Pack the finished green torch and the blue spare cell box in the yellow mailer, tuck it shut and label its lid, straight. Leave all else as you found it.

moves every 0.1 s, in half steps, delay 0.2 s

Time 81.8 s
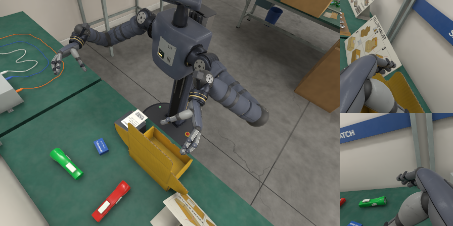C554 R405662413533554423423468445096t515488623i521606624m504606625r487607622l472604602e419696525 L519637321423544453444491583096t515512623i521394624m504394625r487393622l472396602e610655362

hold
R504500499498498492500 L503502497500502500500
R508500500497492478500 L509508494500504498500
R515500500497486462500 L516516488500504498500
R518498500494482450500 L521520484500506498500
R521496501494480442500 L526522481498508499500
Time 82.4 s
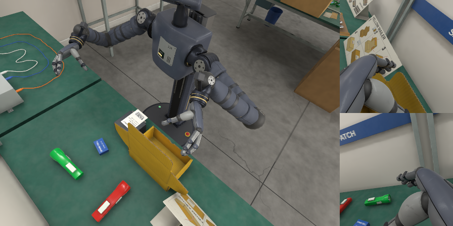C554 R407662413542548423422476442096t515488623i521606624m504606625r487607622l472604602e420697525 L520638321423544455446492584096t515512623i521394624m504394625r487393622l472396602e609660361

R521494501493480440500 L530526480497510497500
R521492503495480439500 L533530477499510496500
R519492503497478437500e515524478 L535532475499510496500
R516490504497478439500 L537532474497510497500
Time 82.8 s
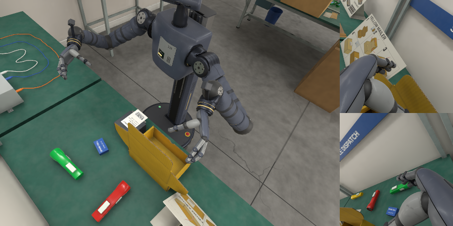C554 R413660414568521430427506432096t515488623i521606624m504606625r487607622l472604602e421699523 L526643317421545459452494587096t515512623i521394624m504394625r487393622l472396602e605678365

R516488504497478439500 L537532474497512497500
R512486507499480438500 L537532474497512495500
R510486508501478438500 L537532474497510495500
R508486508501478438500 L535530475497510497500
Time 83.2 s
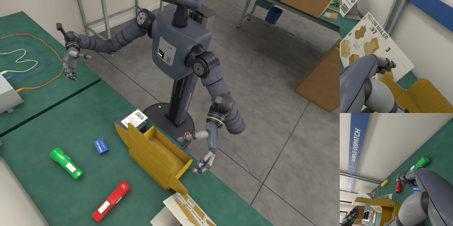C554 R417656415580484442449534421096t515488623i521606624m504606625r487607622l472604602e424704518 L534650311419547466459496591096t515512623i521394624m504394625r487393622l472396602e604692372

R504486507502478440500 L532528478499510496500
R502486508503478439500 L528526481500508498500
R500486508503478439500 L525522484500506498500
R498486509503478439500 L519516487498506499500
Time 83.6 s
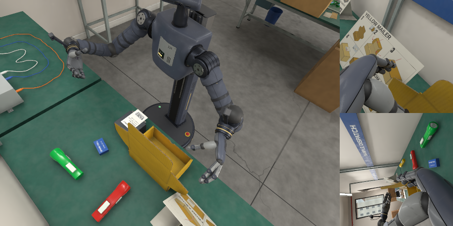C554 R418651417572448454483551416096t515488623i521606624m504606625r487607622l472604602e428708515 L541657306418549472467499594096t515512623i521394624m504394625r487393622l472396602e604699378

R496486507505476439500 L514512490498504499500
R494486508506476441500 L507508494500502498500
R489488507506476441500
R487490507506476441500 L500500500
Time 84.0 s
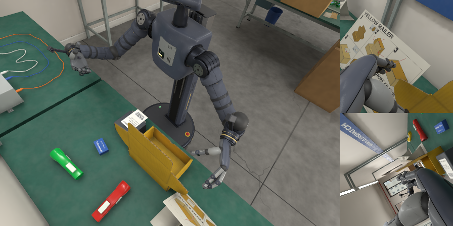C554 R416647419549421462523553418096t515488623i521606624m504606625r487607622l472604602e431711513 L545660303417550474470500595096t515512623i521394624m504394625r487393622l472396602e604701381

R487490507508476440500
R487492505508476440500
R484492504508474440500
R484496504508474440500
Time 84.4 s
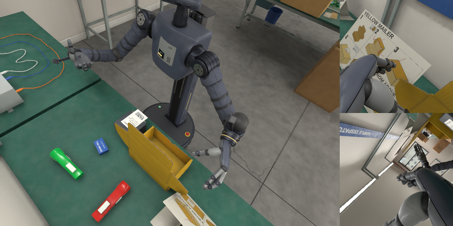C554 R412644421516408464558539428096t515488623i521606624m504606625r487607622l472604602e435714513 L545661303417550474470500596096t515512623i521394624m504394625r487393622l472396602e604701381

R482496502508474440500
R482498502508474442500
R480500501508474442500
R480502501508474442500
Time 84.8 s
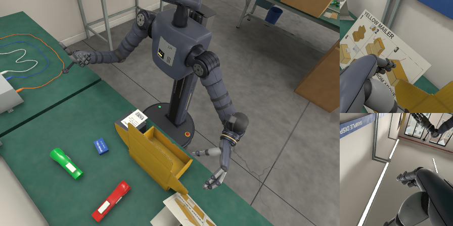C554 R407643421482411458582510444096t515488623i521606624m504606625r487607622l472604602e439717514 L545661303417550474470500596096t515512623i521394624m504394625r487393622l472396602e604701381

R480504501508472442500
R479506499508472440500
R479508497508474440500
R481510497508474442500
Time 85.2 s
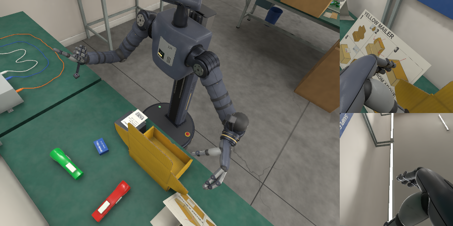C554 R402644421456428446589475461096t515488623i521606624m504606625r487607622l472604602e440718517 L545661303417550474470500596096t515512623i521394624m504394625r487393622l472396602e604701381

R481512497508474442500
R481514497508474442500
R483516496508476440500
R482518494508476440500
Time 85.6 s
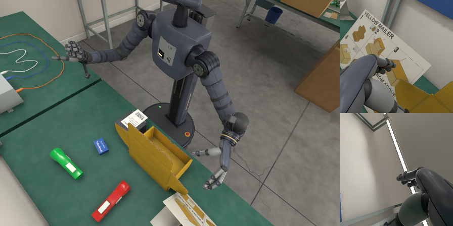C554 R397648419442455432576440475096t515488623i521606624m504606625r487607622l472604602e440717521 L545661303417550474470500596096t515512623i521394624m504394625r487393622l472396602e604701381

R484518494508476440500
R484520494510478440500
R486522493510478440500
R486524493510480440500
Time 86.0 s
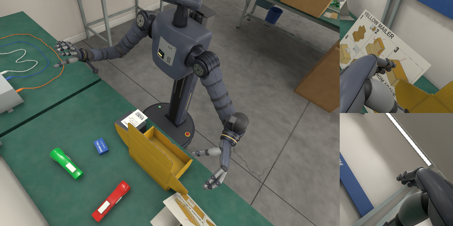C554 R393653417442486419545413482096t515488623i521606624m504606625r487607622l472604602e439715525 L545661303417550474470500596096t515512623i521394624m504394625r487393622l472396602e604701381

R488526495510482440500
R488528495510482440500
R490528494509484438500
R490530494511486437500
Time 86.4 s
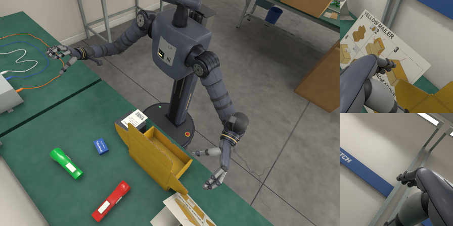C554 R390660416456517412505402479096t515488623i521606624m504606625r487607622l472604602e435711529 L545661303417550474470500596096t515512623i521394624m504394625r487393622l472396602e604701381

R493532496514488439500
R495534497516490438500
R496534499516494438500
R496536499518496438500
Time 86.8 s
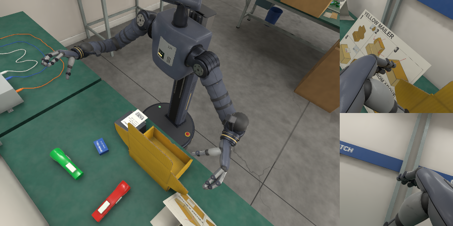C554 R389668414479540411463412470096t515488623i521606624m504606625r487607622l472604602e431707532 L545661303417550474470500595096t515512623i521394624m504394625r487393622l472396602e604701381

R496536501519498437500
R499538502520502439500
R500538506522506439500
R500540508524510440500
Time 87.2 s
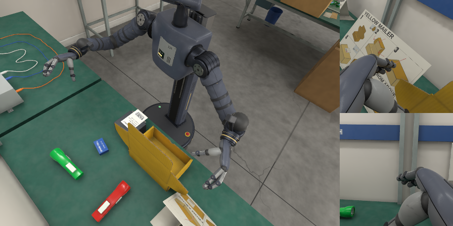C554 R390676415504555417429443459096t515488623i521606624m504606625r487607622l472604602e427704531 L545661303417550474470500595096t515512623i521394624m504394625r487393622l472396602e604701381

R498538509526512446500
R498534509524512455500
R500524508518510467500
R501514506512506481500
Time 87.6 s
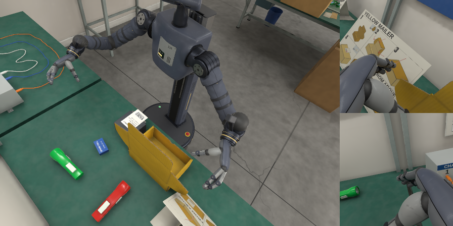C554 R390685416524562426410486459096t515488623i521606624m504606625r487607622l472604602e425703527 L545661303417550474470500595096t515512623i521394624m504394625r487393622l472396602e604701381

hold
R498502500502502500500
R498500500
hold
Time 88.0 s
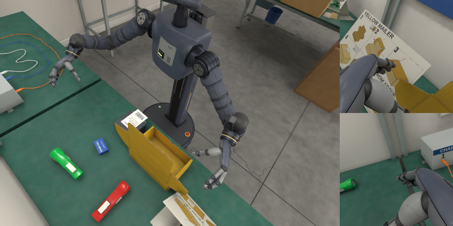C554 R391688418529564429407500462096t515488623i521606624m504606625r487607622l472604602e423701525 L545661303417550474470500595096t515512623i521394624m504394625r487393622l472396602e604701381

hold
B500500505
B500500517
B500500533
R503500497 L506500499 B500500548
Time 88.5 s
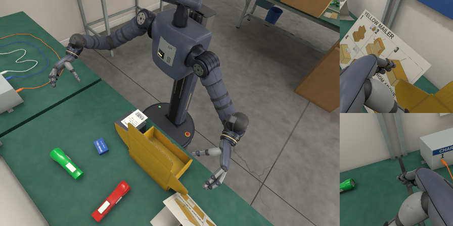C554 R391688417529564429407500462096t515488623i521606624m504606625r487607622l472604602e423701525 L545661303417550474470500595096t515512623i521394624m504394625r487393622l472396602e604701382

R505500497500498500500 B500500560
R503500497 L504500501 B500500568
L502500501 B500500570
B500500568
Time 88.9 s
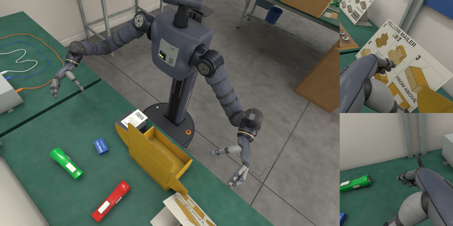C554 R401688398538564434413500450096t515488623i521606624m504606625r487607622l472604602e418701509 L569660306422550463458500591096t515512623i521394624m504394625r487393622l472396602e617701392

B500500562
B500500552
L498500500 B500500538
B500500523
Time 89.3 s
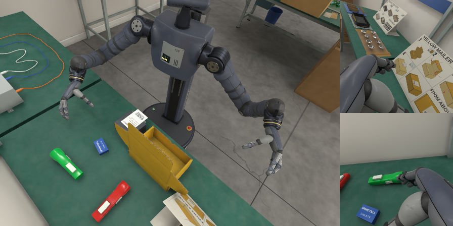C554 R420688373551564443426500433096t515488623i521606624m504606625r487607622l472604602e415701485 L604660317431550448440500580096t515512623i521394624m504394625r487393622l472396602e633701410

R497500503 L496498499
R495500503 L494498500
hold
L500500500
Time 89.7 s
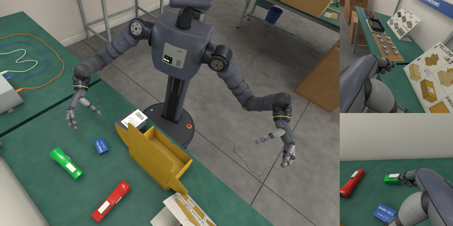C554 R429688364555564447431500428096t515488623i521606624m504606625r487607622l472604602e415701475 L617661323435550443434500575096t515512623i521394624m504394625r487393622l472396602e639701418

Le505496505
hold
hold
hold
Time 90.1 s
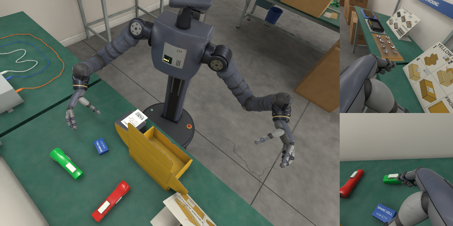C554 R429688364555564447431500428096t515488623i521606624m504606625r487607622l472604602e415701476 L616661322435550443434500575096t515512623i521394624m504394625r487393622l472396602e639701418

R490508478503498503500t500506501i500494501m500493500r500493500l500495503
R480516453508496508500t500512501i500488501m500488500r500488500l500491505 L500500500
R470524427512494514500t500512501i500487501m500488500r500488500l500491504
R461530411515494517500t500513500i500488500m500488500r500488500l501490504
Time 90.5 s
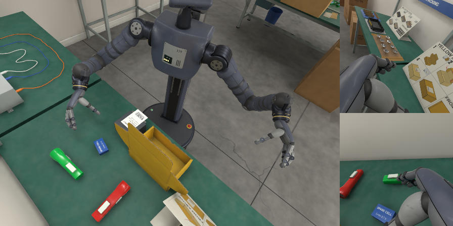C554 R428689363555565448431500427096t515489623i521604625m504605625r488605622l472603603e415701474 L616660323435550443434500575096t515512623i521394624m504394625r487393622l472396602e639701418

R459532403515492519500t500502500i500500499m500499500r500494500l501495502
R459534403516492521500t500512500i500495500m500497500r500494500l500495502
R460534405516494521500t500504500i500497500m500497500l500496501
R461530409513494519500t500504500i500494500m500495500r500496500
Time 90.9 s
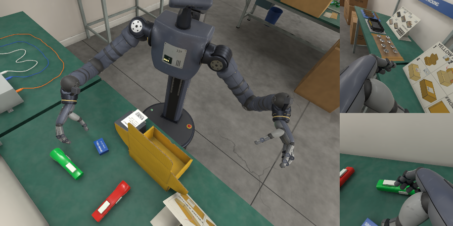C554 R420695345550576458435500424071t515504624i521589625m504591625r488590622l473592608e416694457 L616661322435550443434500575096t515512623i521394624m504394625r487393622l472396602e639701418

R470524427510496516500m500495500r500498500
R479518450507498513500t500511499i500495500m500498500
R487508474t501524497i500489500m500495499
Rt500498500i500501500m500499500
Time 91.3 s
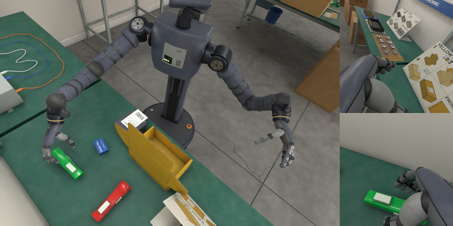C554 R412702327541586469440501420063t515509625i521585625m504587625r488586622l473588609e422683437 L616661322435550443434500575096t515512623i521394624m504394625r487393622l472396602e639701418

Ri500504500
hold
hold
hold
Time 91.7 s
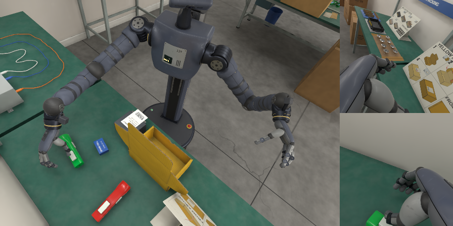C554 R410703324539587471440500420054t515514624i521583625m504585625r488586622l473588609e423681434 L616661322435550443434500575096t515512623i521394624m504394625r487393622l472396602e639701418

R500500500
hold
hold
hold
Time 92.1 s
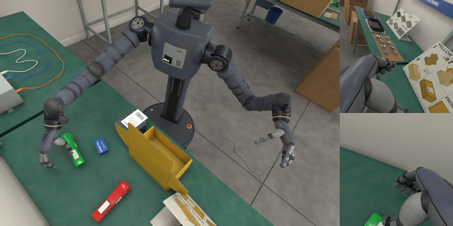C554 R410703324539587470440500420061t515509624i521585625m504585625r488586622l473588609e423681434 L616661322435550443434500575096t515512623i521394624m504394625r487393622l472396602e639701418

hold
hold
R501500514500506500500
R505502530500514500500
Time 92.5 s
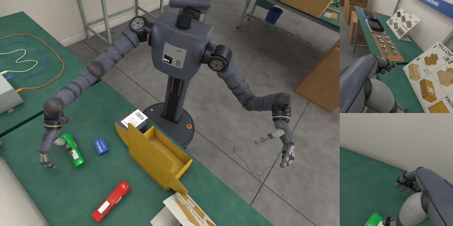C554 R410703324539587470440500420061t515509624i521585625m504585625r488586622l473588609e423681434 L616661322435550443434500575096t515512623i521394624m504394625r487393622l472396602e639701418

R506504542500520500500
R506502548500522500500
R506502550500524500500
R508508549502524500500
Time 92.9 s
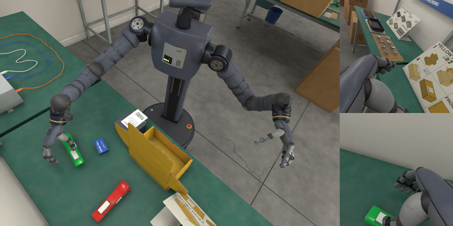C554 R411704330535587466431499427061t515509624i521585625m504585625r488586622l473588609e421686440 L616661322435550443434500575096t515512623i521394624m504394625r487393622l472396602e639701418

R506524540502518500500
R505542530500514500500e498524532
R502554516
R501556504
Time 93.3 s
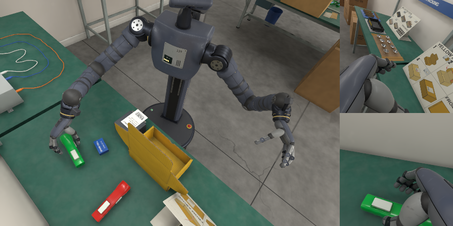C554 R412707339529588461421499439061t515509624i521585625m504585625r488586622l473588609e419692449 L616661322435550443434500575096t515512623i521394624m504394625r487393622l472396602e639701418

R500548500
R500534500
R500518500
hold
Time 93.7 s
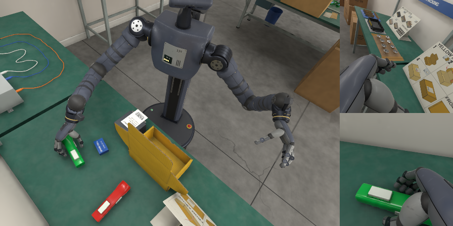C554 R412718341528587461419500441061t515509624i521585625m504585625r488586622l473588609e420697453 L616661322435550443434500575096t515512623i521394624m504394625r487393622l472396602e639701418

hold
Rt500504500i500496500m500496500r500496500l500496500
Rt500505500i500495500m500495500r500495500l500495500
Rt500505500i500495500m500495500r500495500
Rt500504500i500495500m500495500r500495500l500496500
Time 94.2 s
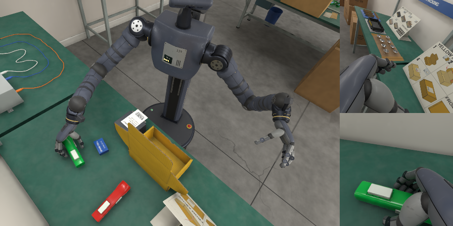C554 R412719341528587461419499441057t515510624i521583625m504583625r488584622l473585609e421698453 L616661322435550443434500575096t515512623i521394624m504394625r487393622l472396602e639701418

Rt500504500i500495500m500495500r500495500l500495500
Rt500504500i500495500m500495500r500495500
Rt500504500i500495500m500495500r500495500l500496500
Rt500504500i500495500m500495500r500495500l500495500
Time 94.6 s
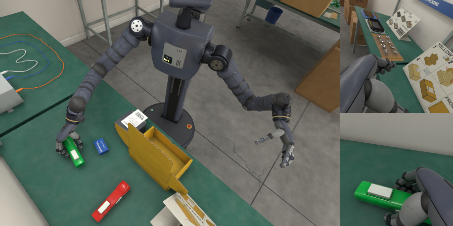C554 R412719341528587461419499441046t515516624i521576625m504577625r488578622l473579609e421698453 L616661322435550443434500575096t515512623i521394624m504394625r487393622l472396602e639701418

Rt500504500i500495500m500495500r500495500
Rt500504500i500495500m500500499r500495500l500495500
Rt500501500i500499500m500499500r500494500l500494500
Rt501514497i500494498m500496499
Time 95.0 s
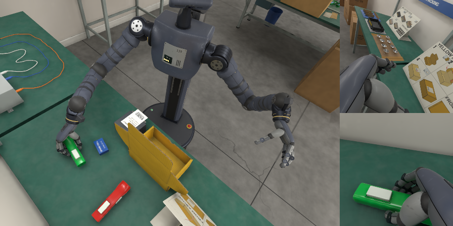C554 R412719341528587461419499441037t515519625i521571626m504572626r488572622l472574609e421698453 L616661322435550443434500575096t515512623i521394624m504394625r487393622l472396602e639701418

Rt502528492i500487496m500492498r500497499l500499500
Rt503536487i499482495m500491497r500496499l501499500
R500498502t502534488r500495499l501498500
R500480502t502534488i499480494m500490497
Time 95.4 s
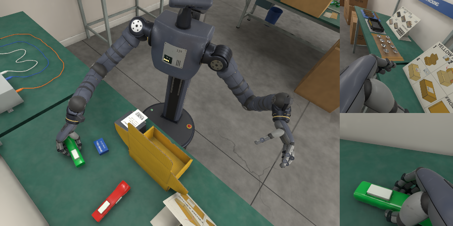C554 R412719341528587461420499441034t516522624i521571625m504571625r488569622l472570609e421698453 L616661322435550443434500575096t515512623i521394624m504394625r487393622l472396602e639701418

R505460505i500479494m501489497
R521450517500496498500t500533488
R540456537500492498500r501495499
R559462553498488499500
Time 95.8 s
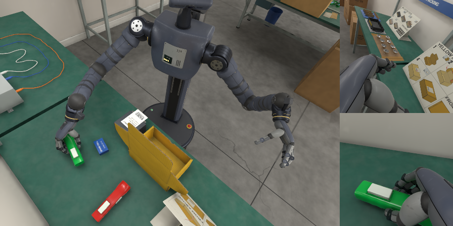C554 R413714341529587461420500440033t517523624i521571625m504570625r487568622l473569609e420697453 L616661322435550443434500575096t515512623i521394624m504394625r487393622l472396602e639701418

R571466561498484499500
R576470564498484499500e484506543
R578470563498484499500
R581468560498482499500
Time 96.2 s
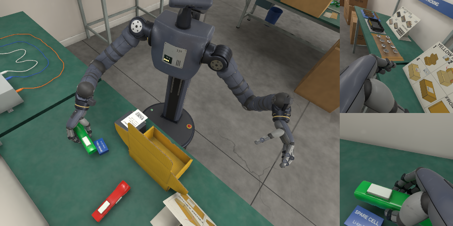C554 R427706353533586462426499433033t517522624i521571625m504570625r488568622l473569609e418698460 L616661322435550443434500575096t515512623i521394624m504394625r487393622l472396602e639701418

R584468555498482499500
R588468546498484499500
R594468536496484499500t499534488
R598470521495484497500
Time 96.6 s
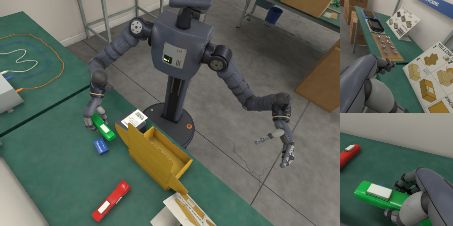C554 R444699365537585464434497425033t517522624i521570625m504570625r488568622l473569609e416699466 L616661322435550443434500575096t515512623i521394624m504394625r487393622l472396602e639701418

R600474506497486497500
R600478489498488499500
R599482475498488499500
R596484462498488499500
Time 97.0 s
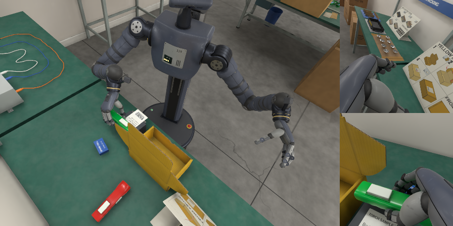C554 R466693369542584465442496419033t517522624i521570625m504570625r488568622l473569609e420702461 L616660322435550443434500575096t515512623i521394624m504394625r487393622l472396602e639701418

R591486451500490500500e551490423
R587488443500492502500e553482423
R583490438502492501500t498534488e553474423
R583494434505494503500e543456423
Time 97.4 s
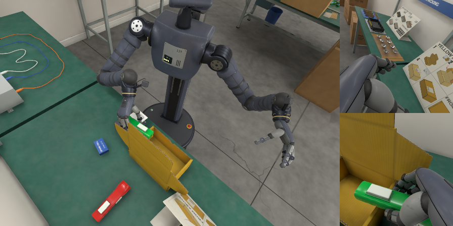C554 R486690360545584468449495414033t517522624i521570625m504570625r488568622l473569609e431702445 L616660322435550443434500575096t515512623i521394624m504394625r487393622l472396602e639701418

R580496433507496502500e548450426
R577502436507496504500e559460438
R574506440505498505500e566470449
R558508453505498503500e552476462
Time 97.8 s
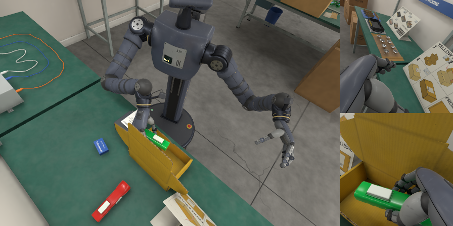C554 R504689345544586474452498412033t516522624i521570625m504570625r488568622l473569610e442693428 L616661322435550443434500575096t515512623i521394624m504394625r487393622l472396602e639701418

R539508468e531478474
R517504484e509486487
hold
hold
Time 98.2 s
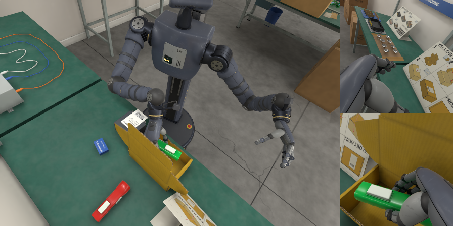C554 R515691336543588478454500411033t516522624i521570625m504570625r488568622l473569610e453687419 L616661322435550443434500575096t515512623i521394624m504394625r487393622l472396602e639701418

hold
R497520505
R494542508
R494560508
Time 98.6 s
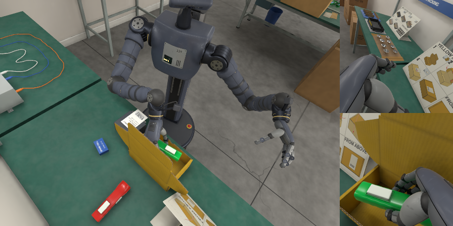C554 R515691336543587477454500411033t516522624i521570625m504570625r488568622l473569610e453687419 L616661322435550443434500575096t515512623i521394624m504394625r487393622l472396602e639701418

R495566505
R499570504
R499566502e495524520
R500554500
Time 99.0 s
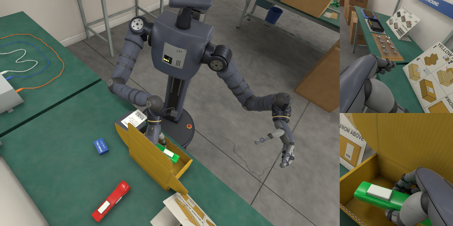C554 R514705338543587477454500411033t516522624i521570625m504570625r488568622l473569610e452693423 L616661322435550443434500575096t515512623i521394624m504394625r487393622l472396602e639701418

R500538500
R500530502
R498524500
R498514500
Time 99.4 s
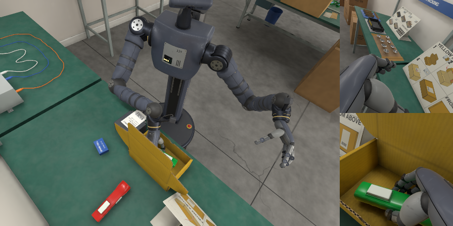C554 R514715338543587477454500411033t516522624i521570625m504570625r488568622l473569610e451698427 L616661322435550443434500575096t515512623i521394624m504394625r487393622l472396602e639701418

hold
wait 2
Rt498518496i500490498m500495499r500497499l500499500
Rt500501500i500499500m500499500r500499500l500500501
Rt500499500i500502500m500502500r500502500l500502500
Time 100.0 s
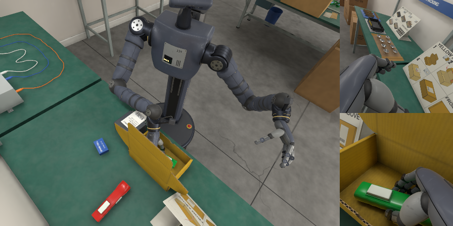C554 R514718338543587477454500411033t516522624i521570625m504570625r488568622l473569610e451699428 L616661322435550443434500575096t515512623i521394624m504394625r487393622l472396602e639701418

Rt500498500i500503500m500503500r500503500l500503500
Rt500498500i500504500m500504500r500504500l500504499
Rt500493500i500507500m500507500r500507500l500510500
Rt500495500i500505500m500505500r500508499
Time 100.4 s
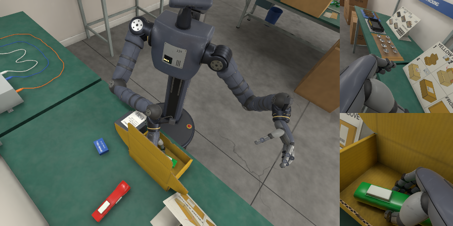C554 R514718338543587477454500411038t516519625i521572625m504572625r488570622l473571610e451699428 L616661322435550443434500575096t515512623i521394624m504394625r487393622l472396602e639701418

Rt500498500l500506500
hold
hold
R500490500t499501500
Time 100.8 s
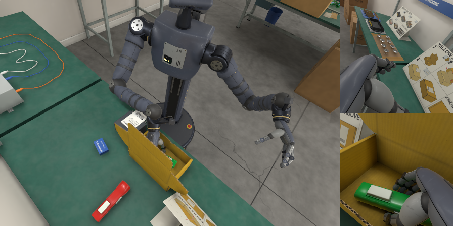C554 R514718338543587477454500411049t516514625i521578625m504578626r488578621l473581610e451699428 L616661322435550443434500575096t515512623i521394624m504394625r487393622l472396602e639701418

R500470500
R500448500
R500428500
R500416500e499460471
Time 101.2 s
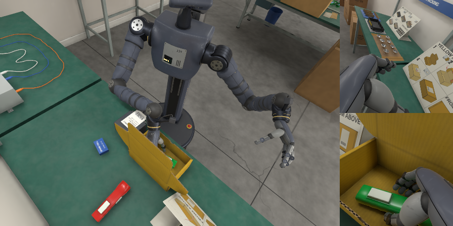C554 R514714338543587477454500411048t515515625i521578625m504578626r488579621l473581610e451698427 L616661322435550443434500575096t515512623i521394624m504394625r487393622l472396602e639701418

R502410500e499454469
R500422500
R500440500
R500464502
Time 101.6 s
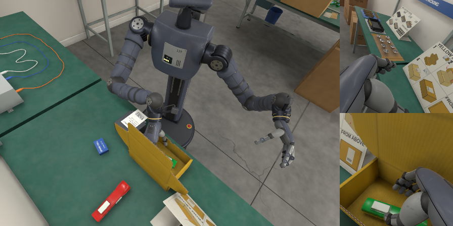C554 R514696338543587477454500411048t515515625i521578625m504578626r488579621l473581610e451691422 L616661322435550443434500575096t515512623i521394624m504394625r487393622l472396602e639701418

R500484502
hold
hold
R486500520497494505500t500496500i500504500m500504500r500503500l500504500
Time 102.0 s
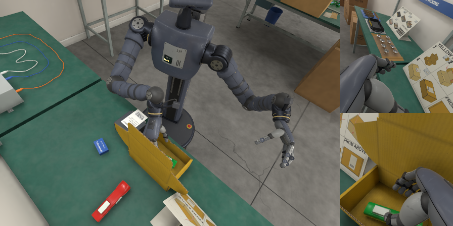C554 R514689338543587477454500411048t515515625i521578625m504578626r488579621l473581610e452686419 L616661322435550443434500575096t515512623i521394624m504394625r487393622l472396602e639701418

R472500544494488510500t500488500i500512500m500512500r500512500l500508500
R454502565491482515500t500480500i500520500m500520500r500519500l500513497
R441504579490478517500t500481500m500519500l500512496e418512553
R432504583491474521500r500510500l500511495
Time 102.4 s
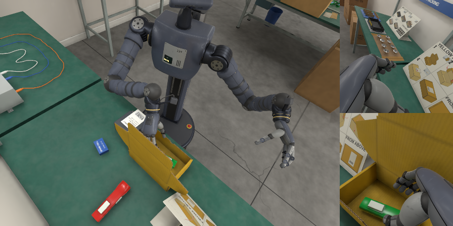C554 R510689344540589477459495409063t515508625i521586626m504586626r487587621l472588609e447688421 L616661322435550443434500575096t515512623i521394624m504394625r487393622l472396602e639701418

R425504580491474523500i500504499r500505500
R419506574494474524500i500503500l500503499
R416508568496474526500l500502500
R413508557497474528500
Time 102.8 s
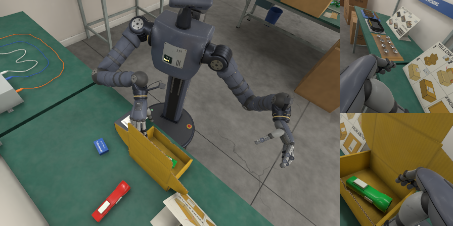C554 R495690361530592476478482404093t515493624i521600625m504601626r487601622l472600604e429690435 L616661322435550443434500575096t515512623i521394624m504394625r487393622l472396602e639701418

R408510546499474527500
R407514531500474527500e433462580
R409516516500476527500e446460571
R413520499500476527500
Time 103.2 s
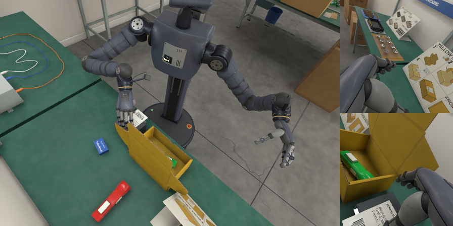C554 R475693373515597479501478402094t515492624i521602625m504601626r487601621l473600605e413686452 L616661322435550443434500575096t515512623i521394624m504394625r487393622l472396602e639701418

R420524485500474527500
R429526470503474528500
R440526459503476528500
R454524448503476528500
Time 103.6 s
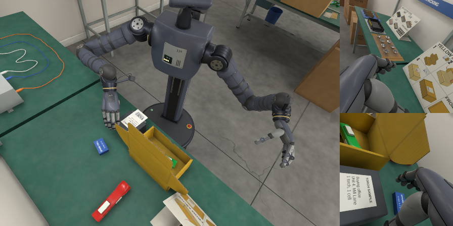C554 R456697372499598480524481405094t515492624i521602626m504601626r487601621l473599605e404679465 L616660322435550443434500575096t515512623i521394624m504394625r487393622l472396602e639701418

R465522441505474528500
R473518434504474526500
R480516435504476524500
R489512447503482520500
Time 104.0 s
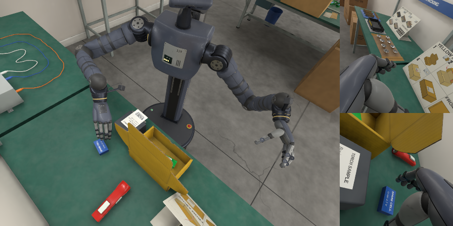C554 R446702361482597482544492411094t515492624i521602626m504601626r487601621l473599605e404676459 L616661322435550443434500575096t515512623i521394624m504394625r487393622l472396602e639701418

R495508462501488514500
R500504482500494508500
hold
R498498500
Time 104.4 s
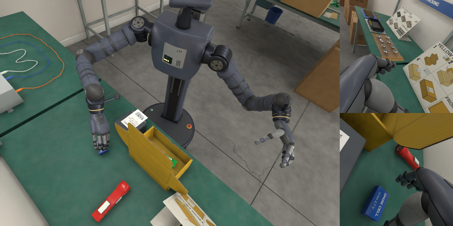C554 R443705350472594482556500417094t515492624i521602626m504601626r487601621l473599605e409674449 L616661322435550443434500575096t515512623i521394624m504394625r487393622l472396602e639701418

hold
R500504500
R502522500
R504542501500498500500
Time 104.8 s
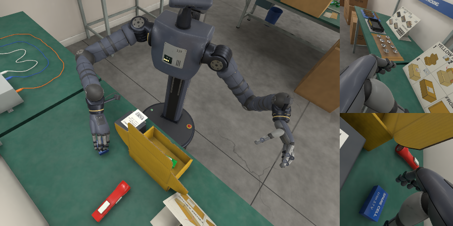C554 R443705350472594481556500417094t515492624i521602626m504601626r487601621l473599605e409674448 L616661322435550443434500575096t515512623i521394624m504394625r487393622l472396602e639701418

R502556501
R500560500
R500552500
R502538501
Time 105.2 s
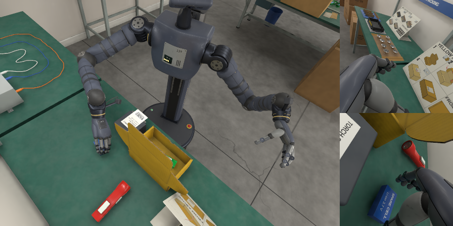C554 R444714350472594481556500417094t515492624i521602626m504601626r487601621l473599605e410677449 L616661322435550443434500575096t515512623i521394624m504394625r487393622l472396602e639701418

R500520502
R500506500
hold
hold
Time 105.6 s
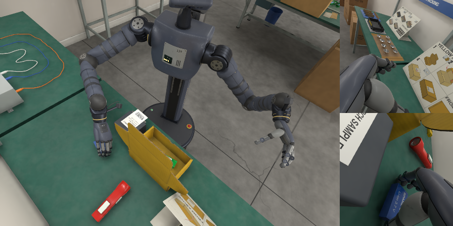C554 R444721350472594481556500417094t515492624i521602626m504601626r487601621l473599605e411681451 L616661322435550443434500575096t515512623i521394624m504394625r487393622l472396602e639701418

Rt500504500i500496500m500497500r500496500l499496502
Rt500505500i500495500m500496500r500495500l500495502
Rm500496500r500495500l500495502
Rt500504500i500496500m500496500r500495500l500495502
Rt500505500i500496500m500496500r500495500l499494501
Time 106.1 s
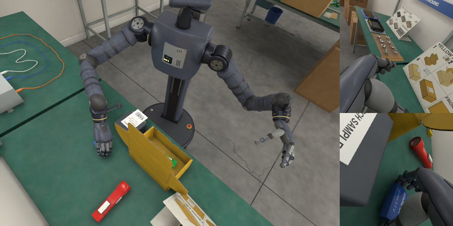C554 R444721350472594481556500417086t515497625i521597626m504598626r487597621l473594607e411681450 L616661322435550443434500575096t515512623i521394624m504394625r487393622l472396602e639701418

Rt500505500i500496500m500496500r500495500l499495501
Rt500504500i500496500m500495500r500495500l500497500
Rt500504500i500496500m500496500r500495500l499501499
Rt500504500i500496500m500495500r500495500l499503498
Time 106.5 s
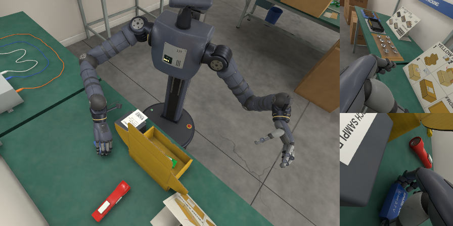C554 R444721350472594481556500417076t515502624i521592626m504594626r488591621l473584611e411681450 L616661322435550443434500575096t515512623i521394624m504394625r487393622l472396602e639701418

Rt500499500i500496500m500495500r500500501l499503498
Ri500501500m500499500r500501500l499507498
Rt500507500i500499500r500499500l499508498
Rt500514500i500496500m500500499r500499500
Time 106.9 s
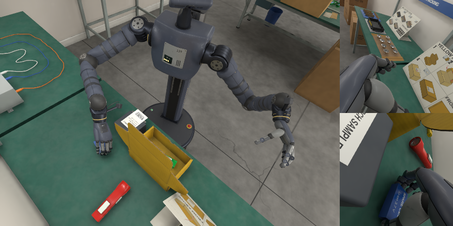C554 R444721350472594481556500417073t515501624i521589625m504589626r487589622l473582611e411681450 L616661322435550443434500575096t515512623i521394624m504394625r487393622l472396602e639701418

Rt501518500i500493500m500497499r500498500
R500496500t500515500
R500478502t500516500i500491500m500494500
R501456506t500515500
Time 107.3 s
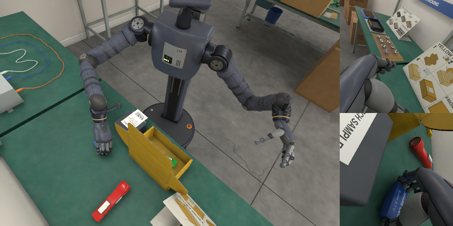C554 R444721350472594481556500417071t516505624i521590625m504590625r487590622l472590609e411681451 L616661322435550443434500575096t515512623i521394624m504394625r487393622l472396602e639701418

R507442527498496499500e479472516
R513436550496494499500r500497500
R522436571493490498500
R530434581493488498500
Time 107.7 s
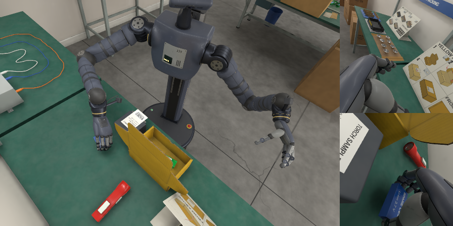C554 R445712354473594479558499418070t516504624i521589625m504590625r487589622l472590609e409678452 L616661322435550443434500575096t515512623i521394624m504394625r487393622l472396602e639701418

R547438579493484498500
R563442565494482500500
R582452531498482500500
R594462497502482501500
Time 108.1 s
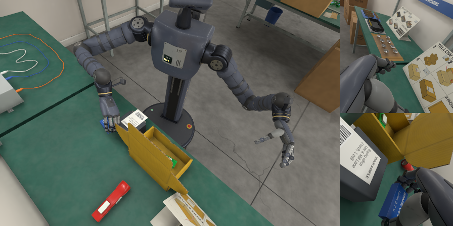C554 R453698370476593471566494425070t516504624i521589625m504590625r487589622l472590609e403673462 L616660322435550443434500575096t515512623i521394624m504394625r487393622l472396602e639701418

R598476463504482501500
R595484441505484503500
R590490430505484503500
R585494427504484501500e566484409
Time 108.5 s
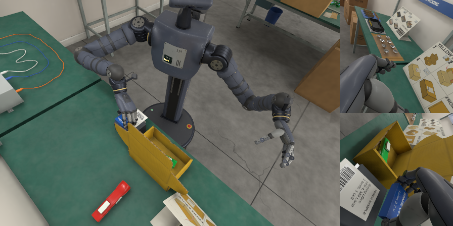C554 R473691367479593469575495434070t516504624i521589625m504590625r487589622l472590609e407672450 L616661322435550443434500575096t515512623i521394624m504394625r487393622l472396602e639701418

R580498422502486500500
R575502420502486500500
R572506416502486501500
R571508414500486502500
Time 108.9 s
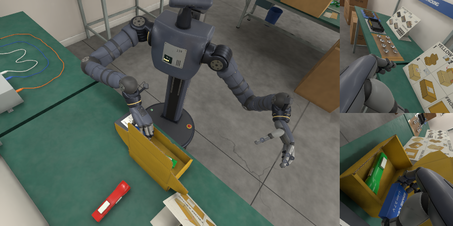C554 R491690351481594470582498443070t516504624i521589625m504590625r487589622l472590609e422669430 L616661322435550443434500575096t515512623i521394624m504394625r487393622l472396602e639701418

R569510415500488500500t499516500
R563510421500488500500
R548508436498490500500
R534506454498494499500e548480478
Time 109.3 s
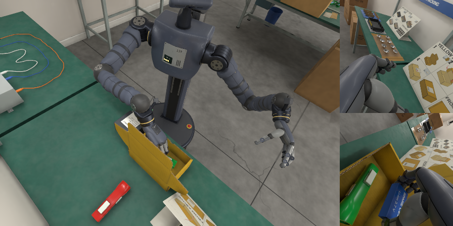C554 R507692332483594471587501451070t515504625i521589625m504590625r487589622l472590609e441666416 L616661322435550443434500575096t515512623i521394624m504394625r487393622l472396602e639701418

R515502476
hold
R498500500
R498500500
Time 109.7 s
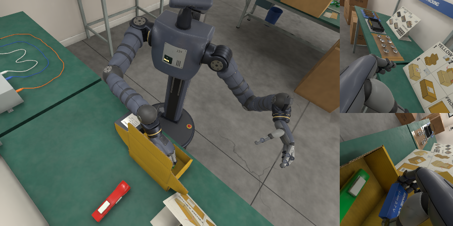C554 R513693324485594470589500455070t515504625i521589625m504590625r487589622l472590609e452662410 L616661322435550443434500575096t515512623i521394624m504394625r487393622l472396602e639701418

R500504500
R506520499500502500500e500498500
R510538498500506500500e498494500
R508554498498508500500e498496499
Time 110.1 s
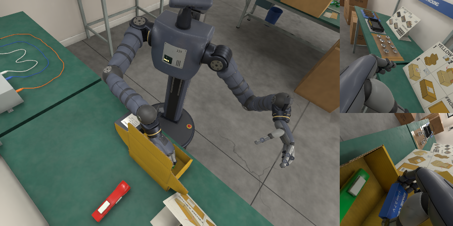C554 R513694324485594470589500454070t515504625i521589625m504590625r487589622l472590609e452663410 L616661322435550443434500575096t515512623i521394624m504394625r487393622l472396602e639701418

R504568499e494500501
R502570500500502500500e500504500
R500566500e504516501
R500552502
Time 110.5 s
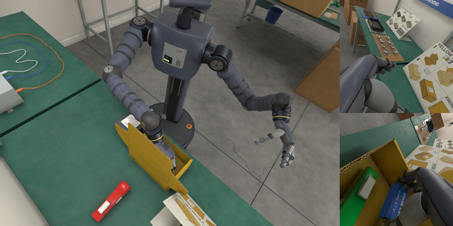C554 R515707324483594470587500451070t515504625i521589625m504590625r487589622l472590609e452662410 L616661322435550443434500575096t515512623i521394624m504394625r487393622l472396602e639701418

R499540502
R500530500
R500524500
R500512500
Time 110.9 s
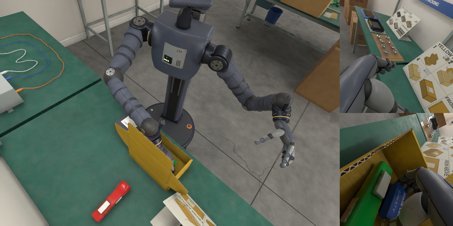C554 R514717324483594470587500450070t515504625i521589625m504590625r487589622l472590609e453666411 L616661322435550443434500575096t515512623i521394624m504394625r487393622l472396602e639701418

hold
R500500502
R500500502
Rt500512500i499494501m500497500r501498500
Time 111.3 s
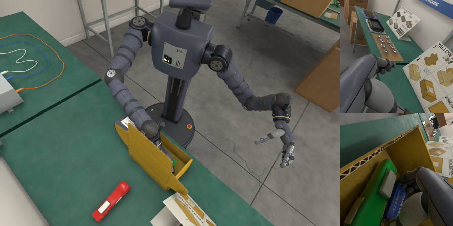C554 R515720324483594470587500451070t515504625i521589625m504590625r487589622l472590609e453668411 L616661322435550443434500575096t515512623i521394624m504394625r487393622l472396602e639701418

Rt500504500i500498500m500499500r500499500
Rt500499500i500501500m500501500r500501500l500501500
Rt500498500i500502500m500502500r500502500l500502499
Rt500497500i500503500m500503500r500504500l500504499
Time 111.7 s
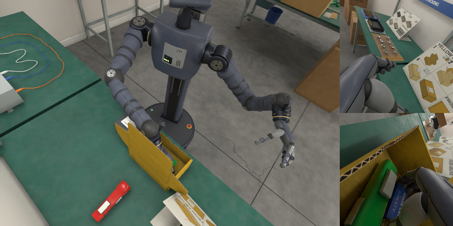C554 R515720324483594470587500451072t515503624i521590625m504590625r487589622l472590609e453668411 L616661322435550443434500575096t515512623i521394624m504394625r487393622l472396602e639701418

Rt500496500i500504500m500504500r500505500l500505498
Rt500494500i500507500m500507500r500508500l499508497
hold
Ri500503500m500503500
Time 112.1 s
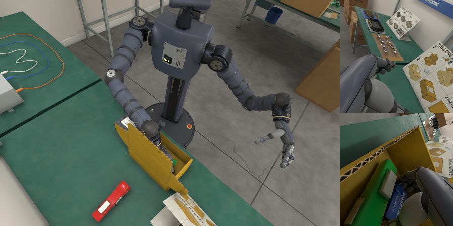C554 R515720324483594470587500451080t515499624i521594625m504594626r487594622l473594607e453668411 L616661322435550443434500575096t515512623i521394624m504394625r487393622l472396602e639701418

hold
R500496500
R500480500
R500460500
R498436500
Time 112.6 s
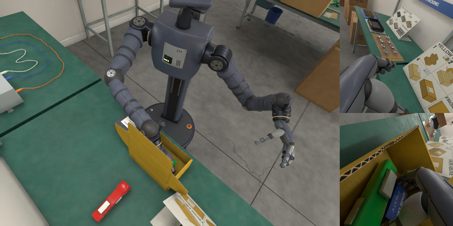C554 R515720324483594470587500451088t515495624i521599625m504598626r487599622l472598606e453668411 L616661322435550443434500575096t515512623i521394624m504394625r487393622l472396602e639701418

R500420500e492444492
R500412500e492428492
R500414500
R500430502
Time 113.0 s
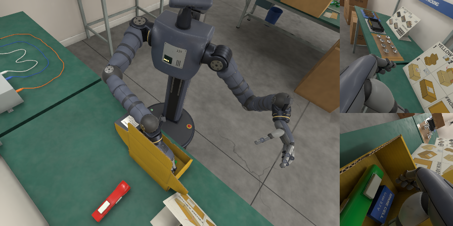C554 R515707324483594470587500450088t515495624i521599625m504598626r487599622l472598606e451660410 L616661322435550443434500575096t515512623i521394624m504394625r487393622l472396602e639701418

R500452500
R498476500
hold
hold
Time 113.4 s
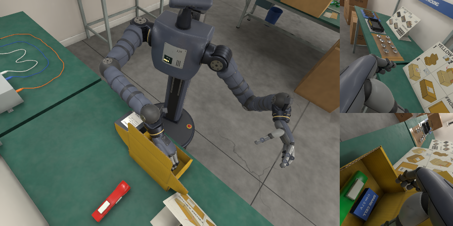C554 R515692324483594470587500451088t515495624i521599625m504598626r487599622l472598606e451651409 L616661322435550443434500575096t515512623i521394624m504394625r487393622l472396602e639701418

R500500500
R499498502500502500500
R494490516499506496500 L501492504
R483482531500514490500 L500486510500498500500
R471470548498520482500 L500478515
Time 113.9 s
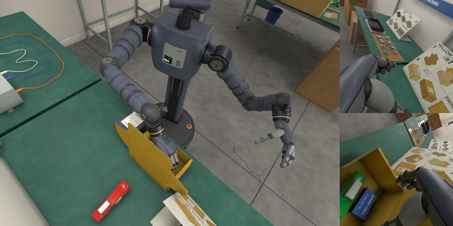C554 R514691324483594470587500450088t515495624i521599625m504598626r487599622l472598606e451650409 L616661322435550443434500575096t515512623i521394624m504394625r487393622l472396602e639701418

R466464560497526478500 L498472517500498500500
R463460565496528476500e418488545 L497464519
R462460563496528476500 L497462519500498500500
R459462560498528476500 L497458521
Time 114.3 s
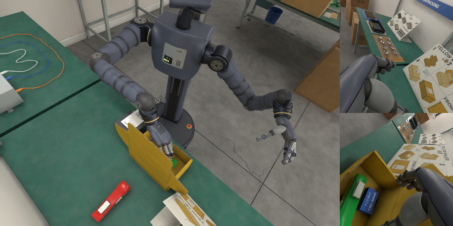C554 R510685333490595470578489438088t515495624i521599625m504598626r487599622l472598606e437649415 L616656325436550442433500574096t515512623i521394624m504394625r487393622l472396602e640699417

R459466558498528474500 L496456524
R456464554498526474500 L491456523
R455466550500526473500 L489456523
R453468545500526473500 L487456524
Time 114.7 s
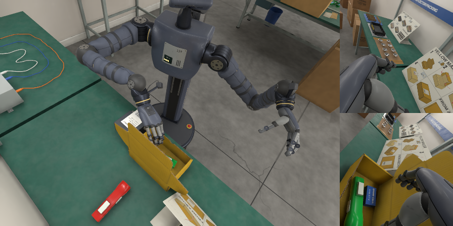C554 R502677346501595468560474424088t515495624i521599625m504598626r487599622l472598606e422649426 L616648329436550441432500574096t515512623i521394624m504394625r487393622l472396602e643694414

R452470541500526473500 L487458522
R449474535500526473500e460508555 L488460519500502500500
R448476530501526473500 L486464520
R449480525501526473500 L487470516500502500500
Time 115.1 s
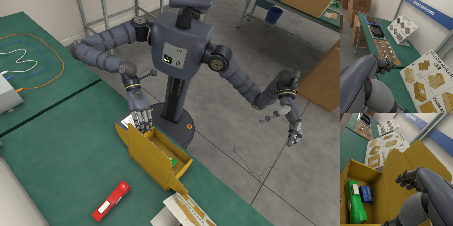C554 R492670357514593465538463415088t515495624i521599625m504598626r487599622l472598606e411653438 L613638334436550441432500574096t515512623i521394624m504394625r487393622l472396602e646687411

R447486519501524473500 L489476513500502500500
R444492514503524472500 L492482508500502500500
R443496510503524472500 L493488506500502500500
R444504506503524472500 L497494503
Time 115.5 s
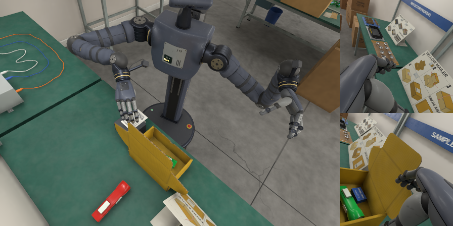C554 R481665362525589462512458410088t515495624i521599625m504598626r487599622l472598606e404655450 L610632338435550442433500575096t515512623i521394624m504394625r487393622l472396602e648682409

R445510501505524472500 L499498502
R446514499506524474500
R446520497506524474500 L500500500
R447528495507524471500e492514535
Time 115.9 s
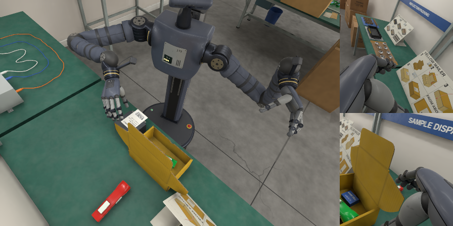C554 R469666364537583459487461409088t515495624i521599625m504598626r487599622l472598606e400660461 L609630339435550443434500575096t515512623i521394624m504394625r487393622l472396602e648680408

R449534494507524471500
R451536494508524473500
R451538494508524473500
R451542492510524473500
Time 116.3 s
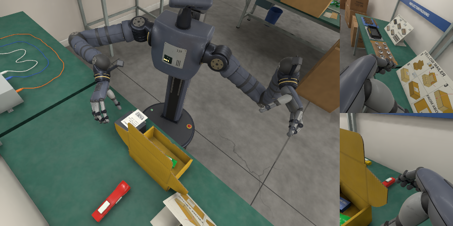C554 R458671363546577455463470412088t515495624i521599625m504598626r487599622l472598606e398663468 L609630339435550443434500575096t515512623i521394624m504394625r487393622l472396602e648680408

R452544491510524473500
R455544493508524475500
R457542494509524477500
R466534494508518482500
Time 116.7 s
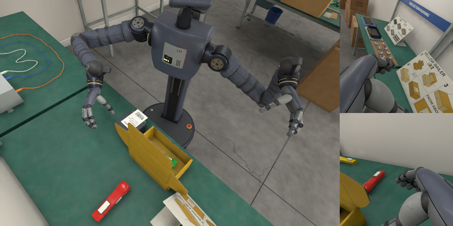C554 R448680361553570451443486419088t515495624i521599625m504598626r487599622l472598606e398668473 L609630339435550443434500575096t515512623i521394624m504394625r487393622l472396602e648680408

R474524496505514486500
R487512499
hold
R500500500500500500500
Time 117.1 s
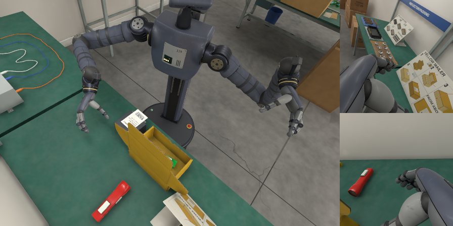C554 R440687359555565447431499427088t515495624i521599625m504598626r487599622l472598606e399671476 L609630339435550443434500575096t515512623i521394624m504394625r487393622l472396602e648680408

hold
hold
B500500496
B500500490
B500500481
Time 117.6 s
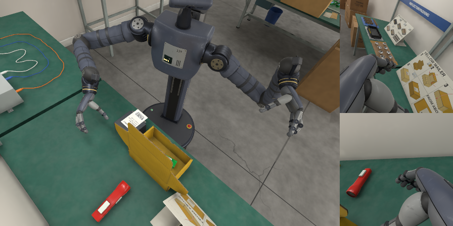C554 R440687359555564447431500428088t515495624i521599625m504598626r487599622l472598606e399671476 L609630339435550443434500575096t515512623i521394624m504394625r487393622l472396602e648680408

B500500473
B500500466
R499500502 L496500499 B500500460
B500500453
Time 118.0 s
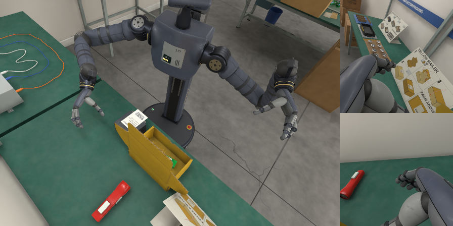C554 R432687366552564443426500432088t515495624i521599625m504598626r487599622l472598606e399671483 L600630334431550447439500579096t515512623i521394624m504394625r487393622l472396602e644680402

R498500500 L498498500500502500500 B500500447
R498500500 B500500441
B500500436
R499498502 B500500431
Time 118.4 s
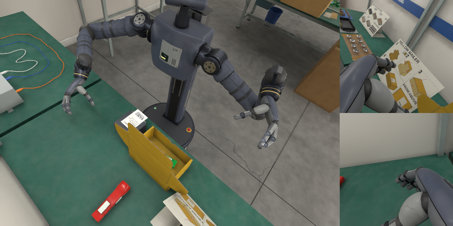C554 R416687382543564436417500444088t515495624i521599625m504598626r487599622l472598606e400671502 L578630326424550458452500588096t515512623i521394624m504394625r487393622l472396602e633680388

B500500427
L498500500 B500500423
B500500420
B500500418
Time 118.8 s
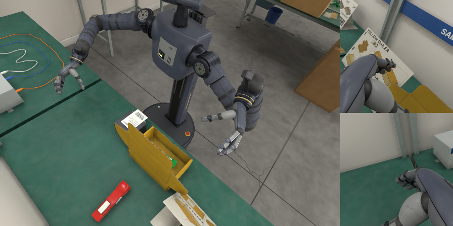C554 R398687410528564429407500463088t515495624i521599625m504598626r487599622l472598606e407671529 L544630321417550475472500596096t515512623i521394624m504394625r487393622l472396602e612680370

B500500417
B500500416
B500500416
B500500416
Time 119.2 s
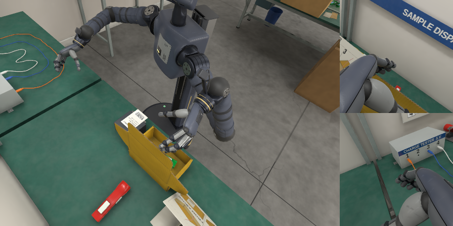C554 R385687446510564424401500487088t515495624i521599625m504598626r487599622l472598606e423671559 L504630324413550497496500600096t515512623i521394624m504394625r487393622l472396602e582680355

B500500418
B500500420
B500500422
B500500426
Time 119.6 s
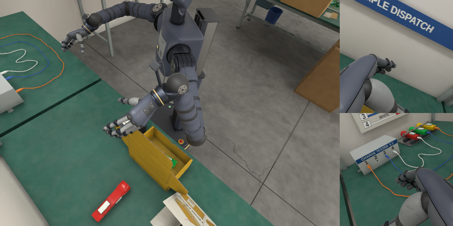C554 R381687484491564424401500512088t515495624i521599625m504598626r487599622l472598606e446671585 L466630336415550518521500598096t515512623i521394624m504394625r487393622l472396602e550680347

B500500430
L502500500 B500500435
B500500440
B500500446
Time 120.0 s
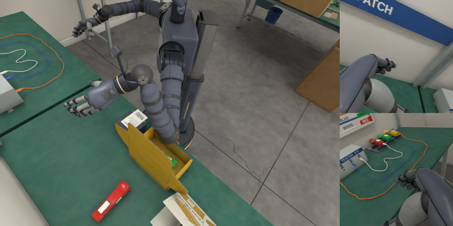C554 R385687518474564428406500533088t515495624i521599625m504598626r487599622l472598606e472671602 L436630355421550536542500591096t515512623i521394624m504394625r487393622l472396602e519680348

R500500498 B500500452
L501500498 B500500458
B500500465
B500500472
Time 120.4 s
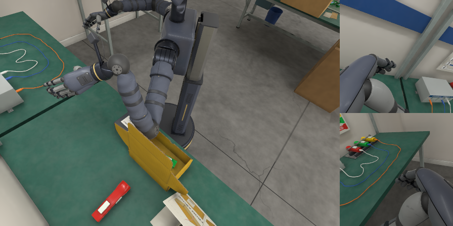C554 R393687541463564433412500548088t515495624i521599625m504598626r487599622l472598606e493671611 L418630372428550548556500583096t515512623i521394624m504394625r487393622l472396602e497680352

R501500498 L502500500 B500500480
B500500488
R499500496 L501500498500498500500
B494500499
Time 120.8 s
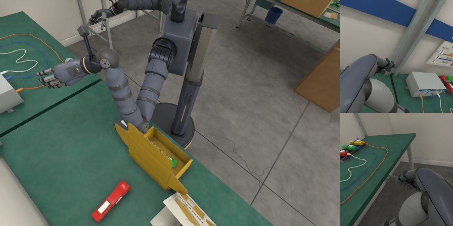C554 R398687552458564436416500554088t515495624i521599625m504598626r487599622l472598606e504671614 L410630381432550554562500579096t515512623i521394624m504394625r487393622l472396602e486680356

B484500500
B473500501
B463500501
L510496498 B454500500
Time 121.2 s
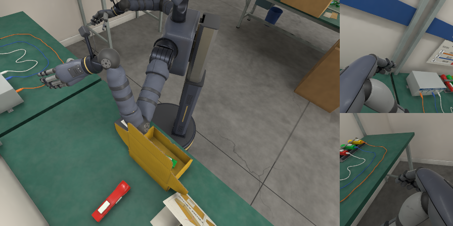C554 R402688551458564436416500555088t515495624i521599625m504598626r487599622l472598606e508671614 L413630381432550553562500579096t515512623i521394624m504394625r487393622l472396602e488680356

B446500500
B440500500
B435500500
B433500500
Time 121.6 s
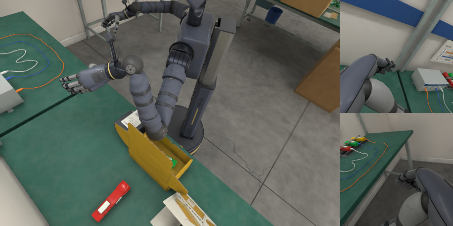C554 R423688546458564436416500554088t515495624i521599625m504598626r487599622l472598606e526671609 L434630376432550553561500579096t515512623i521394624m504394625r487393622l472396602e507680351

B433500500
B435500500
B438500500
B444500501
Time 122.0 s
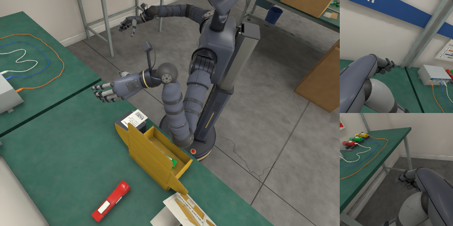C554 R451687539458564436416500555088t515495624i521599625m504598626r487599622l472598606e554671603 L463630369432550553562500579096t515512623i521394624m504394625r487393622l472396602e534680345

B451500501
B460500500
B469500500
B480500500
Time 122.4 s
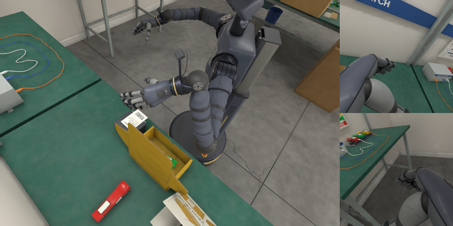C554 R474687534458564436416499554088t515495624i521599625m504598626r487599622l472598606e578671597 L486630363431550553561500579096t515512623i521394624m504394625r487393622l472396602e559680339

hold
B499500504
B500500513
B500500523
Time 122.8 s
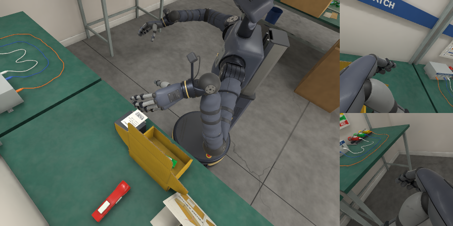C554 R481687532458564436416499554088t515495624i521599625m504598626r487599622l472598606e587671595 L493630362431550553561500579096t515512623i521394624m504394625r487393622l472396602e568680337

R503496497 B500500533
L505498497 B500500542
L501500498 B500500551
R498500499 B501500558
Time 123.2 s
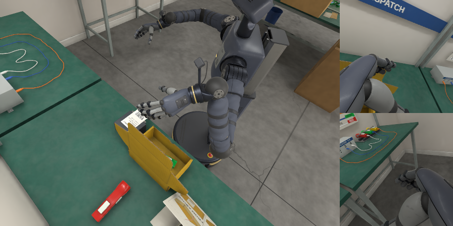C554 R476687521463564433412500548088t515495624i521599625m504598626r487599622l472598606e579671593 L501630353428550548555500583096t515512623i521394624m504394625r487393622l472396602e575680334

R500500498 B500500565
L501500498 B500500571
B500500575
B500500578
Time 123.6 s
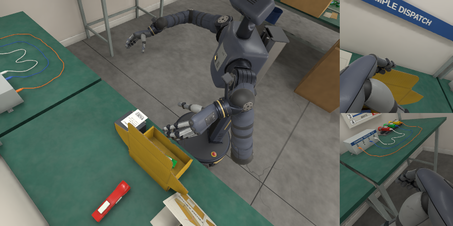C554 R466688495476564427405500531088t515495624i521599625m504598626r487599622l472598606e557672584 L522630333420550534539500592096t515512623i521394624m504394625r487393622l472396602e598680329

R500500498 B500500580
B500500581
B500500581
B500500580
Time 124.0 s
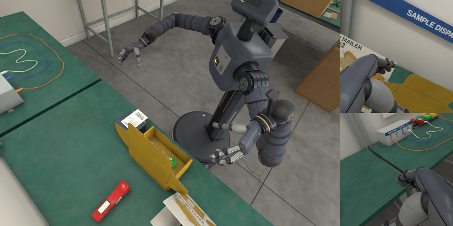C554 R463687458494564424400500508088t515495624i521599625m504598626r487599622l472598606e530672567 L555630314415550514516500599096t515512623i521394624m504394625r487393622l472396602e629680328

L502500501 B500500577
B500500572
R499500502 B500500567
L498498500 B500500561
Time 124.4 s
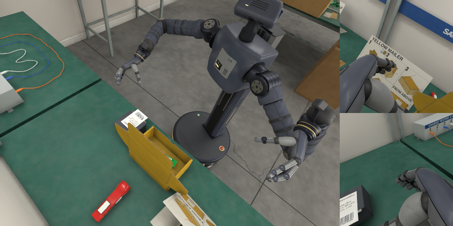C554 R468687421512564424401500484088t515495624i521599625m504598626r487599622l472598606e507672542 L592630303414550494493500600096t515512623i521394624m504394625r487393622l472396602e660680335

B500500553
R500500502 B500500545
B500500536
R499500502 L499500502 B500500527
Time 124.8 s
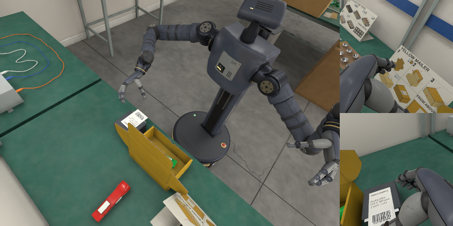C554 R478687396525564428406500467088t515495624i521599625m504598626r487599622l472598606e494672521 L620630301416550479475500597096t515512623i521394624m504394625r487393622l472396602e683680345

L496500501 B500500517
R497500505 B500500508
hold
hold
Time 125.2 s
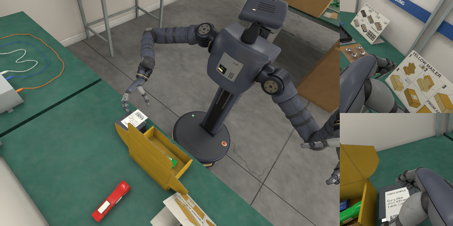C554 R483687386530564430408500460088t515495624i521599625m504598626r487599622l472598606e490672510 L631630302418550473468500595096t515512623i521394624m504394625r487393622l472396602e693680351

hold
L500500500
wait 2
R515500486503494503500t500507500i500492500m500493500r500493500l501494503 L482516500501504498500t500493501i500507501m500507500r500508500l500505503
R533500469508486506500t500512500i500488500m500489500r500488500l501490504 L461534499503510497500t500489501i500512501m500512500r500512500l500509505
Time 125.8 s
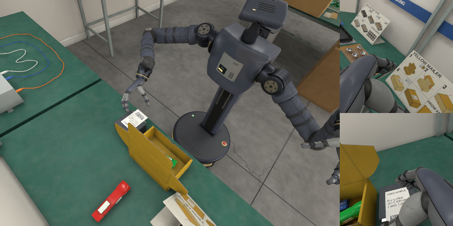C554 R482687387530564430408500460088t515495624i521599625m504598626r487599622l472598606e490671510 L631630302418550473468500595096t515512623i521394624m504394625r487393622l472396602e693680351

R551502450513480509500t500511500i500489500m500489500r500488500l501490503 L438552499505516495500t500488501i500513501m500512500r500512500l500509504
R565504438517474512500t500511500i500489500m500488500r500488500l500489501 L424562500507522494500t500488500i500511500m500512500r500512500l501510504
R572502433518472514500t500511500i500488500m500488500r500488500l500489500 L415566505506524492500t500488500i500511500m500512500r500512500l501508503
R574504434517472512500t500510500i500488500m500488500r500488500l499489500e495486406 L412566510504524491500t500488500i500511500m500512500r500512500l500513502
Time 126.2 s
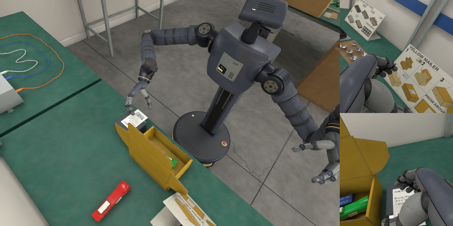C554 R489688381534569436412498452067t515506625i521588625m504588626r487588622l473589609e488672503 L623636302418553479475499597081t515502624i521406626m504405625r488404622l472404607e693682352

R574508434517472512500t500510500i500489500m500489500r500490500l500495500 L411562516504524491500t500487500i500511500m500512500r500512500l500514501
R570514435517472512500t500508500i500495500m500494500r500495500l500495500 L410560518504524491500t500489500i500512500m500512500r500512500l500511500
R561526446513478509500t500501500m500499500r500497500 L408558521501526489500t500490500i500507500m500510500r500507500l500508499e506460482
R545534458507484504500t500506499i500495499m500497499l500497500 L411556522500526490500t500498500i500506500m500505500r500505500l500503500
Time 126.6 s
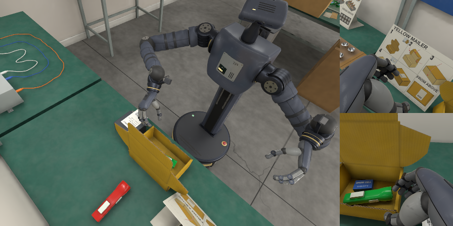C554 R505689367538580454424498435041t515518625i521573626m504574626r487574622l472576609e487670483 L604651305419559496492496600053t515487624i521420626m504419625r488419622l472419610e693682351

R529536474t500501500i500498500m500499500 L423546523500522492500t500498500m500503500r500503500l500503500
R517530485500498502500t500506499i500497499m500497499 L438534524500518494500e503434479
R514528490t499500500i500502500m500501500 L446530522499516494500t501490498i500506499m500504499e501432479
R514526490500500500500 L447532519499518494500t500497500i500502500m500501500e480476476
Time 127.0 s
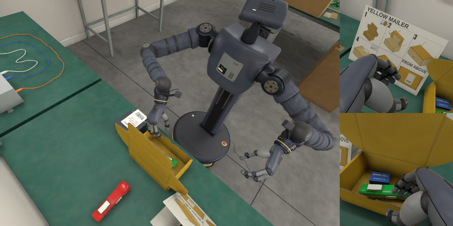C554 R515696358540585465433500425031t515523624i521568625m504570625r487571622l473573609e490672470 L586663310425565511510495599036t515480625i521429626m504428625r488428622l472426609e693671347

R514528488t500498500m500501500 L443534520499518494500i500499500e450534473
R512526489 L436534524496520493500t499503501
R506518492 L426540533494524491500m500499500
L418544541493528489500
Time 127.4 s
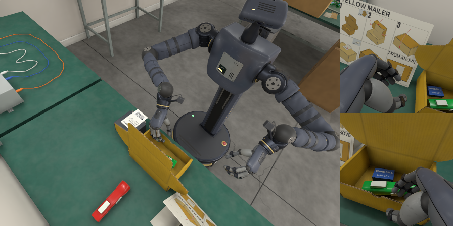C554 R518702355540585465434500425032t515524624i521570625m504571625r487571622l473573609e492675467 L574671315430568520523495597029t515475624i521432625m504431625r488429622l472427609e688667342

L413546548491532488500
R500500502 L412548551489532488500
L414548552488532486500
L420546553488532486500
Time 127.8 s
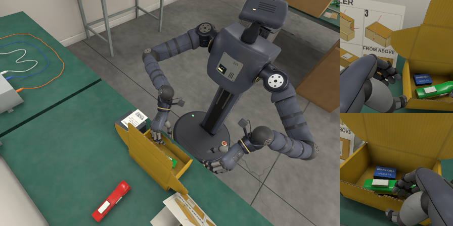C554 R519705354540585465434500425032t515523624i521570625m504570625r487571622l473573609e492676467 L557680324441575530543497590032t515477625i521430626m504430625r488429622l472427609e669680337

L432544550489528488500
L445544543490520492500
L459544533493512496500
L469548526
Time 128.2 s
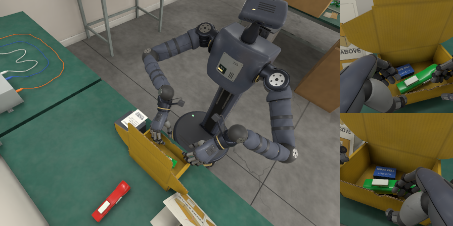C554 R519705354539585465433500425032t515523624i521570625m504570625r487571622l473573609e492676467 L541691336457583536562499578032t515477625i521430626m504430625r488429622l472427609e650686336

L478546520
L482542517
L488528511500500500500
L495512505
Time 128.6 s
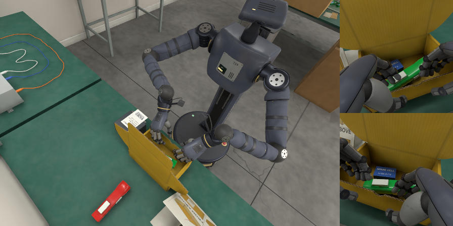C554 R519705354540585465434500425032t515523624i521570625m504570625r487571622l473573609e492676467 L533701342461585535567500575032t515477625i521430626m504430625r488429622l472427609e644691338

hold
hold
Rt500501500m500499500r500498500l500499500 Lt500498500i500502500m500502500r500502500l500501500
Rt500504500i500496500m500496500r500495500l500495500 Lt500494500i500506500m500505500r500505500l500505500
Rr500495500 Lr500505500
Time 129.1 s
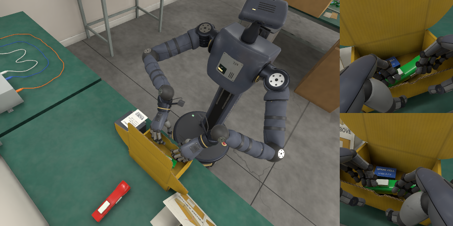C554 R519705354540585465434500425032t515523624i521570625m504570625r487571622l473573609e492676467 L532705343461585535567500575032t515477625i521430626m504430625r488429622l472427609e643693339

Rt500504500i500496500m500496500r500495500l500495500 Lt500495500i500506500m500505500r500505500l500505500
Rt500503500i500496500m500496500r500495500l500495500 Lt500495500i500506500m500505500r500505500l500505500
Rt500503500i500496500m500496500r500495500l500495500 Lt500496500i500506500m500505500r500505500l500505500
Rt500503500i500496500m500496500r500495500l500495500 Lt500495500i500506500m500505500r500505500l500506500
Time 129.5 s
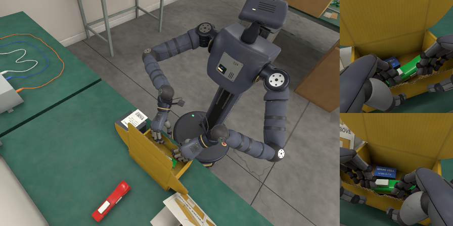C554 R519705354540585465434500425024t515527624i521566625m504566625r487566622l473568609e492676467 L532705343461585535567500575021t515471625i521436626m504435625r488434622l472432609e643693339

Rt500503500i500496500m500496500r500495500l500495500 Lt500495500i500506500m500505500r500505500l500506500
Rt500503500i500496500m500496500r500494500l500495500 Lt500495500i500506500m500505500r500505500l500506500
Rt500504500i500496500m500496500r500494500l500495500 Lt500495500i500506500m500505500r500505500l500506500
Rt500504500i500496500m500496500r500494500l500495500 Lt500495500i500505500m500505500r500505500l500506500
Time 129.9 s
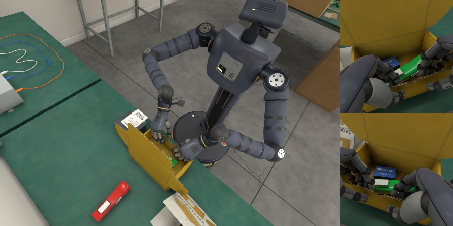C554 R519705354540585465434500425016t515530624i521562625m504561625r487559622l473562609e492676467 L532705343461585535567500575008t515465625i521443626m504441625r488440622l472439609e643693339

Rt500504500i500496500m500496500r500495500l500495500 Lt500500499m500505500r500505500
Rt500504500i500496500m500496500l500496500 Lt501491497i499506498m500501499r500507500l501505500
Rt500504500i500495500m500496500r500499499 Lt502479491i499512495m500503497
Rt500504500i500495500m500495500 Lt504468485i499516492m500505496r501505498
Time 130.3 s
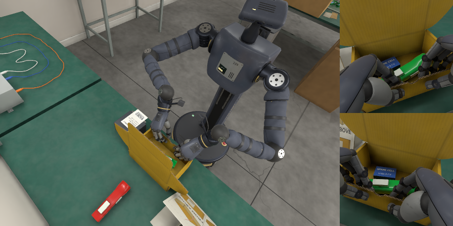C554 R519705354540585465434500425007t515535624i521557625m504557625r487553622l472555609e492676467 L532705343461585535567500575001t515463625i521447626m504447626r488447622l472446610e643693339

Rt500502500i500499500m499500500r500498499l500498500 Li499515493r501506497l501502499
Rt501514495i499495497m500498498 Lt504467485i500515493m501505498l500503499
Rt503524489i499489494m500496496r501496499 Li503515493r501505498l500502499
Rt503529485i499486493m501494496r501495498
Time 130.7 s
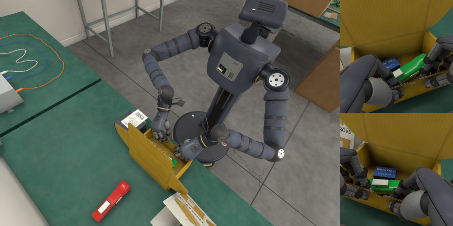C554 R519705354540585465434500425001t515537625i521553626m504553626r487552622l472553609e492676467 L532705343461585535567500574000t514462624i517450625m504449624r487449622l472449610e643693339

R505500505t503527486i499487494l501498499 L507500504t505468485
R511498512t503528487i499486494m500493498l501497499 L514500513
R515498519t503527487 L517500520
R518498524r501494497 L520500524
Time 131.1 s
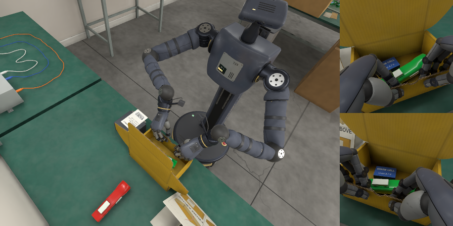C554 R520705355539585465434500425000t516540623i521552624m505552624r487552622l472552610e492676467 L532705344461585536567500574000t514462625i517450625m505449624r487449622l471450609e643693339

R518498522i496487494m501494497e495498514 L520500522
R515498517 L517500518
R509498510 L509500510
L503500503
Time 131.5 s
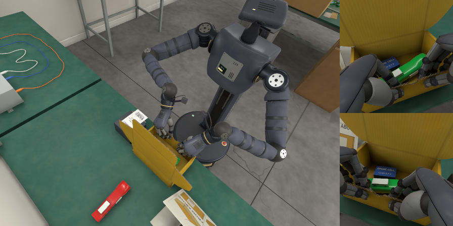C554 R523705359539585465434500425000t516539624i523551625m504551625r487551622l473551609e492677470 L536705348460585535567500574000t514462625i517450625m505449624r487449622l471450609e647694340

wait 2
Lt503478491i502511496m500503499r500504498l500501500
Lt501495499i501502500m500501500r500501500l500501500
Lt500501500i499499500m500499500r500499500l500499500
Lt500502500i499498501m500497500r500497500l500498500
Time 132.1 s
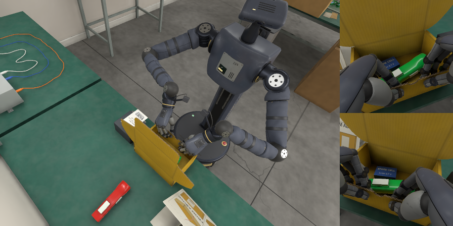C554 R525705360540585465434500425000t515539624i518551624m504552625r487551622l472551609e492677470 L537704349461585536567500574000t514462625i517450625m505449624r487449622l471450609e647694340

Lt500503500i498496501m500496500r500496500l500496500
Lt500504499i499493500m500494500r501493500l500493500
Lt501512499i500485500m500486501r501485500l500481500
Li501487499m500489500r501489499l500484500
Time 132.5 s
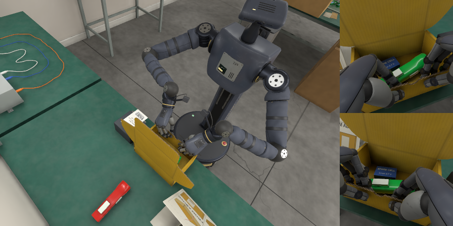C554 R525705360540585465434500425000t515539624i518551624m504552625r487551622l472551609e492677470 L537705349461585535567500575003t514465625i517448626m505446624r487447622l471447610e647694340

Li502487500m500490501r500492499l500490500
Lt500503500m500495500r500494499l501495499
Li503496500
hold
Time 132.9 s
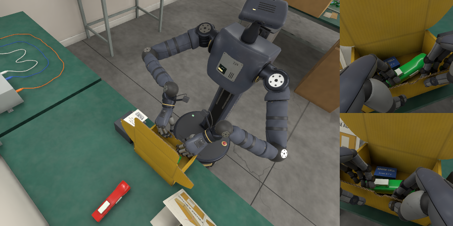C554 R525705360540585465434500425000t515539624i518551624m504552625r487551622l472551609e492677470 L537705349461585535567500575027t515476624i517434625m505433625r488434622l472430610e647694340

hold
Li501500500
L504496499
L511480493
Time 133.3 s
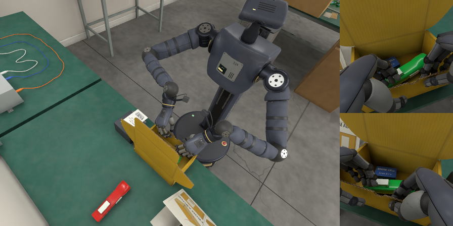C554 R525705360540585465434500425000t515539624i518551624m504552625r487551622l472551609e492677470 L537705349461585535567500575032t515477624i520430625m505430625r488429621l472427609e647694340

L515462484
L514448474501500504500e512468481
L510440465505500505500
L504430451508498508500
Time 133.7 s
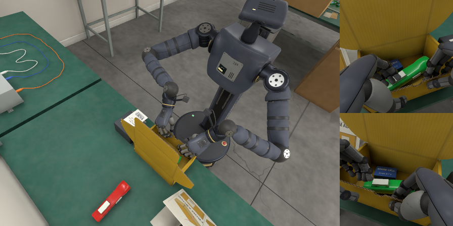C554 R525705360540585465434500425000t515539624i518551624m504552625r487551622l472551609e492677470 L539699347460585535567500575032t515477624i521430625m505430625r488429621l472427609e648692339

L500422442512498514500
L498420435512498516500
L499422430514498515500
Rt502527487r501495498l500498499 L499424430514498515500
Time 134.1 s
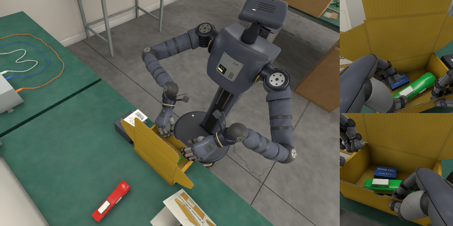C554 R525705360540585465434500425000t515539624i518551624m504552625r487551622l472551609e492677470 L540683336453579541566500575032t515477624i521430625m505430625r488429621l472427609e650685335

L499424430514498515500
L497424431513498517500
L493426430515498517500
L485430430515498517500
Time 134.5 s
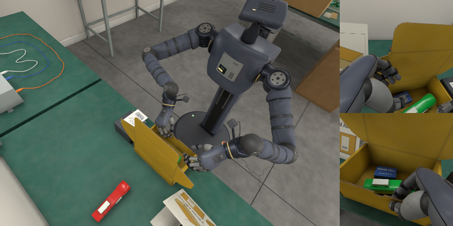C554 R525705360540585465434500425000t515539623i518551624m504552625r487551622l471551609e492677470 L539666321445568548565499576032t515477624i521430625m505430625r488429621l472427609e647680332

L473432434515500519500
L457434451517502520500
L444442475517502520500
L444464508514502515500
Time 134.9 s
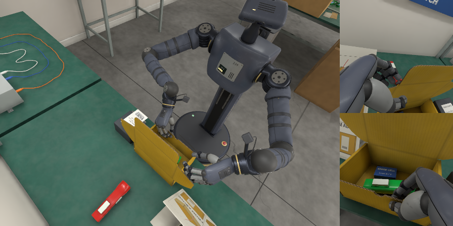C554 R525705360540585465434500425000t515539623i518551624m504552625r487551622l471551609e492677470 L534650307436554555565499576032t515477624i521430625m505430625r488429621l472427609e639675330

L452488531508502508500
L458508537503500503500
L463518534
L467520531
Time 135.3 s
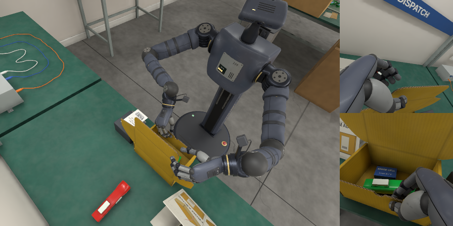C554 R525705360540585465434500425000t515539623i518551624m504552625r487551622l471551609e492677470 L523644309433543561567498574032t515477624i521430625m505430625r488429621l472427609e627672331

L473518525
L485510514
hold
Rl502498499
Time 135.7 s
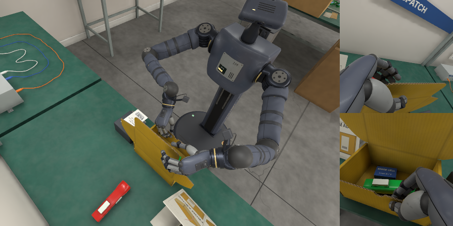C554 R525705360540585465434500425000t515539623i518551624m504552625r487551622l471551609e492677470 L516648315433543561567499574032t515477624i521430625m505430625r488429621l472427609e624675333

hold
Rt503530485i501486493m500494496r501494497l502497499 Lt500495500i500505500m499504500r500504500l500505500
Ri501485493
Ri502484492 Li500505500m500504500r500504500l500505500
Ri501485493m501494497 Lt500496500i500505500m500504500r500504500l500505500
Rt502531485i498492497 Li500505500m500504500r500504500l500505500
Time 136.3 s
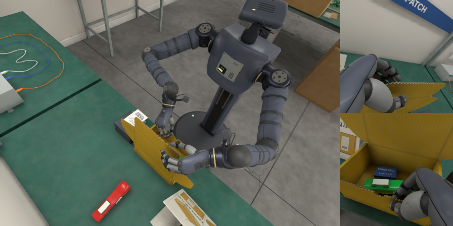C554 R525705360540585465434500425000t514539623i518551624m503552624r487551622l471551609e492677470 L516648315433542561567499575025t515474624i521434625m504433625r488432621l472431609e623676333

Ri497494497 Lt500496500i500505500m500504500r500504500l500505500
Ri495496498l499499500 Lt500496500i500505500m500504500r500504500l500505500
Ri497491496r502495498l500498499 Lt500496500i500505500m500504500r500504500l500504500
Ri498488495 Lt500496500i500506500m500504500r500504500l500504500
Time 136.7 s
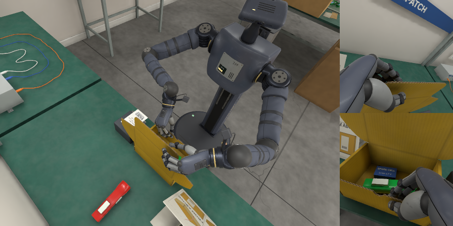C554 R525705360540585465434500425000t516539624i523552625m504551624r487551621l473550609e492677470 L516648315433543561567499575016t515470624i521439625m504437625r488437621l472437609e623676333

Rt501529485i498486494r502494497l501498499 Lt500496500i500506500m500504500r500504500l500504500
Lt500496500i500506499m500504500r500504500l500504500
Lt500496500i500504499m500504500r500504500l500505500
Lt500498500i500501500m500505500r500504500
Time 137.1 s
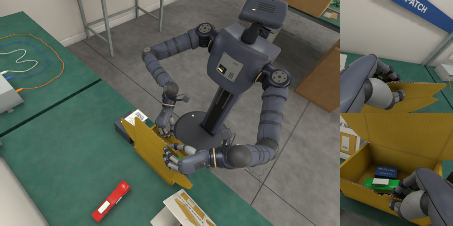C554 R525705360540585465434500425000t516540624i521552625m504552624r488551622l472550609e492677470 L516648315433542561567499575006t515465624i521446626m504442625r488442621l472442609e623676333

Lt500501500m500505500r500504500
Lt501490497i499506498m500501499r500507500l500504500
Lt502477490i499512494m501503497
Lt504465483i499517492m501505496r500504498
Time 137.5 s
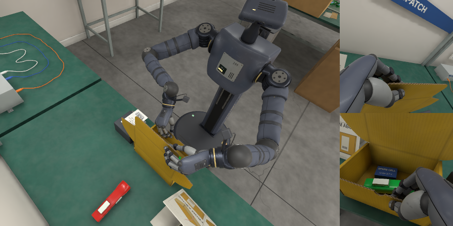C554 R525705360540585465434500425000t515540623i520552625m504552624r488551621l472551609e492677470 L516648315433542561567499575001t515464625i521447626m504447625r488446621l472447609e623676333

Lt504466482i499517491m501506496r501506497l501502499
L503500503499500502500t504467483i499518491m500506497l502503499
L509502510494500508500i501519491r501505498
L517504518486500512500t504469484l502502499
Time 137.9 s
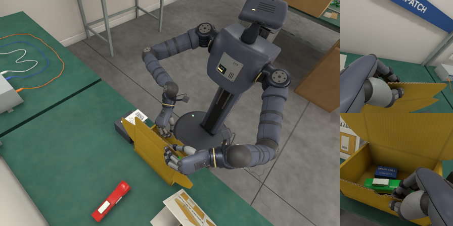C554 R525705360540585465434500425000t515540623i520552625m504552624r488551622l472551609e492677470 L516648315433543561567499574000t515460624i518448625m505448624r487448622l472449609e623675333

L523508527480498517500l501502499
L529512532475498523500
Ri500486493l502497499 L532514537473500523500
L532516537473500523500e554544518
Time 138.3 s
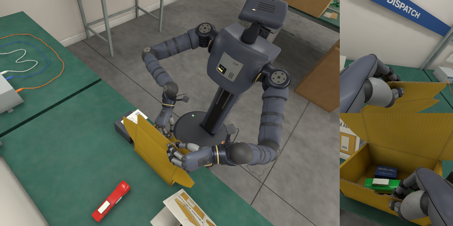C554 R525705360540585465434500425000t515540623i520552625m504552624r488551621l472551609e492677470 L519648318429542556566513574000t516460624i520448625m504448624r488449622l473450609e629681334

Ri499487494 L530518536473500523500
Ri497490496 L528518536471502524500
L525518533471502526500i499521490r501505498
Ri498488495 L519516526473500525500
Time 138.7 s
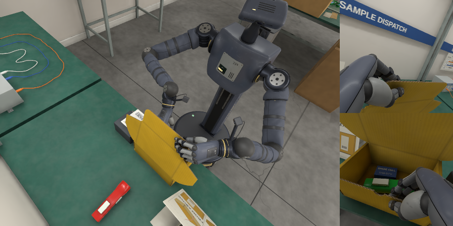C554 R524705360540585465434500425000t516540624i523552625m504552624r488551621l473550609e492677470 L526650326421539548561539569000t516460623i520448626m504448624r488450622l472450609e640691338

L513514519473500523500
L508514515471500524500
L505516513471502526500
L504518509471500526500t501471485i497523489m500505498
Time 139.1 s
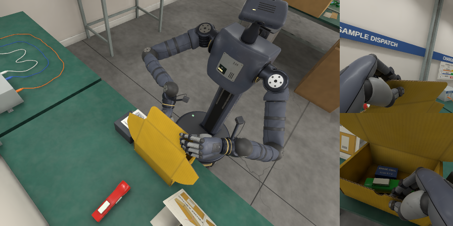C554 R525705360540585465434500425000t516540623i522552625m504552624r488551621l473550609e492677470 L531652331414533540551563558000t517459623i521447626m504448624r488451621l473451608e647699343

L504520507471500526500
L500524508471500524500
L497526505471500524500t498472485i497525487m501503498r500501499l500499500
L497528503469500524500
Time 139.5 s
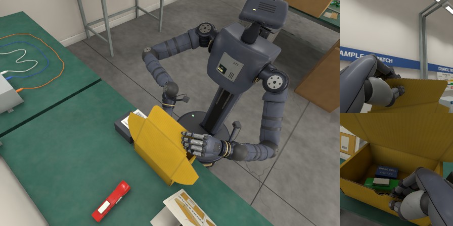C554 R525705360540585465434500425000t516540623i522553625m504552624r488551621l473550609e492677470 L533654332409523534537582543000t518458623i522445627m504449624r488453620l473451608e646707351

L494532501469500524500
L491534498471500524500t496475487i498528486m500504498r500499500
L491536496471500524500e451514537
L488536495471500524500e468504514
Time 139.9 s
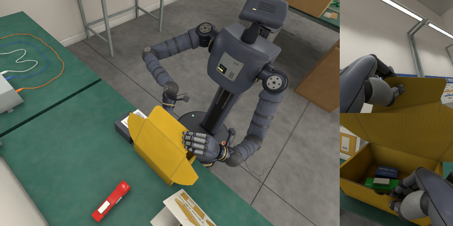C554 R525704360539585465434499425000t516540623i522553625m504552624r488551621l473550609e492677470 L534657334406513530520595523000t519456622i521443627m505448624r488453620l473451608e634717364

Rt502528486i498487494 L485538491471500524500e479494497
L485538489471500524500t496476488m501507497r500503498e470490495
L482538486473500523500e458486496
L480538484473500523500
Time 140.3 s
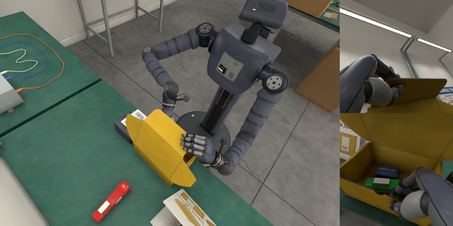C554 R525704360539585465434500425000t516540623i522552625m504552624r488551621l473550609e492677470 L533662333404501529501600502000t518457623i521445626m504447624r488449621l473450608e627718368

L479538481473500523500t497473486i498524488r501506497l502502500
L476538479473500523500
L475536475474500521500i498522489l503504499
L476532477476502518500
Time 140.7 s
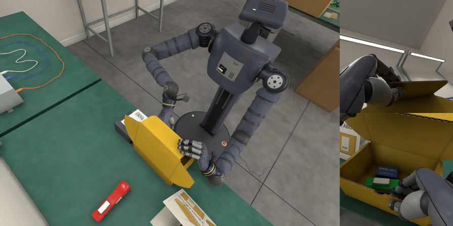C554 R525704360539585465434500425000t516540623i523552625m504552624r488551621l473550609e492677470 L530668330405488530482596480000t516459624i521448626m505447625r487447622l472447610e617714366

L479528481483502515500
L486524485490502509500i498520490r502509496l503506497
L492518492
hold
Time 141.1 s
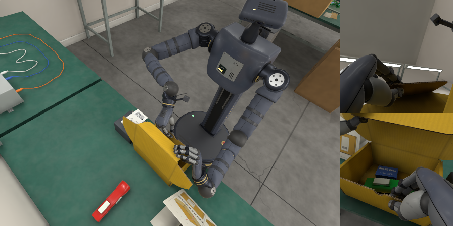C554 R525704360539585465434500425000t516540623i523552625m504552624r488551621l473550609e492677470 L526672326408478532467587463000t515460624i521449625m505446625r486445622l472446610e608704359

L497514497503502495500
Lt500471486m500507497l503505498
Rt501519492i498491496m500495498r500496498l501498499 L498512499505502495500t499480492i499513494m500504498r501506498l502503499
Rt500505498i499498499m500499499r500499500l500499500 L501506504512502489500t500495499i500503499m500501500r500501499l500501500
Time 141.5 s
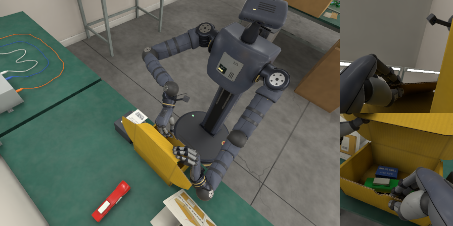C554 R525704361539585465434500425000t516540623i523552625m504552624r488551621l473550609e492677470 L525673325408477533465585460000t515460624i521449625m505446625r487445622l472445610e606702358

Rt500499500i500501500m500501500r500501500l500501500 L506498509518502483500t500501500i500499500m500499500r500499500l500499500
Rt500498500i501503500m500503500r500503500l500502500 L512488514524502480500t500502500i500497500m500498500r500498500l500498500
Rt500498500i501504500m500504500r500504500l500503500 L513480517527502477500t500503499i500496499m500497499r500497500e545546532
Rt500496499i501506500m500506500r500507500l500507500 L513476517531502474500t500505500i500493500m500495500r500495500l500495499
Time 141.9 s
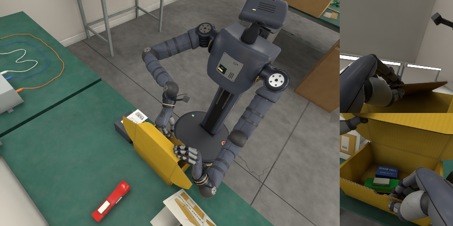C554 R525705360540585465434500425001t516537624i522553625m504553624r487552622l473550609e492677470 L527672326407482531471590467001t514462625i521447626m505445626r486443622l472443610e609706360

R500500500t499486500i500514501m500514501r500514500l500520500 L512476516531500474500t500513500i499484500m500486500r501487499l500485499
Rt499484500i499515500m500514501r501511500l499517500 L514476513529500476500t500514500i500481499m500486499r501490499l500484499
Rt499489501m500512501r500510500l500511500 L520478507524500480500i499482498m500485499r501490499
Ri498505500r500508500l500507500 L536482497519500485500t501505500i499490499m499495500l500495500
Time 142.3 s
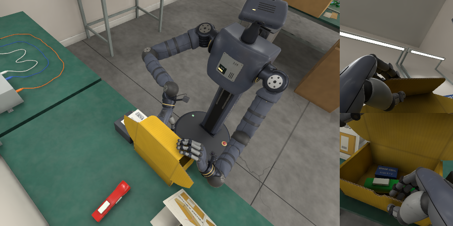C554 R525705360540585465434500425020t516529624i523564625m504564625r487563621l473564609e492677470 L529667330405494529489599487021t514471624i521434626m505435625r487434622l472433609e618714366

Ri499502500 L553484489516500488500i500501501r500497500
L567478481519500485500i500505501
L568474477522502480500i501506501e583492471
L549474480518506475500i500503500m500501500
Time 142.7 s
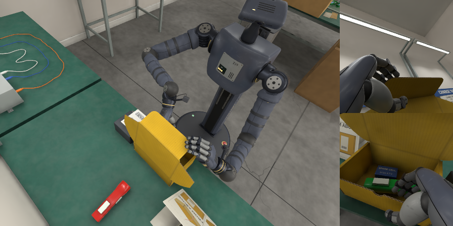C554 R525705360540585465434500425036t515521625i521572625m504572625r488572621l473574609e492677470 L538663328404501529502600501038t515478624i521423625m504427625r487427621l472425609e629718366

L524478482516512471500
L503482481513516470500
L493488479513516468500
L491492480513512468500
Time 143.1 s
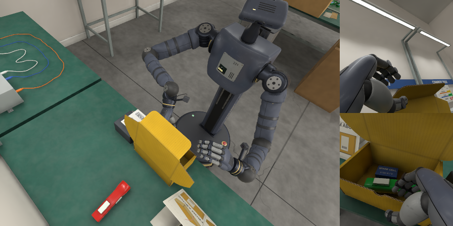C554 R525705360540585465434500425036t515521625i521572625m504572625r488573621l473574609e492677470 L547659324408516536522597514036t515479624i521428625m504428625r487427621l472425609e645713358

R499494502 L491496480513508468500
R490478509 L493498479514506466500
R481460515 L492498477514504466500
R473448515498500499500 L494500475515500468500e519440460
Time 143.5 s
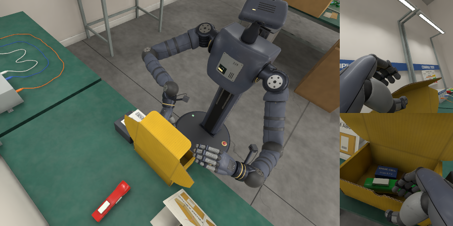C554 R524704361540585465434500425036t515521625i521572625m504572625r488573621l473574609e491677470 L545658320418533546546587520036t515479624i521428625m504428625r487427621l472425609e649701346

R464440511495500497500 L495500472517496467500e518442467
R448428507491500498500 L497502470517492467500e516446471
R435424506487500497500 L497502472517490467500
R426426508486498495500 L499504469517488469500
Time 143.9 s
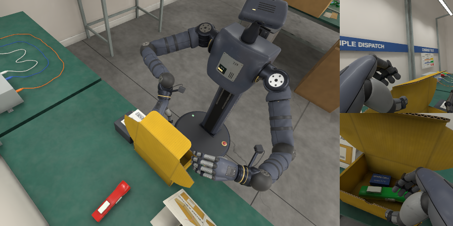C554 R517692363540583463433499425036t515521625i521572625m504572625r488573621l473574609e489672474 L544659314428547551566569530036t515479624i521428625m504428625r487427621l472425609e653689337

R422428511486498495500 L501504469516486471500
R418432512486500495500 L500506467516482473500
R416436511486500495500e493478529 L502508467516480473500
R414438511484500496500e495482520 L504508468517478475500
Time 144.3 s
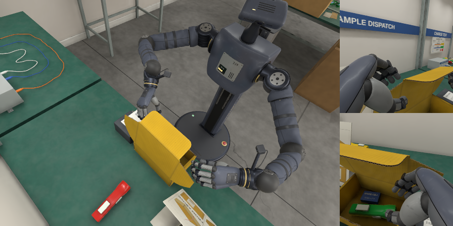C554 R501676365543578455434493425036t515521625i521572625m504572625r488573621l473574609e486666481 L544660308435556551576548544036t515479624i521428625m504428625r487427621l472425609e655679333

R411450508484500494500e497490513 L506510468517476477500
R407472498484498492500 L507512469517474479500
R412498487483498490500 L505516472516474482500
R444524475488498493500 L494524483513478484500
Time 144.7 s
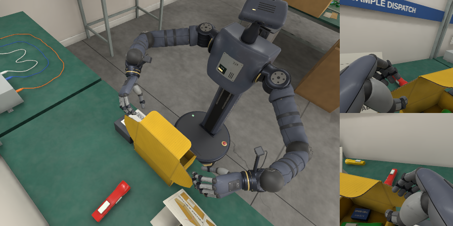C554 R483663367547571447434488426036t515521625i521572625m504572625r488573621l473574609e485662485 L545663300437561548574528562036t515479624i521428625m504428625r487427621l472425609e657672330

R481540466493500496500 L481530499508484490500
R512542464 L471536515
R527540467 L465538525502498500500
R530532470 L465534525
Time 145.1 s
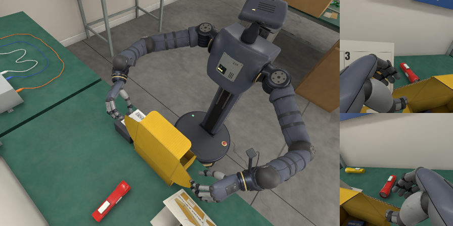C554 R473669361551564442434485426036t515521625i521572625m504572625r488573621l473574609e486666480 L543668298436564544566515574036t515479624i521428625m504428625r487427621l472425609e657669330

R523526476500500500500 L472526519
R511514487 L484516512
hold
hold
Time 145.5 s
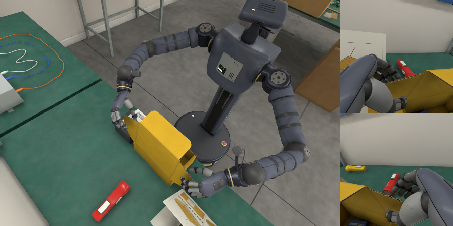C554 R478675355551564442434485426036t515521625i521572625m504572625r488573621l473574609e488670476 L536675303436563544566515574036t515479624i521428625m504428625r487427621l472425609e654672330

L502498500
hold
R500500500
L501500498
hold
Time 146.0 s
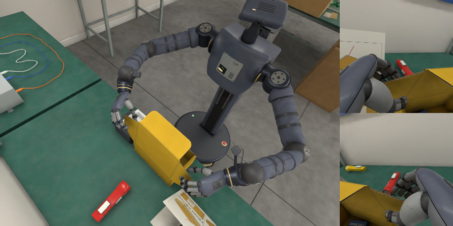C554 R478675355551564442434485426036t515521625i521572625m504572625r488573621l473574609e488670476 L536675303436563544566515574036t515479624i521428625m504428625r487427621l472425609e654673330

hold
R500500502t500503500i500499500m500498500r500499500l500499500 Lt500499500i500501500m500501500r500501500l500502500
Rt500507500i500496500m500495500r500495500l500496500 L498500500500502500500t500496500i500504500m500504500r500505500l500505500
R501500504498502500500m500495500 L496498499
Rt500506500i500496501m500495500r500495500l500495500 L496498499498502500500t500496500i500504500m500504500r500505500l500505500
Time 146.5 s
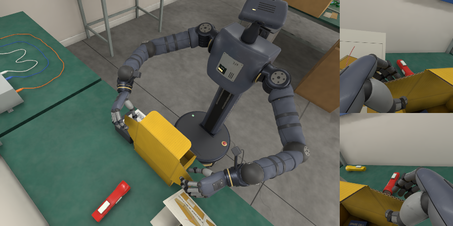C554 R478675355551564442434485426035t515522625i521572625m504572625r488573621l473574609e488670476 L537675302436563544566515574035t515478624i521428625m504428625r487427621l472425609e654673330

R499500504500502500500t500505500i500496500m500495500r500495500l500495500 L496500501t500496500i500504500m500504500r500505500l500505500
R499500504500504500500t500504500i500495500m500495500r500495500l500495500 L496500501500502500500t500496500i500504500m500504500r500505500l500505500
R501500504t500504500i500494500m500494500r500495500l500495500 L496500499500504500500t500496500i500504500m500504500r500505500l500505500
R501500504t500505500i500495500m500494500r500495500l500495500 L496498499t500496500i500504500m500504500r500505500l500505500
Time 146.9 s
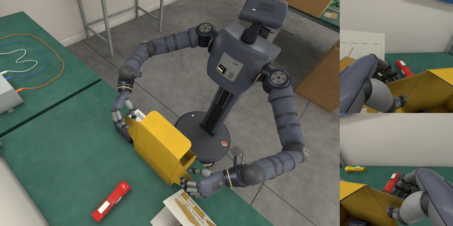C554 R478675355550563441433484427022t515529625i521567626m504565626r488567621l473569609e488671477 L536675302437564544567516573026t515474624i521433625m504433625r487434621l472432609e653673330

R501500504500502500500t500505500i500495500m500494500r500495500l500495500 L496500499t500496500i500504500m500504500r500505500l500505500
R501500504t500505500i500494500m500494500r500495500l500495500 L498500500500502500500t499496500i500504500m500504500r500505500l500505500
R501500504t500505500i500495500m500494500r500495500l500495500 L498500500t499496500i500505500m500504500r500505500l500505500
R501500504500502500500t500505500i500494500m500494500r500495500l500495500 Lt500496500i500505500m500504500r500505500l500505500
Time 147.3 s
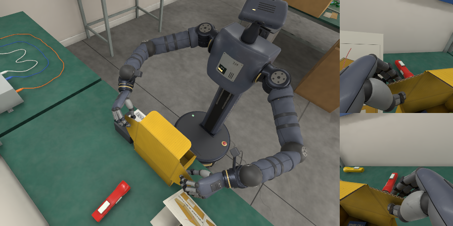C554 R478675356548563440432484429009t515535625i521561626m504558626r488560622l473562609e488671479 L535675302438564545568516572016t516469624i521438625m504438625r487440621l472438609e651673330

R503500503498510500500t500505500i500494500m500498500r500495500l500494500 L500500502500492502500t500496500i500505500m500504500r500505500l500505500
R506502507498518499500t500506498i500497499m501497498r500492500l500492500 L505500505500484502500t500496500i500505500m500505500r500504500l500504500
R511504510497524497500t501518493i499492496m501494497e497500521 L509502510502476501500t500496500i500505500m500505500r500503500
R515504509497528497500t503529486i499487493m501491495r501496498 L510504514503470503500t500495500i500505500m500505500r500500499
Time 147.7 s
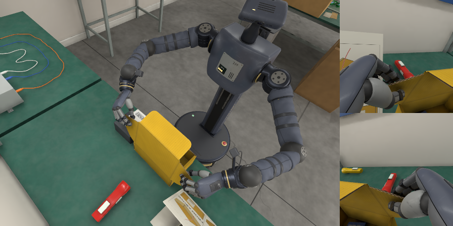C554 R478675357546563438429484431001t515538625i521554626m503553627r487554622l473556610e488671480 L534675302437563545567516573006t515464624i521444625m504443625r487446622l472444609e651673330

R515502509497532497500t504532483i499486493m501491495r501494497 L510504516503466505500t501494498i500503499m500500499r501502499l500503500e534494504
R514502507497534495500t504532484m501491496l501498499 L506504517505466505500t502483493i499508496m501503498r501504498
R514502505495534495500r501495498 L504504517505468503500t503473487i499514493m501506496l501502499
R516502504495534495500t503531485m500491496r501495498 L504502516505468503500t504471485i499515492m501507496l501502499
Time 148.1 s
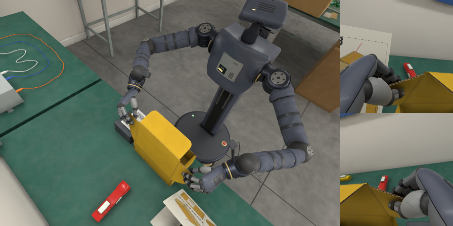C554 R481676358534561428417484447000t516540625i522552625m504552625r487552622l472551610e488673484 L536675304427561531550516585000t515462625i521447626m504447626r487446622l472447610e659672331

R517502504497534495500 L504502516505466505500i499516492m500508496r501504498l501502499
R517502504497534495500 L502502518505466505500t503472486
R517502502497534495500 L500502518505466505500m500507497
R519502501495534495500 L499500521505466505500t502471486r500503499
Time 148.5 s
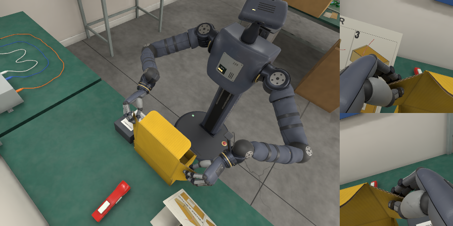C554 R483676359516558420406485470000t516540624i523552625m505552626r487551622l473550609e491680481 L537676306420558514527515595000t516460624i524448625m505447624r488448621l473448609e659676332

R520502499495534495500e518518456 L497502521505466505500
R522502497497534495500 L497502521505468505500
R523502494497532495500 L495502522505468505500i492515493e451524508
R527502493497532495500 L492502525503466503500e440522509
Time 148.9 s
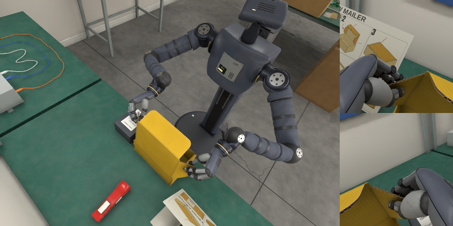C554 R486676360497555417401487495000t516540624i524552625m505552626r487551622l473550609e494685474 L538676309417555495502512599000t517461624i527449625m504448624r488448621l474448609e653683334

R527502491497532495500 L488502526503466503500i492516492e433524511
R526502487495532495500 L486502526505468505500i491517491m500505497l500501500e429522514
R527502483497532495500i496484493r501496498 L484502527505470505500
R531502482497530497500 L482504527503470503500
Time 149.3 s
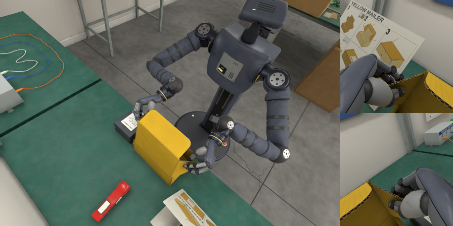C554 R489677360478553418402491520000t517540624i524553625m505552626r487550622l473549609e500688462 L537676313419553475477510597000t517460624i526448625m504448624r488448621l474449609e642688336

R532504486494522500500 L486506528501476506500
R531510492491514504500 L491510529498484509500
R530516503488506509500 L500518527490492511500
R529522509486500512500 L507524527486498512500
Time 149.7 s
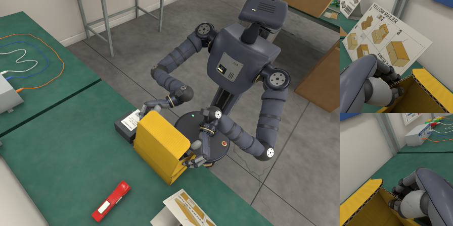C554 R493677357461550423409494542000t517541624i522555626m505552626r488548621l473549609e507689450 L535677317424550459456506590000t516459623i522445626m504448624r488450621l474450609e629692340

R528528512485498514500t501530485i498481491m500490495r500499499e502522524 L512528524485502514500
R525530510485496514500e502524526 L512532522485504514500
R523534511485494514500e511536528 L509534520485504514500t502474487i497521491r500501500l499500500
R521536511485496514500e522548530 L509536518485502514500
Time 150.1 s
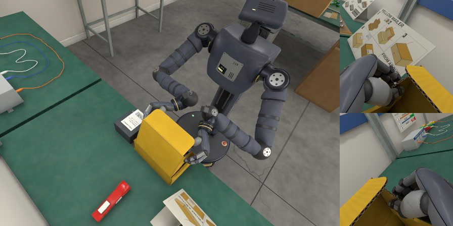C554 R497680360453537420412490547000t517541624i520555626m504552626r488548621l473549609e509693452 L537680321421537451451510586000t516459623i522445626m504448624r488451620l474450609e631697343

R517538510485496514500e528550530 L508536515484502512500
R515538511487496514500e529548532 L507536513484504512500
R511538510488496511500e524540531 L506536509486504512500t501473487i496521490r500502499l500501500
R508534506490498509500t501529485e518528524 L504532507490502509500
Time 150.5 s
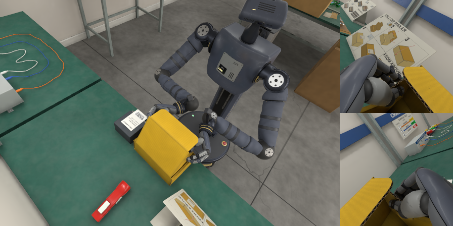C554 R501685363450521416414485548000t516542624i516555625m503553626r488548620l473549609e512702458 L541685325418521447449514585000t517459624i524445626m504448624r488451621l473450609e639701345

R505524503e512516514 L499522504i497522489
L496512501500502498500
Li499520491m501506498
hold
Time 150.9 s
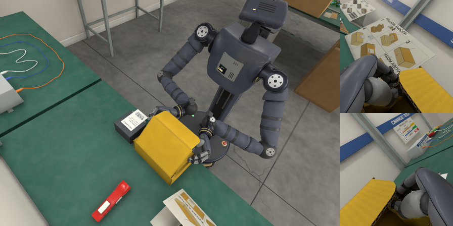C554 R502690365449509415415482549000t515542624i517554625m503552626r488548620l473549609e516708463 L543689326416510447449517584000t515459624i520446626m504448624r488451620l473451609e643704347

Lt502479491i500515494m501504499
Rr500499500 Lt500493498i498506498m500501499r500501500
Lt499501500i498500500m499499500r500499500l500499500
L496506501t499502500i498498500m499498500r500497500l500497500
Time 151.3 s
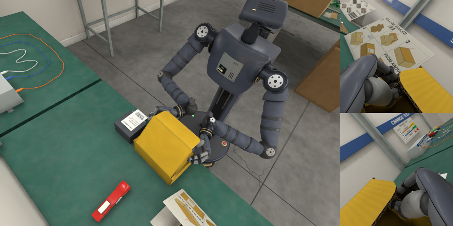C554 R502690365449509415415482549000t515542624i517554625m503552626r488548620l473549609e516708463 L543690326416509447449517584000t516460624i522446626m504448625r488451620l473451609e643704347

Lt499503499i499497499m500496499r500496500l500496500e500506506
L498506500t499504499i499497499m500496499r500495500l500495500
R501506496504498499500t500529485i503481492 L500504502t500512500i500488499m500490500r500484501l499486500e503514514
L514502513t500519501i500483499m500484501r500481501l498478501e512514514
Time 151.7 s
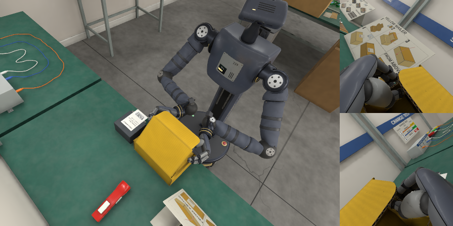C554 R502690365449509415415483549000t515542624i517554625m503552626r487549621l473549609e516708463 L543690327416510447450517585004t515463624i520442626m504444624r488448620l473447609e644704348

L532500527t500525501i501475499m500474501r500478501l499473501e523508509
R503506495i501482492 L553496538498500500500t500525500i501475500m500473501r500477501l498473499e539506509
L561490547495502503500t500518500i501484501r500483501l500484498e551518524
L545470557484506508500i501493500m501490500r500486500l502493498e539518523
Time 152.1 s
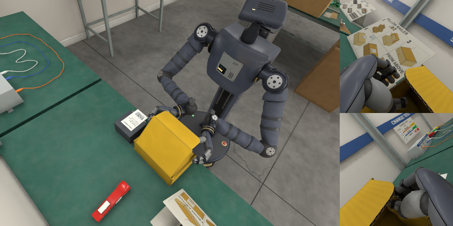C554 R502690366449510415415482549000t516541624i520555625m503552626r487549621l473549609e516708463 L547690331416511448450518585048t515485625i520420625m503423625r488426622l472421610e646707350

Ri503481491m501489494 L519446561474510511500l502496498
R499508496 L492430558467512508500
L473424548468512504500
Rt499529485i502482492m503491495 L452430522477512489500e452482475
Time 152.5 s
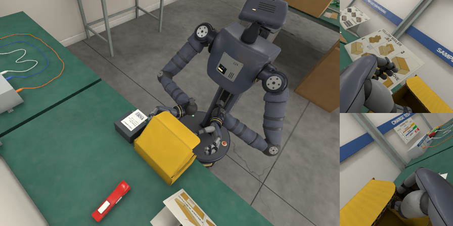C554 R502690365449509415415482549000t515541624i518554625m502552626r487549621l473549609e516708463 L555681344412499452453527584075t515499625i521409625m504408625r487409622l473408608e653709354

L437440497488514476500e448468464
L438458484494514468500e460462463
Ri503481491m501489494 L448474482500514465500
L459486483504516466500
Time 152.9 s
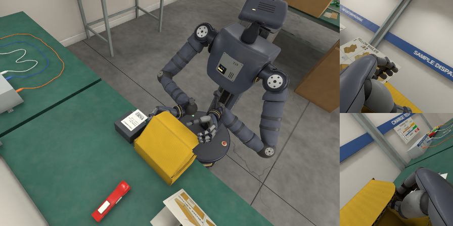C554 R502690365449510415415482549000t515541624i516554625m504553626r487549621l473549609e516708463 L544667348408502460465544583075t515499625i521408625m504408625r487408622l473407607e644706349

R501506496i502482492 L466492486506516466500
Ri499485494 L472494488506518466500
L477496491506518468500
Ri501482493 L483498496507518469500e495456472
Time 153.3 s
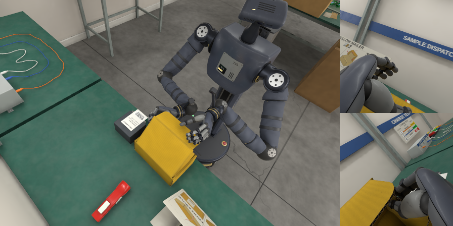C554 R502690365449510415415482549000t516541624i518554625m504552625r487549621l473549609e516708463 L535665345408526471487548587075t515499625i521408625m504408625r487408622l473407607e639698343

Ri499484493 L485498498505516470500e495456472
Rt497529485i498486494 L488498501505516472500
L490500502505518472500
Ri500484493 L490500502504518474500
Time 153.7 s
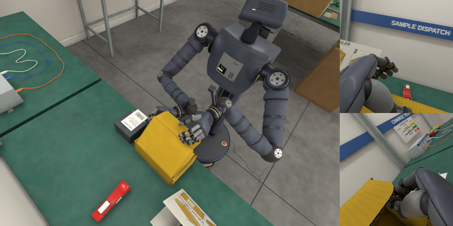C554 R502690365449510415415482549000t516541624i521554626m504552625r487549621l473549609e516708463 L531665345414548484509545589075t515499625i521408625m504408625r487408622l473406607e638689337

L492500502504516474500
L493500506504516476500
Rt496529485i497488495m501490495 L493500506505516478500
L493502504505516478500
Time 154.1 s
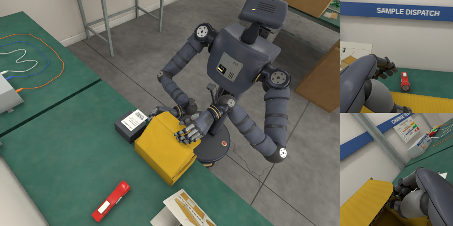C554 R502690365449511415415482549000t517541624i524554626m504551625r487549621l473549609e516708463 L529666346423564497528539588075t515499625i521408625m504408625r487408622l473406607e636682333

L495502503503516479500
Rt495529485i497487494 L495504503503514481500
L493504504503514481500
L493504506503514481500
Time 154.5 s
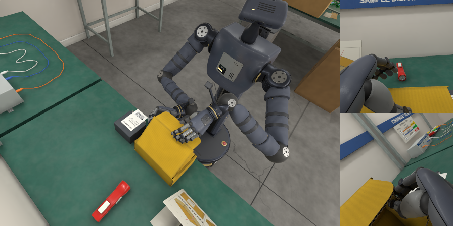C554 R502690365449511415415482549000t517541624i523555626m505552625r487549621l474549609e516708463 L528667348435576507544530584075t515499625i521408625m504408625r487408622l473406607e635677331

Rt495529485i498485494 L493506504504514483500e490476494
L493506504502514485500
L495506503502512485500
L495508503502512483500
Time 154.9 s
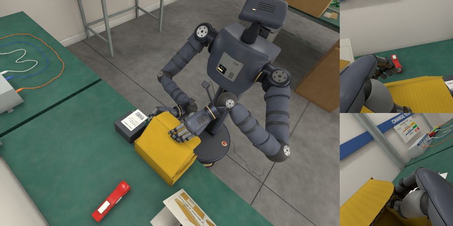C554 R502690365449511415415482549000t517541624i521555625m505552626r487549621l473549609e516708463 L527668349447583515556521580075t515499625i521408625m504408625r487408622l473406607e632672330

L493508504502514483500
L493508504502512485500
L495506503501510489500
L496504501500506494500
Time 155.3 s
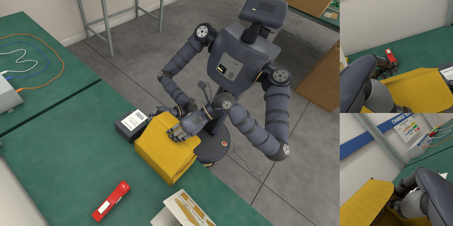C554 R502690365449511415415482549000t517541624i521555625m505552626r487549621l473549609e516708463 L526670351459589521566512574075t515499625i521408625m504408625r487408622l473406607e629669330

hold
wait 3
Rt494529485i499484493m499489494r501498499
L500502498
hold
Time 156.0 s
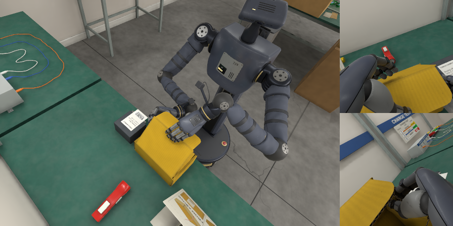C554 R502690365449511415415482549000t517541624i521555625m505552626r487549621l473549609e516708463 L526671351464590523569509572075t515499625i521408625m504408625r487408622l473406607e627668330

Ri500483492m502493496
hold
hold
R500502500t497522490i498489495m501494497r500499499e505508503 L502504500498500500500
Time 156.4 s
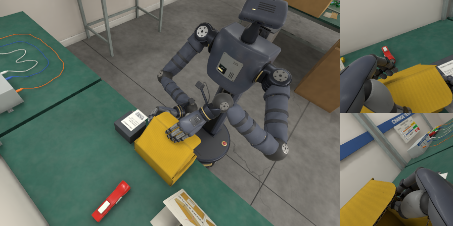C554 R502690365449511415415482549000t515541624i520555625m502552625r488549621l473549609e516708463 L526671351464590523569509572075t515499625i521408625m504408625r487408622l473406607e627668330

R502502500t498508497i499496499m500498499r500499500e512512505 L502508500497500503500
R502502501t499499500i499501500m499501500r500501500l500501500e514512507 L502510501497500505500
Rt499498500i500502500m500502500r500502500l500502500e512512507 L502508501495500505500
R502502501t499497500i500503500m500503500r500504500l499503500 L504508501495500503500
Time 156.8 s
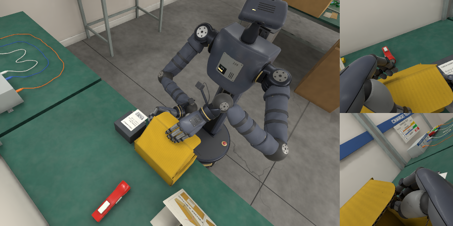C554 R502690365449511415414482549000t516541624i522555625m503552625r488549621l474549609e517709464 L526672351463590522569511572075t515499625i521408625m504408625r487408622l473406607e628669330

R505500503t499496500i500504500m500504500r500505500l499504500 L504510501497500503500
R515498517t499488500i500511500m500513500r500516501l499517501 L502510500497500505500
R527500533t500485500i500514500m501516500r500519500l499521501 L502508500495498505500
R539500550t500488500i500510500r500515500e526530537 L502504501
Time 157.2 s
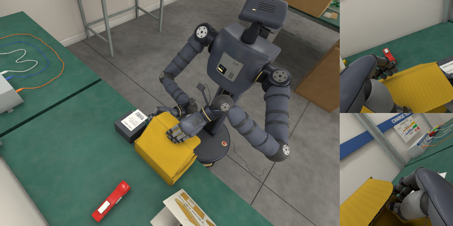C554 R503691365449511414414482548005t516537624i522559626m502556625r488553621l473552609e519711465 L527674351460590519569515571075t515499625i521408625m504408625r487408622l473406607e630670330

R544500561504498501500i499504500e526532545 Lt499499500
R525502549516494504500l500503499
R499504529526490506500
R484504518533490508500
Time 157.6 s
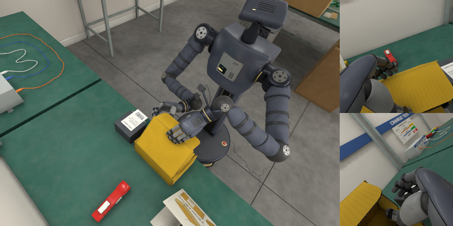C554 R511691375450513414414481547033t515523625i521571626m503571625r488571621l473572610e523716471 L527675351458589517567518571075t515499625i521408625m504408625r487408622l473406607e631671330

R482504517533488510500m501500500
R482504517532488513500
R482504517532488513500e461472532
R481506515532486515500e459470533
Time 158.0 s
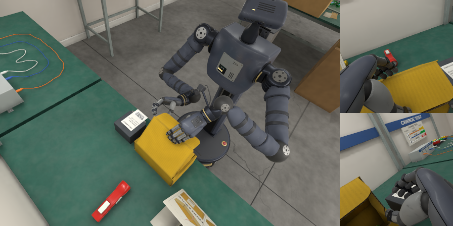C554 R509692381456529415412467535034t515522625i521571626m504571625r488572621l473574609e517714479 L527675351458589517568518571075t515498625i521408625m504408625r487408622l473406607e631672330

R481506515531486515500e461470534
R483508515529486517500e466470535
R481508515528488520500e467466535
R481508515528488520500
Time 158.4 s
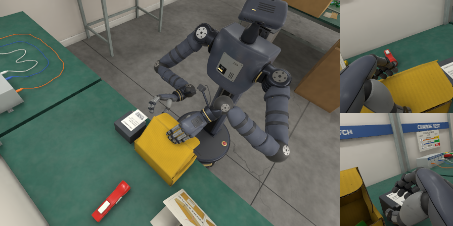C554 R506694384460544420414452516034t515522625i521571626m504572625r488572621l473574609e509708486 L527675351458589517568518571075t515498625i521408625m504408625r487408622l473406607e631672330

R483506515528486520500
R483506516526486522500
R482506517525488525500
R482506517523488527500
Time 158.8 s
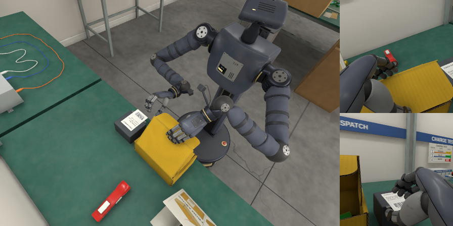C554 R502696388460555426422438496034t515522625i521571626m504572625r488572621l473574609e503700494 L527675351458589517568518571075t515498625i521408625m504408625r487408622l473406607e631672330

R483506516521488528500e480464534
R483504516521488526500 Lr500500499
R483502516521490528500 Lt500501500
R485502516519490528500
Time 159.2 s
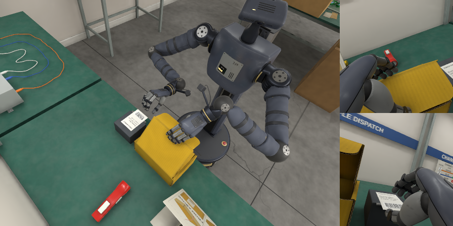C554 R498698392455559433437426478034t515522625i521571626m504572625r488572621l473574609e498693502 L527675351458589517568518571075t515498625i521408625m504408625r487407622l473406607e631672330

R487502516517490527500
R491502513514492521500 Lr500500501
R494500510510496514500 L500500500
R497500505504498507500
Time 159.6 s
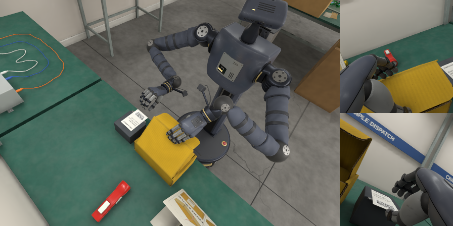C554 R494698395448559438455419462034t515522625i521571626m504572625r488572621l473574609e496687508 L527675351458589517568518571075t515499625i521408625m504408625r487407621l473406607e631672330

Lt500499500
hold
R500500500500500500500
L500502498
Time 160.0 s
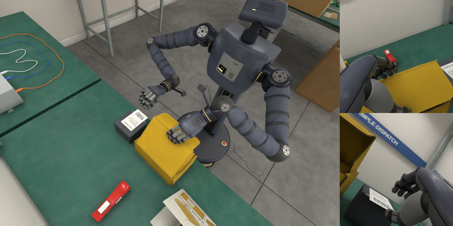C554 R493698397445557439461418457034t515522625i521571626m504572625r488572621l473574609e496686510 L527675351458589517568518571075t515499625i521408625m504408625r487407622l473406607e631672330

L497516495497500503500
L493530489491500506500
L491538488492500508500
L488540486494500508500
R500500498 L486540485499500502500r500502500
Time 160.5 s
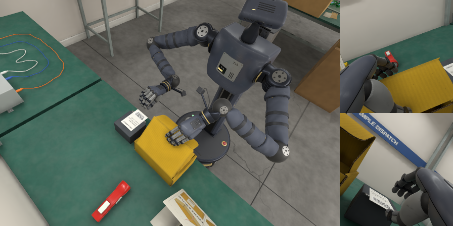C554 R493698397445557439462418457034t515522625i521571626m504572625r488572621l473574609e496686510 L526679349455588513567523571076t516499625i521408625m504408625r488406622l473406607e632674331

L486542485501500498500m499501500
L486544485503500497500t499497500
L489544488503500497500r499503500
L495540495498500500500t499495500e509514504
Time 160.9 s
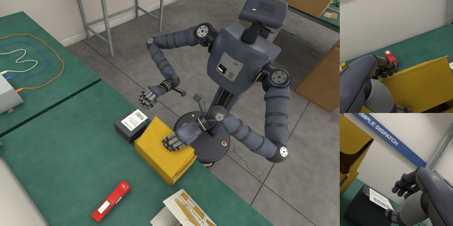C554 R493698397445557439462418457034t515522625i521571626m504572625r488572621l473574609e496686510 L523686347454588512567525570078t516501624i521408625m504407625r488406621l473406607e634678332

L500538502495500505500r499504500e516514504
L505532511494500508500t499493500e516522508
L503524522494500508500m500502500r499504501e509524510
L504514534494500508500t500493500
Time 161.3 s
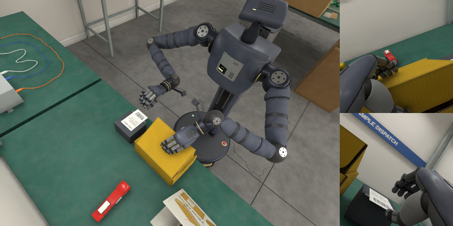C554 R494698397445557439462418458034t515522625i521571626m504572625r488572621l473574609e495686510 L522692346451587509566530569078t515501624i521408625m504407625r488406621l473406607e636681333

L505506544495500505500t501494501m500504501r499506501
L514502546499500502500m500505501r500507501
L521504544t501500501r500508501
L528508536t501503500r501508501
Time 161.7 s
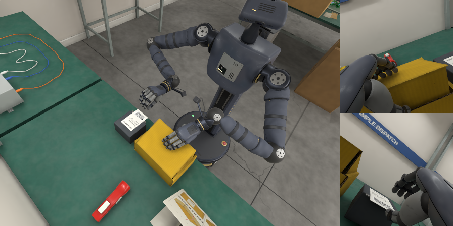C554 R493699396445557439462418457034t515522625i521571626m504572625r488572621l473574609e495686510 L524694352446584504564538567072t514494624i521408625m504406625r486405621l473406607e637685335

L529516532t500504500
L523526525m500503499
L517532520t500502500m500502499
L509530512m500501499
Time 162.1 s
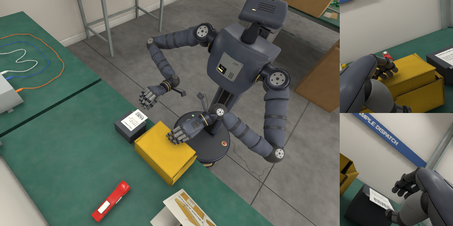C554 R493698396445557439462418457034t515522625i521571626m504572625r488572621l473574609e495686510 L529696359446584504564538567073t515497625i521408625m504410626r487409622l473406607e639688336

L506526507m500499500r500503500e511506503
Lm500498500
Lm500497500r501502500
L500502500500500500500
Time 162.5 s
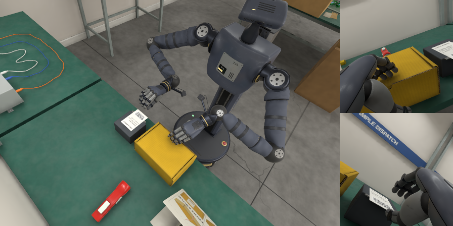C554 R493698396445557439462418457034t515522625i521571626m504572625r488572621l473574609e495686510 L531702362446584504564537567073t515498625i521408625m504411625r487410622l473406607e642691338

Lr500501500
hold
R500502498 Lr499500500
R491510490 L500492500
R483518482 L500482500
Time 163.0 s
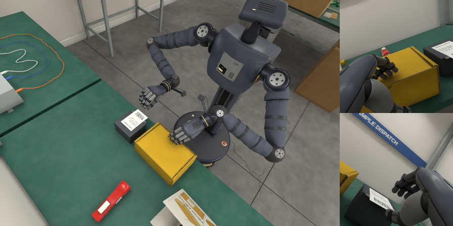C554 R493698396445557439462418457034t515522625i521571626m504572625r488572621l473574609e496686510 L531702362446584504564538567074t515498625i521408625m504408625r488410622l473406607e642691338

R480520478e496502484 L498474500r500499500
R482520478 L498470500r500498500
R483518480 L500474500
R485516483 L500480500
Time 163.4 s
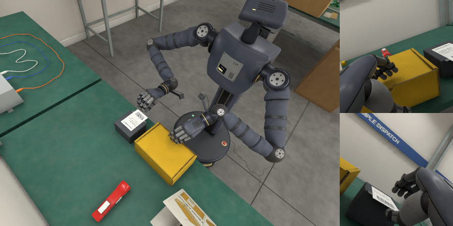C554 R490702393445557439461418457034t515522625i521571626m504572625r488572621l473574609e495687508 L531699362446584504564537567075t515498625i521408625m504408625r487410622l473406607e641690337

R491508490
R497502497 L500496500
hold
hold
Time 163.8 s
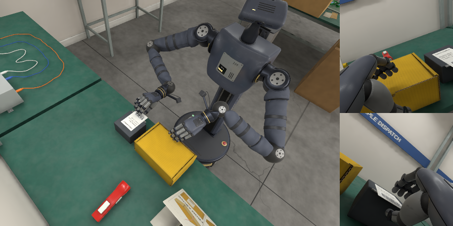C554 R487705390445557439461418457034t515522625i521571626m504572625r488572621l473574609e495688505 L531695362446584504564537567075t515498625i521408625m504408625r487408622l473406607e639688336

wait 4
Rt500506500i500494500m500495500r500495500l500494500 Lt500493499i500510500m500509500r500508500l500515502
Lt500489499i500513500m500512500r500511500l500518502
Ri500494500m500495500 Lt500489500i500513500m500512500r500511500l500516501
Rt500505500i500494500m500495500r500495500l500495500 Lt500488500i500512500m500512500r500512500l500512500
Rt500505500i500494500m500495500 L500498502t500489500i500512500m500512500r500512500l500505500
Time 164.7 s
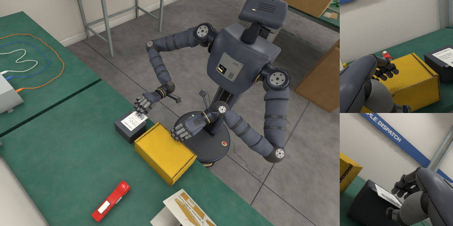C554 R487705390445557439461418457026t515526625i521567626m504568625r488568621l473569609e495688505 L531694362446584504564537567061t515492624i521417625m504416625r487414622l473419609e639688336

Ri500494500m500495500r500495500l500495500 Lt500490500i500512500m500512500r500513500l500505500
Rt500505500i500493500m500495500r500495500l500496500 Lt500491500i500504500m500505500r500506500l500504500
Rt500505500i500494500m500495500r500495500l500496500 L500500500t500492500i500504500m500505500r500506500
Rt500505500i500493500m500495500r500495500l500496500 Lt500499500m500501500
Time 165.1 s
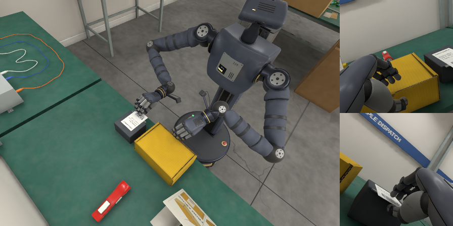C554 R487705390445557439461418457014t515532625i521560626m504562625r488563621l473564609e495688505 L531694362446584504564537567033t515479624i521432625m504430625r487429622l473429609e639688336

Rt500505500i500494500m500495500r500495500l500496500 Lt501493498i500507499m500504499
Rt500505500i500497499m500495500r500495500l500496500 Lt500499500i500501500m500501500
Rt500500499m500494500r500495500l500496500 Lt501491498i500503499m500502499
Rt500509497i500492498m500499499r500492500l500491500 Lt500501501i500498501m500500501
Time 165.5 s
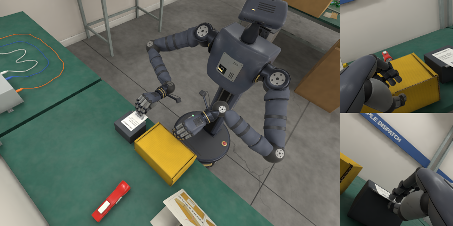C554 R487705390445557439462418457003t515536625i521554627m504556626r488557622l473559609e495688505 L531694362446584504564538567022t515472624i521436625m504434625r487435622l473433609e639688336

R500502500t501517494i499487496m500498498 Lt500497500i500502500m500501500
Rt502523491i499485495m500496497 Lt499504501i500498500m500499500
Rm500496497r501495498 Li500499500m501500500
R500498500i498485494m500495498r501494497 L495498497500502502500m500500501
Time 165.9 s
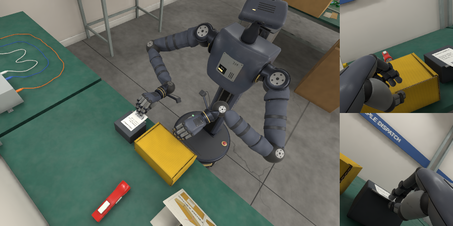C554 R487704390445557439462418458000t515538624i521552626m504554625r487550623l472551609e495688505 L531694362446584504564537567017t515469624i521437625m504436625r487435622l473433609e639688336

R500484500i497485494 L491496496498508509500
R500472500m500497499 L486492493498514515500
R502464501 L481488490495518520500
R502454501e489478499 L479484489493522522500
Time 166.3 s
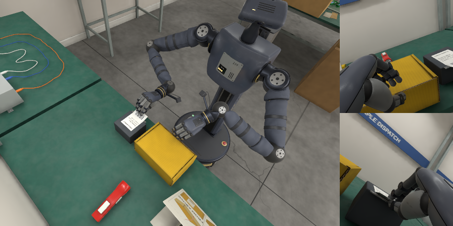C554 R487703389445557439462418458000t516540624i523551626m504552624r487550622l473549609e495687505 L530694362444583505565539565020t515471624i521436625m504436626r487435622l473433609e640688336

R500442500m501495497r500499500e486472495 L481486488493524522500
R500430498e484470496 L480486486491526523500
R501424498e484470494 L482488484491526523500
R509428485500500502500e484476477 L485488481491526521500
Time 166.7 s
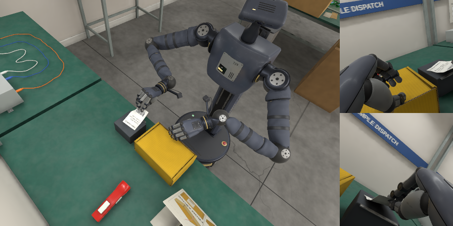C554 R487693390445557439461418458000t515540624i524548625m504554625r488545620l473549609e493683505 L525691360433574512567552553020t515471624i521436625m504436626r487435622l473433609e646687336

R517438463499500504500 L486490479488526519500
R530454439498498507500 L487490474486528518500
R540470422496500507500t504520492m500493497r500499500 L490494469485528516500
R547482416e511516394 L493494463483526515500
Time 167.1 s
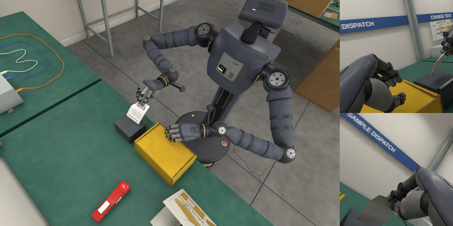C554 R489678386445557439463418458000t515541624i524548625m505554625r488545621l473549609e490678499 L521688356426564520567566535020t515471624i521436625m504436626r487435622l473433609e650685335

R549488416499500504500e517510395 L495496456480526511500
R552492419i495487494e526510397 L496500443477522506500
R554496420500500500500e533508399 L500504426473518500500
R555498422501502498500e536504404 L503506415472510495500
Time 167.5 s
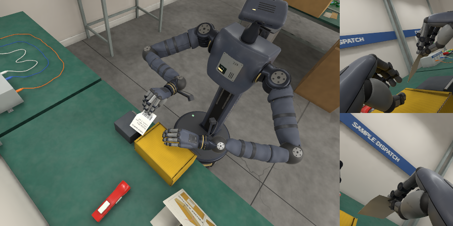C554 R498673368442553438466415459000t515541624i524548625m505554625r488544621l473549609e492682477 L519687349424560527564576512020t515471624i521436625m504436626r487435622l473433609e650674330

R554500427505502497500i493487494e539500410 L507508412473498490500
R549500438505500497500e535498427 L506508424477492489500
R536498456503500497500e528496448 L504504443484490492500
R522498474501500498500t506519492i498487494 L502500468490492494500
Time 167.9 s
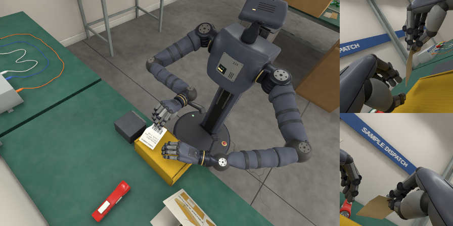C554 R510673351442555440465417458000t516540624i525548625m505554625r488544621l473549609e500683456 L520688331428566520566574492020t515471624i521436625m504436626r487435622l473433609e647660327

L501500487
L500500498
hold
hold
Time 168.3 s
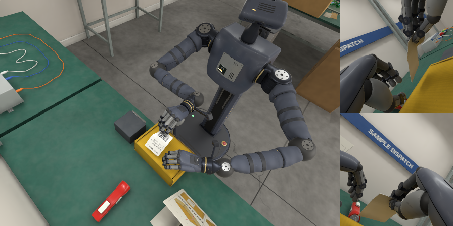C554 R515673344443557441463418456000t515541624i521550625m505553625r488544621l473549609e504682448 L521689322430571510570571490020t515471624i521436625m504436626r487435622l473433609e647656326

hold
R500504500497502497500
R500510500494506493500
R500512500492510492500
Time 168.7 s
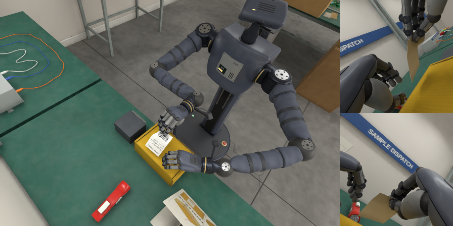C554 R515673345443557440463418456000t515541624i521550626m505553625r488544621l473549609e504682448 L521689322430571510570571490020t515471624i521436625m504436626r487435622l473433609e647656326

R500512500492510492500
R501514498492510492500
R500514498492510492500
R500520500494506493500
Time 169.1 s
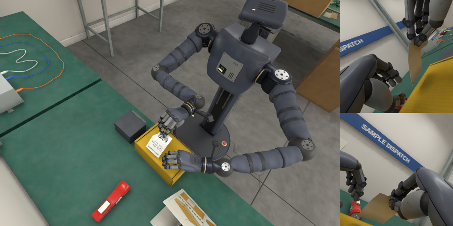C554 R515676345443557441455418464000t515541624i521550626m505553625r488544621l473549609e507685447 L521689322430571510570571490020t515471624i521436625m504436626r487435622l473433609e647656326

R503524503497504497500
R509526510
R515528517e502512510
R517530520e501512512
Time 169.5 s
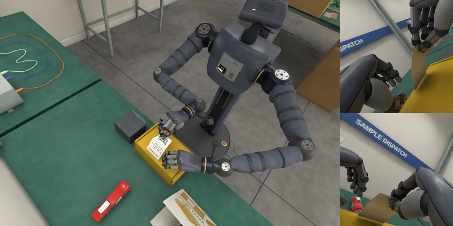C554 R515680345443557441450419469000t515541624i521550626m505553625r488544621l473549609e510689446 L521689322430571510570571490020t515471624i521436625m504436626r487435622l473433609e647656326

R517530520
R516532517
R514532515t507518493i498486494m500493496
R514534513
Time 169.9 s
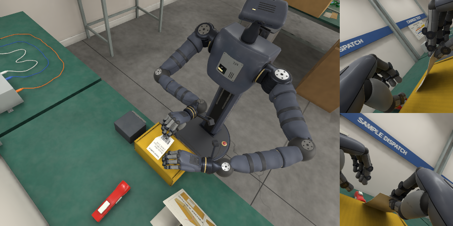C554 R519687349443557441450419469000t515541624i521550626m505553625r488544621l473549609e511692449 L521689322430571510570571490020t515471624i521436625m504436626r487435622l473433609e647656326

R511532510
R506520507
hold
hold
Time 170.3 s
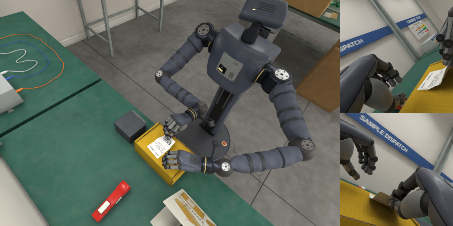C554 R522693351443557442450419469000t516542624i521551626m505553625r488544621l473549609e512696451 L521689322430571510570571490020t515471624i521436625m504436626r487435622l473433609e647656326

hold
R499500502500496500500
R499500502500492500500
R499500502500490500500e483492513
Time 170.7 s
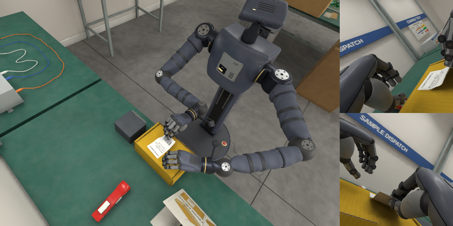C554 R522694351443557441451419469000t516542624i521551626m505553625r488544621l473549609e512697451 L521689322430571510570571490020t515471624i521436625m504436626r487435622l473433609e647656326

R499500502500490498500
R497500503500490498500
R497500503500492500500
hold
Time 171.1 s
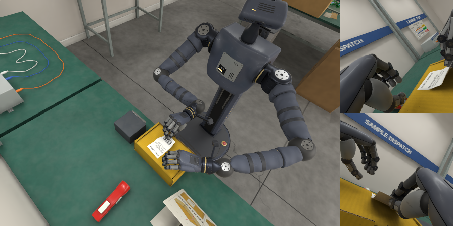C554 R522694352448557437453419466000t516542624i521551626m505553624r488544621l473549609e509696454 L521689322430571510570571490020t515471624i521436625m504436626r487435622l473433609e647656326

R500500502500498500500
hold
hold
R495484497
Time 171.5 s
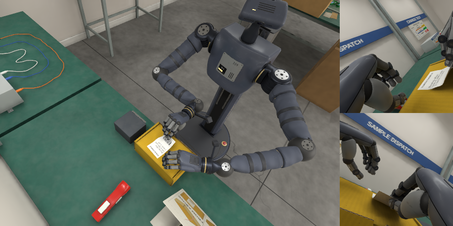C554 R522694352449557436454419464000t516542624i521551626m505552624r488544621l473549609e508695456 L521689322430571510570571490020t515471624i521436625m504436626r487435622l473433609e647656326

R492470494
R490466492t505518493i499484493m500495498
R489468490
R487468489e491478490
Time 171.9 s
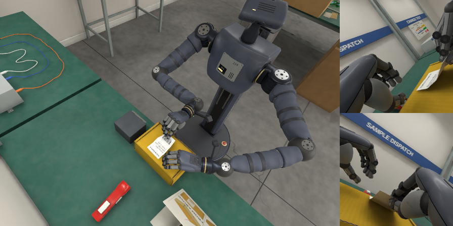C554 R520690351449558436454419464000t516542624i520551626m505552624r488544621l473549609e507694455 L521689322430571510570571490020t515471624i521436625m504436626r487435622l473433609e647656326

R486468487e491476488
R484470485i501485494
R484472485
R489470490
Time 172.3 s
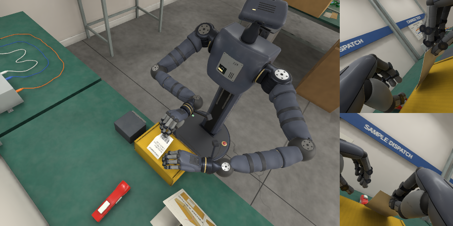C554 R518683348449558436454419464000t516541624i519551626m504552624r488544621l473549609e506690453 L521689322430571510570571490020t515471624i521436625m504436626r487435622l473433609e647656326

R495470495
R498480499t503518492i498484493
R500492500
hold
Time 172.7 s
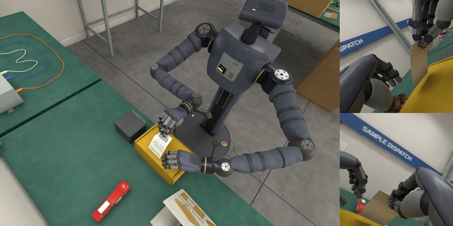C554 R515677346449558436454419464000t517541624i521551626m504552625r488544621l473549609e505687451 L521689322430571510570571490020t515471624i521436625m504436626r487435622l473433609e647656326

Ri493484493
hold
R500502502500504500500
R502502501500506500500i496485493
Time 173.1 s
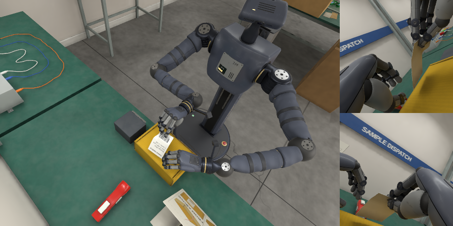C554 R515677346449557436454419464000t517540624i524549625m504553625r488544621l473549609e505687451 L521689322430571510570571490020t515471624i521436625m504436626r487435622l473433609e647656326

R502502501500508500500i497486494
R502504501500510500500
R502504501500508498500i495485493
R502502501498508499500i493484493
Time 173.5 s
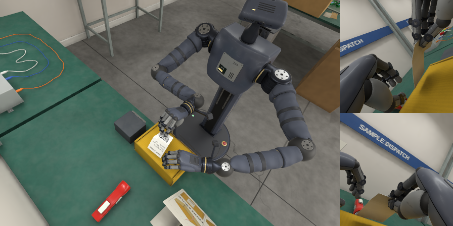C554 R516677347446558438452419466000t517540624i525549625m504553625r488544621l473549609e506687449 L521689322430571510570571490020t515471624i521436625m504436626r487435622l473433609e647656326

R500502502498508500500e507498488
R500504502500508500500i495485493m500493496
R502508501500506500500i497487494
R502514501500504500500
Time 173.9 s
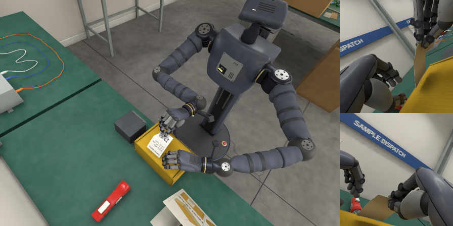C554 R516678347443557441450419470000t516540624i522548625m504553625r488544621l473549609e508688447 L521689322430571510570571490020t515471624i521436625m504436626r487435622l473433609e647656326

R503518505i499488495
R506520509t506520492i503489496m501496498
R511522512
R512522514t505519492i500486494
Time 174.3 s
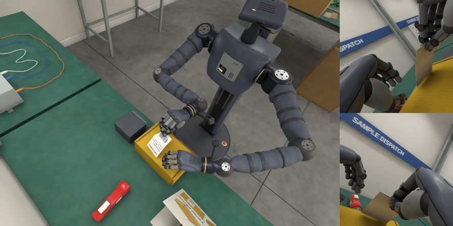C554 R517681348442557442449419471000t515540624i518550625m504551624r488544621l473549609e510689447 L521689322430571510570571490020t515471624i521436625m504436626r487435622l473433609e647656326

R512522514t503519492i498484493
R509522510
R505512505i500486494
R502504501t505519492i503488495
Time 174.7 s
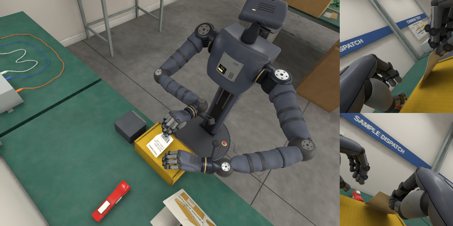C554 R519686350442557442449419471000t515541624i518551626m504552624r488544621l473549609e511692448 L521689322430571510570571490020t515471624i521436625m504436626r487435622l473433609e647656326

Ri501487495
Ri497484493
hold
R500500500500498500500t504518493i500485494e494492501
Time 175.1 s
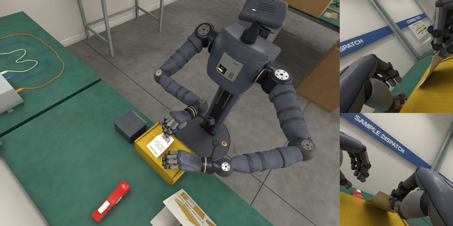C554 R519687351442557442449419471000t516541624i521551626m504552624r488544621l473549609e511693449 L521689322430571510570571490020t515471624i521436625m504436626r487435622l473433609e647656326

R500500500500494500500
R500498500500494500500
R500498502500494500500t502519492i497485493
R500498500500492500500
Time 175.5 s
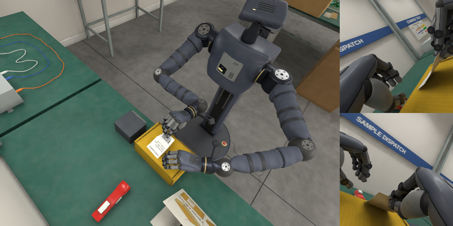C554 R520687351443557441450419470000t517540624i523550625m504552624r488544621l473549609e510692450 L521689322430571510570571490020t515471624i521436625m504436626r487435622l473433609e647656326

R500498500500492500500
R500498500500494500500i495484493
R500498500500494502500
R500498500500494502500
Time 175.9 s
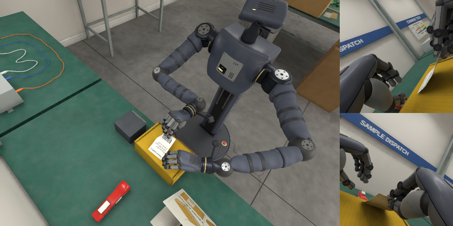C554 R520687350446557438451419467000t517540624i525549625m504553625r488544621l473549609e508692452 L521689322430571510570571490020t515471624i521436625m504436626r487435622l473433609e647656326

R502500500500494500500t504520492i499487495
R502504501500494500500i500488495
R503508503500496500500
R503514503i502489496
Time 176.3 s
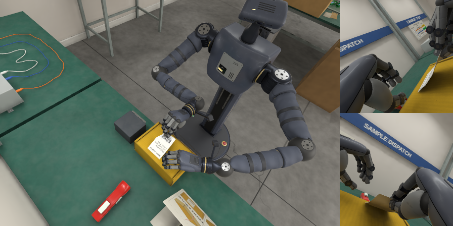C554 R520687350449557436453419465000t514540624i518549625m504552624r488544621l473549609e507692453 L521689322430571510570571490020t515471624i521436625m504436626r487435622l473433609e647656326

R503516503500498500500
R500512502
R500504502i500487495
hold
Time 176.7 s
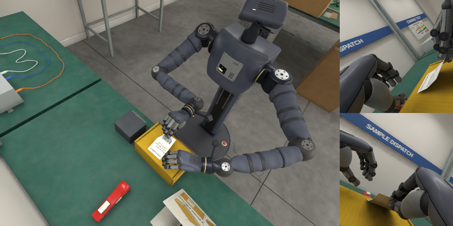C554 R521689351450557435454419464000t515540624i520550625m504552624r488544621l473549609e507693455 L521689322430571510570571490020t515471624i521436625m504436626r487435622l473433609e647656326

hold
R500500500500504500500i498486494
R500500500500506500500
R502504500500506500500
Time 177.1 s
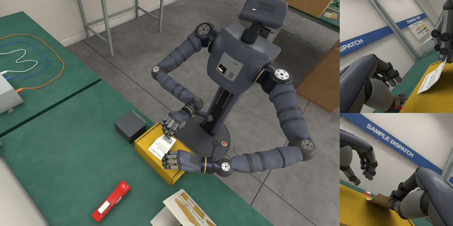C554 R521690351450557435454419464000t516540624i522549625m504552624r488544621l473549609e507693455 L521689322430571510570571490020t515471624i521436625m504436626r487435622l473433609e647656326

R502510501500504500500
R503516503
R503520505500502500500e502504500
R503514503
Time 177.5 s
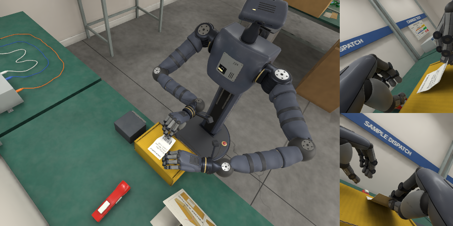C554 R521691351447557437453419466000t516540624i522549625m504552624r488544621l473549609e508694454 L521689322430571510570571490020t515471624i521436625m504436626r487435622l473433609e647656326

hold
hold
L484500512
L466500527
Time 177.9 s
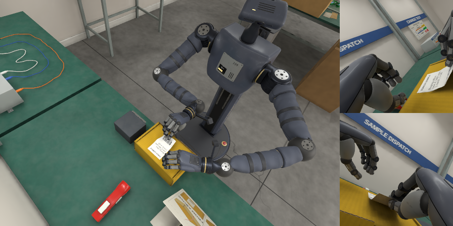C554 R521693352447557438453419466000t516540624i522549625m504552624r488545621l473549609e509695454 L521689322430571510570571490020t515471624i521436625m504436626r487435622l473433609e647656326

L449500542
L440502548
L443508545
L455516536
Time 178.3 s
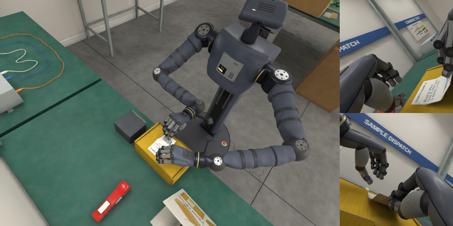C554 R521693352447557438453419466000t516540624i522549625m504552624r488545621l473549609e509695454 L512689329430571510570571490020t515471624i521436625m504436626r487435622l473433609e641657326

Rm500496498r501499499 L476520520
L490522511
L499524502
L500524502
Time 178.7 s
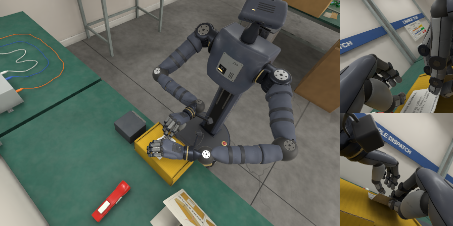C554 R521693352447557438453419466000t516540624i522549625m504553624r488544620l473549609e509695454 L504693335430571510570570490020t515471624i521436625m504436626r487435622l473433609e632661328

L508514506
L514510515
L517508518
L517508518t501506502
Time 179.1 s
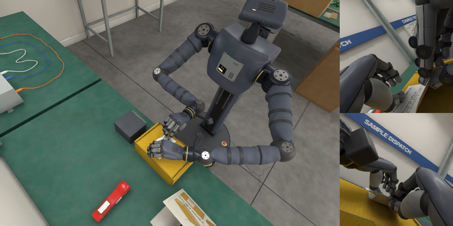C554 R521693352447557438453419466000t516540624i522549625m504553624r488544620l473549609e509695454 L505696336430571510570571490016t514467623i521436625m504436626r487435622l473433609e633665328

L511506512t501507502
Lt501508502
Lt501510502
Lt502510503
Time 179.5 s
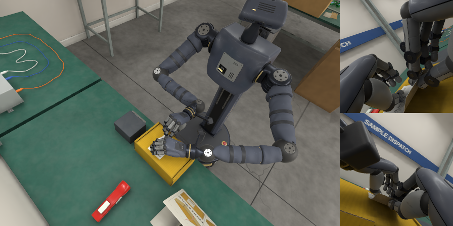C554 R521693352447557438453419466000t516540624i522549625m504553624r488544620l473549609e509695454 L508697339430571510570571490015t514466623i521436625m504436626r487435622l473433609e636666328

Rt503515494i498489496m500497499 Lt502511503
Rt501505499i499496499m500499500 Lt502512503
Rt500499500i500501500m500501500r500501500l500501500 Lt502513502
Rt500498500i500502501m500502500r500503500l500502500
Rt500497500i500504501m500504500r500504500l500504500 Lt502514502
Rt500496500i500506502m500505500r500505500l499505500 Lt502514502
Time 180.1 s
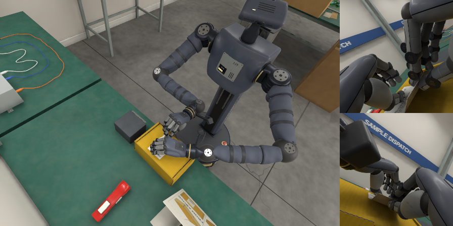C554 R522693352447557437453419466000t516539625i522550625m504553625r488545620l473549609e509695454 L508696339430570510570571490016t515467624i521436625m504436626r487435622l473433609e636666328

Rt500489500i500517500m500510500r500512501l499515501 Lt502515502
Rt500488499i500515500m500507500r500510500l500512500 Lt502515502
Rt500489499i500512499r500509501l500509500 Lt502516502
Rt500493499i500503499r499508501l500505500
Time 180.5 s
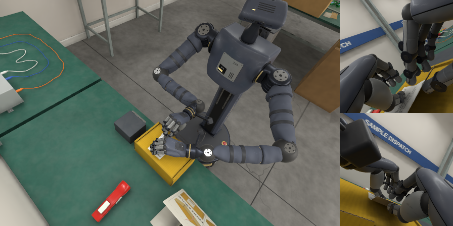C554 R521693352447557438453419466014t515531624i522559627m504561625r488554621l472560610e509695454 L508696339430570510570571490017t515468624i521436625m504436626r487435622l473433609e636666328

R502498501m500501501r499507501l500503500 Lt501516503
R511496510t500498500 Lt501516503
R519496518t500500501 Lt501517503
R524496523
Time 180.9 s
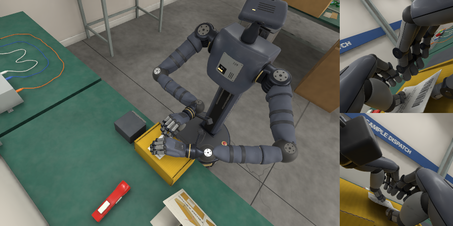C554 R521694352447557438453419466026t515523623i522565625m504564625r488564621l472567609e509695454 L508696339430570510570571490018t516469624i521436625m504436626r487435622l473433609e636666328

R524496523t500501500 Lt497516502
R522496521t501502500 Lt494515501
R517494520t500504500 Lt492514501
R514488515t500505500 Lt491514501
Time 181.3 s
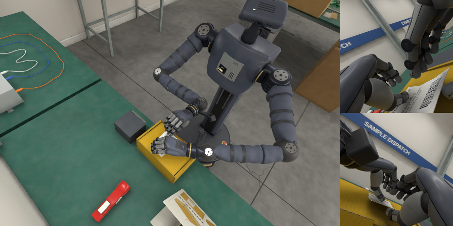C554 R526693356447557437453419466026t515524624i522565625m504564626r487565621l473567609e509696455 L508695340430570511570571490020t521471625i521436625m504436626r487435622l473433609e636666328

R511482510e497492495 Lt491514501
R505488505 Lt490514501
R500496500 Lt490514501
Lt489513501
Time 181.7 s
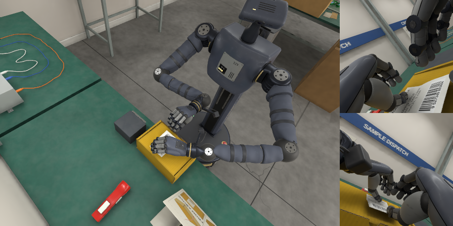C554 R529689360447557437453419466021t515529624i522565625m504564626r487565621l473567609e510696455 L508695340430570511570571490020t519471625i521436625m504436626r487435622l473433609e636666328

hold
R497502497 Lt490514500
hold
R497504495 Lt491514501
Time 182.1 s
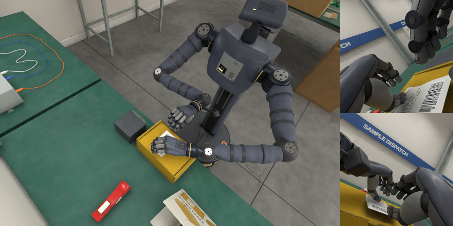C554 R529689360447557437453419466020t515529624i522565625m504564626r487565621l473567609e509696455 L508695340430570511570571490019t515471624i521436625m504436626r487435622l473433609e636666328

R497504495
hold
R497502497 Lt494514501
hold
hold
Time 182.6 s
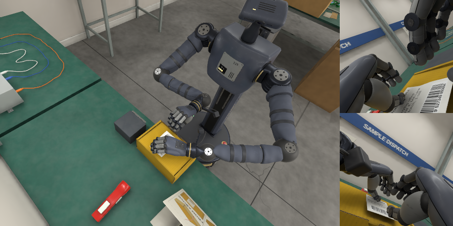C554 R529690360447557437453419466020t515529624i522565625m504564626r487565621l473567609e509696455 L508695340430570511570571490019t513470624i521436625m504436626r487435622l473433609e636666328

R476504504508498498500
R451506512516498496500 Lt495514501
R430508517522496497500e456474546 Lt495514502
R422512519524496496500e451466551
R436516516520496497500 Lt496514502
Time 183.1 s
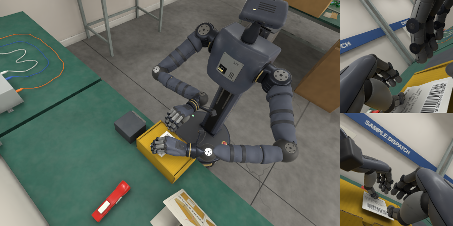C554 R524690361448561440452421461020t515529624i522565625m504564626r487565621l473567609e506695458 L508695340430570511570571490019t514470624i521436625m504436626r487435622l473433609e636666328

R459524510514498497500
R480530503
R491530498502500500500 L501514496
R498520499 L508514506t497514501
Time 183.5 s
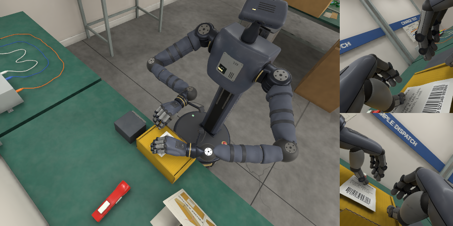C554 R511694365451570448451429449020t515529624i522565625m504564626r487565621l473567609e499690467 L508695340430570511570571490019t514470624i521436625m504436626r487435622l473433609e636666328

R498512499 L516514517
Rt500496501 L524512523t500514502
Rt499494502 L528510528t502514502
Rt500493502 L526512529t503514502
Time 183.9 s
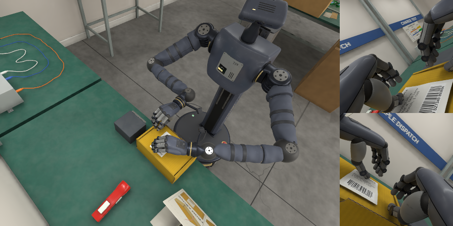C554 R511697365451570448451429449016t515534623i522565625m504564626r487565621l473567609e499691469 L510696342430570510570571490019t510470623i521436625m504436626r487435622l473433609e638667328

Rt500492502 L526512529t504513502
Rt500491502 L526512529t505514502
Rt500490502 L526512529t506513502
Rt499489502 L526512529
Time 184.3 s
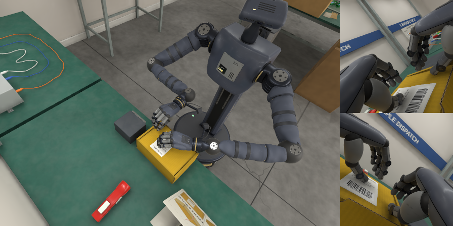C554 R511697365451570448451429449016t515534623i522565625m504564626r487565621l473567609e499691469 L515696348430570510570571489020t511471624i521436625m504436626r487435622l473433609e644669328

Rt499489502 L528512528t505512502
Rt499488502 L525512527
Rt499487502 L522512523t504511502
L512512516
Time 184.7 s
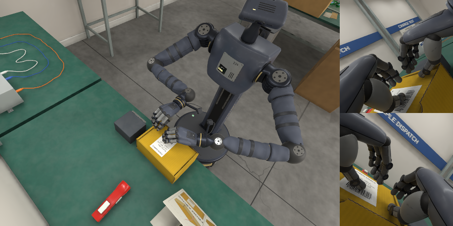C554 R511697365451570448451429449017t515533623i522565625m504564626r487565621l473567609e499691469 L521696353430570510570571490020t515472624i521436625m504436626r487435622l473433609e649671329

Rt499486503 L504510507
hold
Rt499485503
R500508498t499480502i499504501m500504500r500504500l500504500 L500506500t503516502i500495500m500495499r500495500l500495500
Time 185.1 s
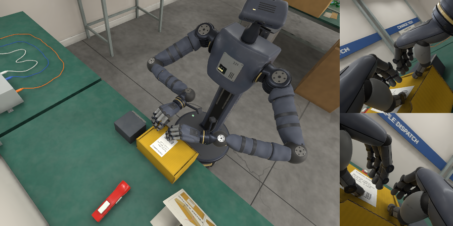C554 R511697365451570448451429449017t515532624i522565625m504564626r487565621l473567609e499691469 L524696357430570510570571489020t516471624i521436625m504436626r487435622l473433609e652673330

R498492500t500469500i499512500m500513499r500511500l500513500 L503488497t503527501i500486500m500487499r500487500l500487500
R495474503t500457497i500520500m500519500r500515501l499520500 L511466493t502538498i500479500m500479500r500479500l499480500
R487458516t500454494i500520499m500517500r500519500l500517500e482474509 L529450476t500540495i500480500m500482500r500482500l500483500
R480448528t500463493i500513500m500513500r500514500 L550442461t499529494m500487500r500487499
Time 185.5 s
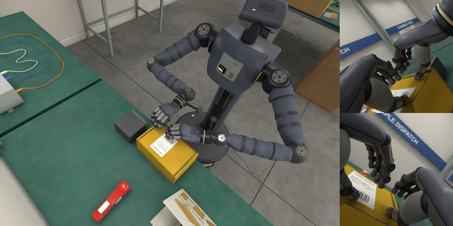C554 R510695365451570448451429449037t516521625i521573626m504572625r487572622l472576610e499691468 L525694356430571510570571490041t519483626i521427625m504427625r487427622l473424609e652671329

R470438538r500509499 L564438449t498502499
R464434546t499499499l500503499 L569440446t498486502l500498499
R462436547t500518504e472460546 L569442446t497482503
R465444542t499522505l500502499e476460543 L564446449t498488501
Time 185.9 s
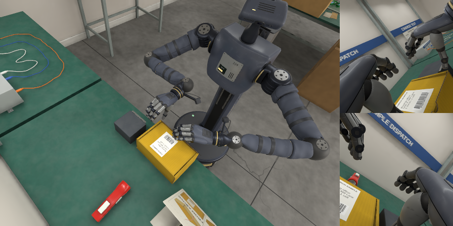C554 R505683372451571449451429449095t516479619i521589626m504588625r487589622l473589609e495685472 L536682347430571510570571490086t517512622i521411625m504411625r487410621l473410609e662657328

R473456532t500518503 L550458459t499494501
R483470521 L534472471l500501501
R490484511 L517486485
Rl500499501 L505496495l500501500
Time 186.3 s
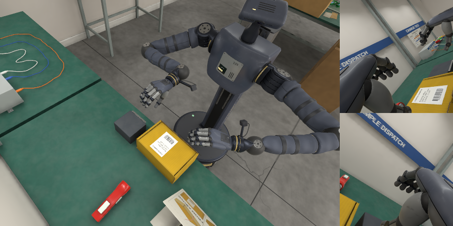C554 R499672380451571449451429449072t515502624i521589626m504589625r487590621l473591608e490677481 L548671338430571510570571490071t515497624i521411625m504411625r487410621l473409608e675642332

L500500500l500499500
Rl500499500
Rl500501500
hold
R500500502
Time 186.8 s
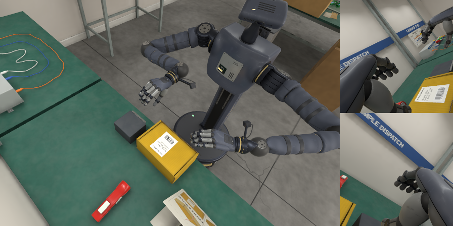C554 R498671381451571449451429449070t515504624i521589626m504589625r487590621l473590609e489676483 L550670336430571510570571490070t515496625i521411625m504411625r487410621l472408608e677640333

R503498503
hold
hold
hold
hold
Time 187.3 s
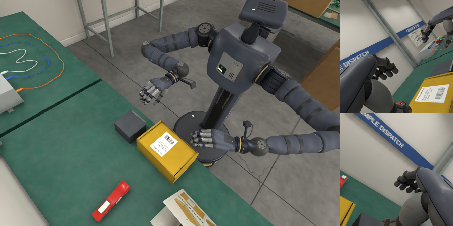C554 R498670381451571449451429449070t515504624i521589626m504589625r487590621l472592608e489676483 L549670336430571510570571490070t515496625i521411625m504411625r487410621l472408608e677640333

hold
hold
hold
hold
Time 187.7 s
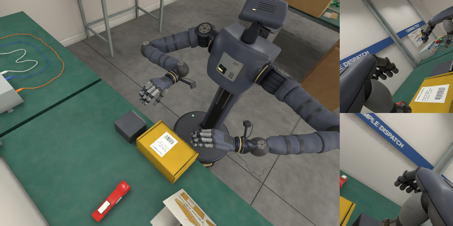C554 R498670381451571449451429449070t515504624i521589626m504589625r487590621l472592608e489676483 L549670336430571510570571490070t515496625i521411625m504411625r487410621l472408608e677640333

hold
hold
hold
hold
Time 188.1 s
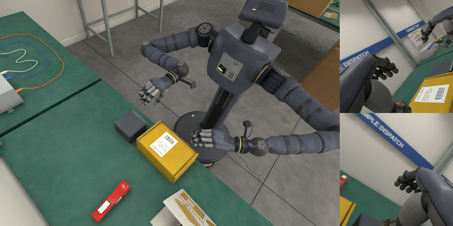C554 R498670381451571449451429449070t515504624i521589626m504589625r487590621l472592608e489676483 L549670336430571510570571490070t515496625i521411625m504411625r487410621l472408608e677640333

done
